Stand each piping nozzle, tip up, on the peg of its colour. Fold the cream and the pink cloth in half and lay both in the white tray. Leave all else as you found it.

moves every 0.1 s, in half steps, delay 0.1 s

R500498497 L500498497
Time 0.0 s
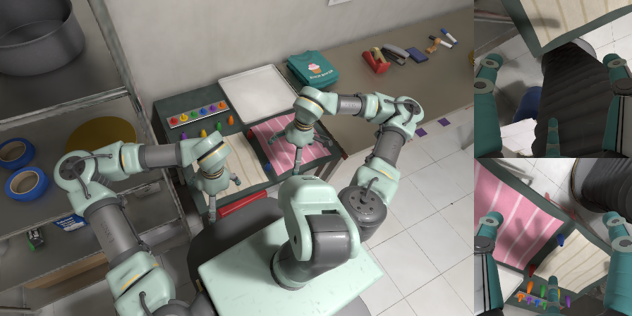C558 R554690375500600500413500450142t500418647i571541647m429541647e623644376 L489685333500600500587500550142t500582647i571459647m429459647e421632319

B499500505
B497500516
B493500533
B490499548
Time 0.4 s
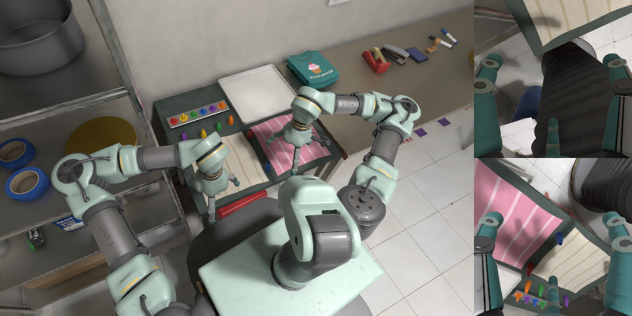C558 R551690376500600500415500448142t500418647i571541647m429541647e621644377 L488685331500600500585500552142t500582647i571459647m429459647e420632317

B487499561
B486498569
R500496497 B485498574
B485498573
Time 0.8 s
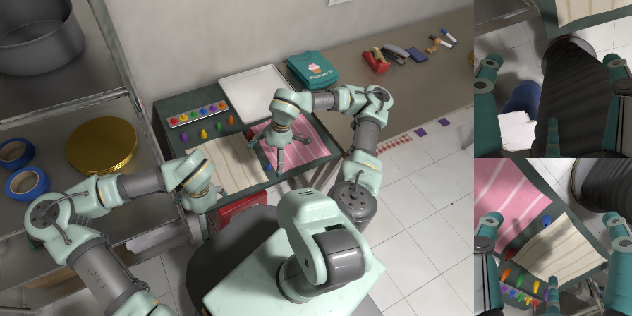C558 R535690373500600500425500433142t500418647i571541647m429541647e605644386 L480685318500600500575500567142t500582647i571459647m429459647e416632295

B485499569
L500498497 B487499560
B490499548
B494500533
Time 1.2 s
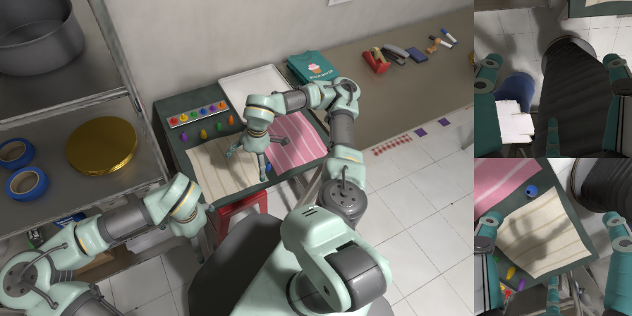C558 R518690368500600500439500421142t500418647i571541647m429541647e583644394 L474685304500600500561500579142t500582647i571459647m429459647e416632268

B497500516
B503494504
B512482499
B521468500
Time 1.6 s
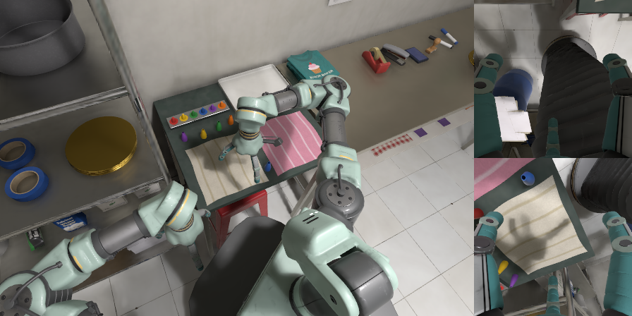C558 R514690367500600500443500418142t500418647i571541647m429541647e576644397 L473685301500600500557500582142t500582647i571459647m429459647e417632260

B526459501
B528456501
B525460501
B518471500
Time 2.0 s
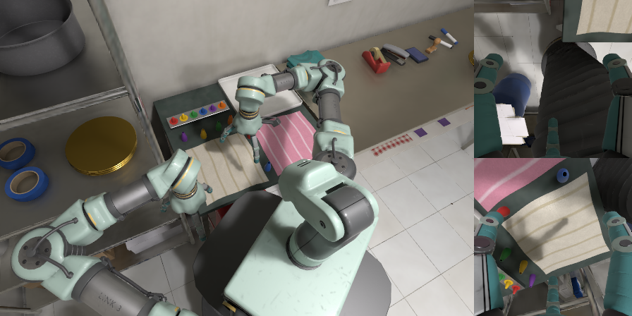C558 R514691389500600499443500418142t500418647i571541647m429541647e577644414 L474685323500600499557500582142t500582647i571459647m429459647e418632278

B509487500
hold
hold
hold
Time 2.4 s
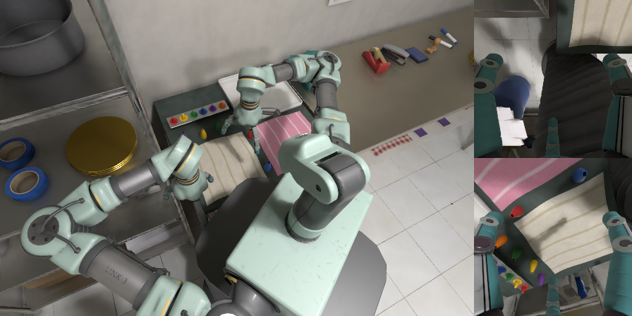C558 R515690393500600500443500418142t500418647i571541647m429541647e576643424 L474685327500600500557500582142t500582647i571459647m429459647e418632286

hold
hold
hold
hold
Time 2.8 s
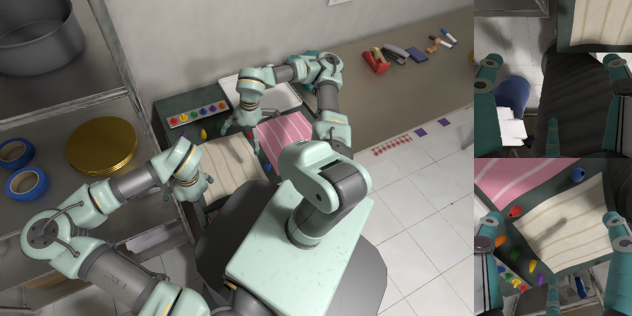C558 R515690394500600500443500418142t500418647i571541647m429541647e577644423 L474685328500600500557500582142t500582647i571459647m429459647e418632286

hold
hold
hold
hold
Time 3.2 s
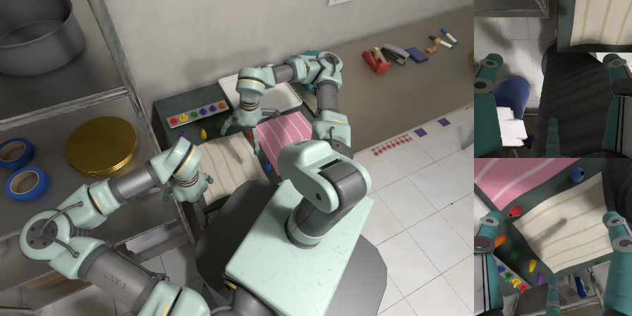C558 R514690393500600500443500418142t500418647i571541647m429541647e576643423 L474685327500600500557500582142t500582647i571459647m429459647e418632286

hold
R501500501500496500500t500507500i494496500m506496500 L488498483
R503502506500494500500t500512500i490494500m510494500 L473496467
R505508513500488500500t500511500i490494500m510494500 L451496441
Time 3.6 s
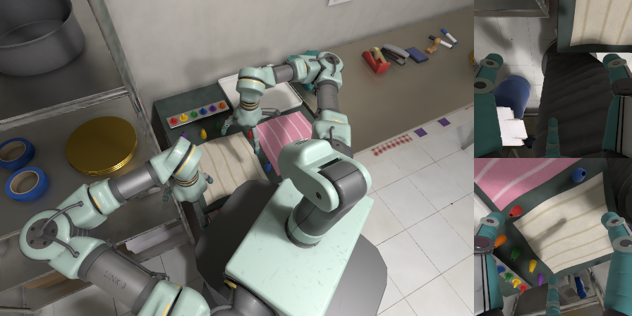C558 R515690394500600500444500417139t500422647i567539647m433539647e577644423 L473685327500600500557500582142t500582647i571459647m429459647e418632286

R509512519500482500500t500509499i491495499m509495499 L435494423
R511518526500476500500t500506500i491495500m509495500 L421494408
R513520531501474501500t500505500i490495500m510495500 L415494403
R514522535501472501500t500506500i490494500m510494500 L414496402
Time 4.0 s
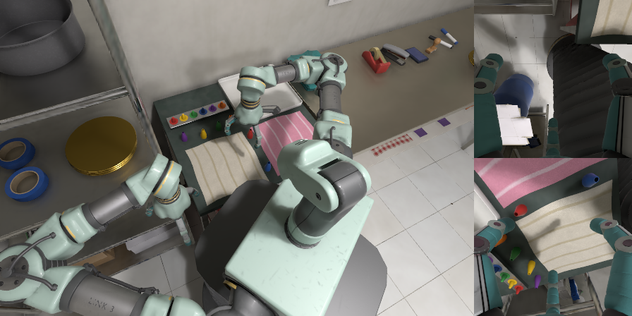C558 R516693398500600499453499412112t500434647i555532647m445532647e580644423 L462684314500600500557500582142t500582647i571459647m429459647e412632270

R513522536501472501500t500507500i490494500m510494500 L413496400
R513522536501472499500t500508500i490494500m510494500 L413494400
R514524535501472499500t500508500i490494500m510494500 L413494400
R514522535500472500500t500508500i490494500m510494500 L413494400
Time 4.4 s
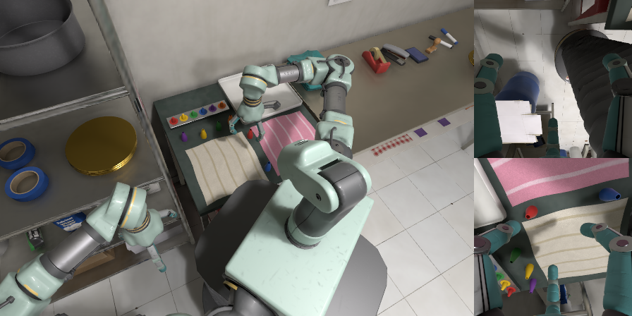C558 R518697404500600500468500405088t500443647i543525647m457525647e585644421 L447684298500600500557500582142t500582647i571459647m429459647e408630243

R514522535500472500500t500508500i490494500m510494500 L414494402
R513522536501470501500t500508500i489494500m511494500 L415496403
R513522536501472501500t500511500i489494500m511494500 L420496407
R513520533501474501500t500512500i495497500m505497500 L433496422
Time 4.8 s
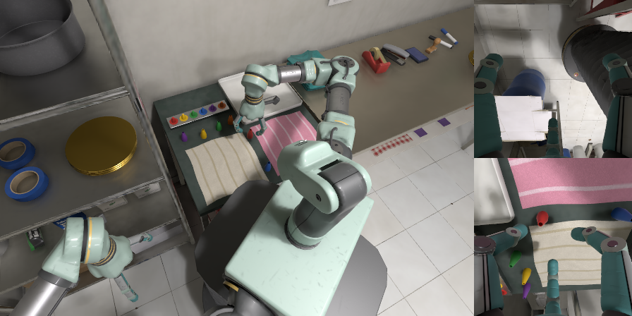C558 R520701411500600500484500401063t500453647i531518647m469518647e589644420 L433683281500600500557500582142t500582647i571459647m429459647e412630217

R511518529500476500500t500512500i495497500m505497500 L450496443
R509514522500480500500t500512500 L473496467
R506510517500486500500t500503499i494497498m506497498 L488498486
R505504510t500510497i485491494m515491494
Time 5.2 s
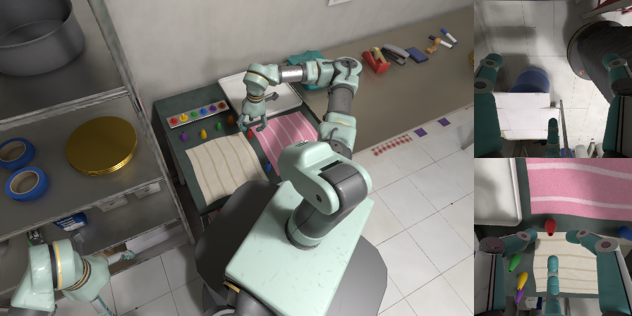C558 R521705416500600499498499400044t500468647i525514647m475514647e592644419 L425683272501600500557500582142t500582647i571459647m429459647e418631202

Rt500502499i498499499m502499499
Rt500509498i493496497m507496497
Rt500500502i508504503m492504503
hold
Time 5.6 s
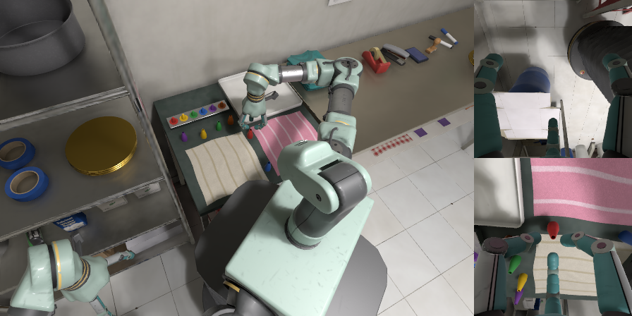C558 R522705417500600499500499400028t500474645i517510644m483510644e592644419 L425683272500600500557500582142t500582647i571459647m429459647e418631202

Ri507504503m493504503
hold
hold
R501496496 L503496497
R501494496
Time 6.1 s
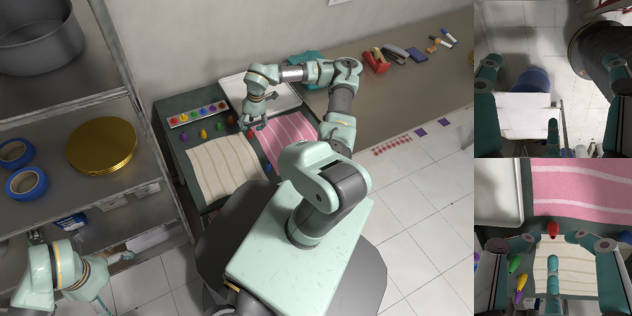C558 R522705417500600500500500400040t500472647i524514647m476514647e592644419 L425683272500600500557500582142t500582647i571459647m429459647e418631202

hold
R501496499
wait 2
R501534499t500506500i495498500m505497500
R501566499
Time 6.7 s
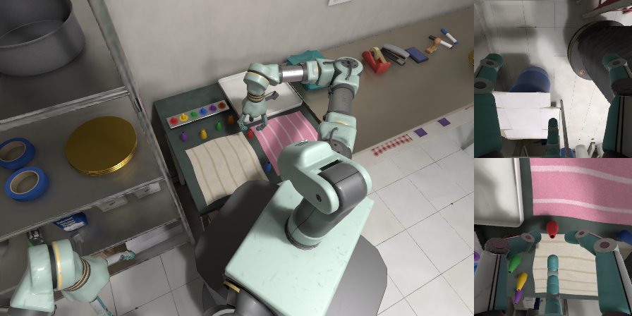C558 R522705416500600500500500400040t500472647i524514647m476514647e592644419 L425683272500600500557500582142t500582647i571459647m429459647e418630202

R501586499501500499500t500506500i495497500
R501576499t500506500i495497500m505497500
R501548499t500506500i495497500m505497500
Rt500506500i495497500m505497500
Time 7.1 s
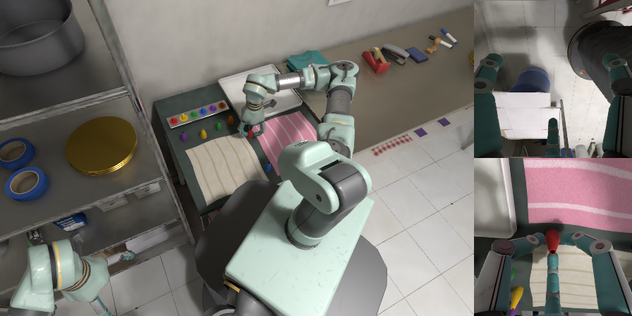C558 R522717416500600500500500400027t500479647i519511647m481511647e591648419 L425683272500600500557500582142t500582647i571459647m429459647e418630202

Ri495497500m503499500
Rt500503498i496498498m504498498
Rt500506496i492495495m509495495
Rt500510495i488493493m513493493
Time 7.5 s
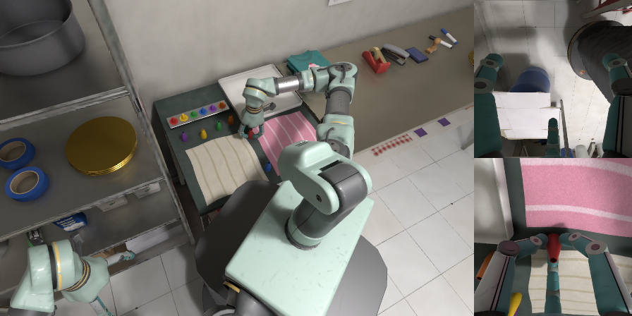C558 R522720416500600500500500400021t500483648i516509648m483509647e591649419 L425683272500600500557500582142t500582647i571459647m429459647e418630202

Ri489494494
R501496499t500509496m512494494
R501480499
R500456497
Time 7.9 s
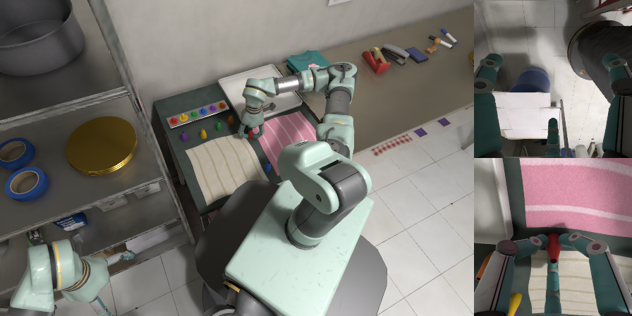C558 R522720416500600500500500400019t500483646i515509646m484509646e591649419 L425683272500600500557500582142t500582647i571459647m429459647e418630202

R494422500
R485400502
R451408509
R416434515e415488527
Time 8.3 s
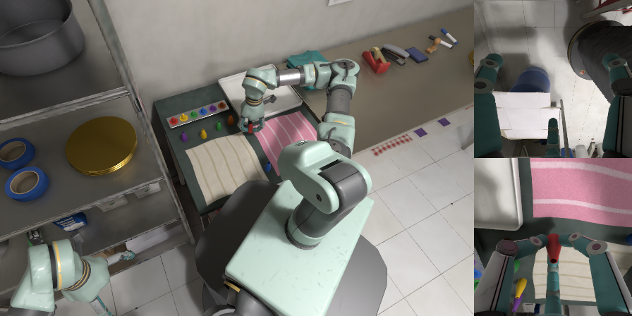C558 R520708417500600500500500400019t500483646i516509646m484509646e591646419 L425683272500600500557500582142t500582647i571459647m429459647e418630202

R386464520e382498530
R375484523
R372492523
R374498525
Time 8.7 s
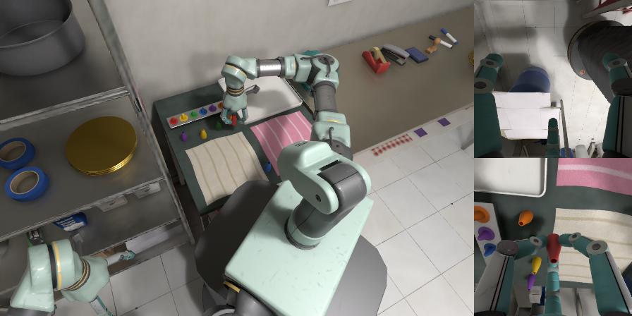C558 R502701420501600500500500400019t500483646i516509646m484509646e575645424 L425683272500600500557500582142t500582647i571459647m429459647e418631202

R374498525
R374498525
R372496523m511493494
R374496525
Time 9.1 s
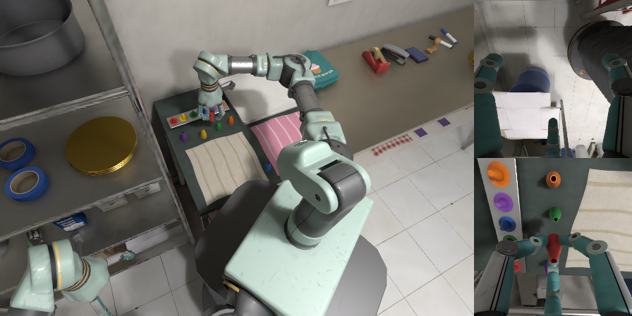C558 R480701424501600500500500400019t500483646i516509646m484509646e553646424 L425683272500600500557500582142t500582647i571459647m429459647e418631202

R374498525
R374498525
R378502523
R383508523
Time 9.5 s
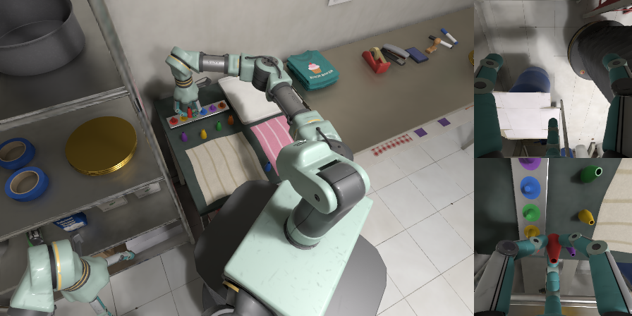C558 R458702428501600499500499400019t500483646i516509646m484509646e530645419 L425683272500600500557500582142t500582647i571459647m429459647e418631202

R410520518
R441530511
R473528505
hold
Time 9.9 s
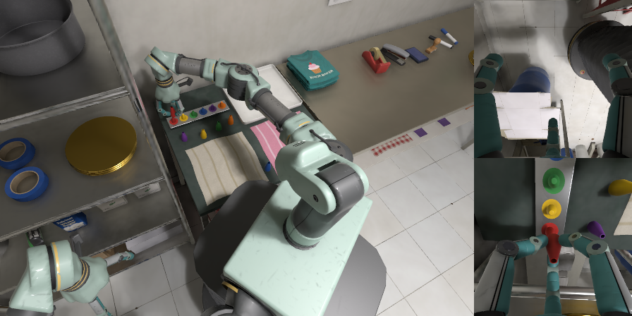C558 R443705431501600500500500400019t500483646i516509646m484509646e511645410 L424683271500600500557500582142t500582647i571459647m429459647e418631202

R501504501
L503496500
hold
hold
R501506501
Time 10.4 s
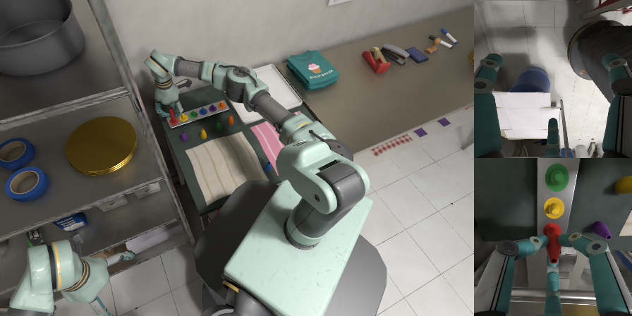C558 R442707431500600500500500400019t500483646i516509646m484509646e509646408 L425683271500600500557500582142t500582647i571459647m429459647e418630202

R500516503
R500530503
R501538501
R503538500
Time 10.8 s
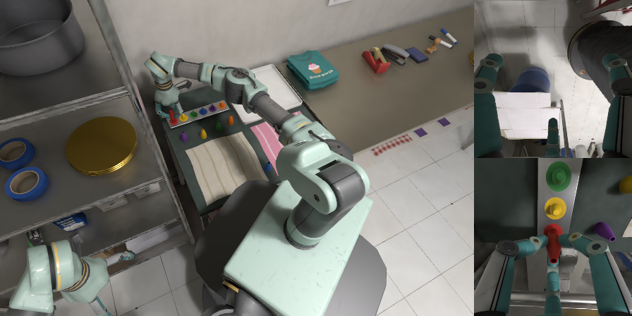C558 R442709432500600500500500400019t500483646i516509646m484509646e508647407 L425683271500600500557500582142t500582647i571459647m429459647e418630202

R504530498
R504518498
R504508498
hold
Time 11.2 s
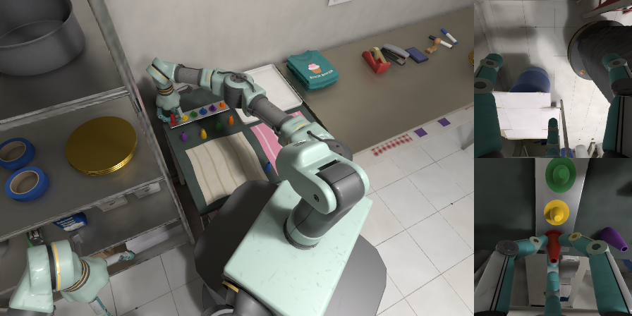C558 R442716432501600500500500400019t500483646i516509646m484509646e508651407 L424683271500600500557500582142t500582647i571459647m429459647e418630202

hold
Ri488495494
hold
hold
R506500500
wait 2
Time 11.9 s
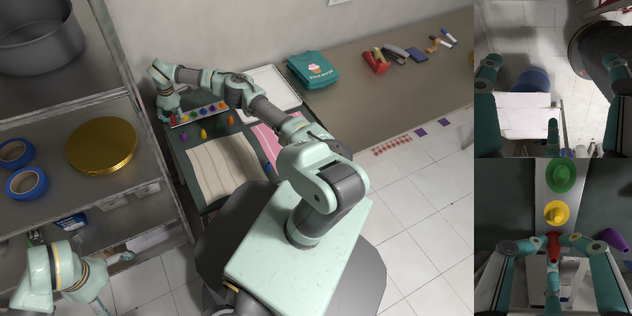C558 R442716432500600500500500400019t500483646i515509646m484509646e508651407 L424683271500600500557500582142t500582647i571459647m429459647e418630202

hold
R504500498t500504498i494497497m506497497
Rt500501500i499500500m500500501
Rt500498500i501501500m499501500
R504496498t500497500i502501500m498501500
R504482498t500496500i503502500m497502500
R507464498500498500500t500492500i507504500m493504500
R518438492500494500500t500492500
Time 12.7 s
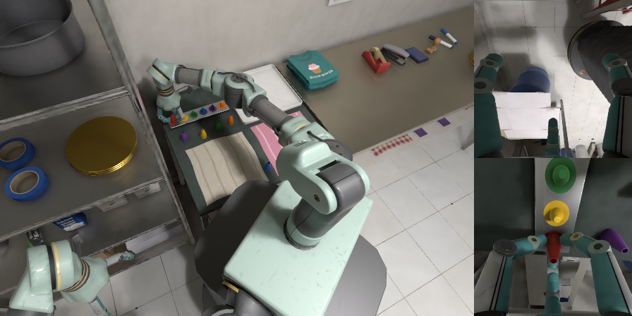C558 R442716432501600500500500400025t500480646i518511646m481510647e508651407 L424683271500600500557500582142t500582647i571459647m429459647e418631202

R535426483500488500500m496503500
R562436468499480501500
R586458454499474501500
R604482446499472501500i501500500
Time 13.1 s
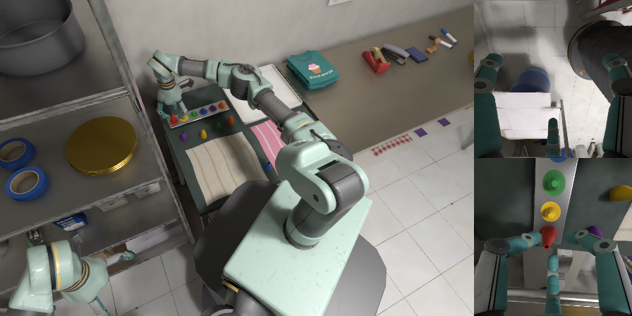C558 R446705430500600501506501400039t500472646i523514647m476514647e515645412 L424683271500600500557500582142t500582647i571459647m429459647e418630202

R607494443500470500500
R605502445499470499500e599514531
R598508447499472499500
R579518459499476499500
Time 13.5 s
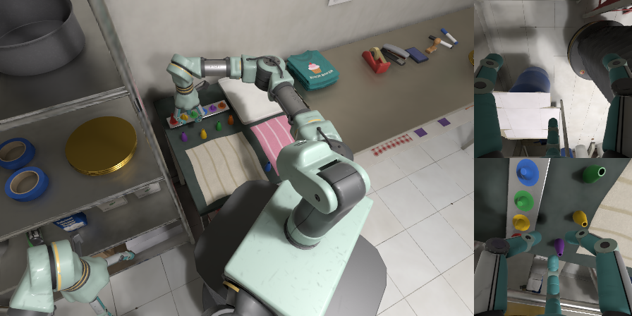C558 R463703421499600501523501403040t500472646i524514647m476514647e534645421 L425683272500600500557500582142t500582647i571459647m429459647e418630202

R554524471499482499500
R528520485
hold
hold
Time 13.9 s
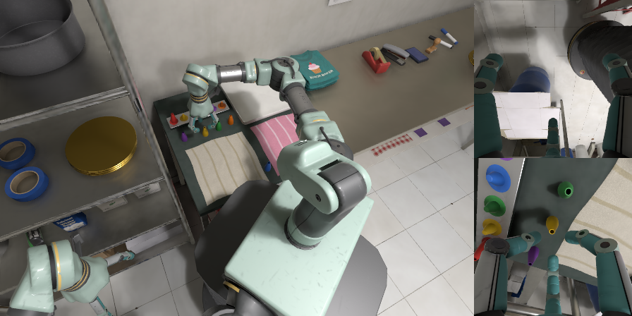C558 R474707416500600500534500406040t500472646i524514647m476514647e544648423 L425683272500600500557500582142t500582647i571459647m429459647e418630202

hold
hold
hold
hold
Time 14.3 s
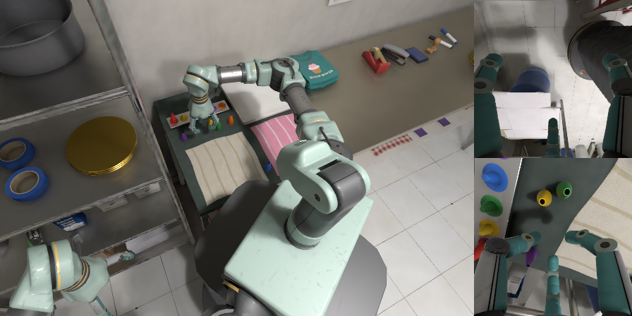C558 R474707415500600500534500406040t500472646i524514647m476514647e544648423 L425683272500600500557500582142t500582647i571459647m429459647e418630202

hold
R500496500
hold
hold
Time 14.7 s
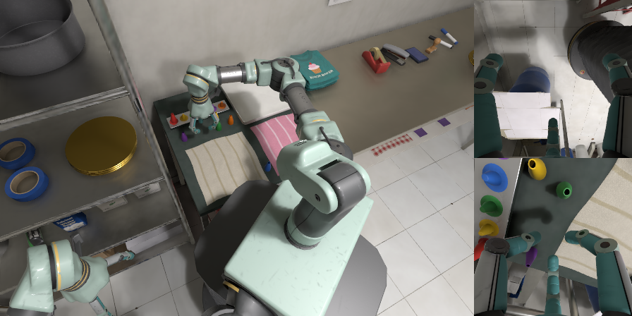C558 R474707416500600500534500406040t500472646i524514647m476514647e544648423 L425683272500600500557500582142t500582647i571459647m429459647e418630202

hold
R507498507501506501500
R512498514501512501500
R520498529500524500500
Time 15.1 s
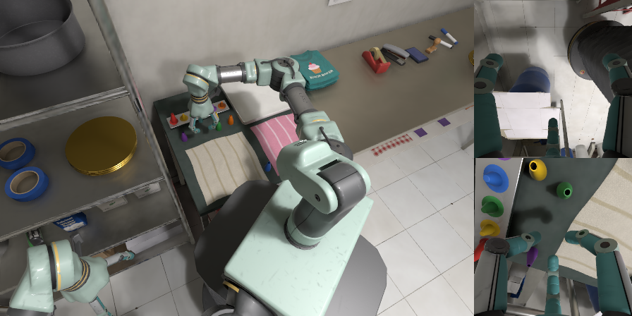C558 R474707416500600500533500406040t500472646i524514647m476514647e544648423 L425683272500600500557500582142t500582647i571459647m429459647e418630202

R527498539500534500500
R530498547500540500500
R533498550500542500500
R533496550500542500500
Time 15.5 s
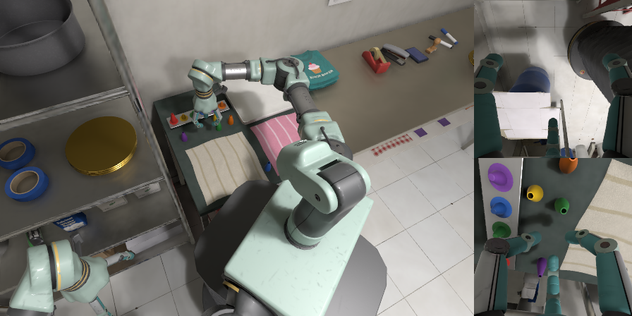C558 R478707423500600500514500401040t500472646i524514647m476514647e548649423 L425683272500600500557500582142t500582647i571459647m429459647e418630202

R533496550501544501500
R532496548501544501500
R530498547501542501500
R526498540500534500500
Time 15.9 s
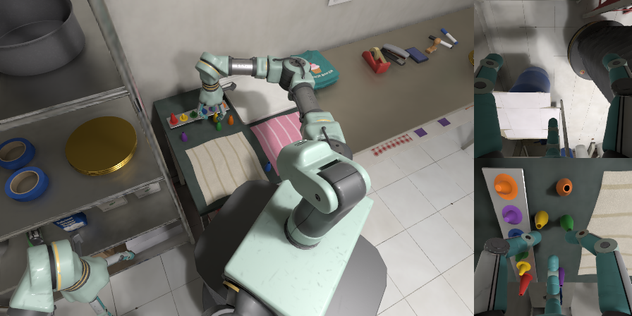C558 R483707431500600500489500401040t500472646i524514647m476514647e553649424 L425683272500600500557500582142t500582647i571459647m429459647e418630202

R521498530500526500500
R512496517
hold
hold
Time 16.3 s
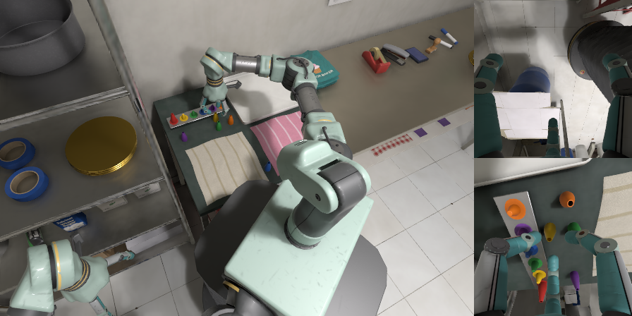C558 R486707437500600500475500403040t500472646i524514647m476514647e556649424 L425683272500600500557500582142t500582647i571459647m429459647e418630202

hold
R500498500500504500500
R500498500500510500500
R499498501500520500500
R497498503500524500500
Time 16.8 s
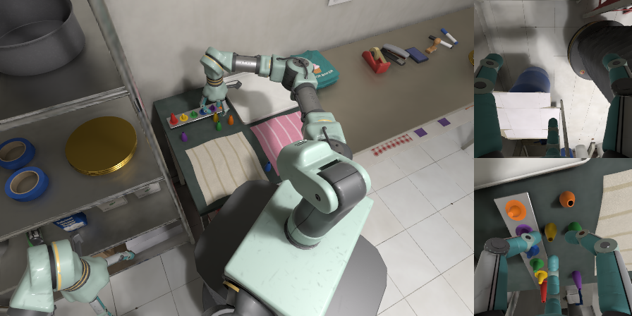C558 R486707437500600500471500404040t500472646i524514647m476514647e556649424 L425683272500600500557500582142t500582647i571459647m429459647e418630202

R497498503500524500500
R499498504500520500500
hold
hold
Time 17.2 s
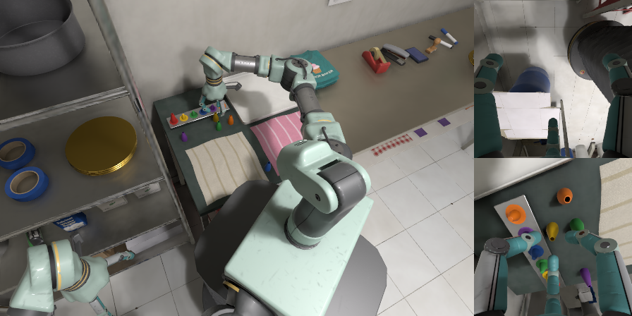C558 R486707438500600500459500409040t500472646i524514647m476514647e555650424 L425683272500600500557500582142t500582647i571459647m429459647e418630202

hold
R500528497t500504500i496498500m504497500
R500556497t500505500m505497500
R501572496i496497500
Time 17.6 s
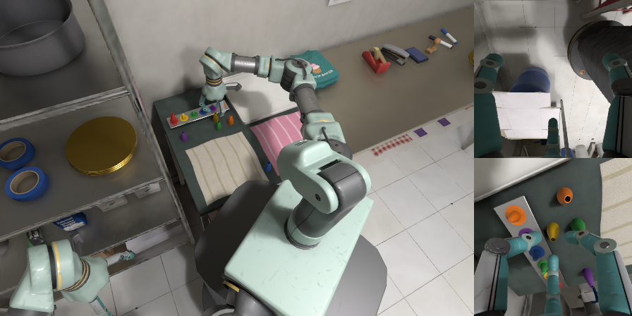C558 R485709438500600500458500409036t500474646i523513647m477513647e555650424 L425683272500600500557500582142t500582647i571459647m429459647e418630202

R501564499t500505500i496497500m505497500
R503540500t500505500i496497500m505497500
Rt500505500i495498500m505497500
Rt500505500i495498500m505497500
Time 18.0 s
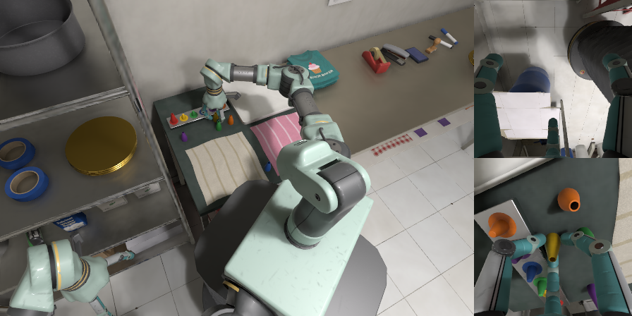C558 R485720438500600500458500409024t500480646i518510647m483510647e555656423 L425683272500600500557500582142t500582647i571459647m429459647e418630202

Rt500501500i499500500m502499499
Rt500503498i495497497m506497496
Rt500506496i491495495m510494494
Rt500509496i489493494m512493494
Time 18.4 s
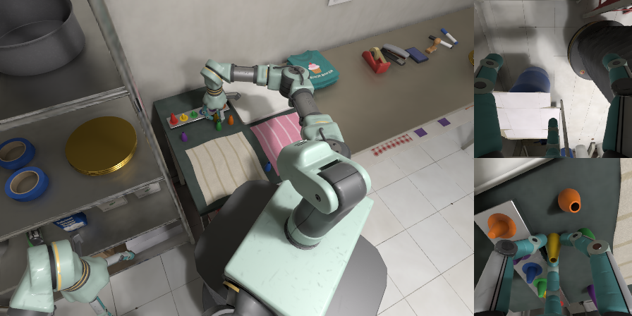C558 R485720438500600500458500409021t500482646i517509647m484509647e555656423 L425683272500600500557500582142t500582647i571459647m429459647e418630202

R501494499t500508497i489494495m511494495
R501478499
R500458497
R497426497500504500500
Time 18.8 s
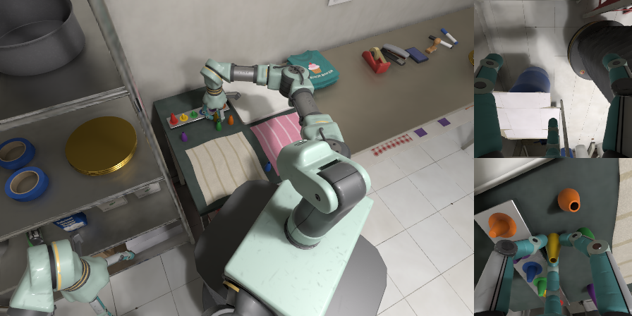C558 R485718438500600500458500409020t500482646i516509646m485508646e555656423 L425683272500600500557500582142t500582647i571459647m429459647e418630202

R489406498500510500500
R457408499500518500500
R423430497500524500500
R394460494500528500500
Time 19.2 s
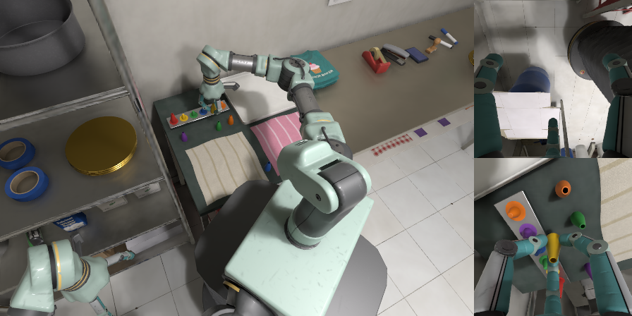C558 R482705438500600500452500412020t500482646i516509646m485508646e553649424 L425683272500600500557500582142t500582647i571459647m429459647e418630202

R379482495500530500500
R378500494500532500500
R385510495500530500500
R413522494501526501500
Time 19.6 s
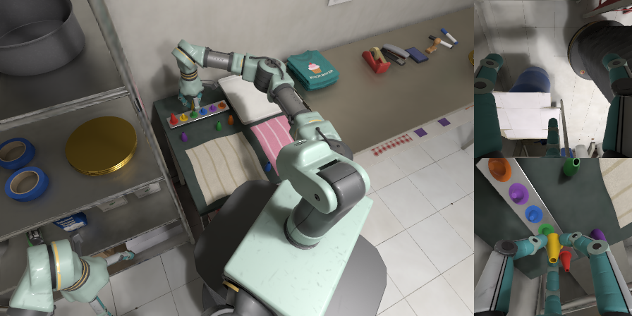C558 R461702437500600500437500422020t500482646i516509646m485508646e533647420 L424683272500600500557500582142t500582647i571459647m429459647e418630202

R446530496501518501500
R477526498501512501500
hold
R500502500
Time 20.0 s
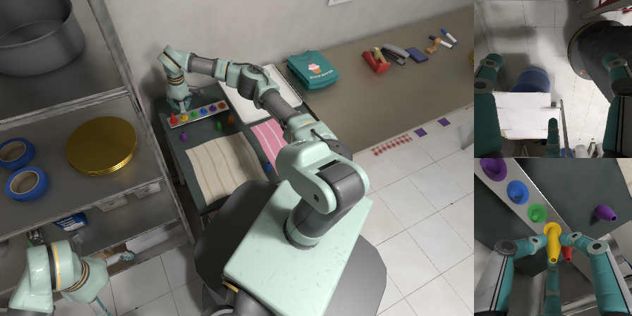C558 R452707436500600500429500429020t500482646i516509646m485508646e519649414 L424683271500600500557500582142t500582647i571459647m429459647e418630202

hold
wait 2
R501506499
R501518499
R501532499
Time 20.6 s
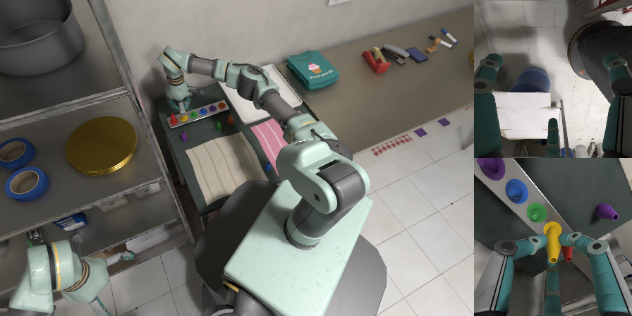C558 R451707436500600500429500429020t500482646i516509646m485508646e519650414 L424683271500600500557500582142t500582647i571459647m429459647e418630202

R503540500
R503538500
R503530500
R503518497
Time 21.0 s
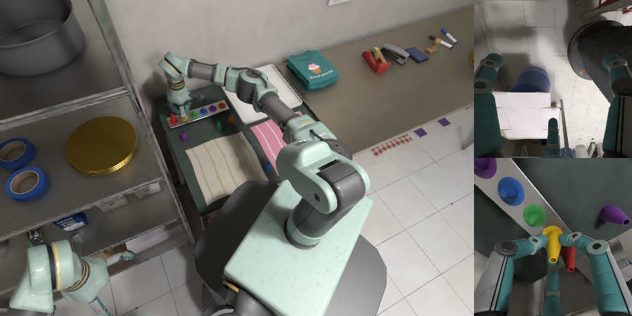C558 R451713436500600500429500429020t500482646i516509646m485508646e519653413 L424683271500600500557500582142t500582647i571459647m429459647e418630202

hold
hold
hold
R503498500t500506497i492496496m508496496
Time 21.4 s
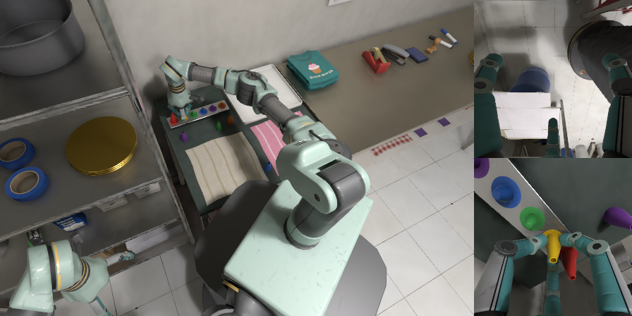C558 R451716436500600500429500429020t500482646i516509646m485508646e518655413 L425683271500600500557500582142t500582647i571459647m429459647e418630202

R503500500t500502499i497499499m503499499
R503498500t500499500i501500500m499500500
R503494500t500498500i502501500m498501500
R504480498t500497500i503501500m497501500
R506460497500498500500t500496500i503502500m496502500
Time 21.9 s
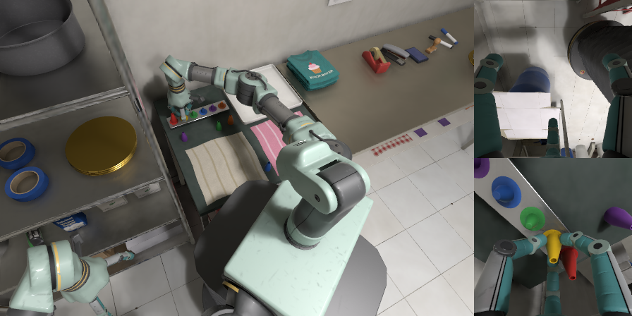C558 R451716436500600500429500429023t500481646i518510647m483509647e518655413 L425683271500600500557500582142t500582647i571459647m429459647e418630202

R521436492500494500500t500493500i506504500m493504500
R542424487500490500500t500494500m494504500
R574438479500486500500t500495500
R599462472500482500500
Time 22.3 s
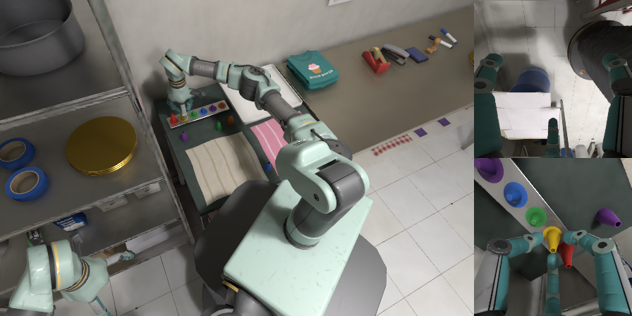C558 R454708435500600500431500427036t500474646i523513647m478512647e522650415 L424683272500600500557500582142t500582647i571459647m429459647e418630202

R616484468500478500500
R622496465500478500500
R620502464499478499500
R612506464499480499500
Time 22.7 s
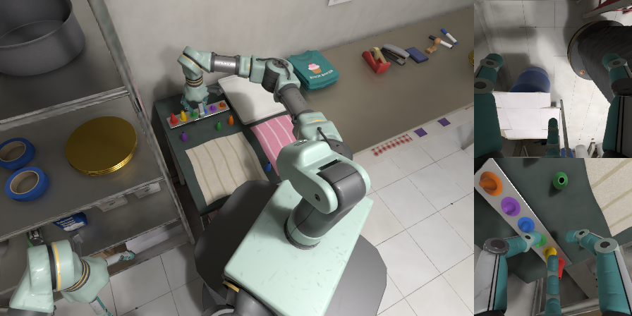C558 R471703431499600501440501420040t500472646i525514647m476514647e542649422 L425683272500600500557500582142t500582647i571459647m429459647e418630202

R588514472499482499500
R562522481499486499500
R532520489
hold
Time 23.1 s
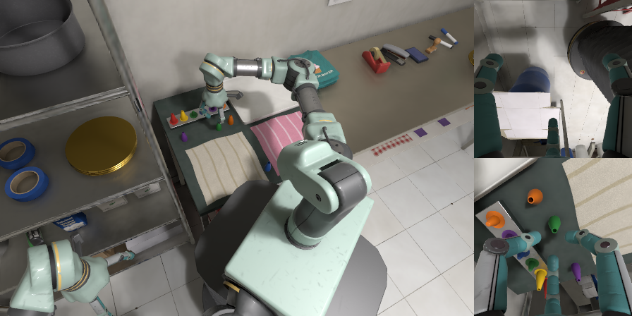C558 R487705426500600501449501414040t500472646i525514647m476514647e558650424 L425683272500600500557500582142t500582647i571459647m429459647e418630202

hold
hold
hold
R501528499t500503500i496498500m504498500
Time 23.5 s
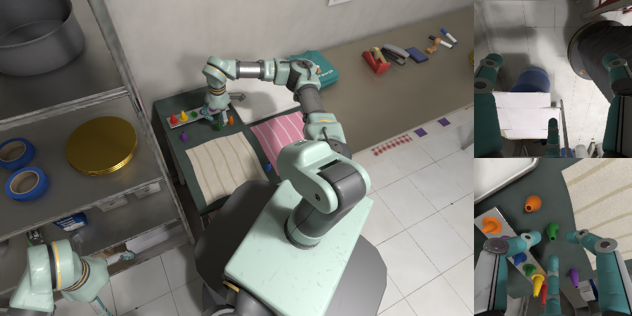C558 R489707426500600500450500413040t500472646i525514647m476514647e559651424 L425683272500600500557500582142t500582647i571459647m429459647e418630202

R501558499t500504500
R503574500t500504500i496498500m504498500
R501564501500500503500t500504500i496498500m505497500
R500540500t500504500i496498500
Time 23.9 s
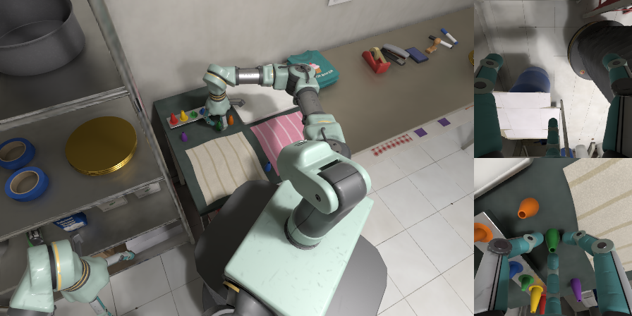C558 R489716426500600500450500413032t500476646i521512647m480512647e559654424 L425683272500600500557500582142t500582647i571459647m429459647e418630202

R501518499t500504500i496498500m505497500
Rt500504500i496498500m505497500
Rt500504501i496498500m505497500
Rt500499500i499499499m502499499
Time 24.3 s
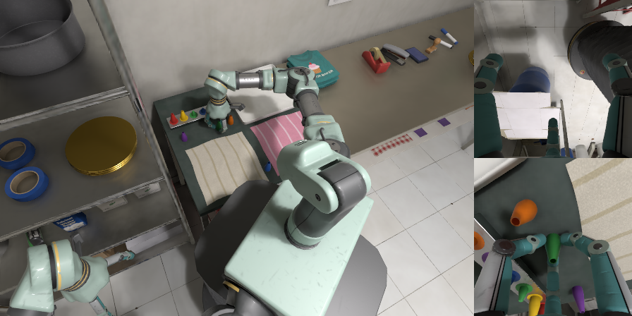C558 R489720426499600500450500413023t500480647i517510647m484509647e560657423 L425683272500600500557500582142t500582647i571459647m429459647e418630202

Rt500503498i495497497m505497497
Rt500507496i491495495m509494494
R501496499t500509496i489494495m511494494
R501480499
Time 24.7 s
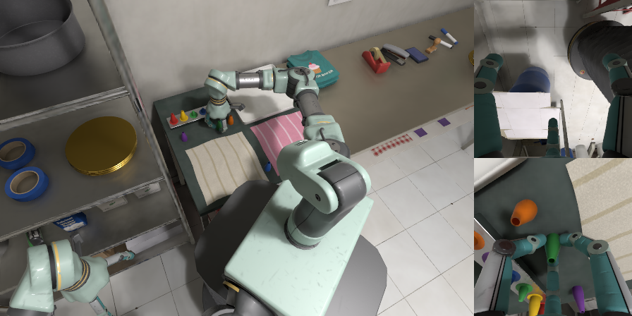C558 R489720426499600500450500413020t500480646i516509646m485508646e560657423 L425683272500600500557500582142t500582647i571459647m429459647e418630202

R501460499
R500430500500502500500
R492408503500504500500
R468410517500508500500
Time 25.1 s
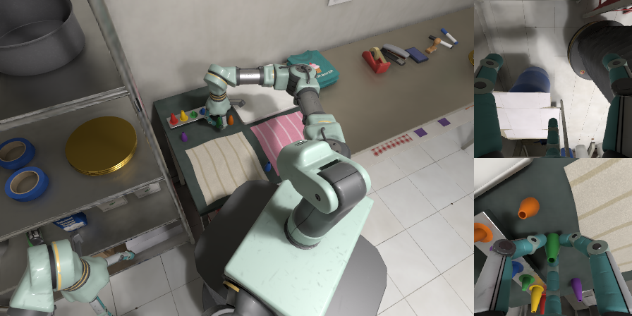C558 R489713426499600500450500414020t500481646i516509646m486508646e560655423 L425683272500600500557500582142t500582647i571459647m429459647e418630202

R440426532500512500500
R416456547499514499500
R403480555499516499500
R399500556500516500500
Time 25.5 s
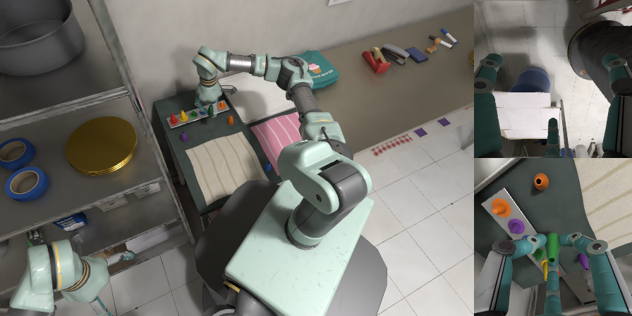C558 R478702432500600500444499417020t500481646i516509646m486508646e551648424 L425683272500600500557500582142t500582647i571459647m429459647e418630202

R406512552503516500500
R431524540503512500500
R457530526503510500500
R481524512
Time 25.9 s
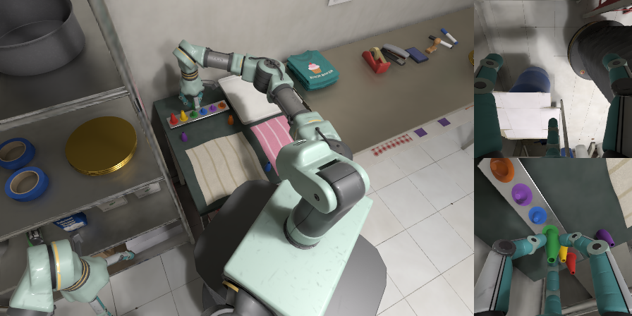C558 R463704440500600500437500422020t500481646i516509646m486508646e532648420 L424683272500600500557500582142t500582647i571459647m429459647e418630202

hold
hold
hold
hold
R501508499
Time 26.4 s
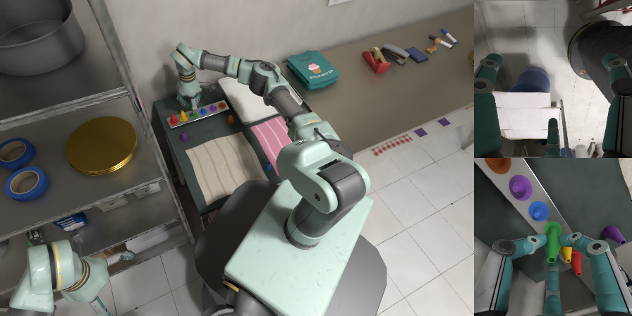C558 R461707441500600500436500423020t500481646i516509646m486508646e529649418 L425683272500600500557500582142t500582647i571459647m429459647e418630202

R501518499m509494495
R501532499
R501538499
R501538499
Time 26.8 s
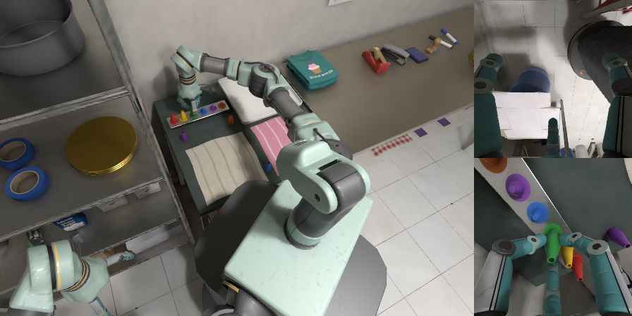C558 R461711441500600500436500423020t500481646i516509646m485508646e529651418 L425683271500600500557500582142t500582647i571459647m429459647e418630202

R501532499
R501518499
hold
Rt500509496i491493495
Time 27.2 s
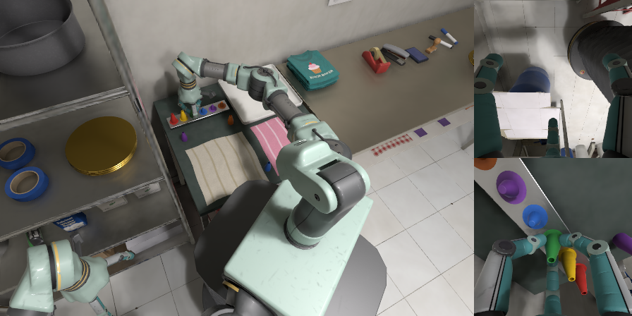C558 R461716441500600500436500423020t500481646i516509646m485508646e528654417 L425683272500600500557500582142t500582647i571459647m429459647e418630202

hold
hold
Rt500504498i495497498m505497498
R501498499t500500501i499500500m500499500
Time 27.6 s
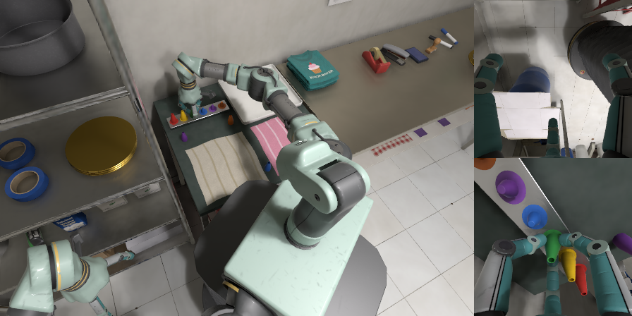C558 R461716441500600500436500423020t500481646i516508646m485508646e528654417 L425683272500600500557500582142t500582647i571459647m429459647e418630202

Rt500498500i501501500m499501500
R501494499t500497500i502502500m498501500
R503478500t500496499i503502499m497502499
R501458496t500493500i507504500m492505500
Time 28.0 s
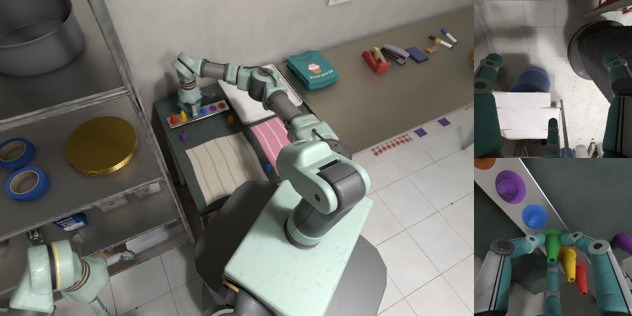C558 R461716441500600500436500423025t500478646i518510646m483509646e528654417 L425683272500600500557500582142t500582647i571459647m429459647e418630202

R499436477500498500500t500495500
R492424452500494500500
R484438420500492500500
R479462396500492500500e490498496
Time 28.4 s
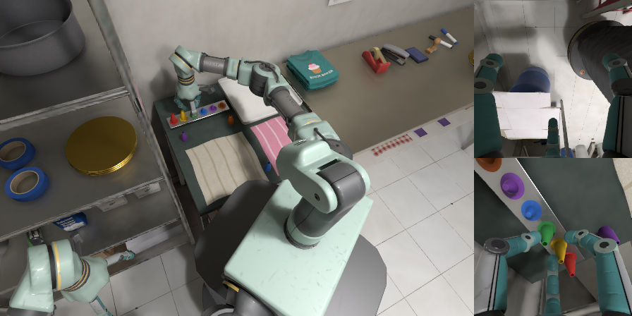C558 R460706437500600500437500422039t500472646i524513646m476513646e529650418 L425683272500600500557500582142t500582647i571459647m429459647e418630202

R474490381500492500500
R475504382499492501500
R479516405499492501500
R487522434
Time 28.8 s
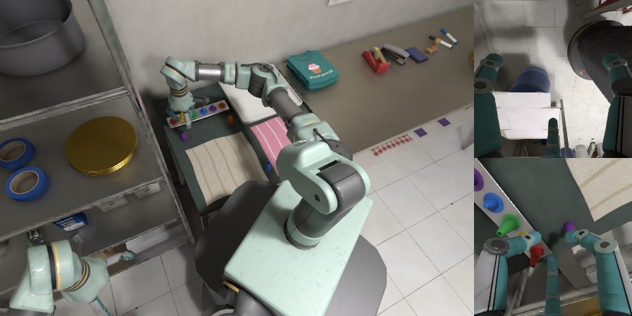C558 R456704418500600501441500419039t500472646i524514646m476513647e527650418 L424683271500600500557500582142t500582647i571459647m429459647e418630202

R494520465500496500500
hold
hold
hold
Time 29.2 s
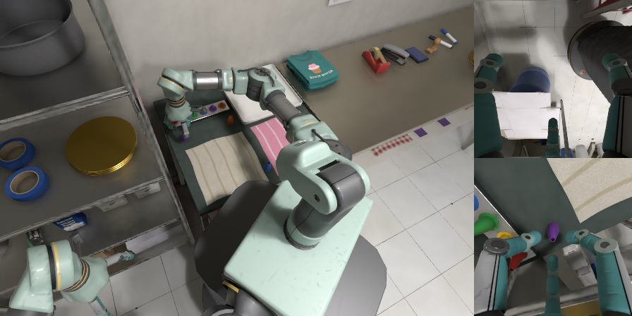C558 R455707411500600501443500418039t500472646i524514646m476513647e525653416 L424683271500600500557500582142t500582647i571459647m429459647e418630202

hold
R500528500t500504500i496498500m504498500 L503498500500494500500t500492500i493504500m507504500
R500556500499500499500 L503498500500486500500t500488500i489506500m511506500
R500574500t500504500i496498500m504498500 L503498500500474500500t500489500i490506500m510506500
R501564501t500504500i496498500m504498500 L501496501500466500500t500491500i491505500m509505500
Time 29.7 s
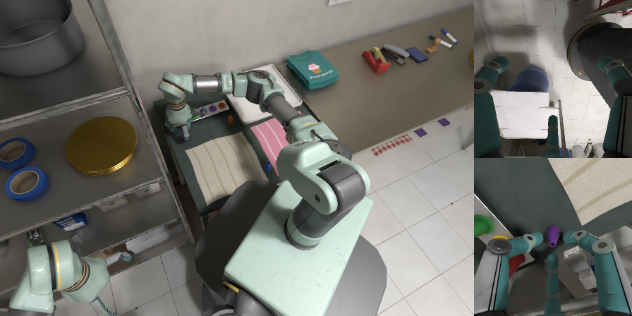C558 R454713411500600500443500418033t500476646i521512647m479512647e525656416 L425683271500600500553500585129t500573647i562464647m438464647e418631202

R503540500t500504500i496498500m504498500 L503496500500460500500t500494500i490506500m510506500
Rt500504500i496498500m504498500 L503496500500456500500t500495500i490506500m510506500
Rt500504500i496498500m505498500 L504498498500454500500t500495500i491505500m509505500
R503498500t500504500i496497500m504498500 L501498499500454500500t500493500i490506500m510506500
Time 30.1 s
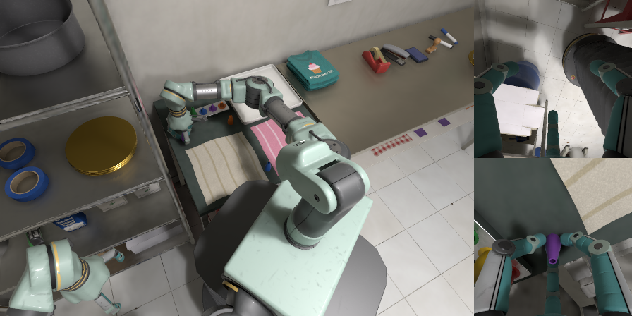C558 R454720411500600500443500418024t500480646i517510647m483510647e525661415 L425683272500600500532500595106t500564647i551470647m449470647e418631202

Rt500500499i499499499m502499499 L501498499500454500500t500492500i490506500m510506500
Rt500503498i494497497m505497497 L503496500500456500500t500492500i490506500m510506500
Rt500506497i490495495m509494495 L503498500499456501500t500492500i490506500m510506500
R503494500t500508497i489494494m511494494 L503496500499456501500t500492500i490506500m510506500
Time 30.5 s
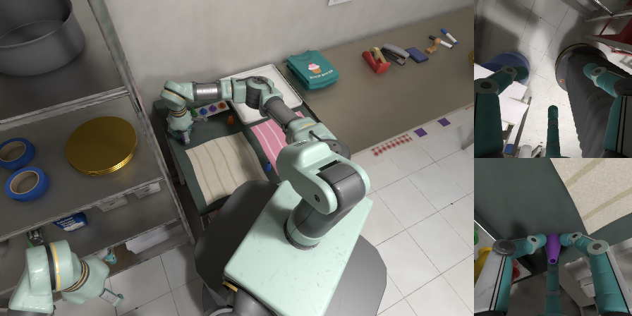C558 R454720411500600500443500418021t500481646i516509646m484509646e525661415 L425683271501600500506500600082t500555647i540477647m460477647e418632202

R503478500 L503496500499454501500t500492500i495503500m505503500
R503454500i490494495 L503496500501454501500t500489500i495503500m505503500
R504422504m510495495 L503498500501454501500t500488500i496502500m504502500
R512402514 L503498500500454500500t500492500i499501500m501501500
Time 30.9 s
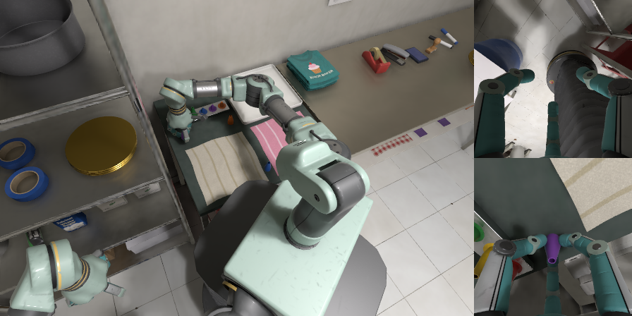C558 R455716411500600500443500418020t500481646i515509646m485508646e525659415 L425682272500600500479500598063t500544647i532481647m468481647e418633202

R531408540 L503498500500456500500t500497499i493504498m507504498
R552434567 L503496500500456500500t500496500i499500500m501500500
R570464592 L503496500500456500500t500496499i496502499m504502499
R576484603 L503496500500454500500t500493498i494503498m506503498
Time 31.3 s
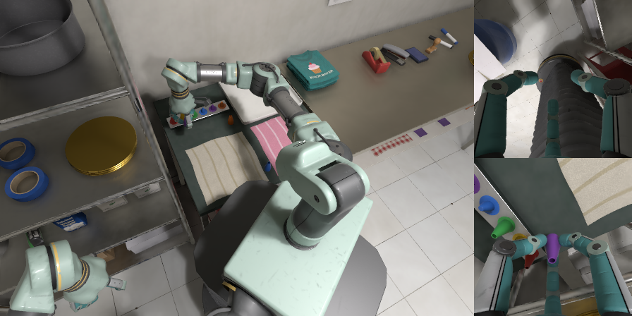C558 R460702419500600500443500418020t500481646i516509646m485508646e529650418 L424683271500600500454500589052t500536647i528484646m472484646e418634202

R579494609 L503498500500454500500t500499500i502499500m498499500
R579498606 L503498500500454500500i503498501m497498501
R578504604 L501498499500456500500
R573510598 L501498499500458500500
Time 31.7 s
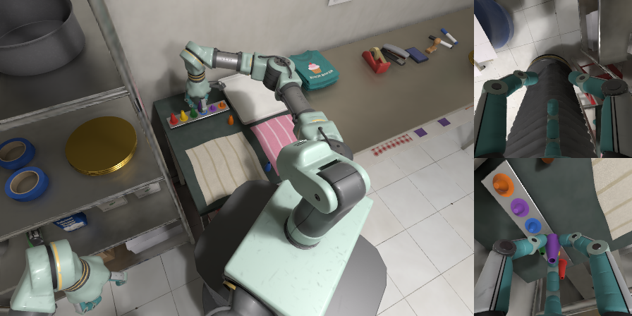C558 R472701437500600500443500418020t500481646i516509646m485508646e540647422 L425682272500600500432500573051t500534646i529483646m471483646e418635202

R558524576 L501498499500466500500
R539532549 L501498499500474500500
R519526523 L501498499500484500500
R507512507 L501498499
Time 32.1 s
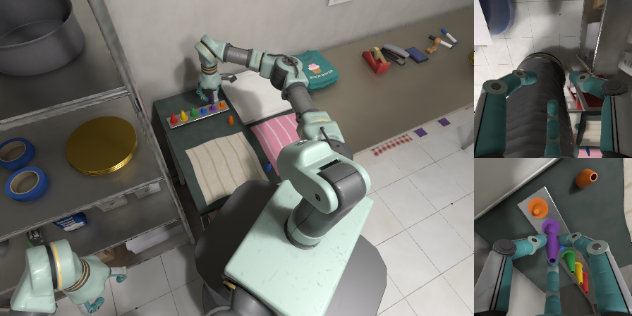C558 R481706450500600500443500418020t500481646i516509646m485508646e547648423 L425682272500600500419500559052t500535647i529483647m471483647e418636203

Rt500508497m509494496
hold
hold
R501508499
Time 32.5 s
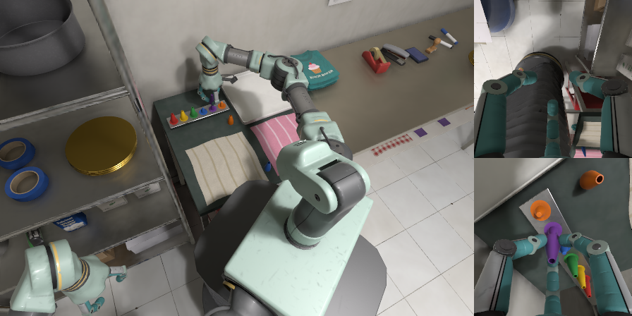C558 R482707450500600500443500418020t500482646i515509646m484508646e547648423 L425682272500600500418500557052t500535647i529483647m471483647e418636203

R501518496
R501532496
R501538496
R501538499
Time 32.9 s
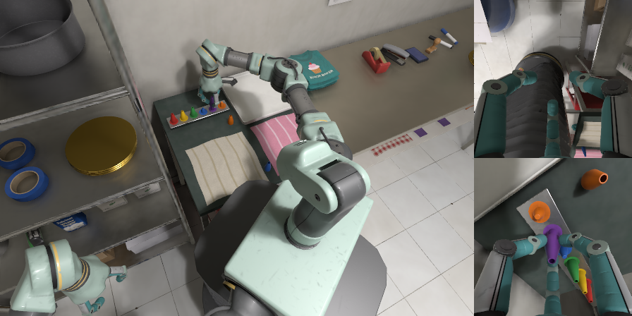C558 R482711450500600500443500418020t500482646i515509646m484508646e547650423 L425682272500600500418500557052t500535647i529483647m471483647e418636203

R501530499
R501518499
hold
hold
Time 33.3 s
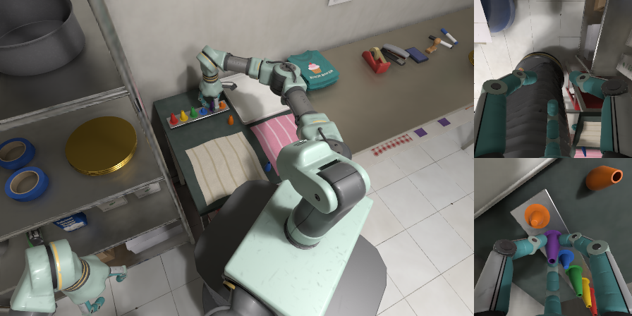C558 R481716450500600500443500418020t500482646i515509646m484508646e547653423 L425682272500600500418500557052t500535647i529483647m471483647e418636203

hold
Rt500506498i493495497m507496497
R501498499t500502499i498498499m503499499
Rt500499500i501500500m499500500
R501494499t500498500i502501500m498501500
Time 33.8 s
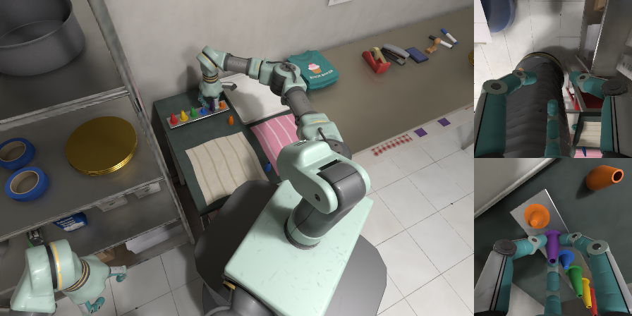C558 R481716450500600500443500418021t500481646i516509646m484509647e547653423 L425682272500600500418500557052t500535647i529483647m471483647e418636203

R503476497t500497500i502502500m497501500
R503458497499498501500t500496500i503502500m496502500
R510440493499488501500t500494500i506504500m493504500
R519434485500478500500t500495500
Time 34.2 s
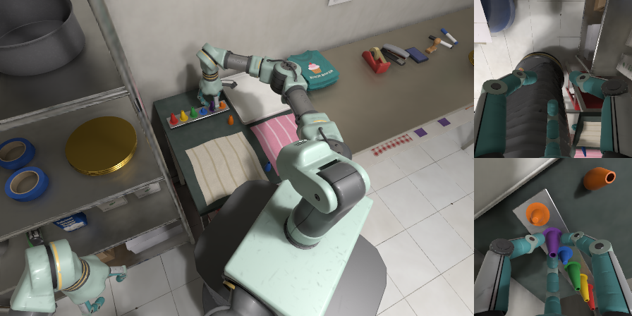C558 R481712450500600500443500418028t500477646i519511646m481510647e547652423 L425682272500600500418500557052t500535647i529483647m471483647e418636203

R532444475500466500500t500496500m496503500
R543460466500460500500i502501500
R548480460500456500500
R552490458500454500500
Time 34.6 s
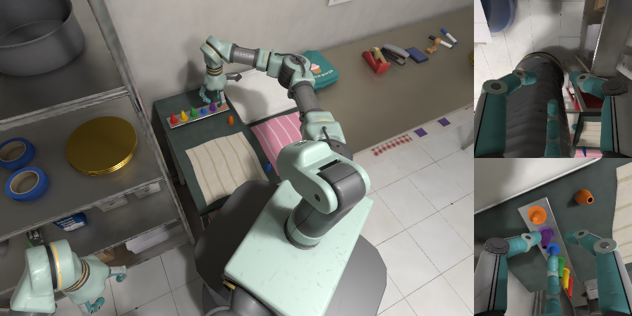C558 R487704446500600500460500408039t500472646i524514646m476514647e553647424 L425682272500600500418500557052t500535647i529483647m471483647e418636203

R552496458500454500500
R553498457500454500500
R551504457500454500500
R548510460500456500500
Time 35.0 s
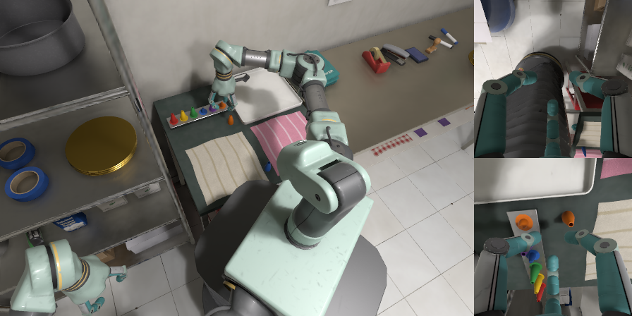C558 R495703439500600500486500401039t500472646i524514646m476514647e563646425 L425682272500600500418500557052t500535647i529483647m471483647e418636203

R537518469500464500500
R525520479499472499500
R512516490
hold
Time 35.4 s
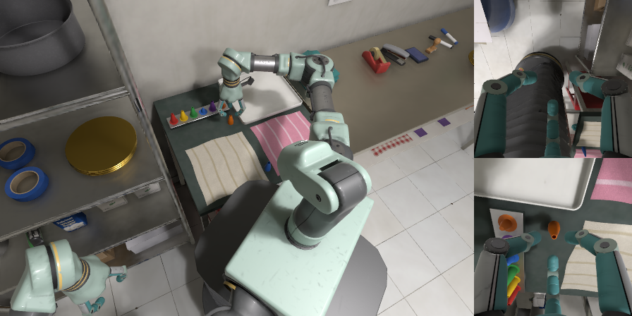C558 R501706434500600500507500400040t500472646i524514646m476514647e571646424 L425682272500600500418500557052t500535647i529483647m471483647e418636203

hold
hold
hold
R501528499501500501500t500504500i496498500m505498500
R501556499
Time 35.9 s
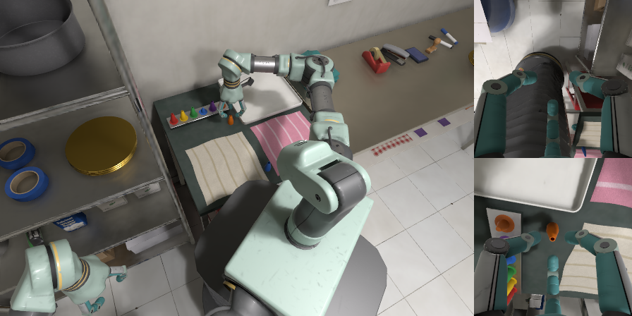C558 R502707434500600500509500400039t500472646i524514646m476514647e571646424 L425682272500600500418500557052t500535647i529483647m471483647e418636203

R501572499t500504500i496498500m505498500
R501562499t500504500i496497500m504497500
R501540499t500504500i496497500m504497500
Rt500504500i496497500m504497500
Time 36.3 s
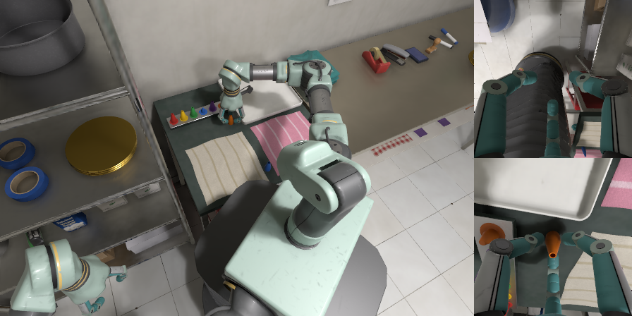C558 R502718434500600500509500400028t500478646i519511647m481511647e571651424 L425682272500600500418500557052t500535647i529483647m471483647e418636203

Rt500504500i496498500m505497500
Rt500504500i495498500m502499500
Rt500502499i496498498m504498498
Rt500505498i492496496m508496496
Rt500508496i489494493m512493493
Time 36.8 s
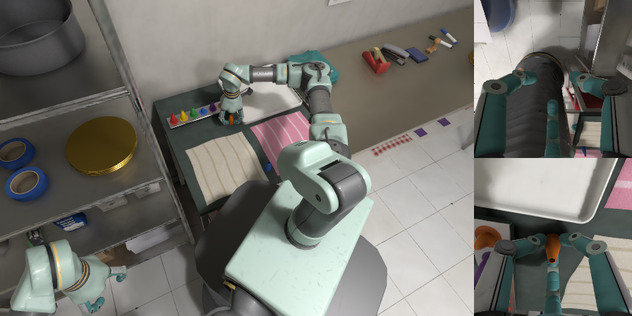C558 R502720434500600500509500400021t500481647i516509647m484509647e571652423 L425682272500600500418500557052t500535647i529483647m471483647e418636203

R500494497i489494494m511494494
R500478497
R501454499500498500500
R500426503500492500500i490494495
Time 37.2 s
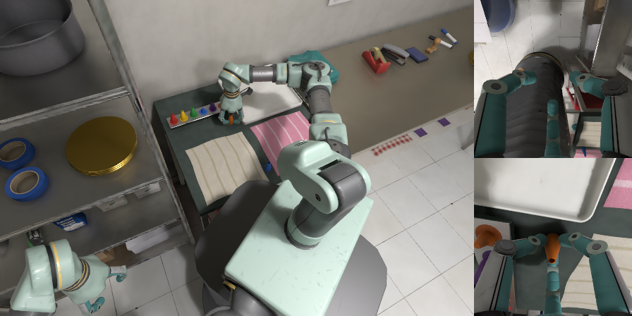C558 R501718434500600500509500400020t500481646i515509646m485508646e571652423 L425682272500600500418500557052t500535647i529483647m471483647e418636203

R499408507500486500500
R488414525500474500500
R481434545500464500500
R470460565500456500500
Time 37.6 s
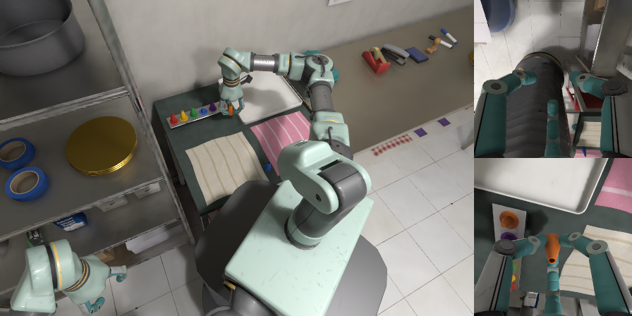C558 R500705437500600500518500402020t500481646i516508646m485508646e571646424 L425682272500600500418500557052t500535647i529483647m471483647e418636203

R465480574500454500500
R465500576500454500500
R467514571500456500500
R477524552501462501500
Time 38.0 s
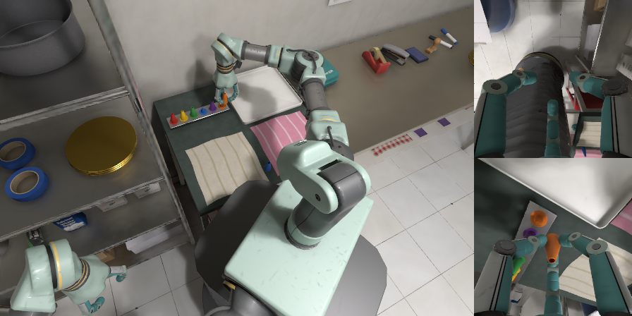C558 R494702449500600499544499410020t500481646i516508646m485508646e562643425 L425682272500600500418500557052t500535647i529483647m471483647e418636203

R484528532501472501500
R493522513501484501500
hold
hold
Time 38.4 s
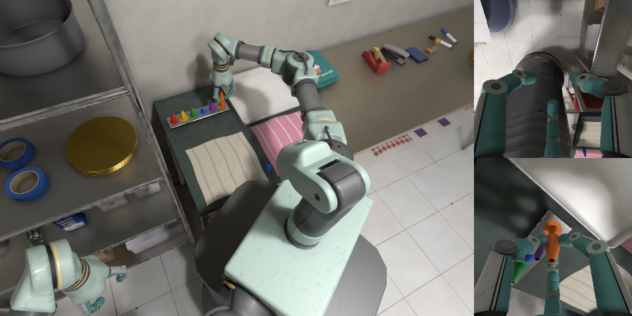C558 R491707455500600499557499418020t500481646i516508646m485508646e556644425 L425682272500600500418500557052t500535647i529483647m471483647e418636203

hold
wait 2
R503506497
R506516497
R506530497
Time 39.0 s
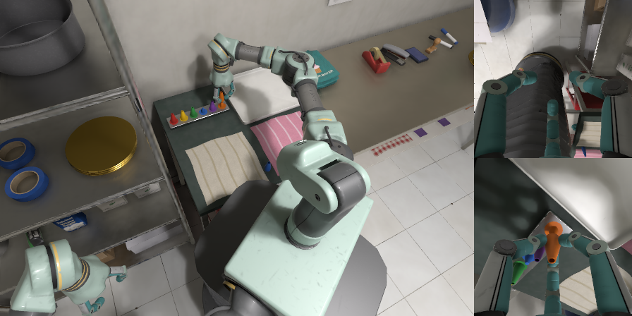C558 R491708455500600499557500418020t500481646i516508646m485508646e556644424 L425682272500600500418500557052t500535647i529483647m471483647e418636203

R503538497
R501538499
R501532499
R501518499
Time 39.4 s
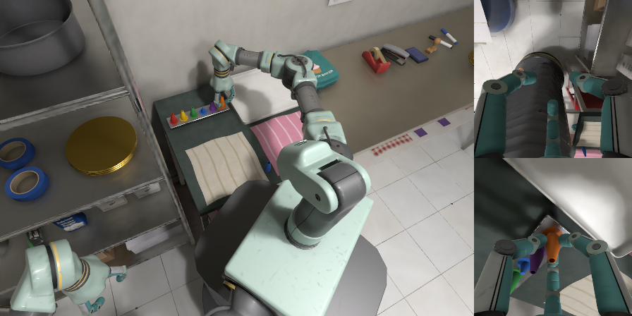C558 R492714455500600499557500418020t500481646i516508646m485508646e556647424 L425682272500600500418500557052t500535647i529483647m471483647e418636203

hold
hold
hold
R501498499t500506497i492496496m508496496
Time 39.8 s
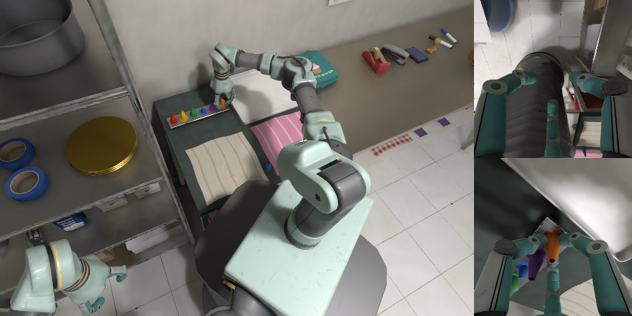C558 R492716455500600499557500418020t500481646i516508646m485508646e555649424 L425682272500600500418500557052t500535647i529483647m471483647e418636203

Rt500502499i497499499m503499499
Rt500499500i501500500m499500500
R501492499t500498500i502501500m498501500
R501476499t500497500i503501500m497501500
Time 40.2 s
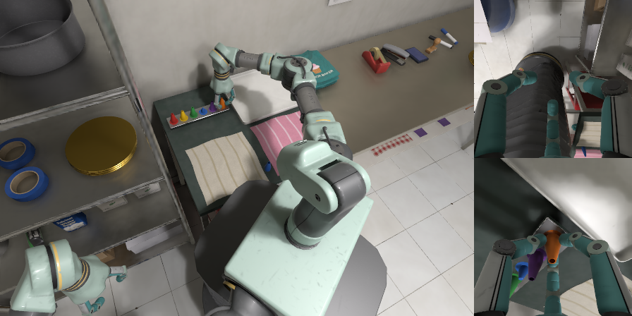C558 R492716455500600499557500418022t500480646i517509646m483509647e555649424 L425682272500600500418500557052t500535647i529483647m471483647e418636203

R500454497500498500500t500496500i503502500m497502500
R495422485500496500500t500494500i506504500m493504500
R487400467500492500500t500495500
R475400436500486500500t500496500
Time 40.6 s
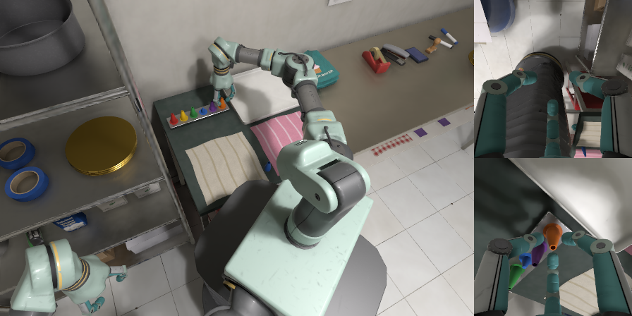C558 R491708454499600499558500419033t500475646i521512646m479512647e556646424 L425682272500600500418500557052t500535647i529483647m471483647e418636203

R462416408501482499500
R452442387501478499500i501501500
R446458376500476500500m500501500
R444468372500474500500
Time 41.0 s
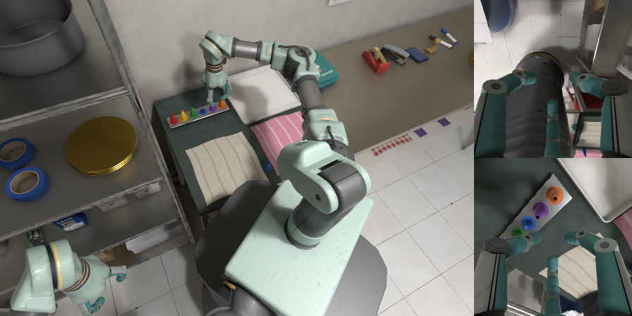C558 R485695439500600501566501425039t500472646i524514646m476513647e555639425 L425682272500600500418500557052t500535647i529483647m471483647e418636203

R444470372499474499500
R445472373499474499500
R448474379499476499500
R456478397499480501500
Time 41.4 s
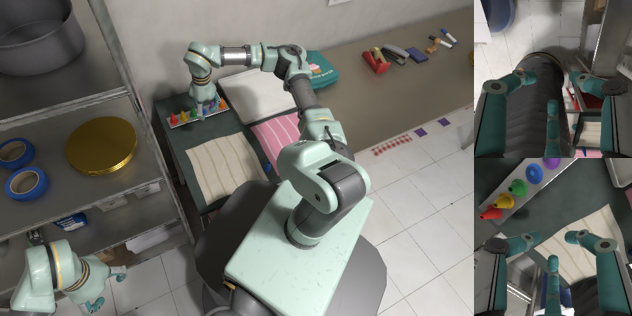C558 R475690417500600500577500436040t500472646i524514646m476514647e547637424 L425682272500600500418500557052t500535647i529483647m471483647e418636203

R469482422499486501500
R483488454499492501500
hold
hold
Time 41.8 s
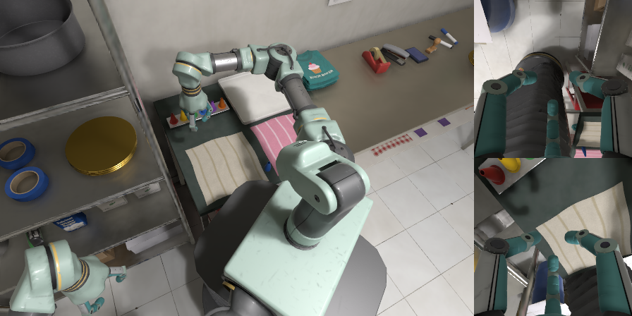C558 R470688405500600500582500443040t500472646i524514646m476514647e539635422 L424683271500600500418500557052t500535647i529483647m471483647e418636203

hold
B500499499
B496493492
B488481479
B478468463
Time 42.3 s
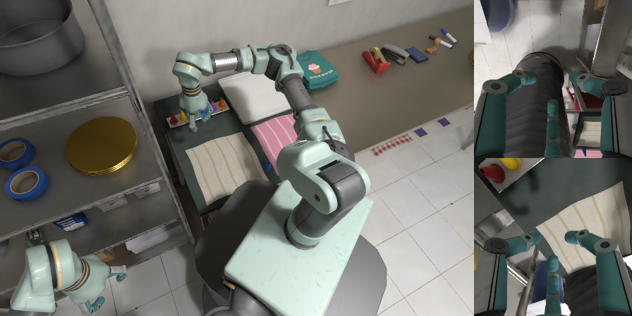C558 R471688405500600500582500442040t500472646i524514646m476514647e540635422 L425683272501600500418500558052t500535647i529483647m471483647e418636204

B471457451
B467451444
B466450443
B469455448
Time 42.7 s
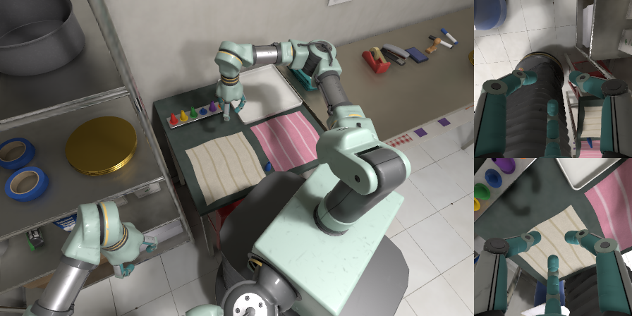C558 R506688420500600500574500432040t500472646i524514646m476514647e577635428 L443682294500600500426500568052t500535647i529483647m471483647e426636227

B476464458
B484476472
B493489486
B499490489
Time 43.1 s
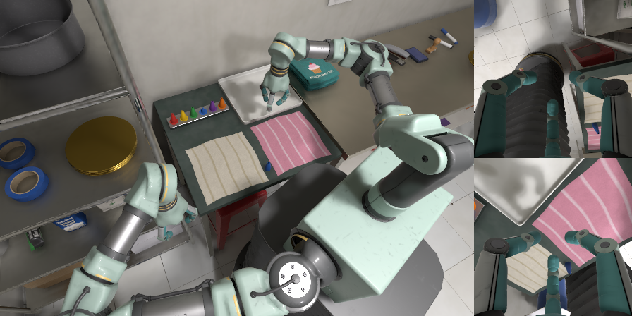C558 R542687429499600500565500424040t500472646i524514646m476514647e610635428 L464682312500600500435500576052t500535647i529483647m471483647e438636246

B503480480
B503463466
B503450454
B502441447
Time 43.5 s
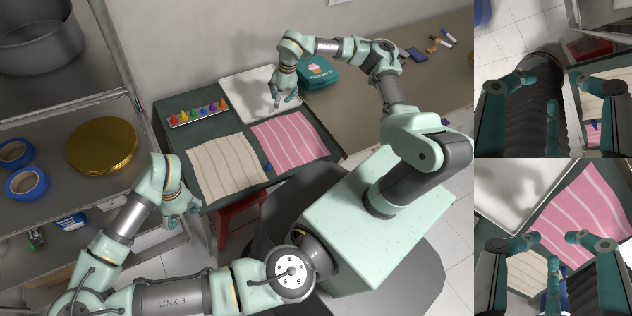C558 R551687434501600501561500420040t500472646i524514646m476514647e624635431 L467684322502600501439500580052t500535647i529483647m471483647e442636260

L514492502 B502440445
B502444449
B502454457
B501468469
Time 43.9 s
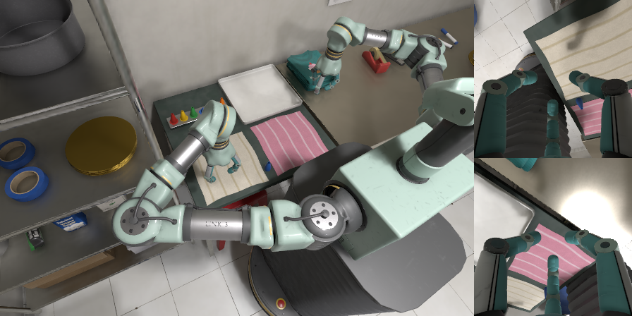C558 R595688454499600499547500412040t500472646i524514646m476514647e663635438 L495682356500600500453500588052t500535647i529483647m471483647e456636296

B501484483
hold
hold
hold
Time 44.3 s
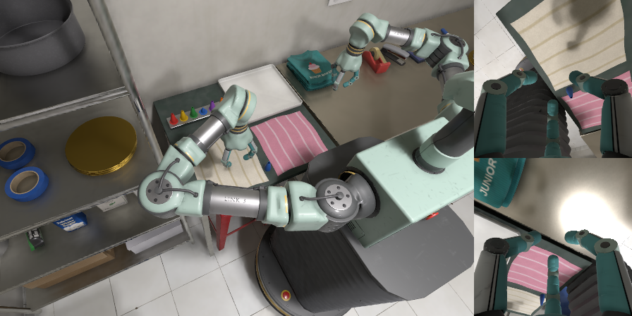C558 R610688458499600500542500409040t500472646i524514646m476514647e677635439 L504682366500600500458500591052t500535647i529483647m471483647e463636309

hold
hold
hold
hold
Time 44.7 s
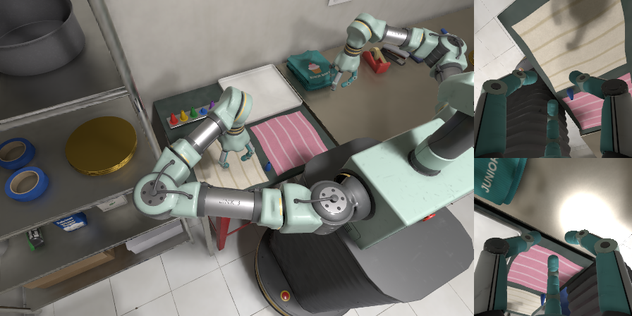C558 R609688458500600500542500409040t500472646i524514646m476514647e677635438 L503683365500600500458500591052t500535647i529483647m471483647e463636309

hold
hold
hold
hold
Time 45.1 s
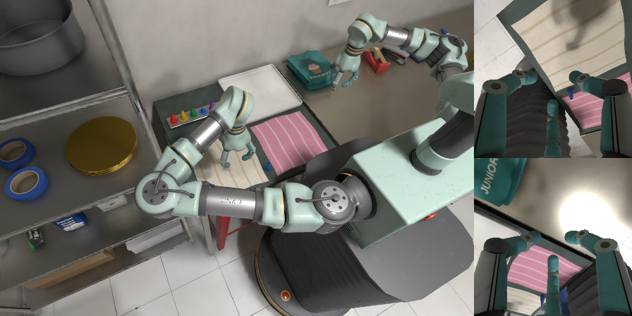C558 R609688458500600500542500409040t500472646i524514646m476514647e677635438 L503682365500600500458500591052t500535647i529483647m471483647e463636309

hold
L511504502501494501500t500495500i496503500m504503500
L524512506501488501500
L543526512503478503500t500495500i496503500m504503500
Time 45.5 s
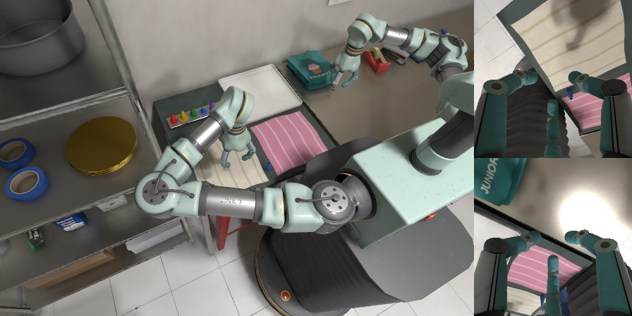C558 R609688458500600500542500409040t500472646i524514646m476514647e677635438 L504683366500600500456500590048t500532647i528484647m472484647e463636309

L557536518503468506500t500498499i497502499m503502499
L567542521505462507500t500494498i492504497m508504497
L573544524506460508500t500498499i497501499m503501499
L574546523507460507500t500496500i495503499m505503499
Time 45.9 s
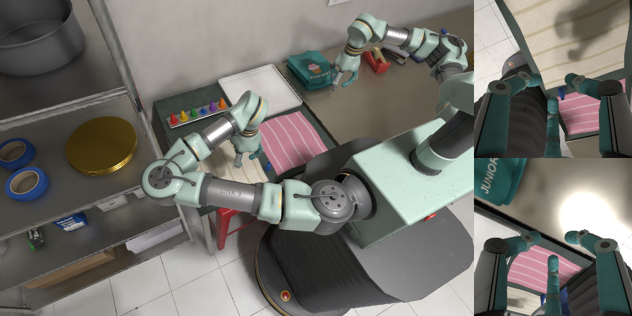C558 R609688458500600500542500409040t500472646i524514646m476514647e677635438 L513689369497600502441497580035t500527645i522487645m478488645e464640319

L574546523507458507500t500502502i503498502m497498502
L573546521506458505500t500502501
L572546523506458505500
L572546523506460505500
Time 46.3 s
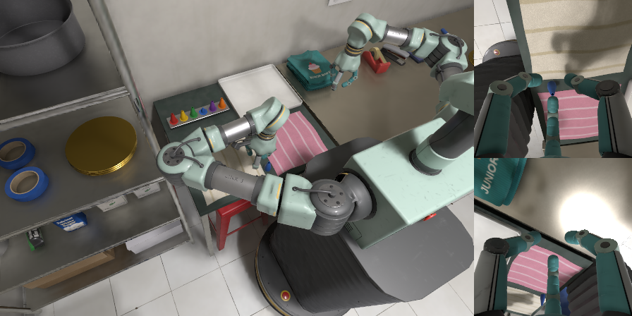C558 R609688458500600500542500409040t500472646i524514646m476514647e677635438 L525697373492600504424491564038t500527647i523487647m477487647e468647336

L569544523506462505500
L557538518506468505500e547530573
L543528512504476504500e533512552
L524516506503484503500
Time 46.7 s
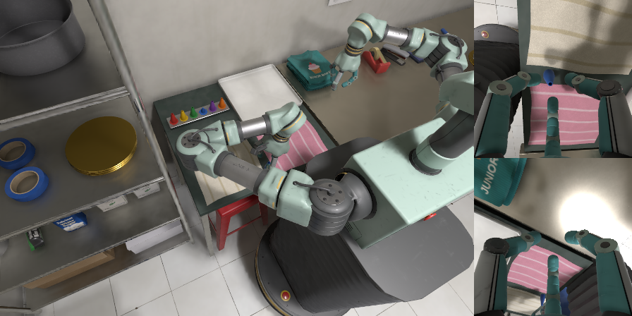C558 R609688458500600500542500409040t500472646i524514646m476514647e677635438 L536705377488599505412487546039t500528646i524486647m476486647e477654351

hold
L501500499500498500500
hold
hold
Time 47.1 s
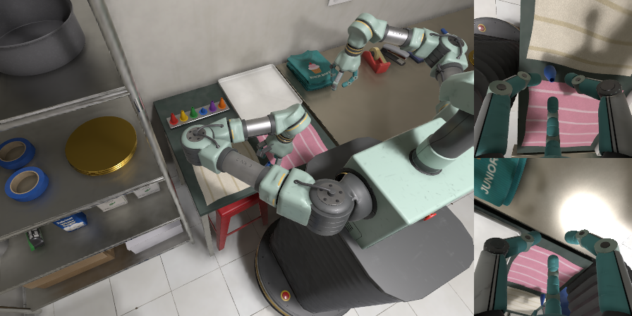C558 R609688458500600500543500409040t500472646i524514646m476514647e677635438 L538707378487599505410486542039t500528646i524486647m476486647e479654355

hold
L500530497t500495500i495503500m505503500
L500560497
L498576496e501544484
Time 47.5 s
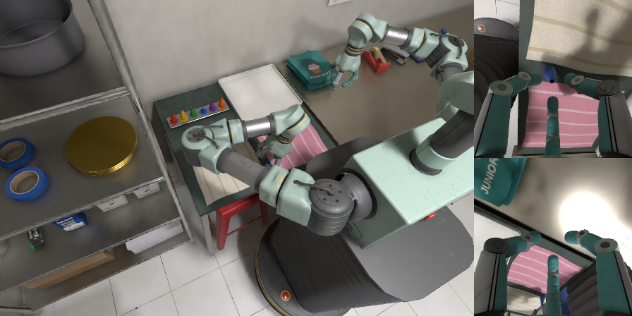C558 R609688458500600500542500409040t500472646i524514646m476514647e677635438 L538709378487599505410486542035t500526646i522487647m478487647e479655355

L497566497t500495500i495503500m505503500e498528487
L499542499i495503500m505503500e498512493
L500520497t500496500i495503500m505503500
Lt500495500i495503499m505503499
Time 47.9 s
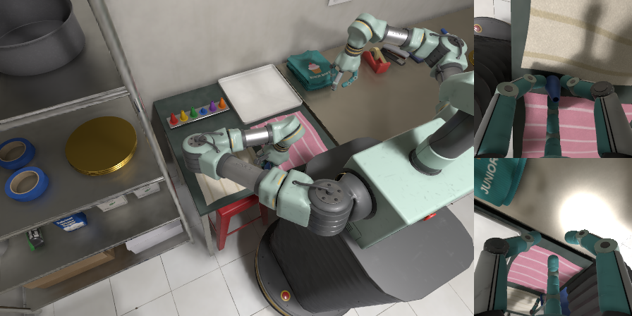C558 R609688458500600500542500409040t500472646i524514646m476514647e677635438 L537720378487599504410486542023t500520646i516490647m484490647e479661353

Lt500498499i497502498m503502498
Lt500495497i493504496m507504496
Lt500492496i489507494m510506494
Lt500491496m511506494
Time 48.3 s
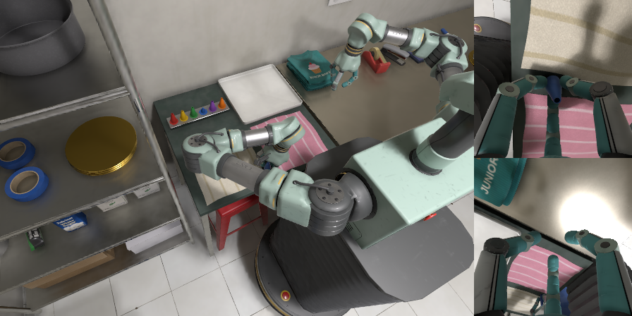C558 R609688458500600500542500409040t500472646i524514646m476514647e677635438 L538720378487599504410486542020t500519646i515491647m485491646e479661353

L501494499m510506495
L501478499
L500454500
L496422504500504500500
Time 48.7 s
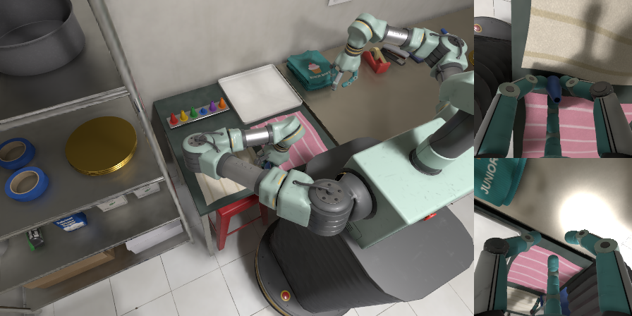C558 R609688458500600500542500409040t500472646i524514646m476514647e677635438 L538718378487599505410486542020t500519646i515491646m486492646e479660353

L486400512500508500500
L463410537500516500500
L439434560500522500500
L418466583500526500500
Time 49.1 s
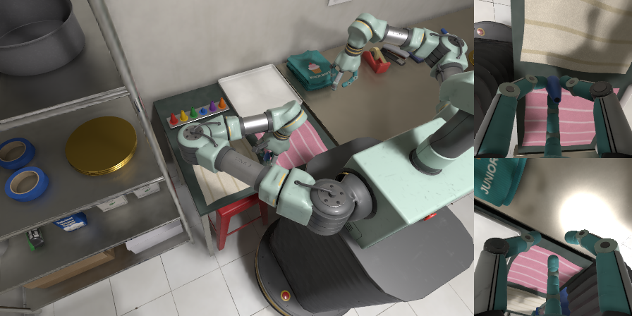C558 R609688458500600500542500409040t500472646i524514646m476514647e677635438 L534704382487599505413486547020t500519646i515491646m486492646e478650354

L410484591500526500500
L408496594500526500500
L408498594500526500500
L408498594501526501500
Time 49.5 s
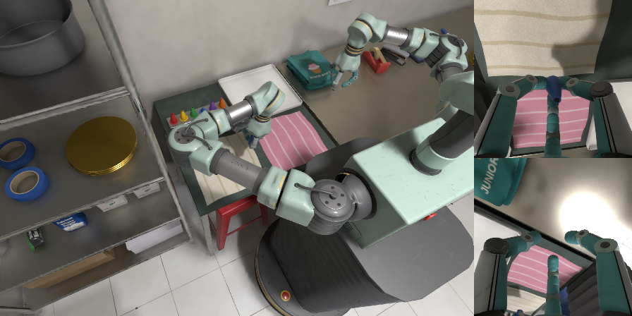C558 R609688458500600500542500409040t500472646i524514646m476514647e677635438 L519701397488599506421487560020t500519646i515491646m486492646e473644347

L408498594503528500500
L408496594503528500500
L408496594503528500500
L408498594501526501500
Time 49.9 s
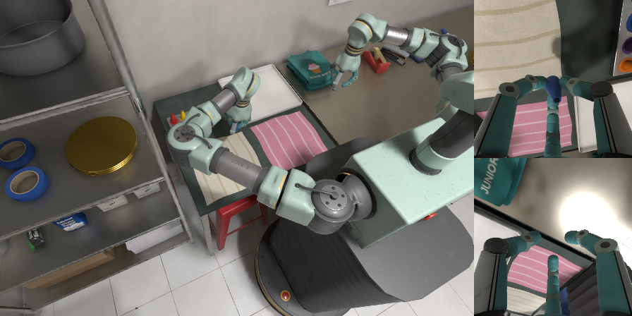C558 R609688458500600500542500409040t500472646i524514646m476514647e677635438 L503701413490599508431487571020t500519646i515491646m486492646e473642347

L409498593501526501500i490508495m509506496
L408498594501526501500
L410496594501528501500
L416500588501526501500
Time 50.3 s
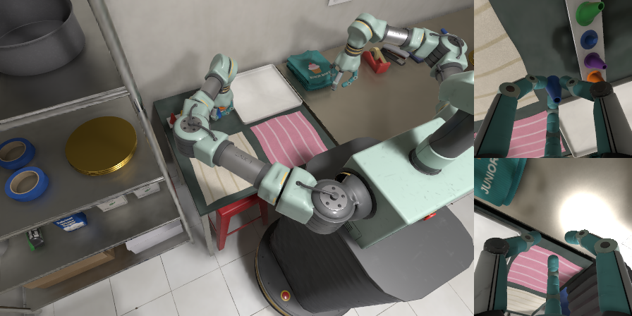C558 R609688458500600500542500409040t500472646i524514646m476514647e677635438 L487702429492599510443487581020t500519646i515492647m486492646e477640353

L421506582501524501500
L437518565501520501500
L455530546501516501500
L475530524501512501500
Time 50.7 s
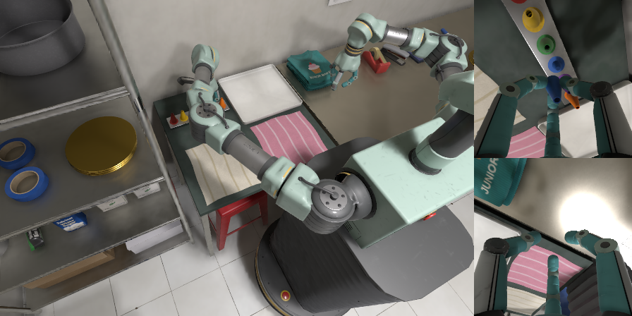C558 R609688458500600500542500409040t500472646i524514646m476514647e677635438 L474703443493599511454487588020t500519646i515492647m486492646e485641365

hold
L497506500
hold
L501498496501500501500
hold
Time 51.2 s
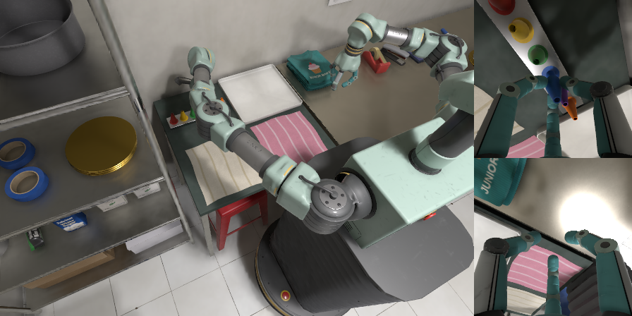C558 R609688458500600500542500409040t500472646i524514646m476514647e677635438 L472707445493599512458487590020t500519646i515492647m486492646e489643369

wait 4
L503496497
hold
hold
L501496496
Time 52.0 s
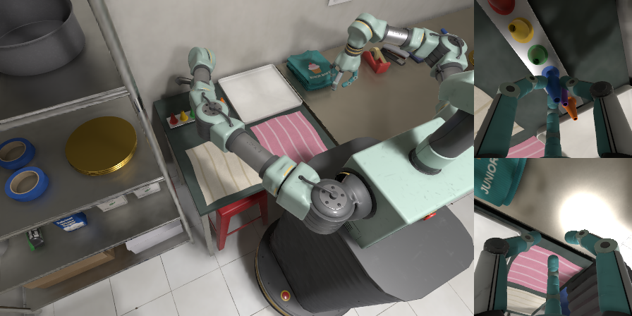C558 R609688458500600500542500409040t500472646i524514646m476514647e677635438 L472707445493599512458486590020t500519646i515492647m486492646e489643368

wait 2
L503506494
L504516493
L504532493
L503538494
L503540494
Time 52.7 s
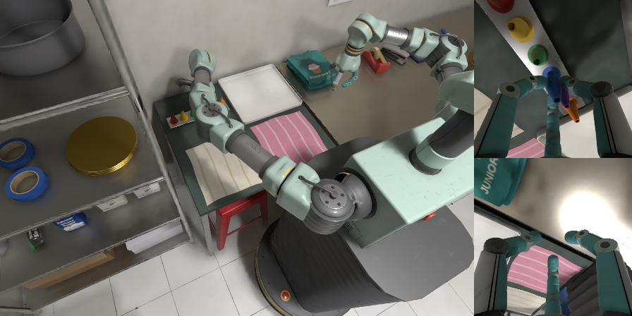C558 R609688458500600500542500409040t500472646i524514646m476514647e677635438 L472709445493599512458486590020t500519646i515492647m486492646e488645368

L503532497
L503518497
hold
hold
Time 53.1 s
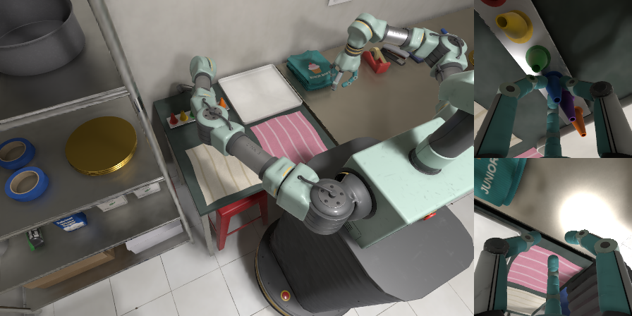C558 R609688458500600500542500409040t500472646i524514646m476514647e677635438 L472716445493599512458486590020t500519646i515492647m486492646e489648368

L501498496
hold
hold
hold
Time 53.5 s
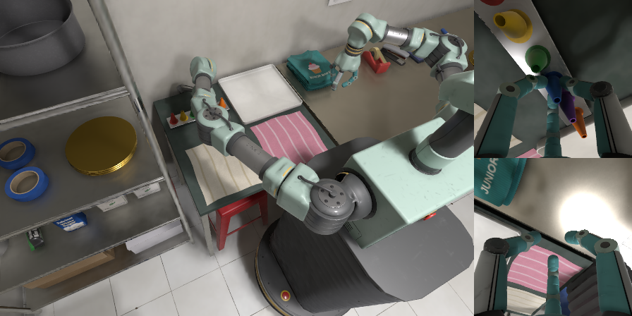C558 R609688458500600500542500409040t500472646i524514646m476514647e677635438 L472716445493599512458486590020t500519646i515492647m486492646e489648368

Rt500495500i504502500m496502500 Lt500493497i492506496m506504497
R500500497t500494500i506503500m494503500 Lt500498499i497502499m502502499
R500498497 Lt500501500i501500500m499500500
R498496496 L501494496t500502500i502499500m498499500
R485498484 L501478496t500503500i503498500m497498500
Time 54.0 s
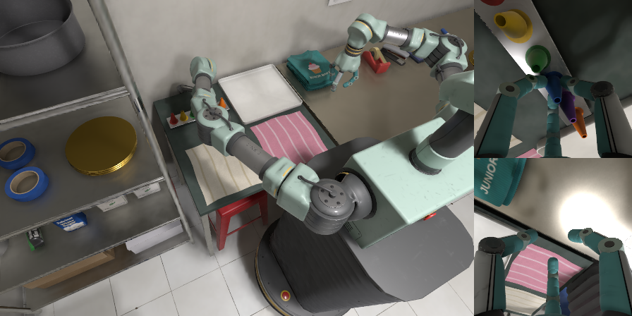C558 R609688458500600500542500409051t500466646i529517646m471517647e677635438 L472716445493599512458486590022t500521646i516491647m484491647e489648368

R468502470 L503456494t500504500i504498500m497498500
R441510446 L506426484499500499500t500512500i511493500m489493500
R419514428 L511410467t500511500i512493500m488493500
R403516413500502500500 L519416436497500497500i509494500m490494500
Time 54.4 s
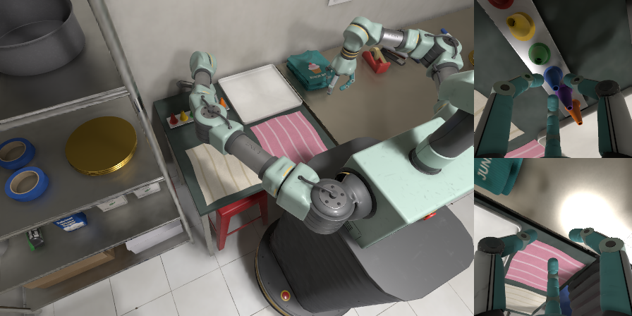C558 R603689452500600500542500409052t500466646i530517646m470517647e674636439 L473708444493599512458486590038t500529646i523487647m478487647e488645367

R397518408 L529440407496500496500
R394518405 L536468384494502497500
R394518405 L542486375494502497500
R396518406 L543494374494502497500
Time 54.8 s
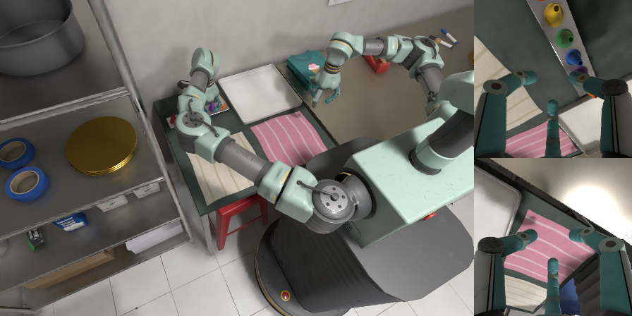C558 R586692437500600500542500409052t500466646i530517646m470517647e658639442 L478699429494599510459489590052t500534646i530483647m470483647e478638355

R397518408 L543498374493500496500
R399520406499502499500 L543500374493500496500
R397520408e376528478 L543500374493502496500
R397520408e376530470 L540500374493502496500
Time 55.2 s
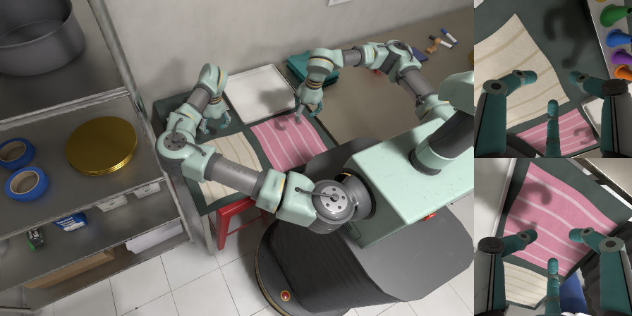C558 R568696421500600500541500409052t500466646i530517646m470517647e638643441 L485699408496600507459492591053t500534646i530483647m470483647e469637338

R397520408e380530462 L537500374
R397518408e378528452 L529500374493500496500
R399520406e383524447 L516504373
R400526408499502501500 L488514380493502496500
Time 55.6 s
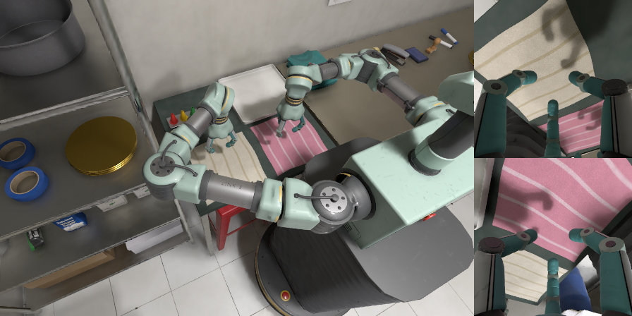C558 R551699406501600499541499409052t500466646i530517646m470517647e617647434 L491699387497600504459495591053t500534646i530483647m470483647e464637322

R402534412 L463528390493502496500
R406548416 L445548409
R416558423 L443564426494500497500
R435558440 L454566447
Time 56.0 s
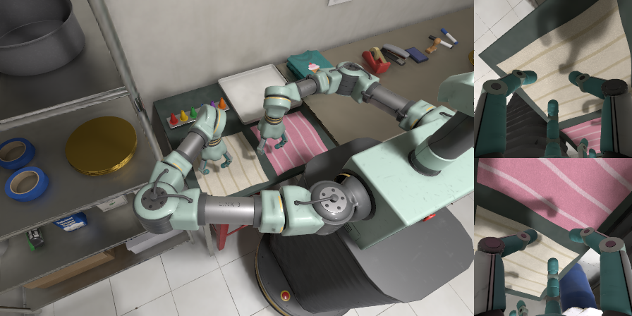C558 R534706390501600499540498408052t500466646i530517646m470517647e598652423 L485705369499600501460499592053t500534646i530483647m470483647e463640304

R454550458 L469554463496500499500
R478530477 L485532481
hold
R500500497 L500502497
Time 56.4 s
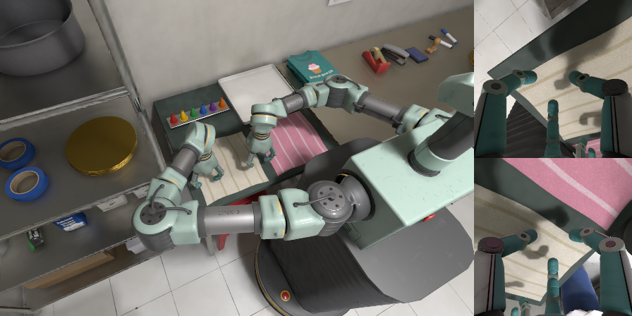C558 R526714383501600499540499408052t500466646i530517646m470517647e590657415 L479714363501600499460502592053t500534646i530483647m470483647e463643296

hold
hold
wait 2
L504496501
R506498500
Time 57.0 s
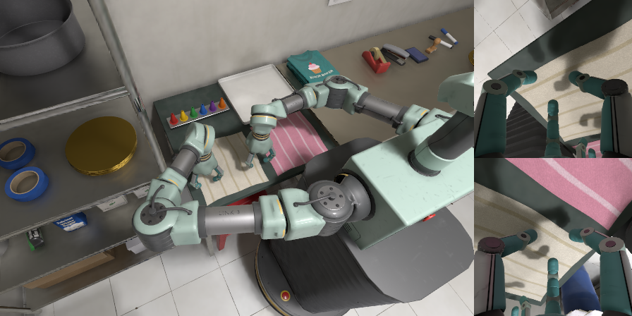C558 R526714383500600499540499408052t500466646i530517646m470517647e589658414 L479714363500600499460502592053t500534646i530483647m470483647e463643296

hold
hold
hold
hold
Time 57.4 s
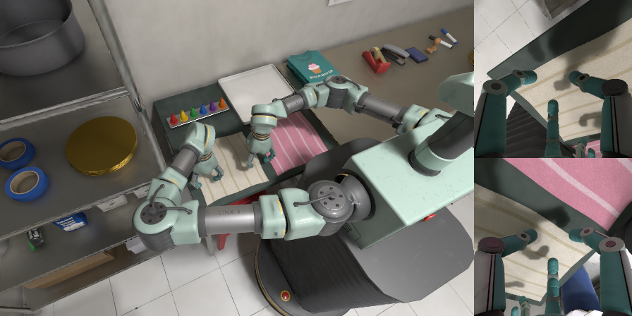C558 R526715383500600499540499408052t500466646i530517646m470517647e590658414 L479714363500600499460502592053t500534646i530483647m470483647e463643296

Lt500521501i494504502m506504502
Lt500522501
Lt500522500i494504502m506504502
Lt500517499i492505500m508504500
Lt500513499i491505499m509505499
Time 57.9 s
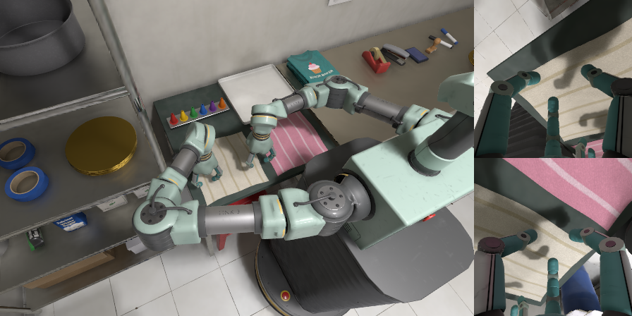C558 R526715383500600499540499408052t500466646i530517646m470517647e590658414 L479714363500600499460501592059t500555647i525486649m475486649e463643296

Li490506498m510505498
Li490505498m510505498
hold
Li496502499
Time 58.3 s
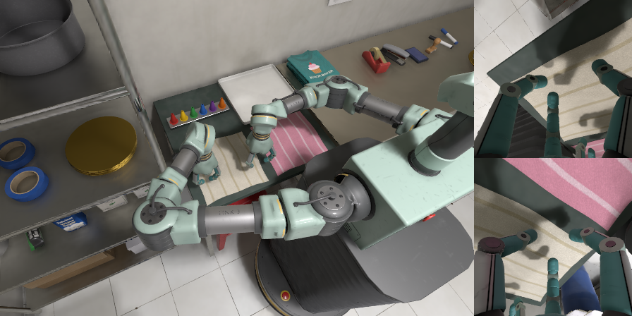C558 R526715383500600499540499408052t500466646i530517646m470517647e590658414 L479714363500600499460501592051t500568647i514492648m486492647e463643296

hold
hold
Rt500478501i494497502m506496502
hold
Rt500478500i494497502m506496502
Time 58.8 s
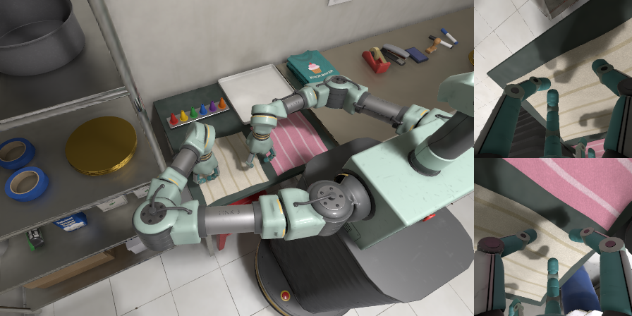C558 R526715383500600499540499408054t500462647i529517647m471517647e590658414 L479714363500600499460501592045t500568646i511494647m490494647e463643296

Rt500484499i493496501m508496501
Rt500488500i492495500m509495500
Rt500491500i491495499m510495499
Rt500496500i490494498m510494498
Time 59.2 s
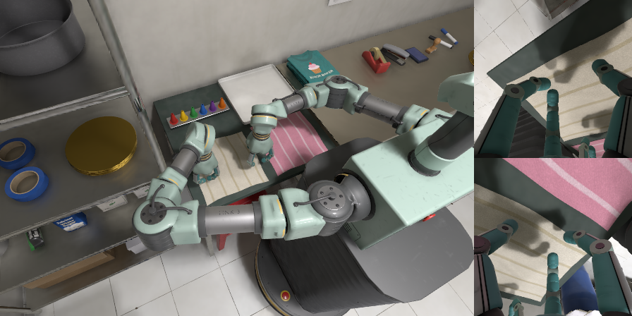C558 R526715383500600499540499408059t500436647i521512649m480512649e590658414 L479714363500600499460501592045t500568646i511494647m490494647e463643296

Ri492495498m507496498
hold
hold
R499508499500502500500 L499508501500502500500
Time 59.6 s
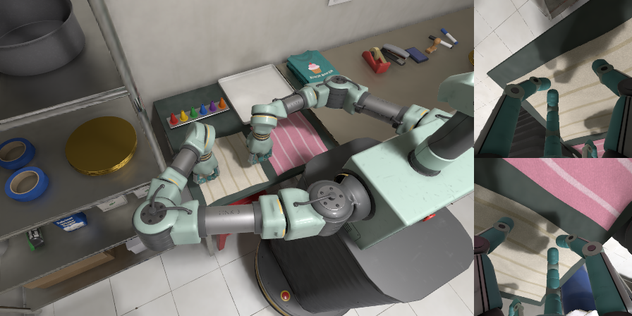C558 R526715383500600499540499408047t500432647i511506647m489506647e590658414 L479714363500600499460501592045t500568646i511494647m490494647e463643296

R496520499 L496520504
R494532497500504500500 L493532505501504499500
R494534497 L493536505
R499530499 L496532502
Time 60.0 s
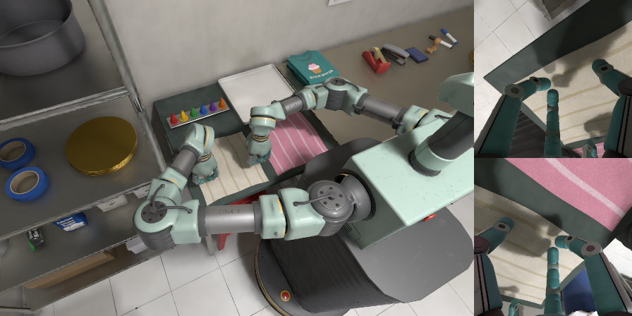C558 R525718383501600499539499408046t500432647i510506647m489506647e589660413 L478717363501600499461502592045t500568646i511494647m490494647e463644297

R501522499501502501500 L500524500501502501500
R503512500
hold
hold
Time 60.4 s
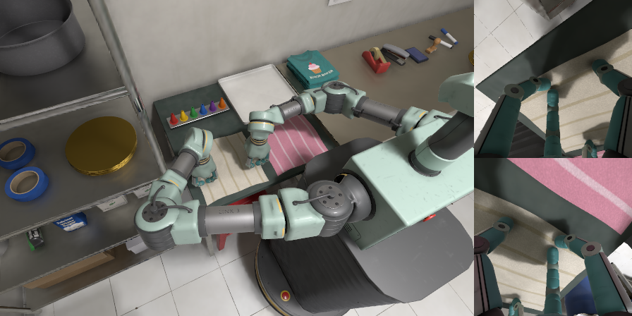C558 R525721383500600499538499407045t500432647i511505646m489505647e589662412 L477721364500600500462501593045t500568646i510494646m490494646e463645297

hold
Lt500475501
Lt500474501
L503506500t500474499
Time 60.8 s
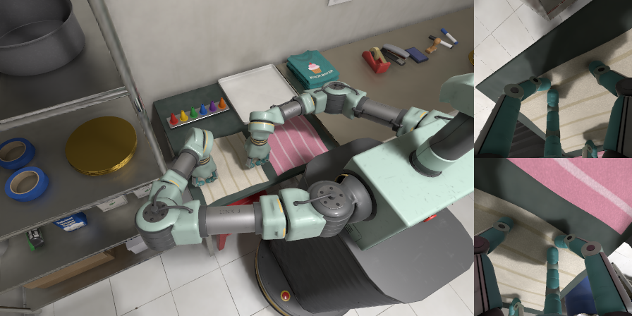C558 R525721383500600499538499407045t500432647i511505646m489505646e589662412 L477721364500600500462500593039t500558648i510493646m490494646e463645297

Lt500482499m500501500
hold
hold
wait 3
Rt500526501
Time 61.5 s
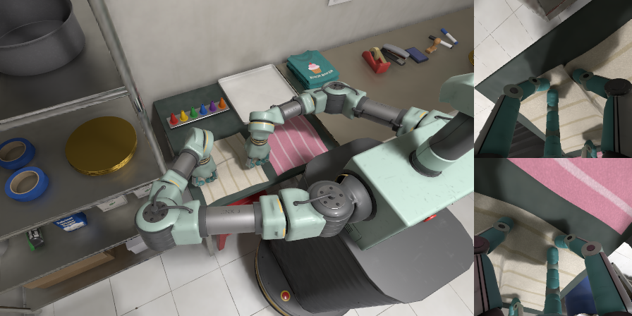C558 R525721383500600499538499407045t500432647i511505646m490505646e589662412 L477721364500600500462500593028t500540647i511492646m490494646e463645297

hold
Rt500526499
Rt500519498
hold
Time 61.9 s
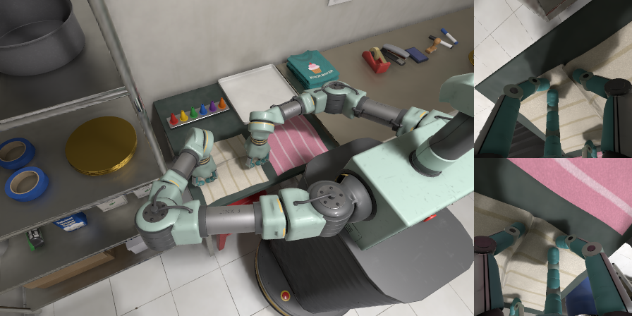C558 R525721383500600500538500407034t500450648i511507647m490507647e589662412 L477721364500600500462500593028t500540647i511492646m490494646e463645297

R503506500499500499500
Rt500503500
hold
hold
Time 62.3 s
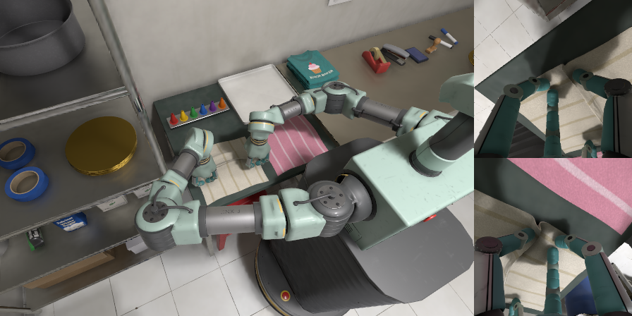C558 R525721383500600499538499407025t500463646i511506646m490506647e589662412 L477721364500600500462500593027t500540647i511492646m490494646e463645297

Lt500487501
Lt500491503
Lt500490502
Lt500487500
Lt500484499
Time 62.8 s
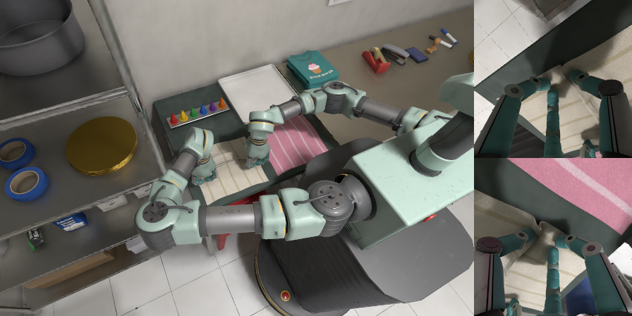C558 R525721383500600499538499407025t500463647i511506646m490506647e589662412 L477721365499600502462498593024t500536650i510494647m490494646e463645297

Lt500483498
Lt500482497
Lt500481496
Lt500481496
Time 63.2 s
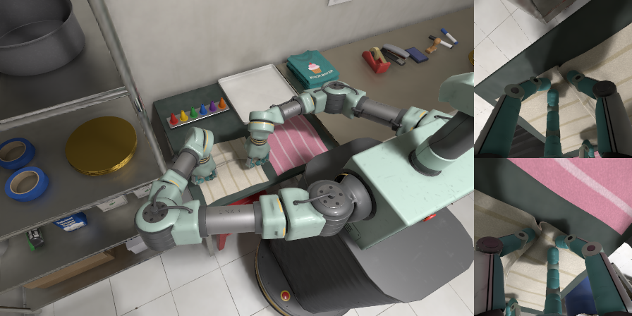C558 R525721383500600499538499407025t500463647i511506646m490506647e589662412 L477720366499600503463497593021t500531651i510494647m490494646e463645297

Lt500481496
L507512487t500482495
Lt500482495
Lt500485495
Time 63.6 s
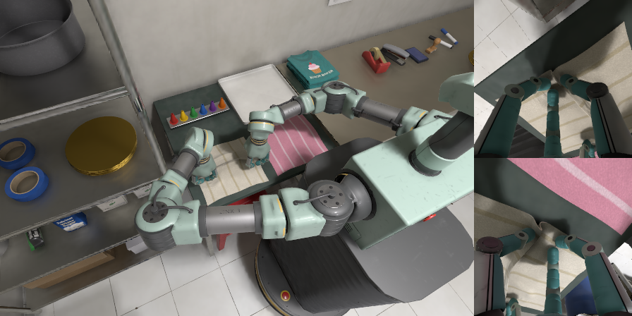C558 R525721383500600499538499407025t500463647i511506646m490506647e589662412 L477721365499600502463497593013t500519650i510494647m490494646e463645297

hold
Rt500512500
Rt500508503
Rt500509503
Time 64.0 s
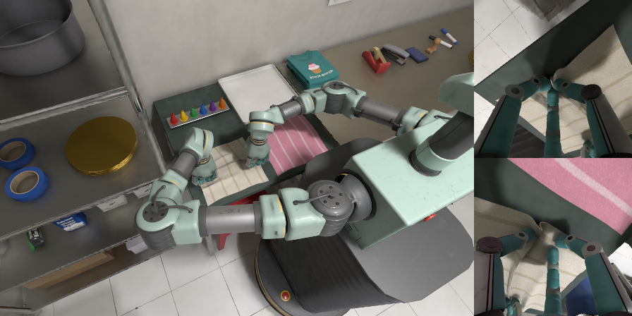C558 R525721383500600499538499407025t500463647i511506647m490506647e589662412 L477721365500600501463499593006t500510647i509494646m490494646e463645297

Rt500511501
Rt500515499
Rt500516498
Rt500517497
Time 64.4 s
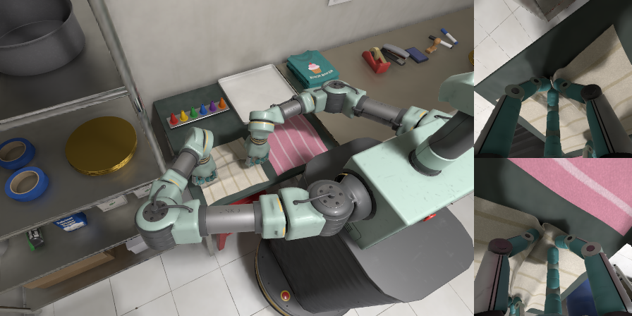C558 R524721384499600501538502407021t500469650i510506647m490506647e589661412 L477721365500600501463499593006t500510647i509494646m490494646e463645297

Rt500518496
Rt500519496
Rt500519495
Rt500519495
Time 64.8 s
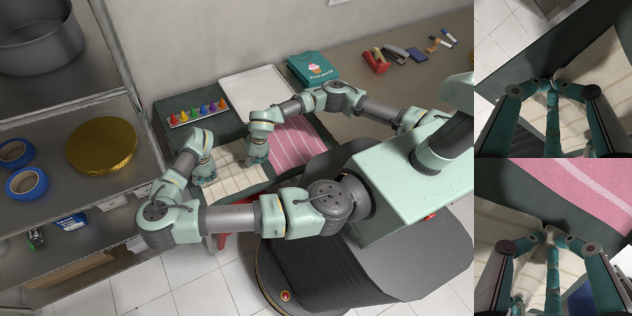C558 R524721385499600502537502407016t500476650i510506647m490506647e589661413 L477721365500600501463499593006t500510647i509494646m490494646e463645297

Rt500516495
hold
Rt500508497
hold
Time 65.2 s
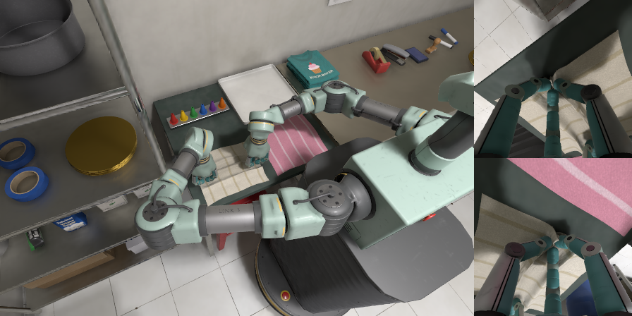C558 R524721384499600501538501407006t500490647i510505646m490505647e589662412 L477721365500600501463499593006t500510647i509494646m490494646e463645297

R505502494 L505504491
R507490495 L505490491
R508468497 L505468494
R509434502 L507434501
R512402514e502440518 L512402514
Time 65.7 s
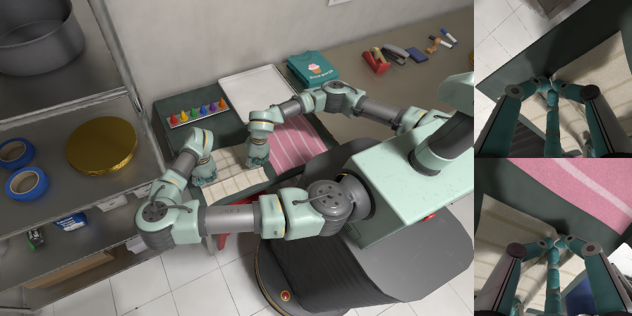C558 R525720383500600499538499407005t500493646i510506647m490507647e589661413 L477720364501600500462500593004t500507646i510493647m490494646e463645297

R522388529e512430528 L522386529
R533386544e523426534 L534384545
R545398563e539432544 L545396563
R551412574 L551412574
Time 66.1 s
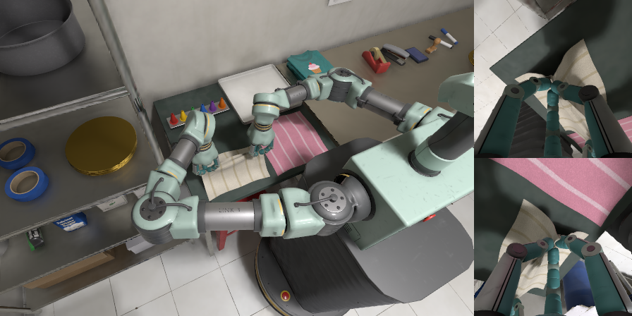C558 R527703387500600499538499407005t500493646i510507647m490507647e591650417 L480703368500600500462500593003t500505645i510493647m490494646e463640300

R548434569 L548434569
R539452552 L539452555
R522472529 L522472529
R512486511
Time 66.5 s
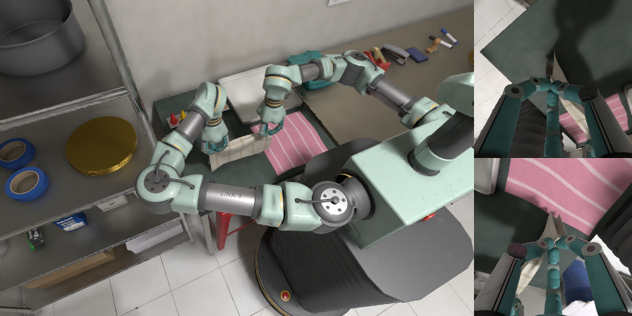C558 R535691399500600499538499407005t500493646i510507647m490507647e599641425 L487691380500600499462501593003t500505645i510493647m490494646e463635314

L503496500
hold
hold
hold
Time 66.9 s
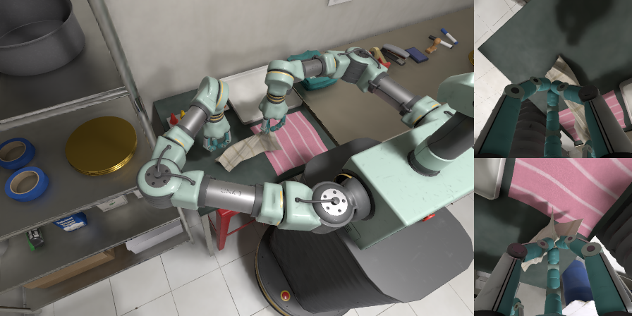C558 R536689401500600499538499407005t500493646i510507647m490507647e601640426 L488690381501600499462501593003t500505645i510494647m490494647e464634316

hold
hold
hold
hold
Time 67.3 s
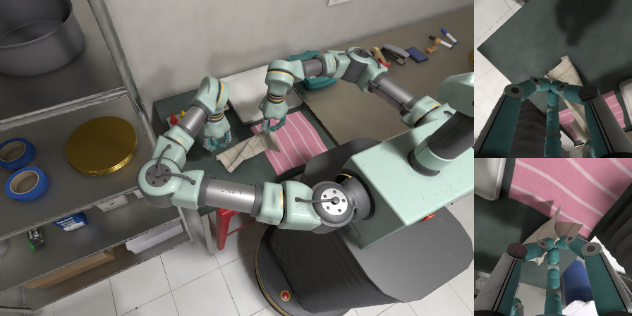C558 R536690401500600499538499407005t500493646i510507647m490507647e601640426 L488690382500600499462501593003t500505645i510494647m490494647e464634316

hold
hold
hold
hold
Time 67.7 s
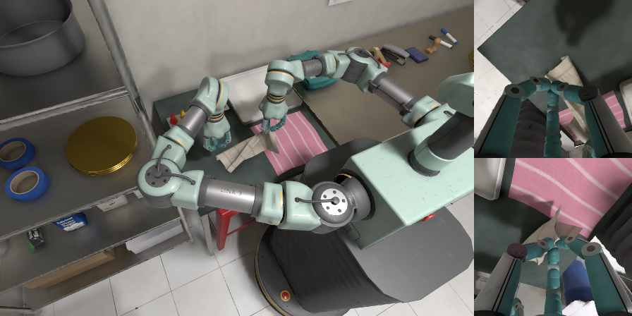C558 R536690401500600499538499407005t500493646i510507647m490507647e601640426 L488690382501600499462501593003t500505645i510494647m490494647e464634316

hold
hold
hold
hold
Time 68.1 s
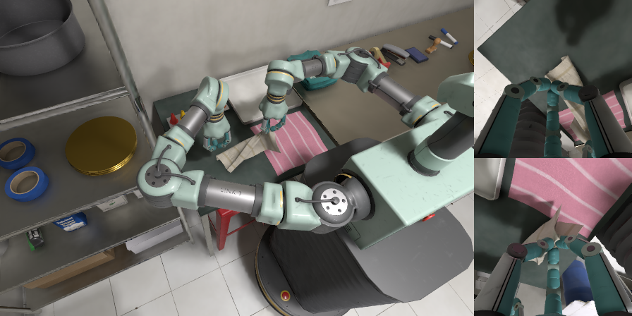C558 R536690401500600499538499407005t500493646i510507647m490507647e601640426 L488690382501600499462501593003t500505645i510494647m490494647e464634316

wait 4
Lt500505502
Lt500508499
Lt500508499
Lt500509499
Lt500513501
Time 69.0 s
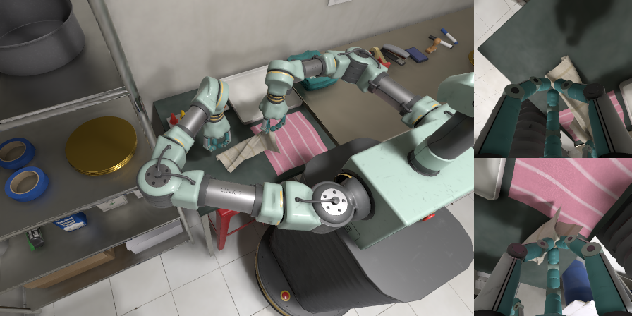C558 R536690401500600499538499407005t500493646i510507647m490507647e601640426 L488690382501600499462501593008t500512645i510494647m490494646e464634316

Lt500515502
Lt500516502
Lt500516501
Lt500515500
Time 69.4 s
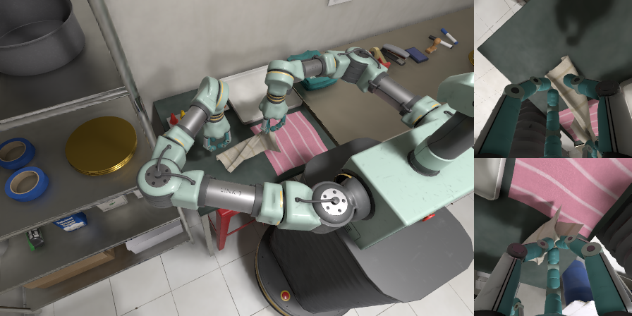C558 R536690401500600499538499407005t500493646i510507647m490507647e601640426 L488690382501600499462501593019t500528646i510494647m490494646e464634316

Lt500510500
hold
hold
hold
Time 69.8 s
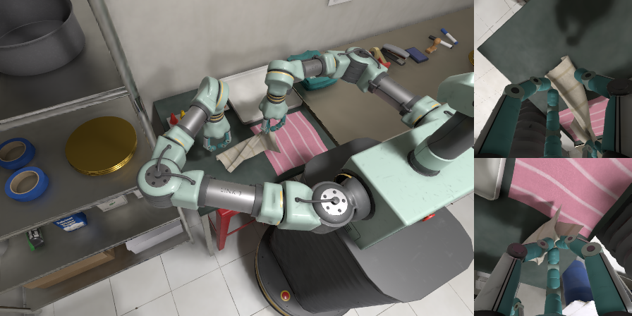C558 R536690401500600499538499407005t500493646i510507647m490507647e601640426 L488690382501600499462501593028t500543647i510494647m490494646e464634316

L518510495501494499500
L536524490503488494500
L560548482507478490500
L577568479511470485500
L581588477511464483500
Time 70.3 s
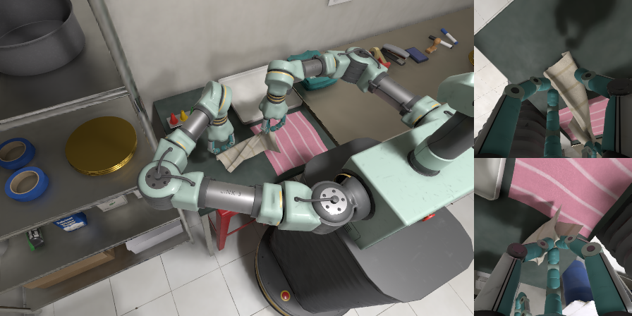C558 R536690401500600499538499407005t500493646i510507647m490507647e601640426 L493693381503600501457500590028t500543647i510494647m490494646e463637316

L573598480512462481500
L552598485509470484500
L528590490507478490500e504546484
L513570495
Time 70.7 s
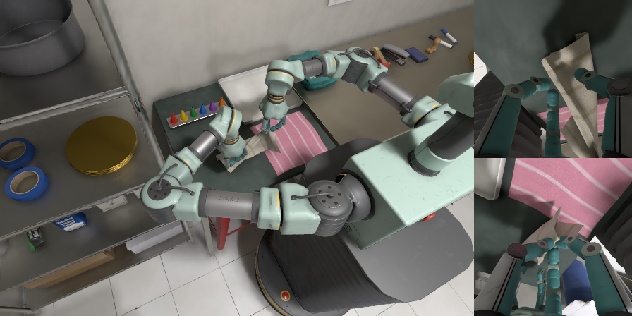C558 R536690401500600499538499407005t500493646i510507647m490507647e601640426 L505709378512599509440500580028t500543647i510494647m490494646e463648312

L504550498
L503528500
hold
hold
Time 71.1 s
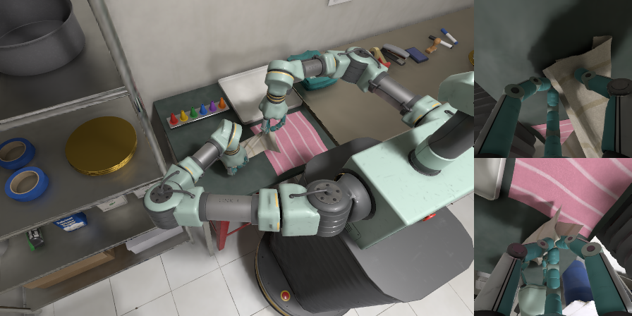C558 R536690401500600499538499407005t500493646i510507647m490507647e601640426 L506720377513599511436500577028t500543647i510494647m490494646e464653311

hold
hold
hold
Lt500485500
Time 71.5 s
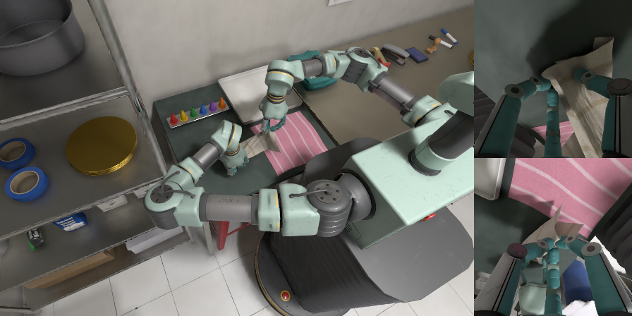C558 R536690401500600499538499407005t500493646i510507647m490507647e601640426 L506720377513599511436500577028t500543647i510494647m490494646e464653311

Lt500492504
Lt500492503
Lt500490502
Lt500486499
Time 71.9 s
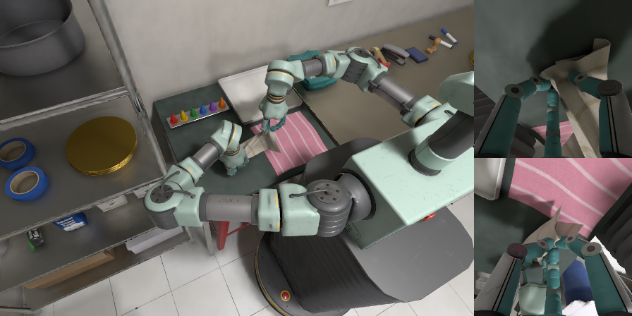C558 R536690401500600499538499407005t500493646i510507647m490507647e601640426 L506720377513599511436500577022t500533649i510494647m490494646e464653311

L503500497500500500500t500484498
Lt500483496
Lt500483496
Lt500486496
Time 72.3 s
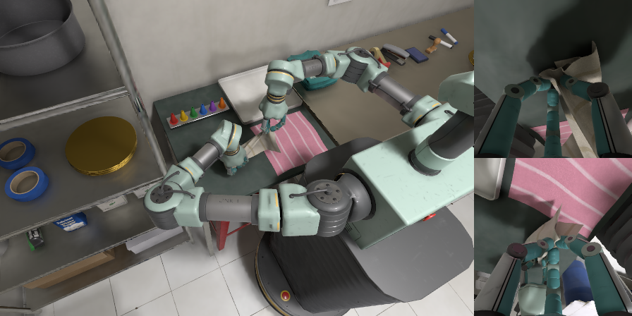C558 R536690401500600499538499407005t500493646i510507647m490507647e601640426 L506720378513598512436499577012t500518648i510494647m490494646e464653311

hold
hold
hold
hold
L499484501499504501500
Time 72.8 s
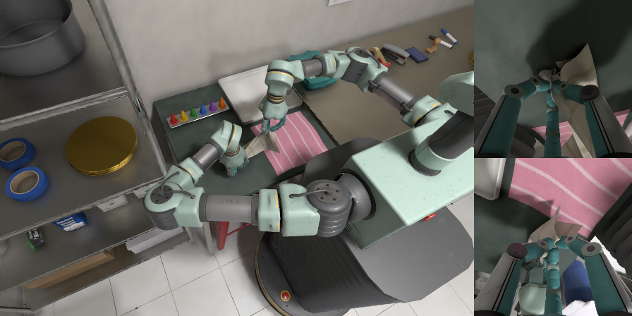C558 R536690401500600499538499407005t500493646i510507647m489507647e601640426 L506720377513598511436500577005t500507646i510493647m490493647e464653311

L493468502499508504500
L485444505496514507500
L476426505495518509500
L466410510492524512500
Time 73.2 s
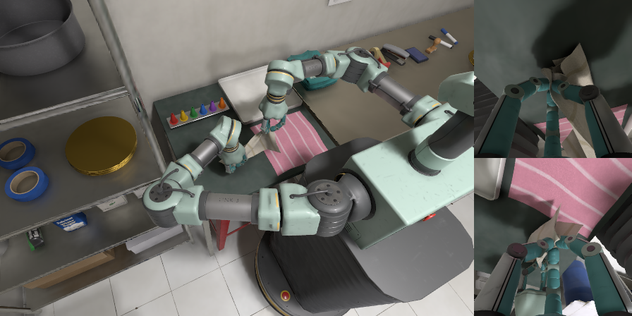C558 R536690401500600499538499407005t500493646i510507647m489507647e601640426 L504715378511599509440499580005t500507646i510493647m490493647e464651311

L460400514491528513500
L453398519491530513500
L453402522491528513500
L458420519492524512500
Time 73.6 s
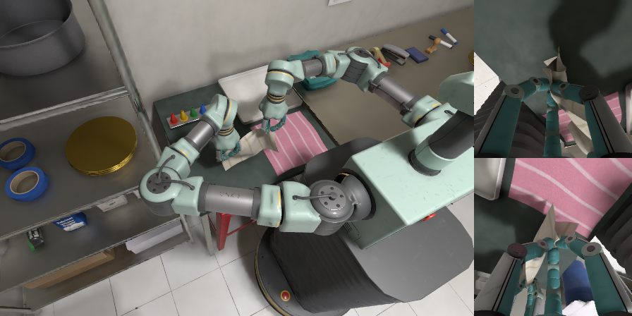C558 R536690401500600499538499407005t500493646i510507647m489507647e601640426 L497699380505600503453500588005t500506646i510493647m490493647e463642315

L469440515495518509500
L483464509
hold
L500494500
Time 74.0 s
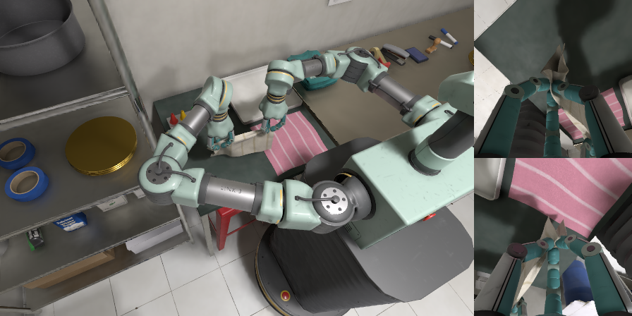C558 R536690401500600499538499407005t500493646i510507647m490507647e601640426 L491690383501600500462501593005t500506646i510493647m490493647e464634318

L501498499499500501500
hold
hold
hold
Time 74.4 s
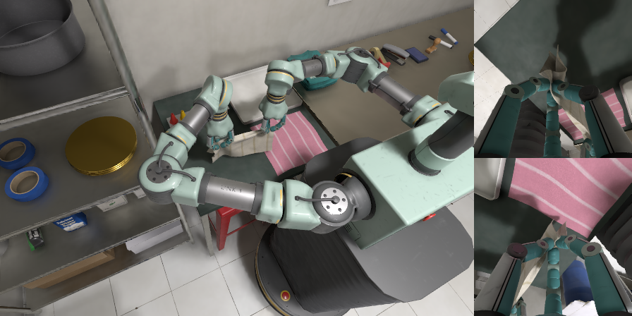C558 R536690401500600499538499407005t500493646i510507647m490507647e601640426 L491690383501600499462501593005t500506646i510493647m489493647e464634318

hold
hold
hold
hold
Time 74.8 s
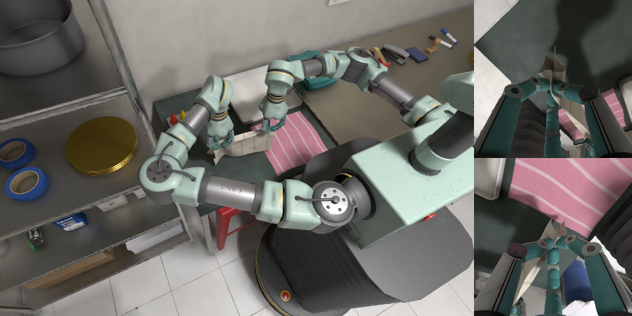C558 R536690401500600499538499407005t500493646i510507647m490507647e601640426 L491690383501600499462501593005t500506646i510493647m489493647e464634318

hold
hold
hold
hold
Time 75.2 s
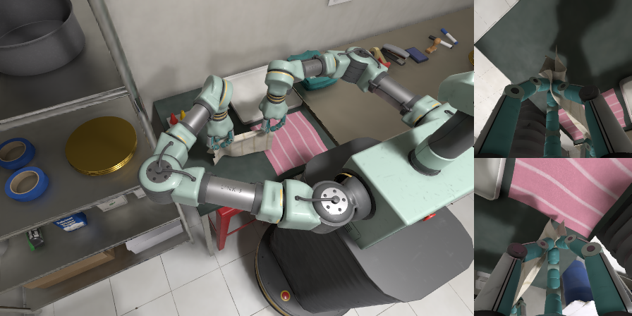C558 R536690401500600499538499407005t500493646i510507647m490507647e601640426 L491690383501600499462501593005t500506646i510493647m489493647e464634318

hold
hold
hold
hold
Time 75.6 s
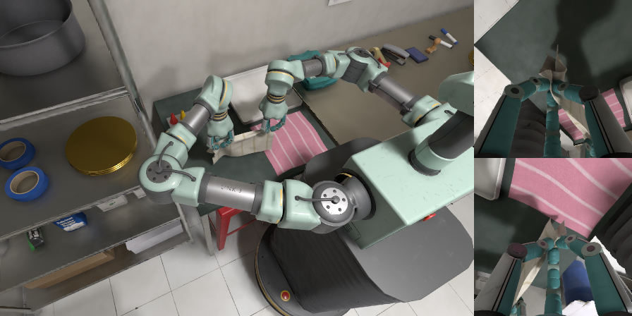C558 R536690401500600499538499407005t500493646i510507647m490507647e601640426 L491690383501600499462501593005t500506646i510493647m489493647e464634318

hold
hold
hold
hold
hold
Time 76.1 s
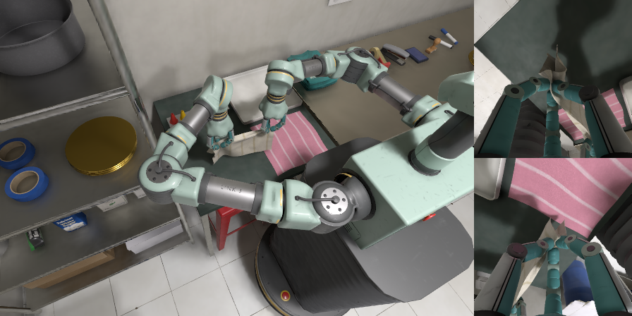C558 R536690401500600499538499407005t500493646i510507647m490507647e601640426 L491690383501600499462501593005t500506646i510493647m489493647e464634318

hold
hold
R519496509 L519496509
R536496523 L538496521
R568496544500498500500 L567494540
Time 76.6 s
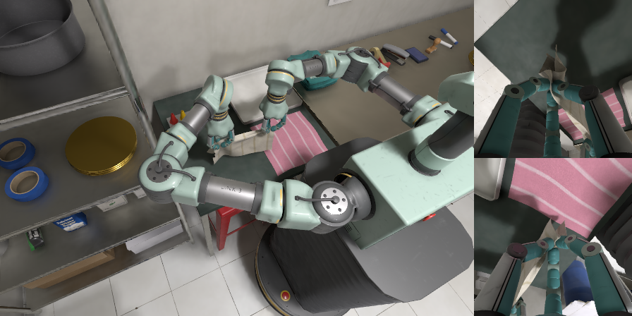C558 R537690401500600499538499407005t500493646i510507647m490507647e601640426 L492690383501600499462501593005t500506646i510493647m489493647e464634319

R590494559 L590494556501498501500
R606494571501498501500 L607492566
R612494576e612500546 L613492572503496500500
R609494582501498499500e618500541 L609494576
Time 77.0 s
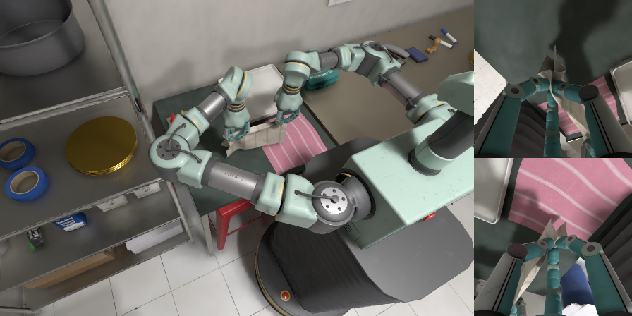C558 R551689412500600500539500408005t500493646i510507647m490507647e614640434 L506689393500600499462501592005t500506646i510493647m489493647e467634332

R605496586501498499500 L604496582
R592498595501496499500 L591500593500498500500
R578502607 L579502603501498501500
R554508618503496500500 L555508614504496501500
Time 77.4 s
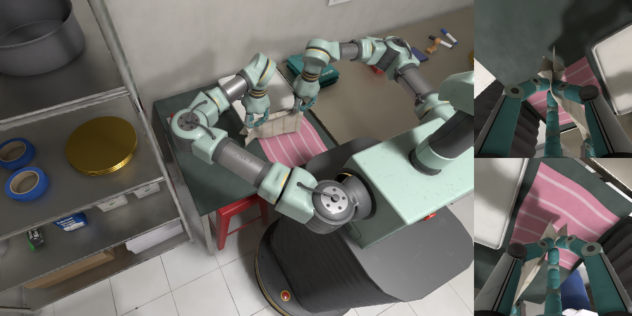C558 R567689427500600500540500408005t500493646i510507647m490507647e634639440 L523689408500600500460500592005t500506646i510493647m489493647e476634352

R531512626509498502500 L533512620510498504500
R508518627519498506500 L509518623520498508500
R489520626529498513500 L491520622529498513500
R477524623537498515500 L474524620537498515500
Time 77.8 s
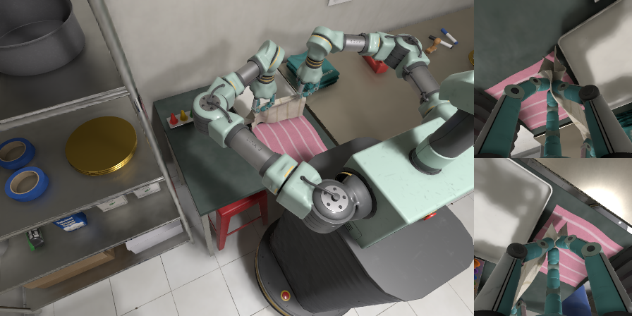C558 R572692449498600506541506409005t500493646i510507647m490507647e643638441 L528692429497600506459494591005t500506646i510493647m489493647e488635367

R464528619540498518500 L462526618540498518500
R456534615540500518500 L455534614542500517500
R452542611540500518500e473562494 L449542611542500520500
R453550601539500517500e473568491 L452550600540500518500
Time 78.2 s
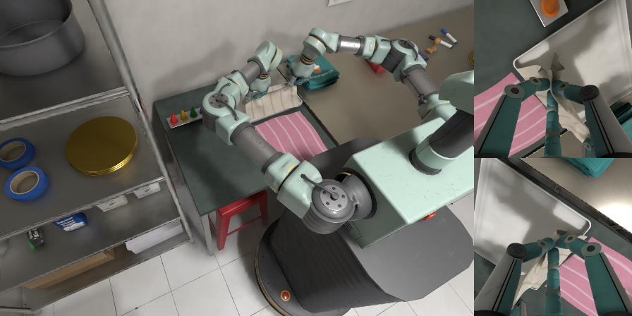C558 R566697470488596527540529413005t500493646i510507647m490507647e643642441 L522697450488596527460471587005t500506646i510493647m489493647e493639373

R455554590539500517500e476556491 L454554591539500517500
R461556581536500517500e476546491 L459556582535500516500
R462558577535500516500e470536491 L461558578535500516500e527558512
R463560575532500516500e464536489 L462558577533500514500e532548516
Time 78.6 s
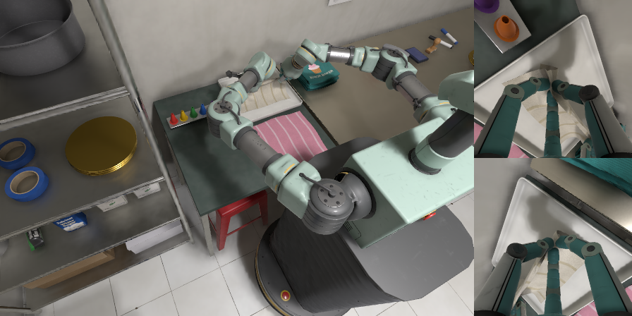C558 R558706487479586546537550422005t500493646i510507647m490507647e639651440 L514706466479587545463450578005t500506646i510493647m489493647e496649375

R465558574532500516500e458540486 L462558574533500514500e535542518
R467550562527500514500e460540485 L467550562529500513500e536540517
R475538548523500510500e461532486 L474540549523500510500e535534516
R483522528514500508500e471520490 L483522528516500506500e524522509
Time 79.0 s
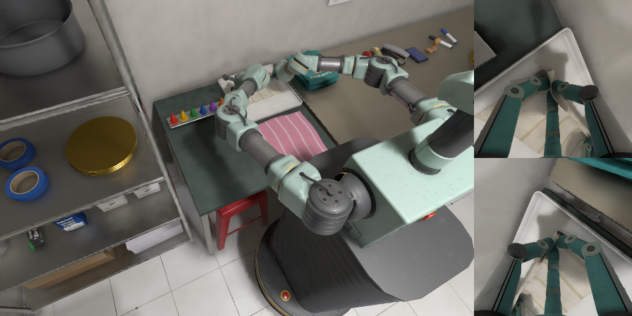C558 R552716500473576560532566432005t500493646i510507647m490507647e634656438 L508716479472576559468434568005t500506646i510493647m489493647e502656378

hold
hold
hold
hold
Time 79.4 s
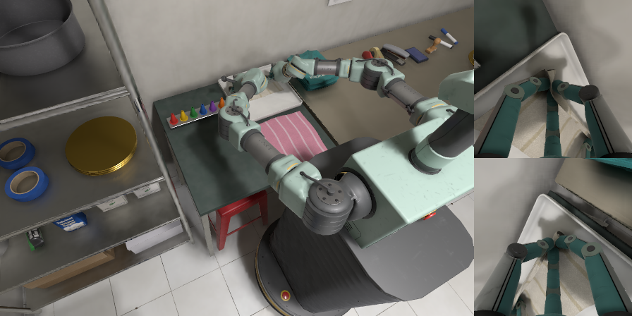C558 R550718502471572563530569435005t500493646i510507647m490507647e631658437 L506718482471572563469431565005t500506646i510493647m489493647e504658379

hold
hold
hold
R498496496 L498496496
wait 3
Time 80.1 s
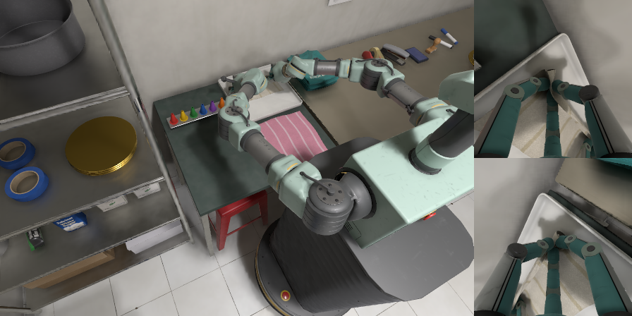C558 R550718502471572563530569435005t500493646i510507647m490507647e631658437 L506718482471572563469430565005t500506646i510493647m489493647e503658378

hold
R501496499t500487500i506503499m494502499 L501496499t500514501i506498500m494498500
R500496500t500477500i515508499m485507499 L500496500t500524500i516493499m485492499
R500496503t500469499i521512499m479512499 L499496501t500530500i521489499m479489499
R497496506t500482500i515509500m485509500 L496496507t500518500i515491500m485491500
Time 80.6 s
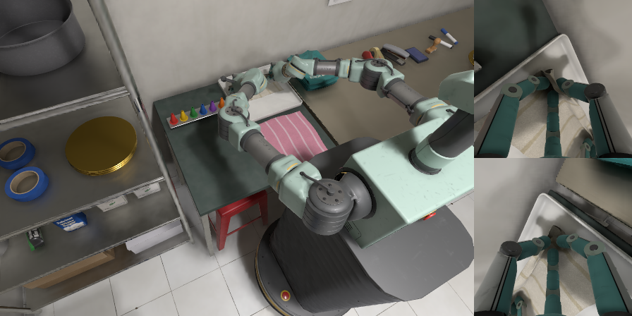C558 R550718502471572563530569435019t500482646i515509646m485508646e630658437 L506718482471572563469430565019t500518646i515491646m485491647e503658378

R491492519t500493500 L491492519t500507500
R487486532i505502501 L486486530t500500501
R485472540i505501501 L482472538
R489456533 L484458532i503499501
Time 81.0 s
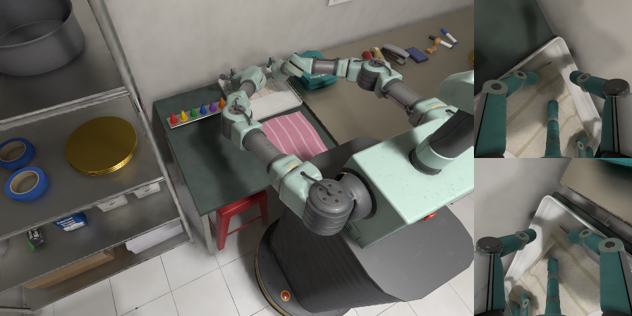C558 R548717505471572563530569435052t500465646i527517646m470517646e627658436 L505717485471572563469431565052t500535646i528483646m470483646e506658380

R503442494494500497500i504501501 L501442496494502497500
R522436450488500495500i500500501 L521436451487502493500i501500500
R540450406481500491500i499500500 L539448408480502492500
R552470385475500488500 L548468383476502491500i499501500
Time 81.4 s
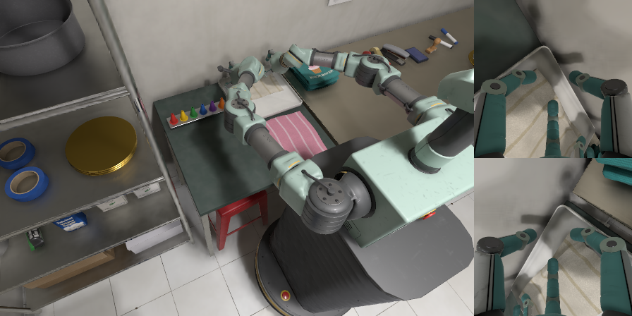C558 R548709507472574561531567433055t500465646i532518647m470517646e626653437 L504710487472574561469433567054t500534647i530482647m470483647e506653381

R556488372473500488500 L553488372473500488500
R557496370471502487500 L553496369471500487500
R558498369471502487500 L553498369471500487500
R558498369471502487500 L553498369471502487500
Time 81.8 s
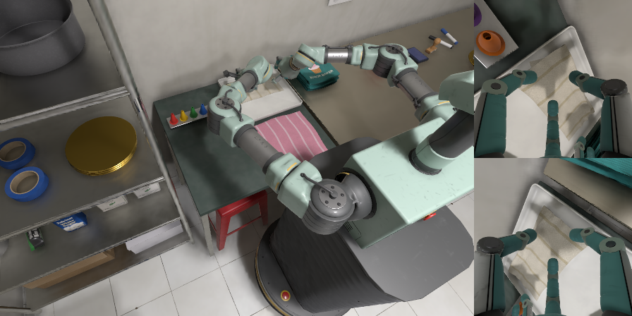C558 R557706487477583550535555424054t500465646i530518647m470517646e639645441 L512706467477583550465445576053t500534647i530483647m470483647e495645374

R558498369471502487500 L553498369471502487500
R558498369471500487500 L556498369471502487500
R560498370471500487500 L556498369470500488500
R557498370471500487500 L554498370470500488500
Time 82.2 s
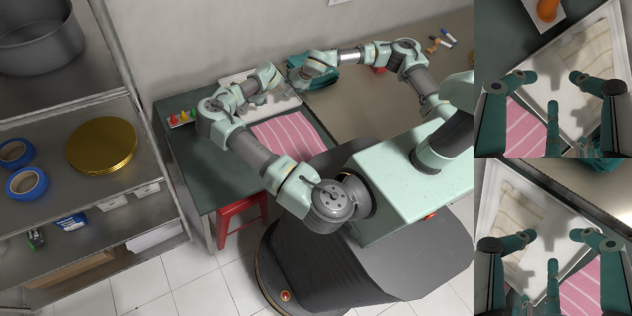C558 R567706465484592537538540416054t500465646i530518647m470517646e646641442 L521706445484592537463460584053t500534647i530483647m470483647e488641368

R557498370471502487500 L554498370470500488500
R557500370470502488500 L554498370471502487500
R557504370470502488500e518500501 L554502370471502487500
R557510370471502487500 L553510372471500487500
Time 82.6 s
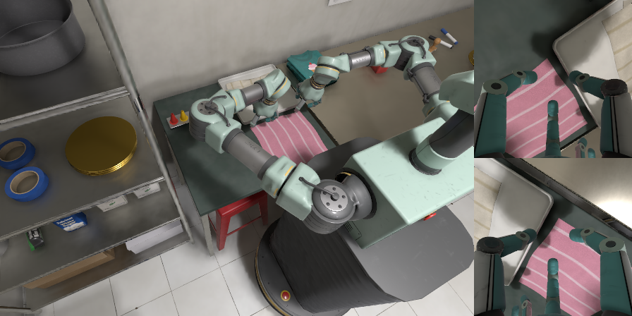C558 R577706444490597522539524411054t500465646i530518647m470517646e652639442 L531706423491597521461477589053t500534647i529483647m470483647e485639364

R556522375471502487500 L552522376470500488500
R552532385473500488500 L548532383473500488500
R543538406478500491500 L540538406478502491500
R530534432487500493500 L528534431
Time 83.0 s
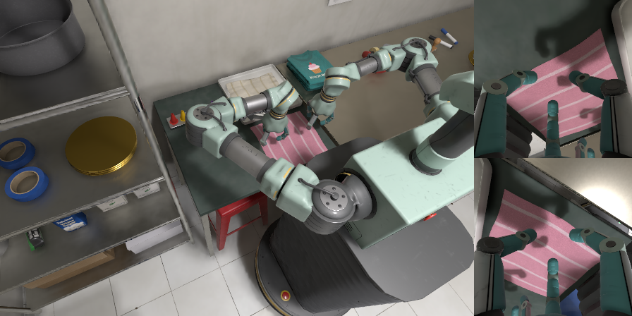C558 R587709422497600506540506408054t500465646i530518647m470517646e654642442 L540709402498600505460494591053t500534647i529483647m470483647e483642362

R518522460493500496500 L517522461493500499500
L508510480
R503502494
hold
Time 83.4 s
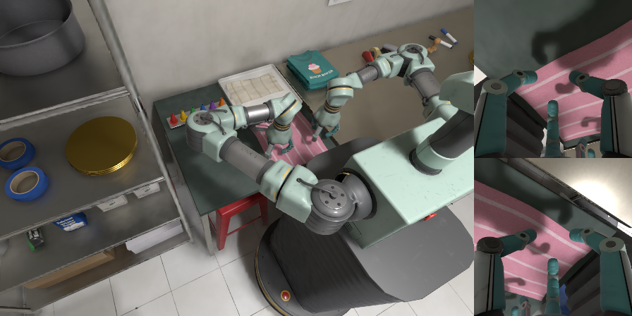C558 R591714414500600500540499408054t500465646i530518647m470517646e654646442 L544714393500600499460500592053t500534647i529483647m470483647e483646361

hold
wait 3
L501498501
hold
hold
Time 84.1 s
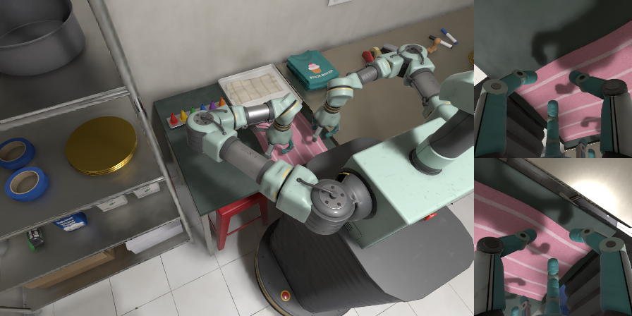C558 R591714414500600499540499408054t500465646i530518647m470517646e655647442 L544714393500600499460501592053t500534647i529483647m470483647e483646361

hold
R500478500t500503500i496498500m503498500 L500480500t500495500i496502500m503502500
R496460507504500501500t500511500i490494500m510495500 L499462507504500501500t500487500i489506500m510506500e499472501
R479454538512500505500i490494500m510495500 L486454539513500504500t500487500i489506500m510506500e500458503
R462464571519500509500t500511500i489494500m510494500 L475462575523500508500t500487500i489506500m510506500
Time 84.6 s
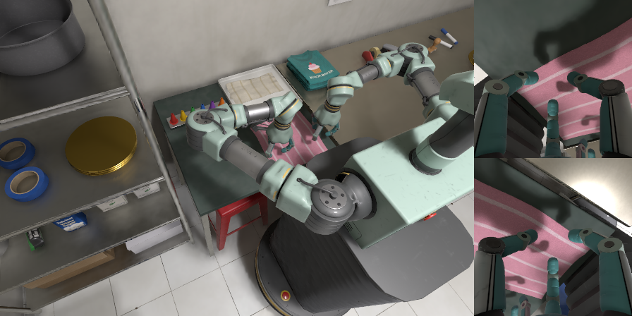C558 R591712414500600500540500408046t500469646i527516647m473516646e655645442 L544712394500600500460500592045t500529647i526485647m473484647e483644362

R445480601525500512500t500511500i489494499m510494500 L463480605530500512500t500487500i489507500m511506500
R439494613527498512500t500511500i489494499m510494500 L458494619533498514500t500494500i490506500m511506500
R437502619530498512500t500508500i496497500 L457504623535498516500t500494499i494503499m509505499
R438504617530498512500t500505497i492495496m508495496 L457506623535498516500i496502499m505503499
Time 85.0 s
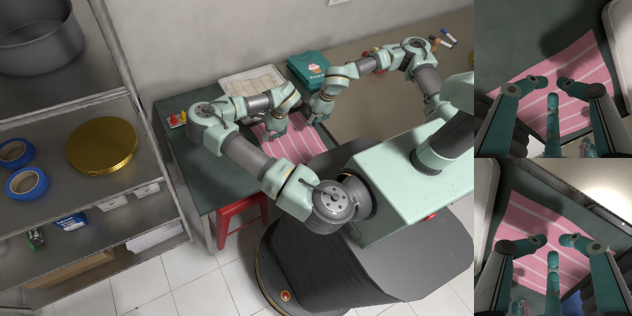C558 R582708429494599512540513409018t500483646i514508646m485509647e652640442 L538708409494599514461485591014t500514647i513493647m485491647e484639363

R438506617530500512500t500502500i498499500m502499500 L458506622535500516500t500496499i496502498m502502499
R438506617530500514500t500505498i493496497m506496497 L458506622535500516500t500493497i491505495m506504496
R438508617530500514500t500512494i485491490m515491490 L457506623536498514500t500499499i498501499m502501499
R437508619530498514500t500500501i500500501m500500501 L457508623536498514500t500496498i495503497m506503497
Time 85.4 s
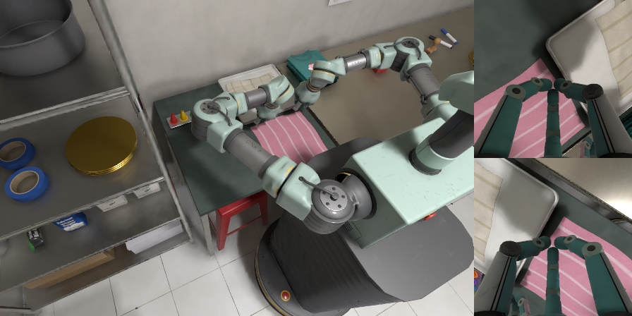C558 R571709449488595528539530413005t500489645i509505645m491505645e647641442 L530709431485593533462464585002t500509646i507496645m491495645e487641367

R437508619532498513500t500498501i501501501m499501501 L457508623537498515500t500501501i502500501m499499501
R437508619532498513500 L458508622536500517500t500497499i497502498m503502498
R438508617530500514500i499500500m501500500 L457510621536500517500t500499500i499501500m501500500
R438506617529498513500t500507496i490495494m510495494 L458510622535500516500t500496498i494503497m505503497e544536532
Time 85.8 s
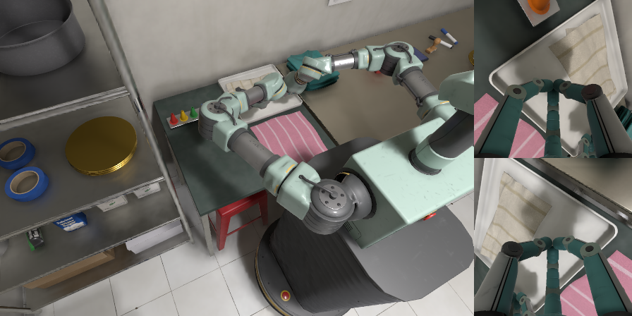C558 R560710470480588544536548420002t500490645i507504645m492504645e641645441 L522710453477583550465445576001t500509646i507496645m492496645e491646371

R438508614529498513500t500514493i483490488m517490488 L457510621535498516500t500499500i499501500m501500500e551526536
R441506611529498513500t500513493i483490488m517490488 L461508616533498514500t500502501i502499502m499499502e560518541
R451506591525500512500t500506497i491495494m510495494 L467506598529498513500e557522536
R464506568519500509500t500495502i504502502m496502502 L476506573522500509500i502499501e548520528
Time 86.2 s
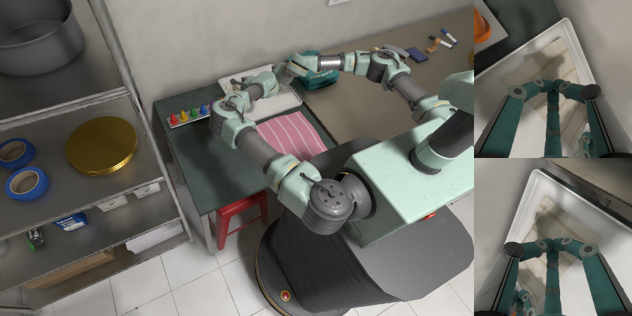C558 R549712491474578557533562429000t500493644i505503644m494503644e631652439 L514712474469570565471428564001t500509646i507496646m492496645e499650377

R479516538t500497501i501501501m499501501e460522485 L487516540514500505500e536518520
R491528516e470516488 L495526517e527520512
R496532502503500503500t500503499i497498498m504498498e476514491 L500532503
R500528497t500508496i490494493m510494493 L501530499
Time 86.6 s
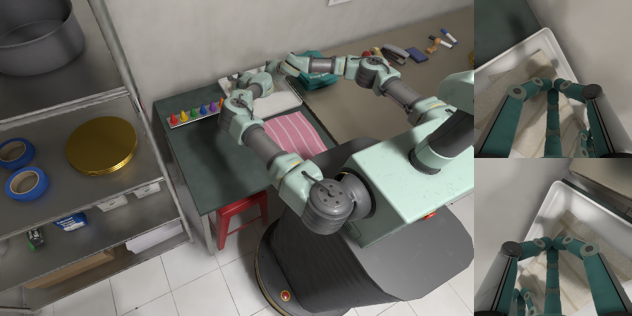C558 R544715500471572563531569434002t500489645i507504645m492504645e624655436 L511715484467562571474421556004t500510646i509495647m491495647e505653381

R501522496t500512494i485492490m515492490 L501522496
R503516497t500508496i489494493m511494493 L501516496
Rt500501500i498499499m502499499
Rt500498501i501501501m499501501
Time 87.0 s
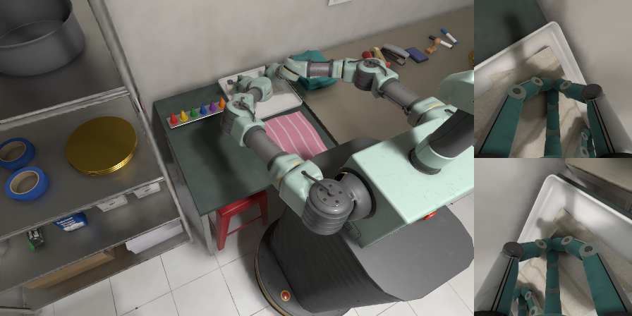C558 R543719500470572563530570435000t500492644i506503644m494502644e624657435 L511719484467562571474421556004t500510646i509495647m491495647e506656381

hold
hold
R499498501t500502499i497498498m503499498 L497500506
R497498506t500507497i491495495m509495495 L493500513i500498500m499498500
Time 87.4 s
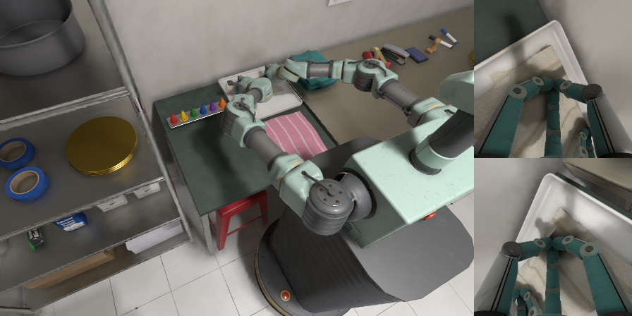C558 R544720500470572563530570435001t500490645i507504645m493503645e623658435 L511720484467561571474421556003t500510646i509496646m492496647e506656381

R496498510t500510495i488493492m512493492 L492500520
R496498513t500506497i491495495m509495495 L491500522i501497501
R496498513t500498502i503502503m497503503 L491498522m499497501
R498496511t500500501i499500500m501501500 L491498522
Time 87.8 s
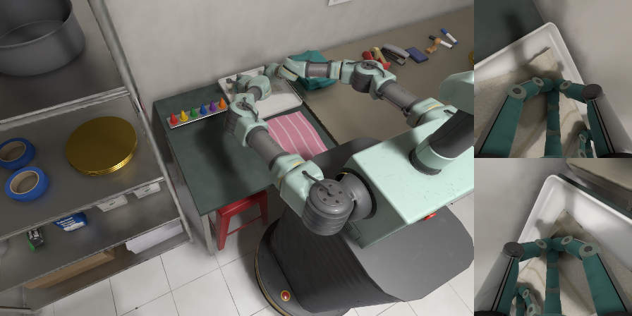C558 R543720502470572563530570435000t500492645i506503644m494503644e621658434 L510720487467561571474421556003t500510646i508496646m492496646e509657382

R496496510t500505498i494497497m506497497 L492500520i502497502m498497501
R496496510t500507496i491495495m509495495 L492500520m498497502
R495498512t500505498i494497497m506497497 L491500522
R498494511t500498502i503502502m497502502 L492498520
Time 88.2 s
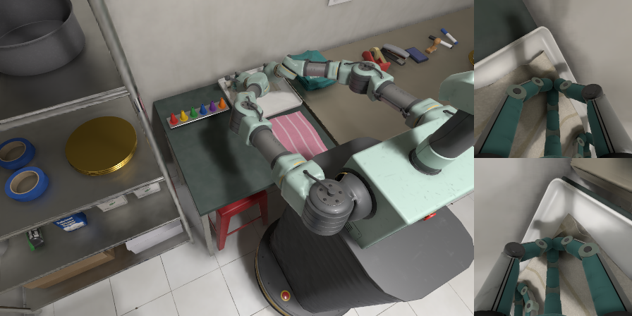C558 R542720504470572563530570435000t500492645i506503645m494503645e619659433 L508720491467561571474421556004t500510646i508495646m492495646e513659384

R499484507 L493488513
R501466501 L499472504
R504438490t500499500 L502440491m498498501
R509418481 L508418480i501500500m499500500
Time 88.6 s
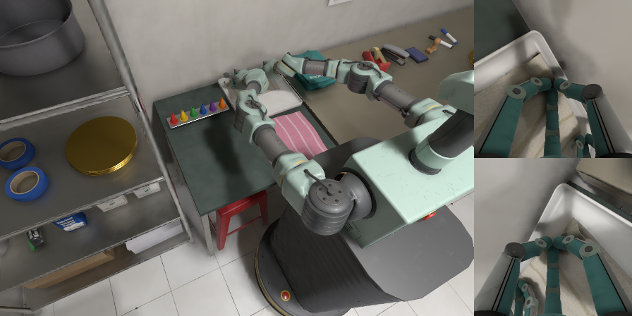C558 R541717506470572563530569435004t500490647i509505647m491505647e617658433 L507718494467562571474421556006t500510646i509493647m491493647e516659385

R509430478 L506428479i500501499m500502499
L506458484i499502499m501502499
hold
R503498497
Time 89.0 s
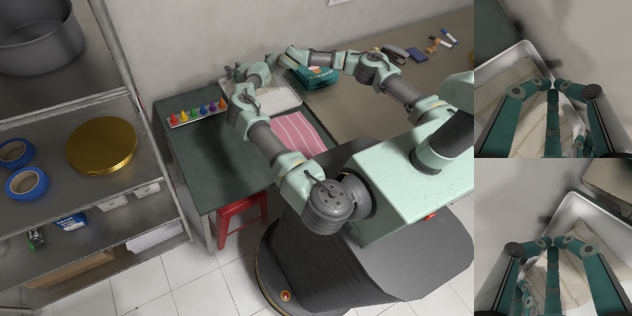C558 R542707504470572563530570435005t500489647i509505647m491505647e622651436 L508708492467561572474421556005t500510646i509494647m490494647e510651384

hold
hold
hold
hold
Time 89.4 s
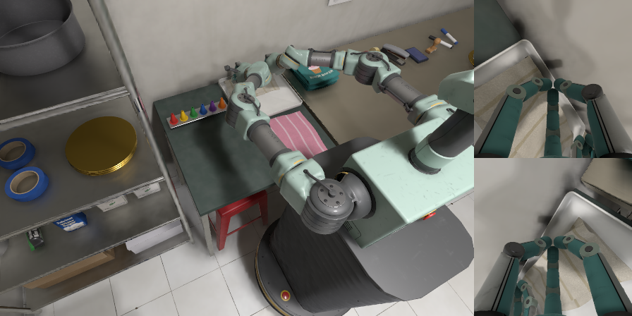C558 R542708504470572563530570435005t500489647i509505647m491505647e622651436 L508708492467562571474421556005t500510646i509495646m491495647e510651384

hold
L500496494
R501496496
hold
hold
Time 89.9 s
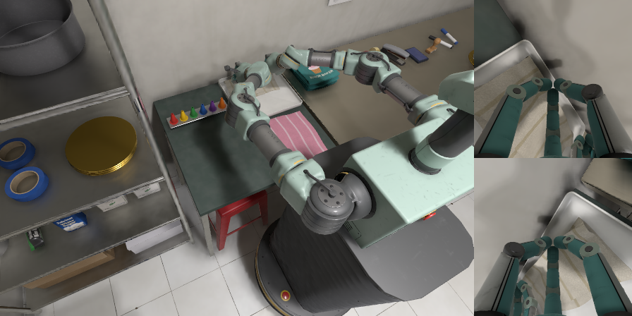C558 R542708504470572563530570435005t500489647i509505647m491505647e622651436 L508708492467562571474421556005t500510646i509495646m491495647e510650384

hold
hold
R503478497t500492500i507504500m493504500 L503476494t500509500i508496500m493496500
R505458488499500499500t500484500i514509500m486508500 L504458487499500499500t500517500i515491500m486492500
R520446461491500495500t500478500i520512500m480512500 L515446457490500496500t500520500i520488500m480489500e473446488
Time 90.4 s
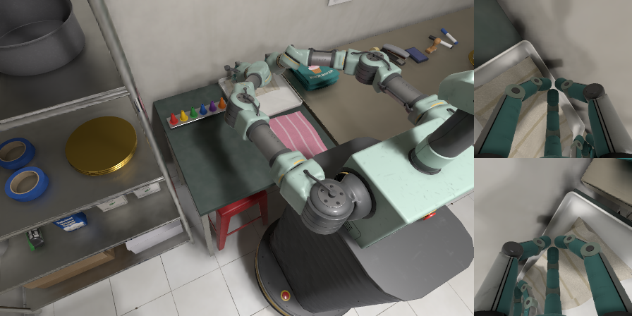C558 R542706504471572563530570435011t500485647i512506647m488507647e623650436 L508706491467562571474421556012t500515647i512493646m488493646e509650384

R538452426483500492500 L528452420480502489500t500516500
R554468397477500490500 L538468388473502488500
R562484383474502490500 L543484374468502487500
R563498379473502488500 L547496369467502486500
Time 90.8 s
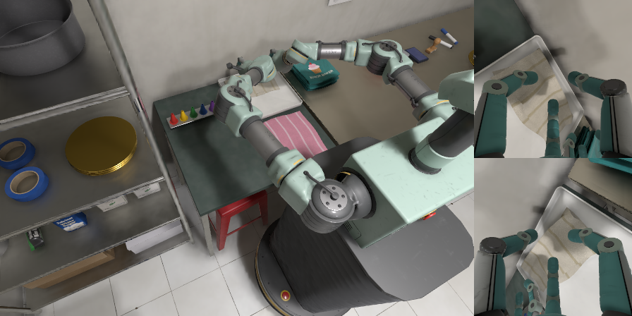C558 R549699492474578556533562429051t500466647i529517647m471517647e630642439 L513700479470570565471429564051t500533647i529483646m471484647e502639380

R563502379471502487500 L547502369467500486500
R563504379471500487500 L546502368467500486500e468462470
R564502377471500487500 L546502368467500486500e472464471
R564504377473502488500 L547502366467502486500e473470473
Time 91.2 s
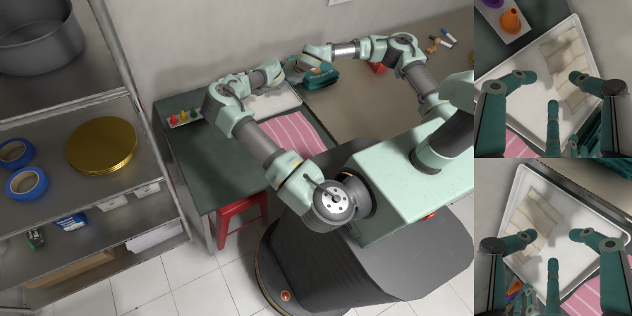C558 R559700472480588544536548420053t500466647i530517647m470517647e640637441 L521700457477583551466444576053t500534647i530483646m470483647e494632373

R564502377473502488500 L547504366467502486500e476474473
R564504377471502487500 L547502369467502486500e479480475
R563504379471502487500 L547504369467500486500
R565504380471502487500e527492500 L547502369467500486500
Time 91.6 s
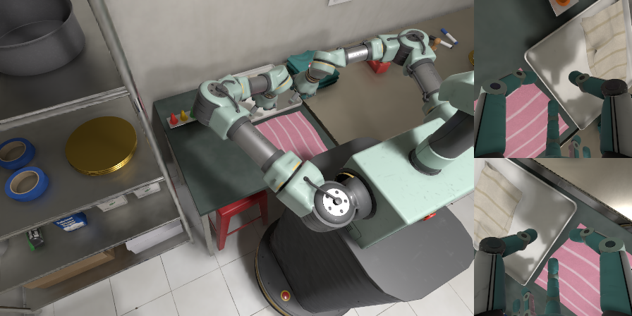C558 R571701451486595530538533414053t500466647i530517647m470517647e647634442 L529701434485592535463462585053t500534647i530483646m470483647e490626368

R563506379473500488500 L547504369467500486500
R563512379473500488500 L546512371467502486500
R560522382473500488500 L546522374467502486500
R558538390473502488500 L543538379468502487500
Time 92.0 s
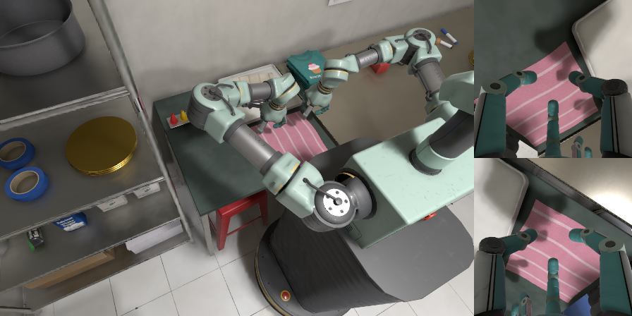C558 R582703431493599515540516410053t500466647i530517647m470517647e652633442 L537703412493598518461481590053t500534647i530483646m470483647e486625364

R553552402474502487500 L538552391470502488500
R542556422480502489500 L531554414476500491500
R529548442487500493500 L522548438484500494500
R516528468 L513530466
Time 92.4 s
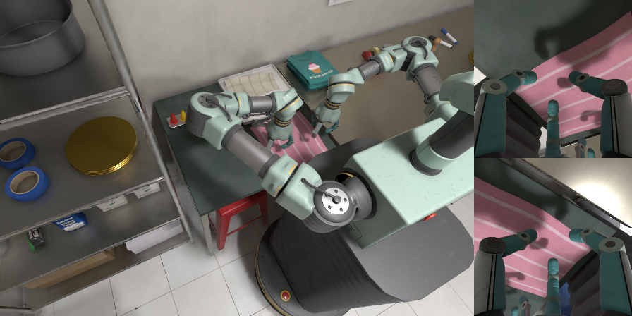C558 R591711415500600501539501408053t500466647i530517647m470517647e654640442 L544711395499600502461498592053t500534647i530483646m470483647e484631363

R506512484497500500500 L506514484497500497500
R503502494 L503502494
hold
hold
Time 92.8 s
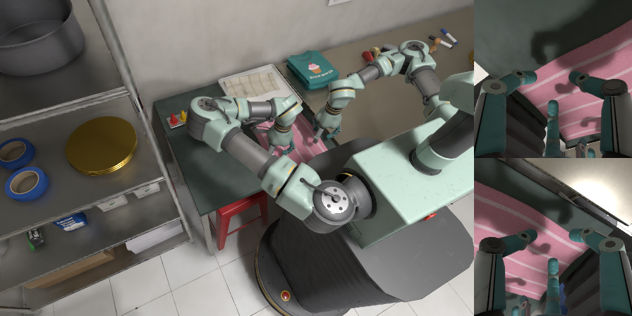C558 R592714412500600499539499408053t500466647i530517647m470517647e654643442 L545714392501600499461501592053t500534647i530483646m470483647e484635363

hold
hold
hold
R500498500 L500500500
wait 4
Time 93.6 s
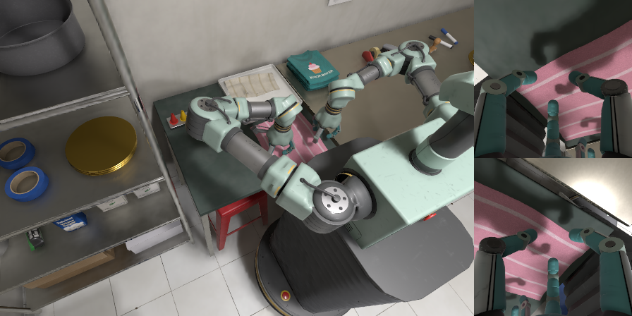C558 R592714412500600499539499408053t500466647i530517647m470517647e654644442 L545715392501600499461501592053t500534647i530483646m470483647e484635363

Lt500521501i494504502m506503502
Lt500522501
Lt500522500i494504502m506503502
Lt500517499i493504501m507504501
Lt500513499i492505500m508505500
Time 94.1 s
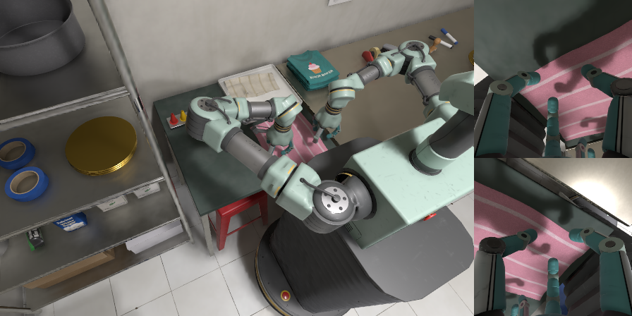C558 R592714412500600499539499408053t500466647i530517647m470517647e654644442 L545715392501600499461501592059t500555648i525486649m475486649e484635363

Li490505499m509506499
Li490506498m510506498
Li492504498m508504498
hold
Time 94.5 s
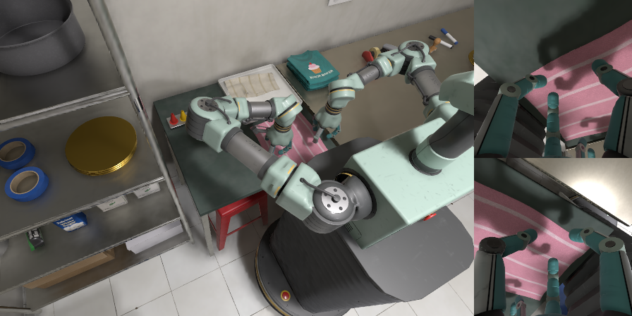C558 R592714412500600499539499408053t500466647i530517647m470517647e654644442 L545715392501600499461501592052t500568647i515491648m484491648e484635363

Lm503501499
hold
hold
Rt500480500i494496502m506496502
Rt500478501
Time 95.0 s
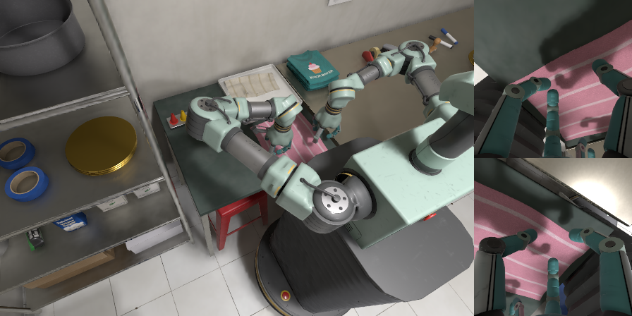C558 R592714412500600499539499408053t500466647i530517647m470517647e654644442 L545715392501600499461501592045t500568647i510494647m490494647e484635363

Rt500478500i494496502m506496502
Rt500483499i492496501m508496501
Rt500487499i491495500m509495500
Rt500491499i490494498m510494498
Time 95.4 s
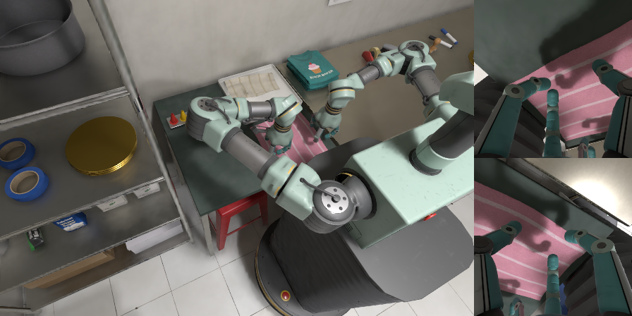C558 R592714412500600499539499408059t500440647i523513649m477513649e654644442 L545715392501600499461501592045t500568647i510494647m490494647e484635363

Ri490494497m510494497
hold
hold
hold
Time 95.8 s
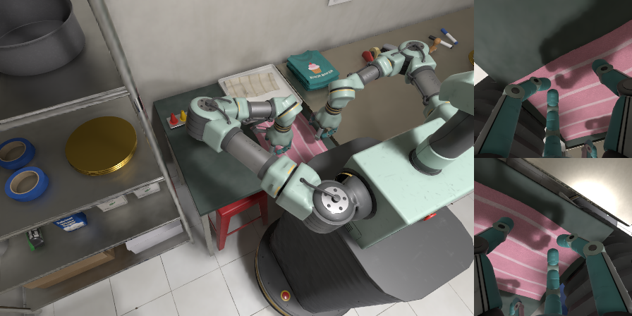C558 R592714412500600499539499408048t500432647i512507647m488507647e654644442 L545715392501600499461501592045t500568647i510494647m490494647e484635363

R501510499500498500500 L501508496
R500524497 L503520494500498500500
R500534497 L504532493
R500536497500498500500 L504534493499498501500
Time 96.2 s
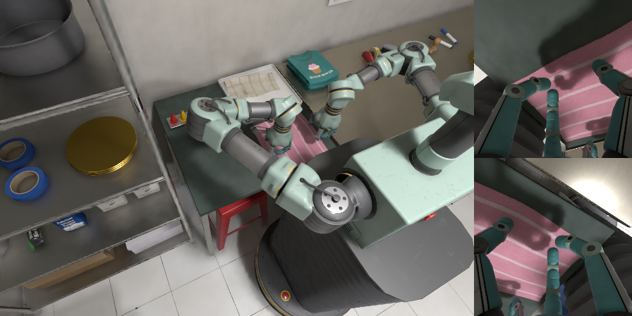C558 R592716412500600499540499408046t500432646i511506647m489506647e654645442 L545716392501600499460501592045t500568647i510494647m490494647e484636363

R500530497 L503530494
R501522499500498500500 L501522496
hold
R501506499 L501506499
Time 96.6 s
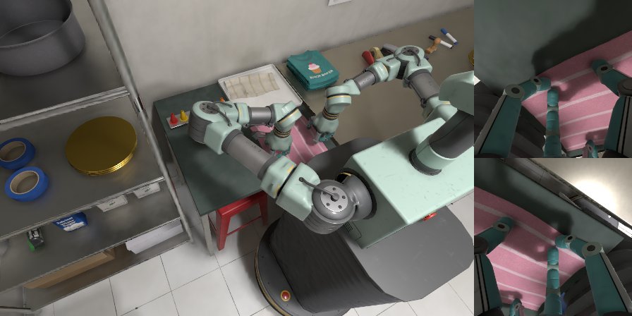C558 R592721412500600499541499409046t500432646i511506646m489506646e654648442 L545721391500600498459501591045t500568647i510494647m490494647e485640364

hold
hold
Lt500475501
Lt500474501
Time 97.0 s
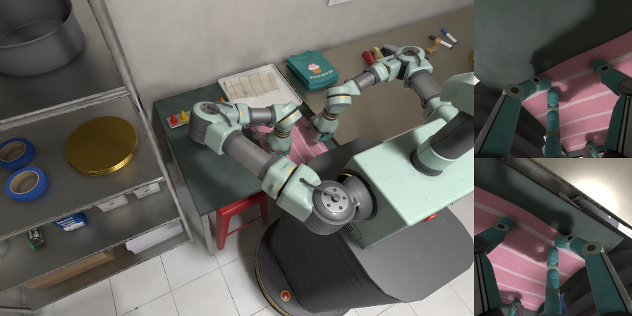C558 R592721412500600499541499409046t500432646i511505646m489506646e654648441 L545721391500600499459501591045t500568647i510494646m490494646e485640364

Lt500474499
Lt500480499
L501506496499500499500
hold
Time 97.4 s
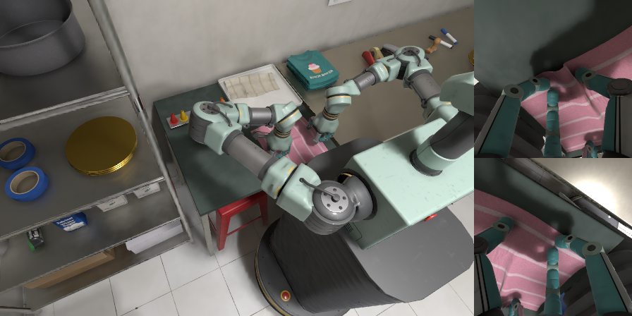C558 R592721412500600499541499409046t500432646i511506646m489506646e654648441 L545721391500600500459500591029t500543647i510492647m490494646e485640364

hold
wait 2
Rt500525501
Rt500526501
Rt500526500
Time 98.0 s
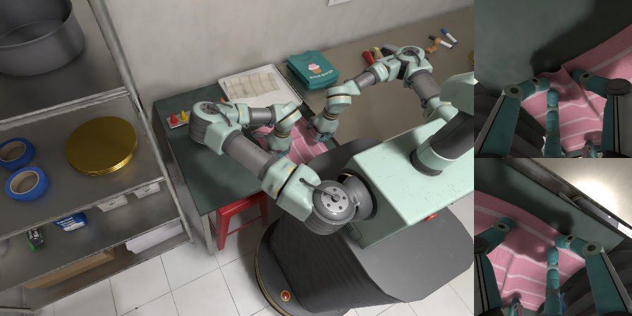C558 R592721412500600499541499409043t500436647i511506646m489506646e654648441 L545721391500600500459500591028t500541647i510492647m490494647e485640364

Rt500519499
hold
hold
hold
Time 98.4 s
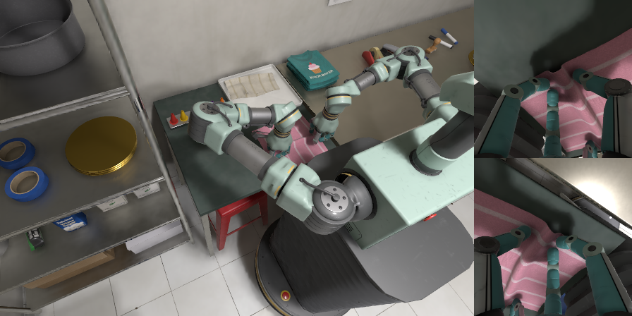C558 R592721412500600500541500409029t500458647i511507646m490506646e654648442 L545721392500600500459500591028t500540647i510492647m490494647e485640364

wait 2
Lt500487501
Lt500491503
Lt500490502
Lt500486500
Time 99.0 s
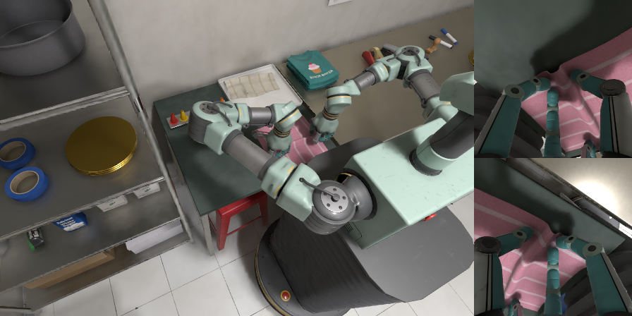C558 R592721412500600500541500409028t500459647i511507646m489506646e654648442 L545721392500600501459499591025t500537650i510493647m490494647e485640364

L504510490496500499500t500484499
Lt500483498
Lt500482497
Lt500481497
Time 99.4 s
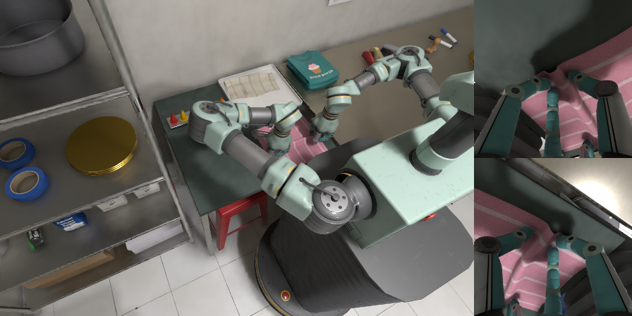C558 R592721412500600500541500409028t500459647i511507646m489506646e654648442 L545720393499600502459497591022t500534651i510494647m490494647e485639364

Lt500481496
Lt500481496
L504512487t500481495
Lt500481495
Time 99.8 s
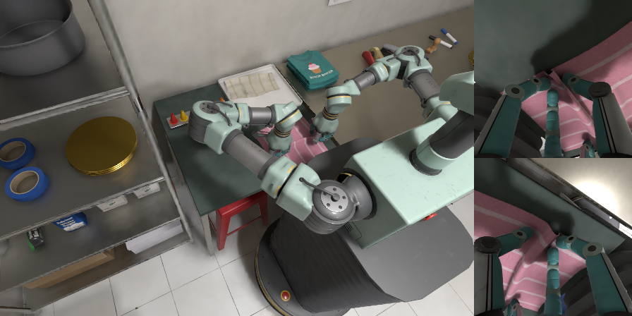C558 R592721412500600500541500409028t500459647i511507646m489506646e654648442 L545721393499600502459498591015t500523650i510494647m490494647e485639364

Lt500483495
hold
Rt500514499
Rt500509503
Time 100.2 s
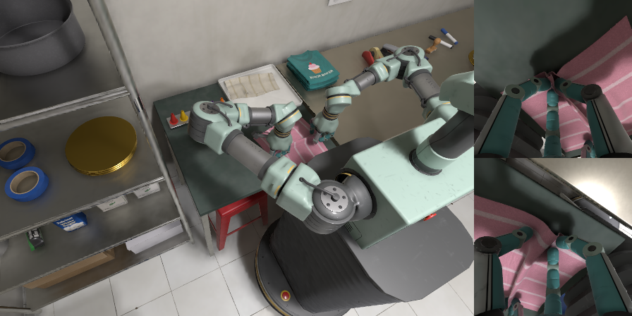C558 R592721412500600500541500409028t500459647i511507646m489506646e654648441 L545721392500600501459499591007t500511647i510494647m490494647e485640364

Rt500509503
Rt500509502
Rt500510501
Rt500511501
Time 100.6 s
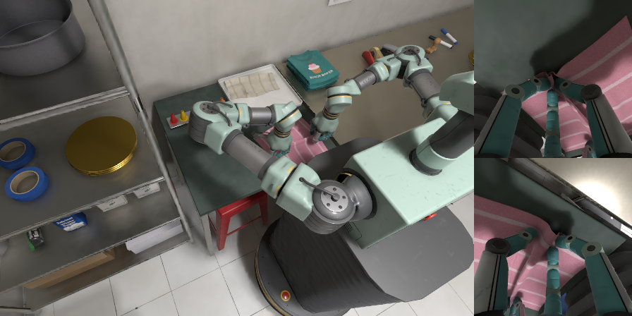C558 R591721413499600501541502409023t500465651i511506646m490506646e654648442 L545721392500600501459499591007t500511647i510494647m490494647e485640364

Rt500512500
Rt500513499
hold
hold
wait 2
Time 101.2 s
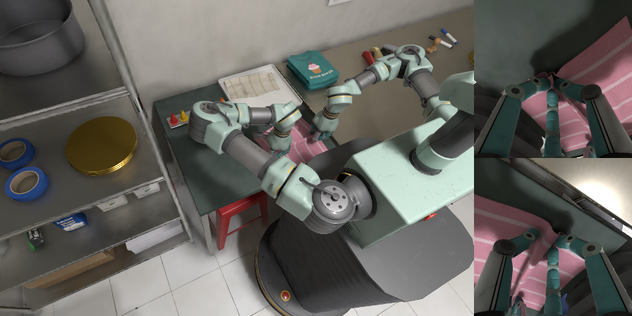C558 R591720414498600502541503409021t500468653i510506646m490506646e654647442 L545721392500600501459499591006t500510647i510493647m490494647e485640364

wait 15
R507512487
R507510487
hold
Rt500512498
Rt500513499
hold
hold
hold
Rt500513498
Rt500529489
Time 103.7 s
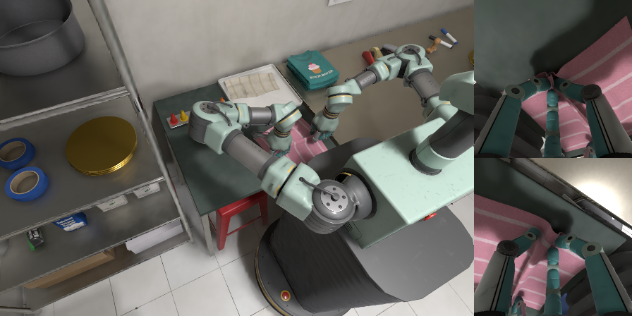C558 R591720414499600502541503409021t500469654i510506646m490506646e654647442 L545721392500600501459499591006t500510647i509493647m490494647e485640364

hold
Rt500525490
hold
hold
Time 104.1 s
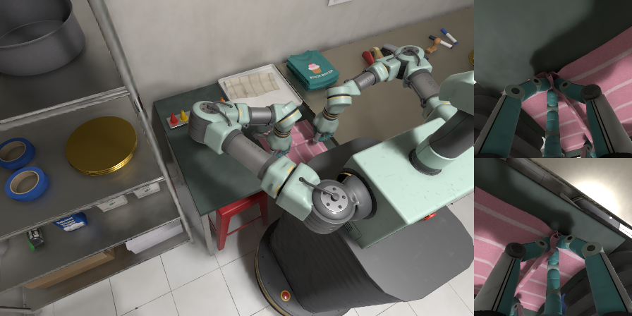C558 R592721412500600500541500409005t500492646i510505646m490506646e654648441 L545721392500600501459499591006t500510647i509493647m490494647e485640364

hold
hold
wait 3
R501488496 L501494490
R503472497 L502478491
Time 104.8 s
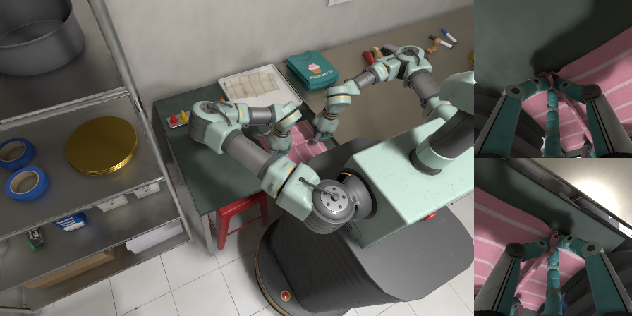C558 R592721412500600499541499409005t500492646i510505646m490506646e654648441 L545721392500600501459499591006t500510647i509493647m490494647e485640364

R500444500 L500448497
R499420504 L499422504
R498402511 L496402513
R494392521 L494392521e501422490
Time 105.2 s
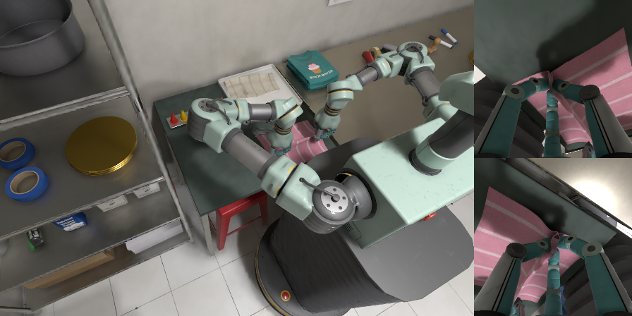C558 R592714413500600499541499409005t500493646i510507646m490507647e654644442 L545715392500600499459501591006t500508646i510492647m490493647e484636363

R490392534 L490392534
R486398544 L488398543
R488420546 L488420543
R490442537 L490442537
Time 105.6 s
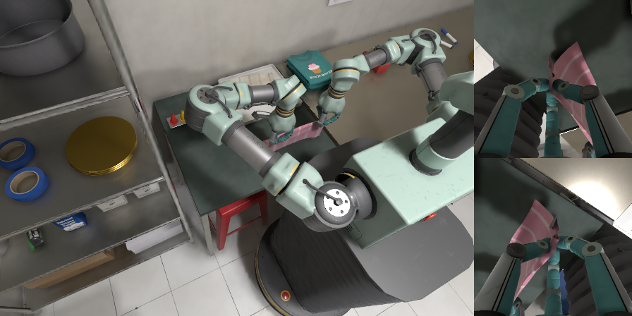C558 R590697418500600499541499409005t500493646i510507647m490507647e655631441 L543697397500600499459501591006t500508646i510492647m490493647e485623362

R494468521 L494468524
R498484509
hold
hold
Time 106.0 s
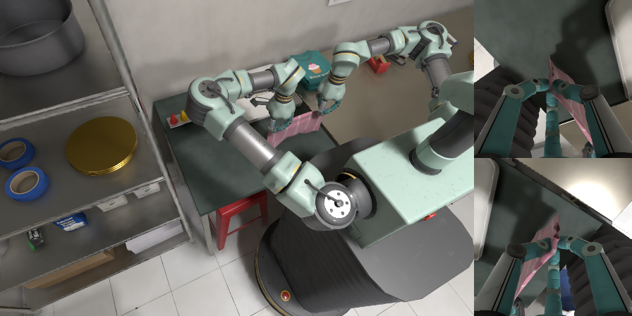C558 R588690423500600499541499409005t500493645i510507647m490507647e656626441 L542690402500600499459501591006t500508646i510492647m490493647e486618362

hold
R501498499
hold
L501498496
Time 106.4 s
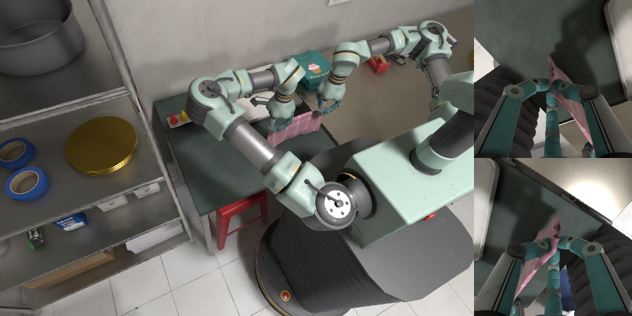C558 R588689423500600499541499409005t500493645i510507647m490507647e656626441 L542690402500600499459501591006t500508646i510492647m490493647e486618362

hold
hold
hold
hold
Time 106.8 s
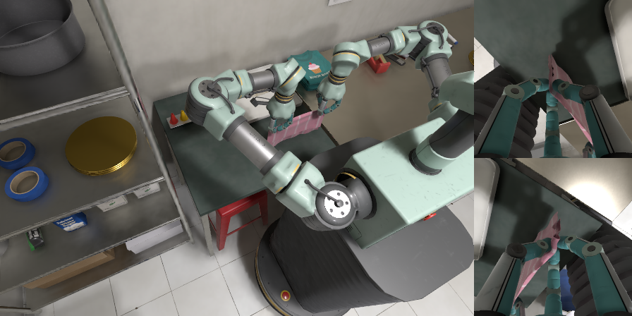C558 R588690423500600499541499409005t500493645i510507647m490507647e656626441 L542690402500600499459501591006t500508646i510492647m490493647e486618362

hold
hold
hold
hold
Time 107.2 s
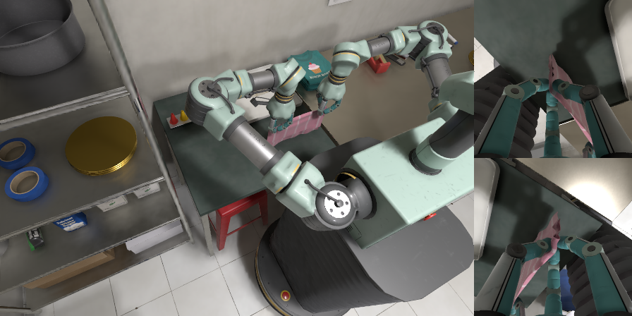C558 R588690423500600499541499409005t500493646i510507647m490507647e656626441 L542690402500600499459501591006t500508646i510492647m490493647e486618362

R494502516 L492502514
R485506537 L483506536
R470514571 L467514568
R458522595 L456518592500498500500
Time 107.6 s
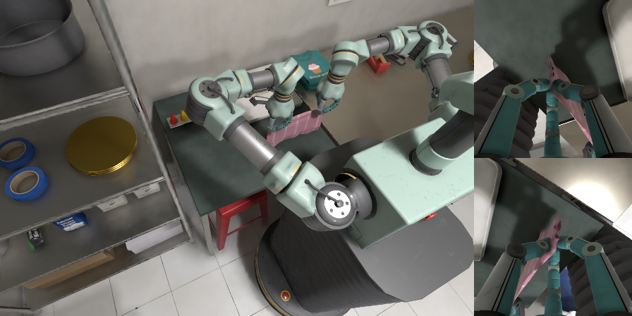C558 R587690425500600499541499409005t500493646i510507647m490508647e656626441 L541690404500600499459501591006t500508646i510492647m490493647e486619362

R449526614501498501500 L448522610
R448526621 L444524617501498501500
R448530624 L444528617
R450534619504498501500 L445534615504498501500
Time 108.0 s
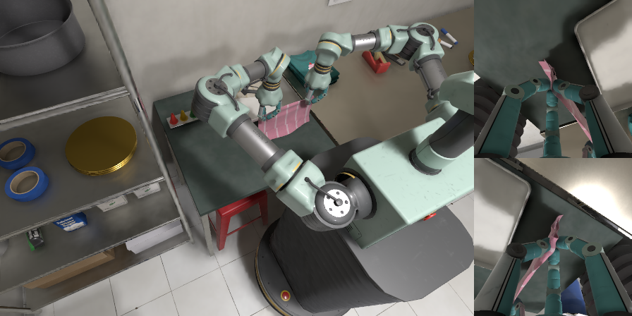C558 R579694443500600499542498409005t500493646i510507647m489508647e649628441 L533694421500600498458502591006t500508646i510492647m490493647e490622367

R452542611 L450542607
R456548598509498502500 L454550597507500504500
R461554589516500506500 L458556587514500508500
R465560582526500510500 L462560579525500512500
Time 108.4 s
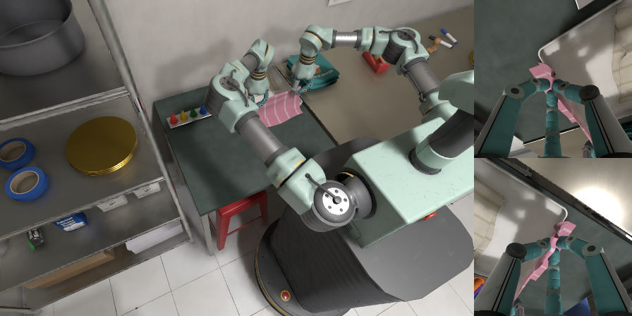C558 R570701462500600500542500409006t500493646i510507647m489508647e637633440 L524701440500600500458500591006t500507646i510492647m489493647e498628376

R466562578532500513500 L465560576532500513500
R468562573533500514500 L466560572533500514500
R471554563529500513500 L470554562530500514500
R478544550525500512500 L476546549525500512500
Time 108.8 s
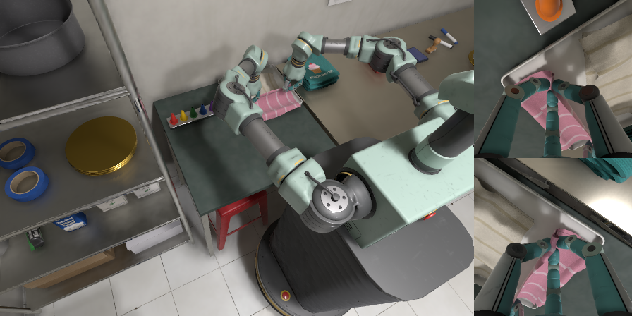C558 R564712476494599514542516411006t500493646i510507647m489508647e632641440 L517712454493599514458484590006t500507646i510492647m489493647e502637379

R487526532 L487528529
hold
L499500501504500501500
hold
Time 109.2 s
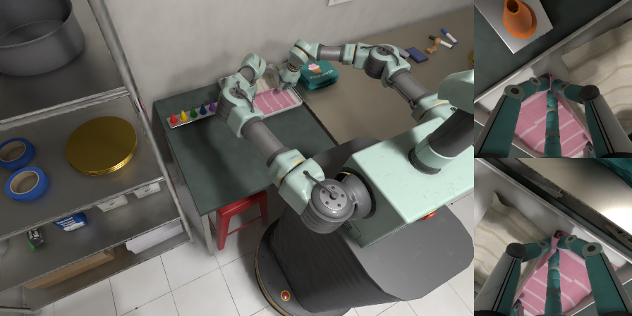C558 R561718484489596524541527413006t500493646i510507647m489508647e630646439 L514718461489596524460473588006t500507646i510492647m489492647e503642381

hold
hold
R499498504 L497498503
R496496510 L495498509
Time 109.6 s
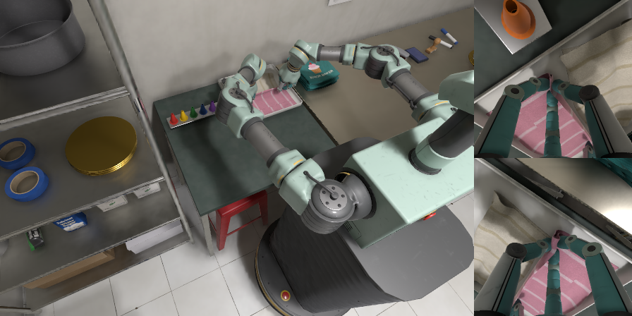C558 R561718484489596525541527413006t500493646i510507647m489508647e630646439 L514718462488596525460472587006t500507646i510492647m489492647e503642380

R492496514 L493496513
R494496516 L493496513
L495496509
hold
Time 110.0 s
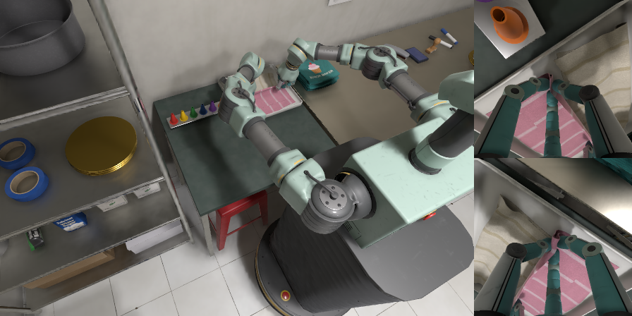C558 R559718486489596524541527413006t500493646i510507647m489508647e627647438 L512718464488596525460472587006t500507646i510492647m489492647e505643382

hold
hold
R501496499t500491501i503500500m498500500 L501496499t500507500i502501499m499501499
R500496500t500480501i512505500m489504500 L500498500t500518500i511496499m490496499
R499498504t500475500i516508499m485507499 L497498503t500524499i516493499m485493499
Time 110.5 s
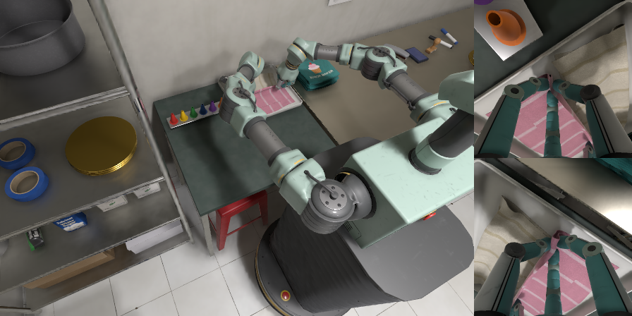C558 R559718487489596525541527413009t500489646i512507646m488508647e627647438 L512718465488596525460472587008t500510646i511493646m489493647e506643382

R496496507t500486500i511506500m490505500 L497496506t500515500i511494500m489494500
R491494519t500497500i504503500 L492492520t500504501
R484486529 L488486530t500498501i501499501m499499501
R483472536 L485472537
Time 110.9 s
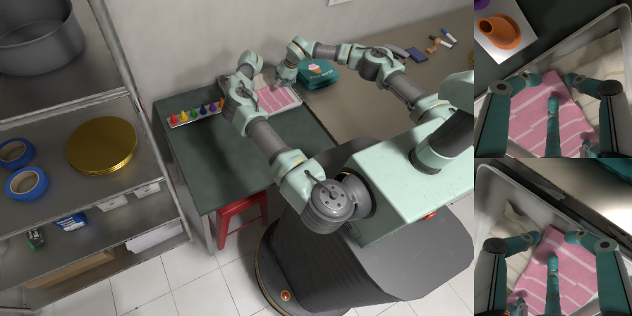C558 R558718489489596524541527413039t500472646i524513646m477513647e625647437 L511718467488596525460472587038t500528647i523487646m477487646e507644383

R486458530t500501500m501500500 L487460532
R497448494499500499500 L506450500496500499500
R509450452493500496500 L528450461491500498500
R525470411487500493500 L549468420486500495500
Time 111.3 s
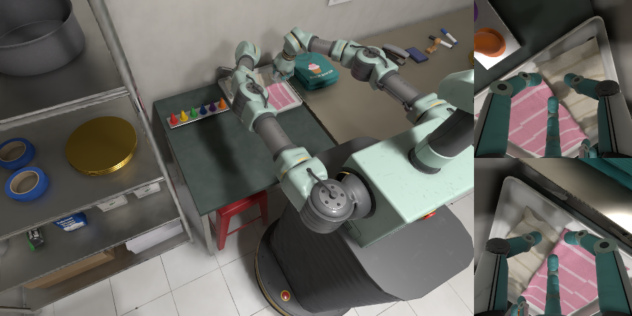C558 R555712493489597524541526413037t500473646i523513646m477513647e617645434 L510712472489597524459474588038t500527647i523487647m477487647e515643387

R531492390483500492500 L561492401483500492500
R530510397483500492500 L557510409483500492500
R522514417486500495500 L547514429487498493500
R514510450 L528508458
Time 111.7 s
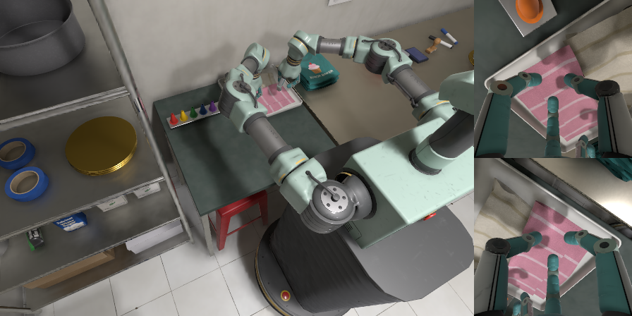C558 R560710477493599516542517411037t500473646i523513646m477513647e628640438 L519710457493599515459483590038t500527647i523487647m477487647e505637382

hold
R504500490499500499500 L505498491499500499500
hold
hold
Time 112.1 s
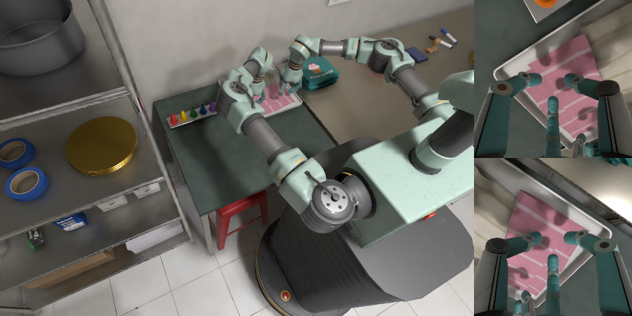C558 R562711472494599513542514410037t500473646i523513646m477513647e630641439 L522711453494599513458486590038t500527647i523487647m477487647e503636380

L500498497
R501492499t500507500i494497500m506496500 L500494497t500492500i493504500m507504500
R501482499t500511500i491494500m510494500 L500484497t500488500i489506500m511506500
R500482500496500499500t500511500i490494500m511494500 L500484500496500499500t500487500i489506500m512507500
R496496504488500495500t500511500i490494500m510495500 L497496506490500496500t500495499i495503498m505503498
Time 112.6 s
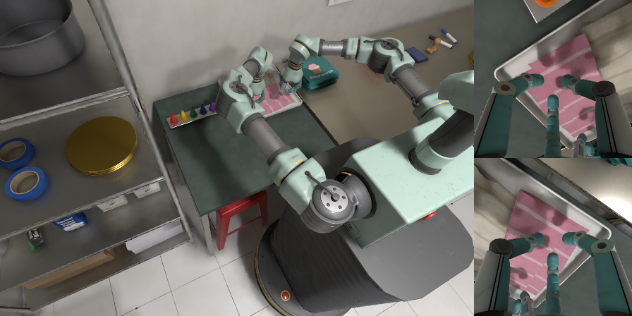C558 R561711472494599513542514410027t500479646i519511646m482510647e630640439 L522711453494599513458486590026t500520647i519489647m481489647e503636380

R492512506486500492500t500505498i494496497m507496496 L496512507484500494500t500490495i487507493m513507493
R492520506486500492500t500501500i498499500m502498500 L496520507484500494500t500497499i497502499m503501499
R494524503490500496500t500503499i495497498m505497498 L497524503488500495500t500491497i490506495m511506495
R499530499t500511495i486492492m514492492 L500530500t500487493i483510489m517510488
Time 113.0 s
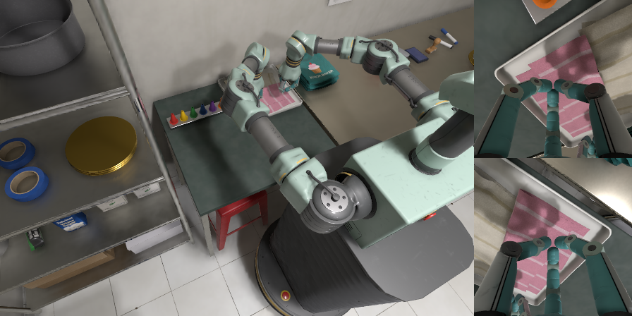C558 R560712473498600506543506410006t500488645i510506645m491505645e624641437 L521712455497600506458494590002t500509644i507496643m493496644e508638383

R501534496t500501500i500500501m500501500 L503534497t500502502i502499502m498499502
R501532496500500500500t500505497i493496496m508496495 L503532497t500502501i501499501m499499501
R503526497t500498502i502502502m497502502 L501526496i501499501
R501520499t500501500i499500499m502499499 L501520496
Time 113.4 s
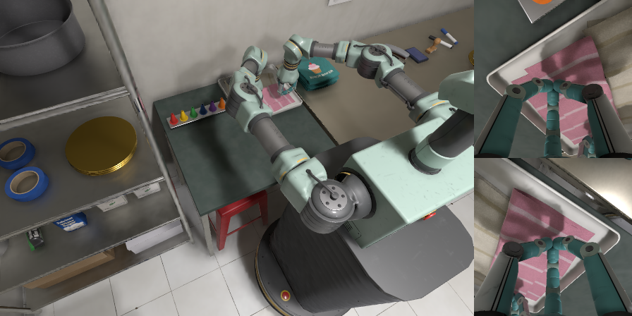C558 R560717473498600503543504410000t500491645i507504645m494504645e622645436 L521717455498600503458496591002t500509645i508496645m493496645e510642385

R503512497t500500501i499500500m501500500 L501512496t500494497i492504496m508505496
R501506496t500499501i501501501m498501501 Lt500488494i485508491m515509491
Rt500502499i497499499m503498499 L501500496t500490495i487507492m513507492
Rt500505497i493497496m507496496 Lt500492496i489506493m511506493
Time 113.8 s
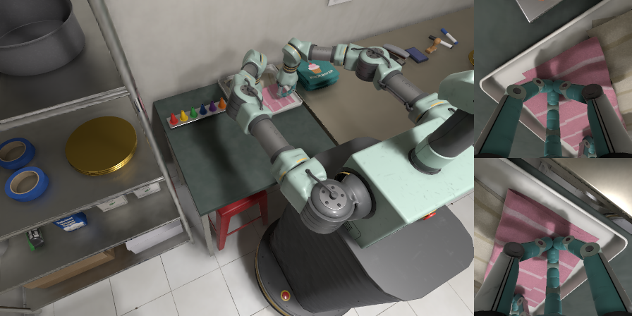C558 R560720474498600503543504410001t500491646i508504645m493504645e621647436 L521721455498600503458496591000t500507644i506497644m494497644e511644385

Rt500505498i494497497m506497497 Lt500493496i491505494m509505494
Ri496498498 Lt500494497i492504495m508504495
Rt500503499 Li492504496
Rt500502499m504498498 Lt500495498i493504496m507504496
Rt500502499i497499499m503498499
Rt500501499i498499499m502499499 L501498496i493503497
Rt500501500 Lt500496498i494503497m506503497
Rt500501500i499500500m501500500 Li495503497m505503497
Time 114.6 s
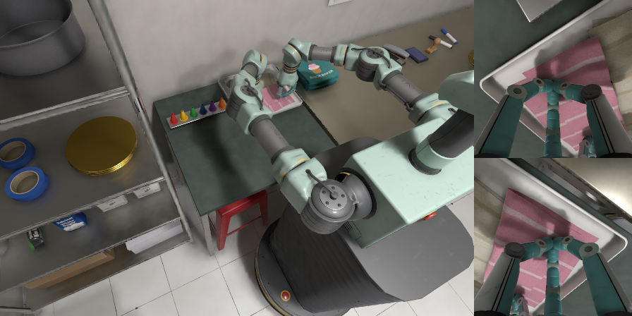C558 R560720473498600503543504410000t500492645i507504645m494503645e621647436 L521720455498600503458496591000t500508645i506497645m494497645e511644385

Rt500501500 Lt500497499i495502498m504502498
Li496502498
Ri499500500m501500500 Lt500498499i497501498m503502498
Rt500499500i500500501m500500501 Li498501499m502501499
R505500491 L505500488t500499499
R511502485 L509500481
R515502478i501501500m499501500 L515500475t500498499
R517502475t500501500 L517500472t500497499i496501498m504501498
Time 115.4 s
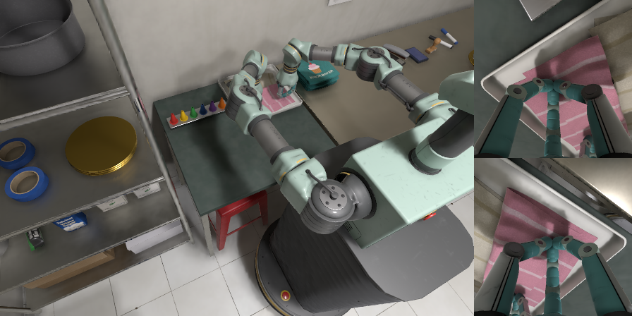C558 R560720473498600503543504410000t500490646i507503646m494503646e622646436 L521720454498600503458496591000t500509645i507497645m494497645e510643384

R517502475 L519500471t500496499i495502498m505502498
R517502475 L517500472
R516502477i500501500m501500500 L517500472i496502498m504502498
R516500477 L516500474t500497499i497501499m503501499
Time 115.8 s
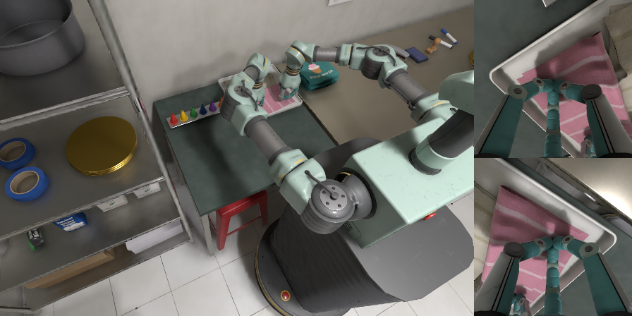C558 R563720470498600504543504410001t500490646i508504645m493503646e627646438 L524720450498600504458496590000t500508646i507497645m494497645e506642382

R513490482 L513490480t500498499i498500499m502500499
R509474487 L508474486t500499500i499500500m501500500
R509444487m500501500 L508444486
R509418481t500499500i501501501m498502501 L508418483t500502501i502499501m498499501
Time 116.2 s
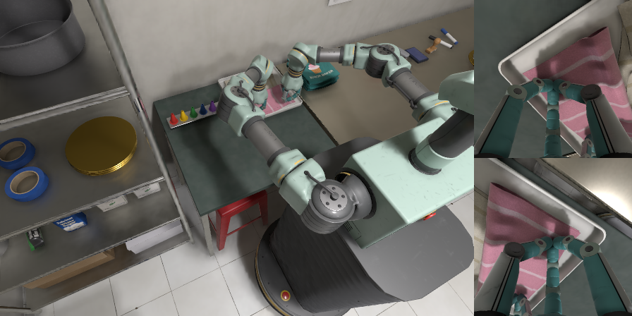C558 R565720467498600503543504410002t500490646i508504646m493504646e630645439 L526719447498600503458496591000t500509646i507496645m493496645e504641381

R508428480 L508428483
R505456486 L505456486
Rm499500500
hold
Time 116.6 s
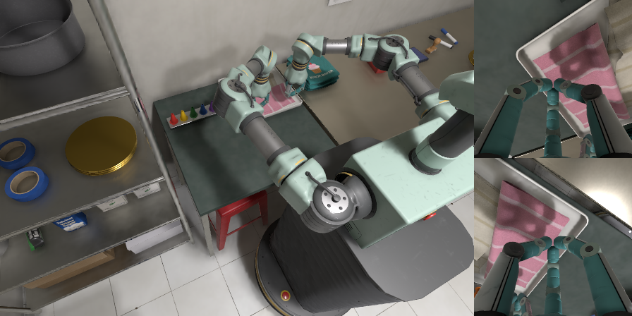C558 R566708464498600504543504410004t500489646i509505646m492505647e633637440 L527709445498600504458496591004t500510647i509495646m492495646e502633379

hold
hold
hold
hold
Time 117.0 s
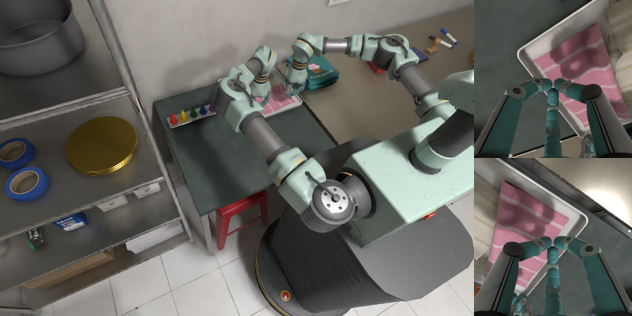C558 R566709465498600503543504410004t500489646i509505646m491505647e633637440 L527708445498600503458496591004t500510647i509495646m492495646e501633379

R503496497 L501496499
hold
R501496496 L501496499
hold
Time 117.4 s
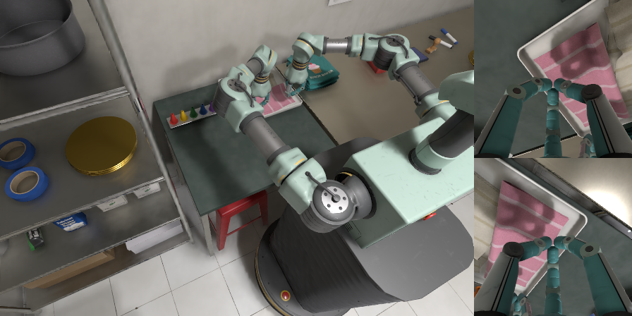C558 R566708464498600503543504410004t500489646i509505646m491505647e633637440 L527708445498600503458496591004t500510647i509495646m492495646e502633379

R500496497
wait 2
R503482497t500492500i507504500m493504500 L500482497t500507500i507496500m493496500
R504462496t500484500i514508500m486508500 L500464494t500516500i514492500m486492500
R511432488499500499500t500479500i520512500m480512500 L496434483499500499500t500519499i520488500m480488500
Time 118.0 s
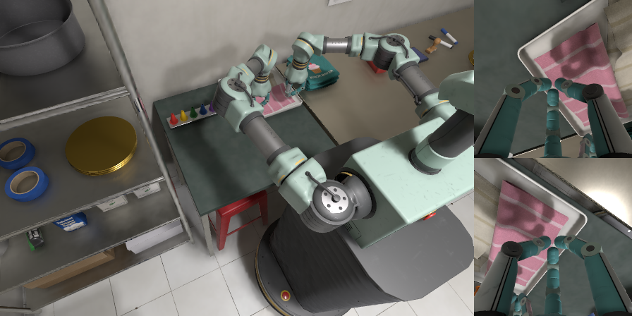C558 R566707464499600503543504410011t500485646i512506646m488507646e633637440 L527707445498600503458496591011t500514647i511494646m489494646e502632379

R519410479497500497500t500483500 L493412472t500518500
R529398472496500499500 L490396461496500499500
R531398469496500499500 L490396458496500499500t500505500
R527414473496500499500 L493412463496500499500m498499500
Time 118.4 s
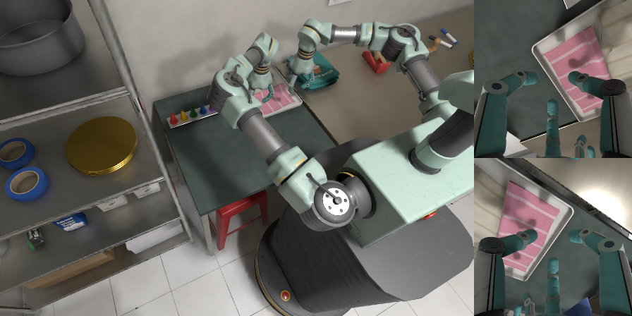C558 R569693461499600502543502410051t500466646i529517646m471517647e636628440 L526693441499600502458498591051t500534647i529483646m471483646e499624376

R520436481 L493436472
R512462490 L496462483497500497500
R505482494 L497482492499500499500
hold
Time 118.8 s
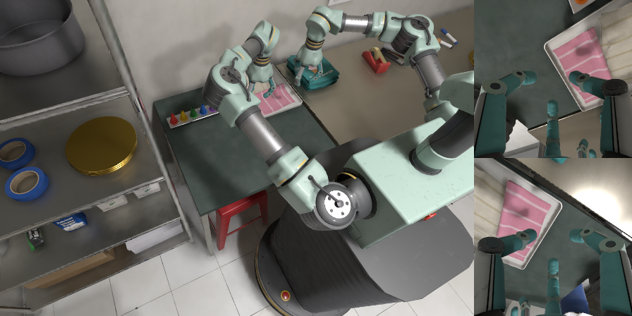C558 R573683459500600500543501410053t500465646i530517646m470517647e641621439 L525683436500600500458499591053t500534646i530483646m470483646e497616372

hold
hold
hold
hold
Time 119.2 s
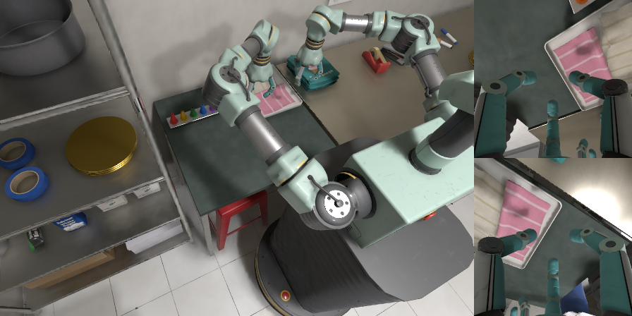C558 R573683459500600500543500410053t500465646i530517646m470517647e641620439 L525683436500600500458500591053t500534646i530483646m470483646e497616372

hold
hold
hold
hold
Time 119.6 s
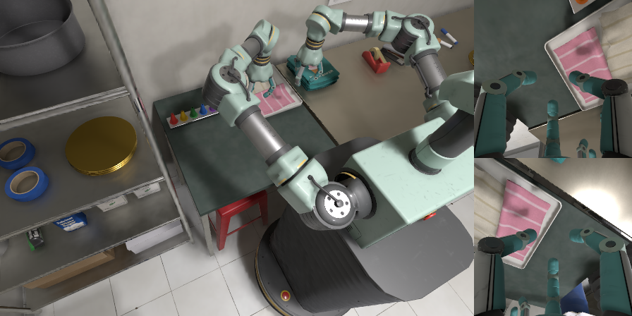C558 R573683459500600500543500410053t500465646i530517646m470517647e641620439 L525683436500600500458500591053t500534646i530483646m470483646e497616372

done
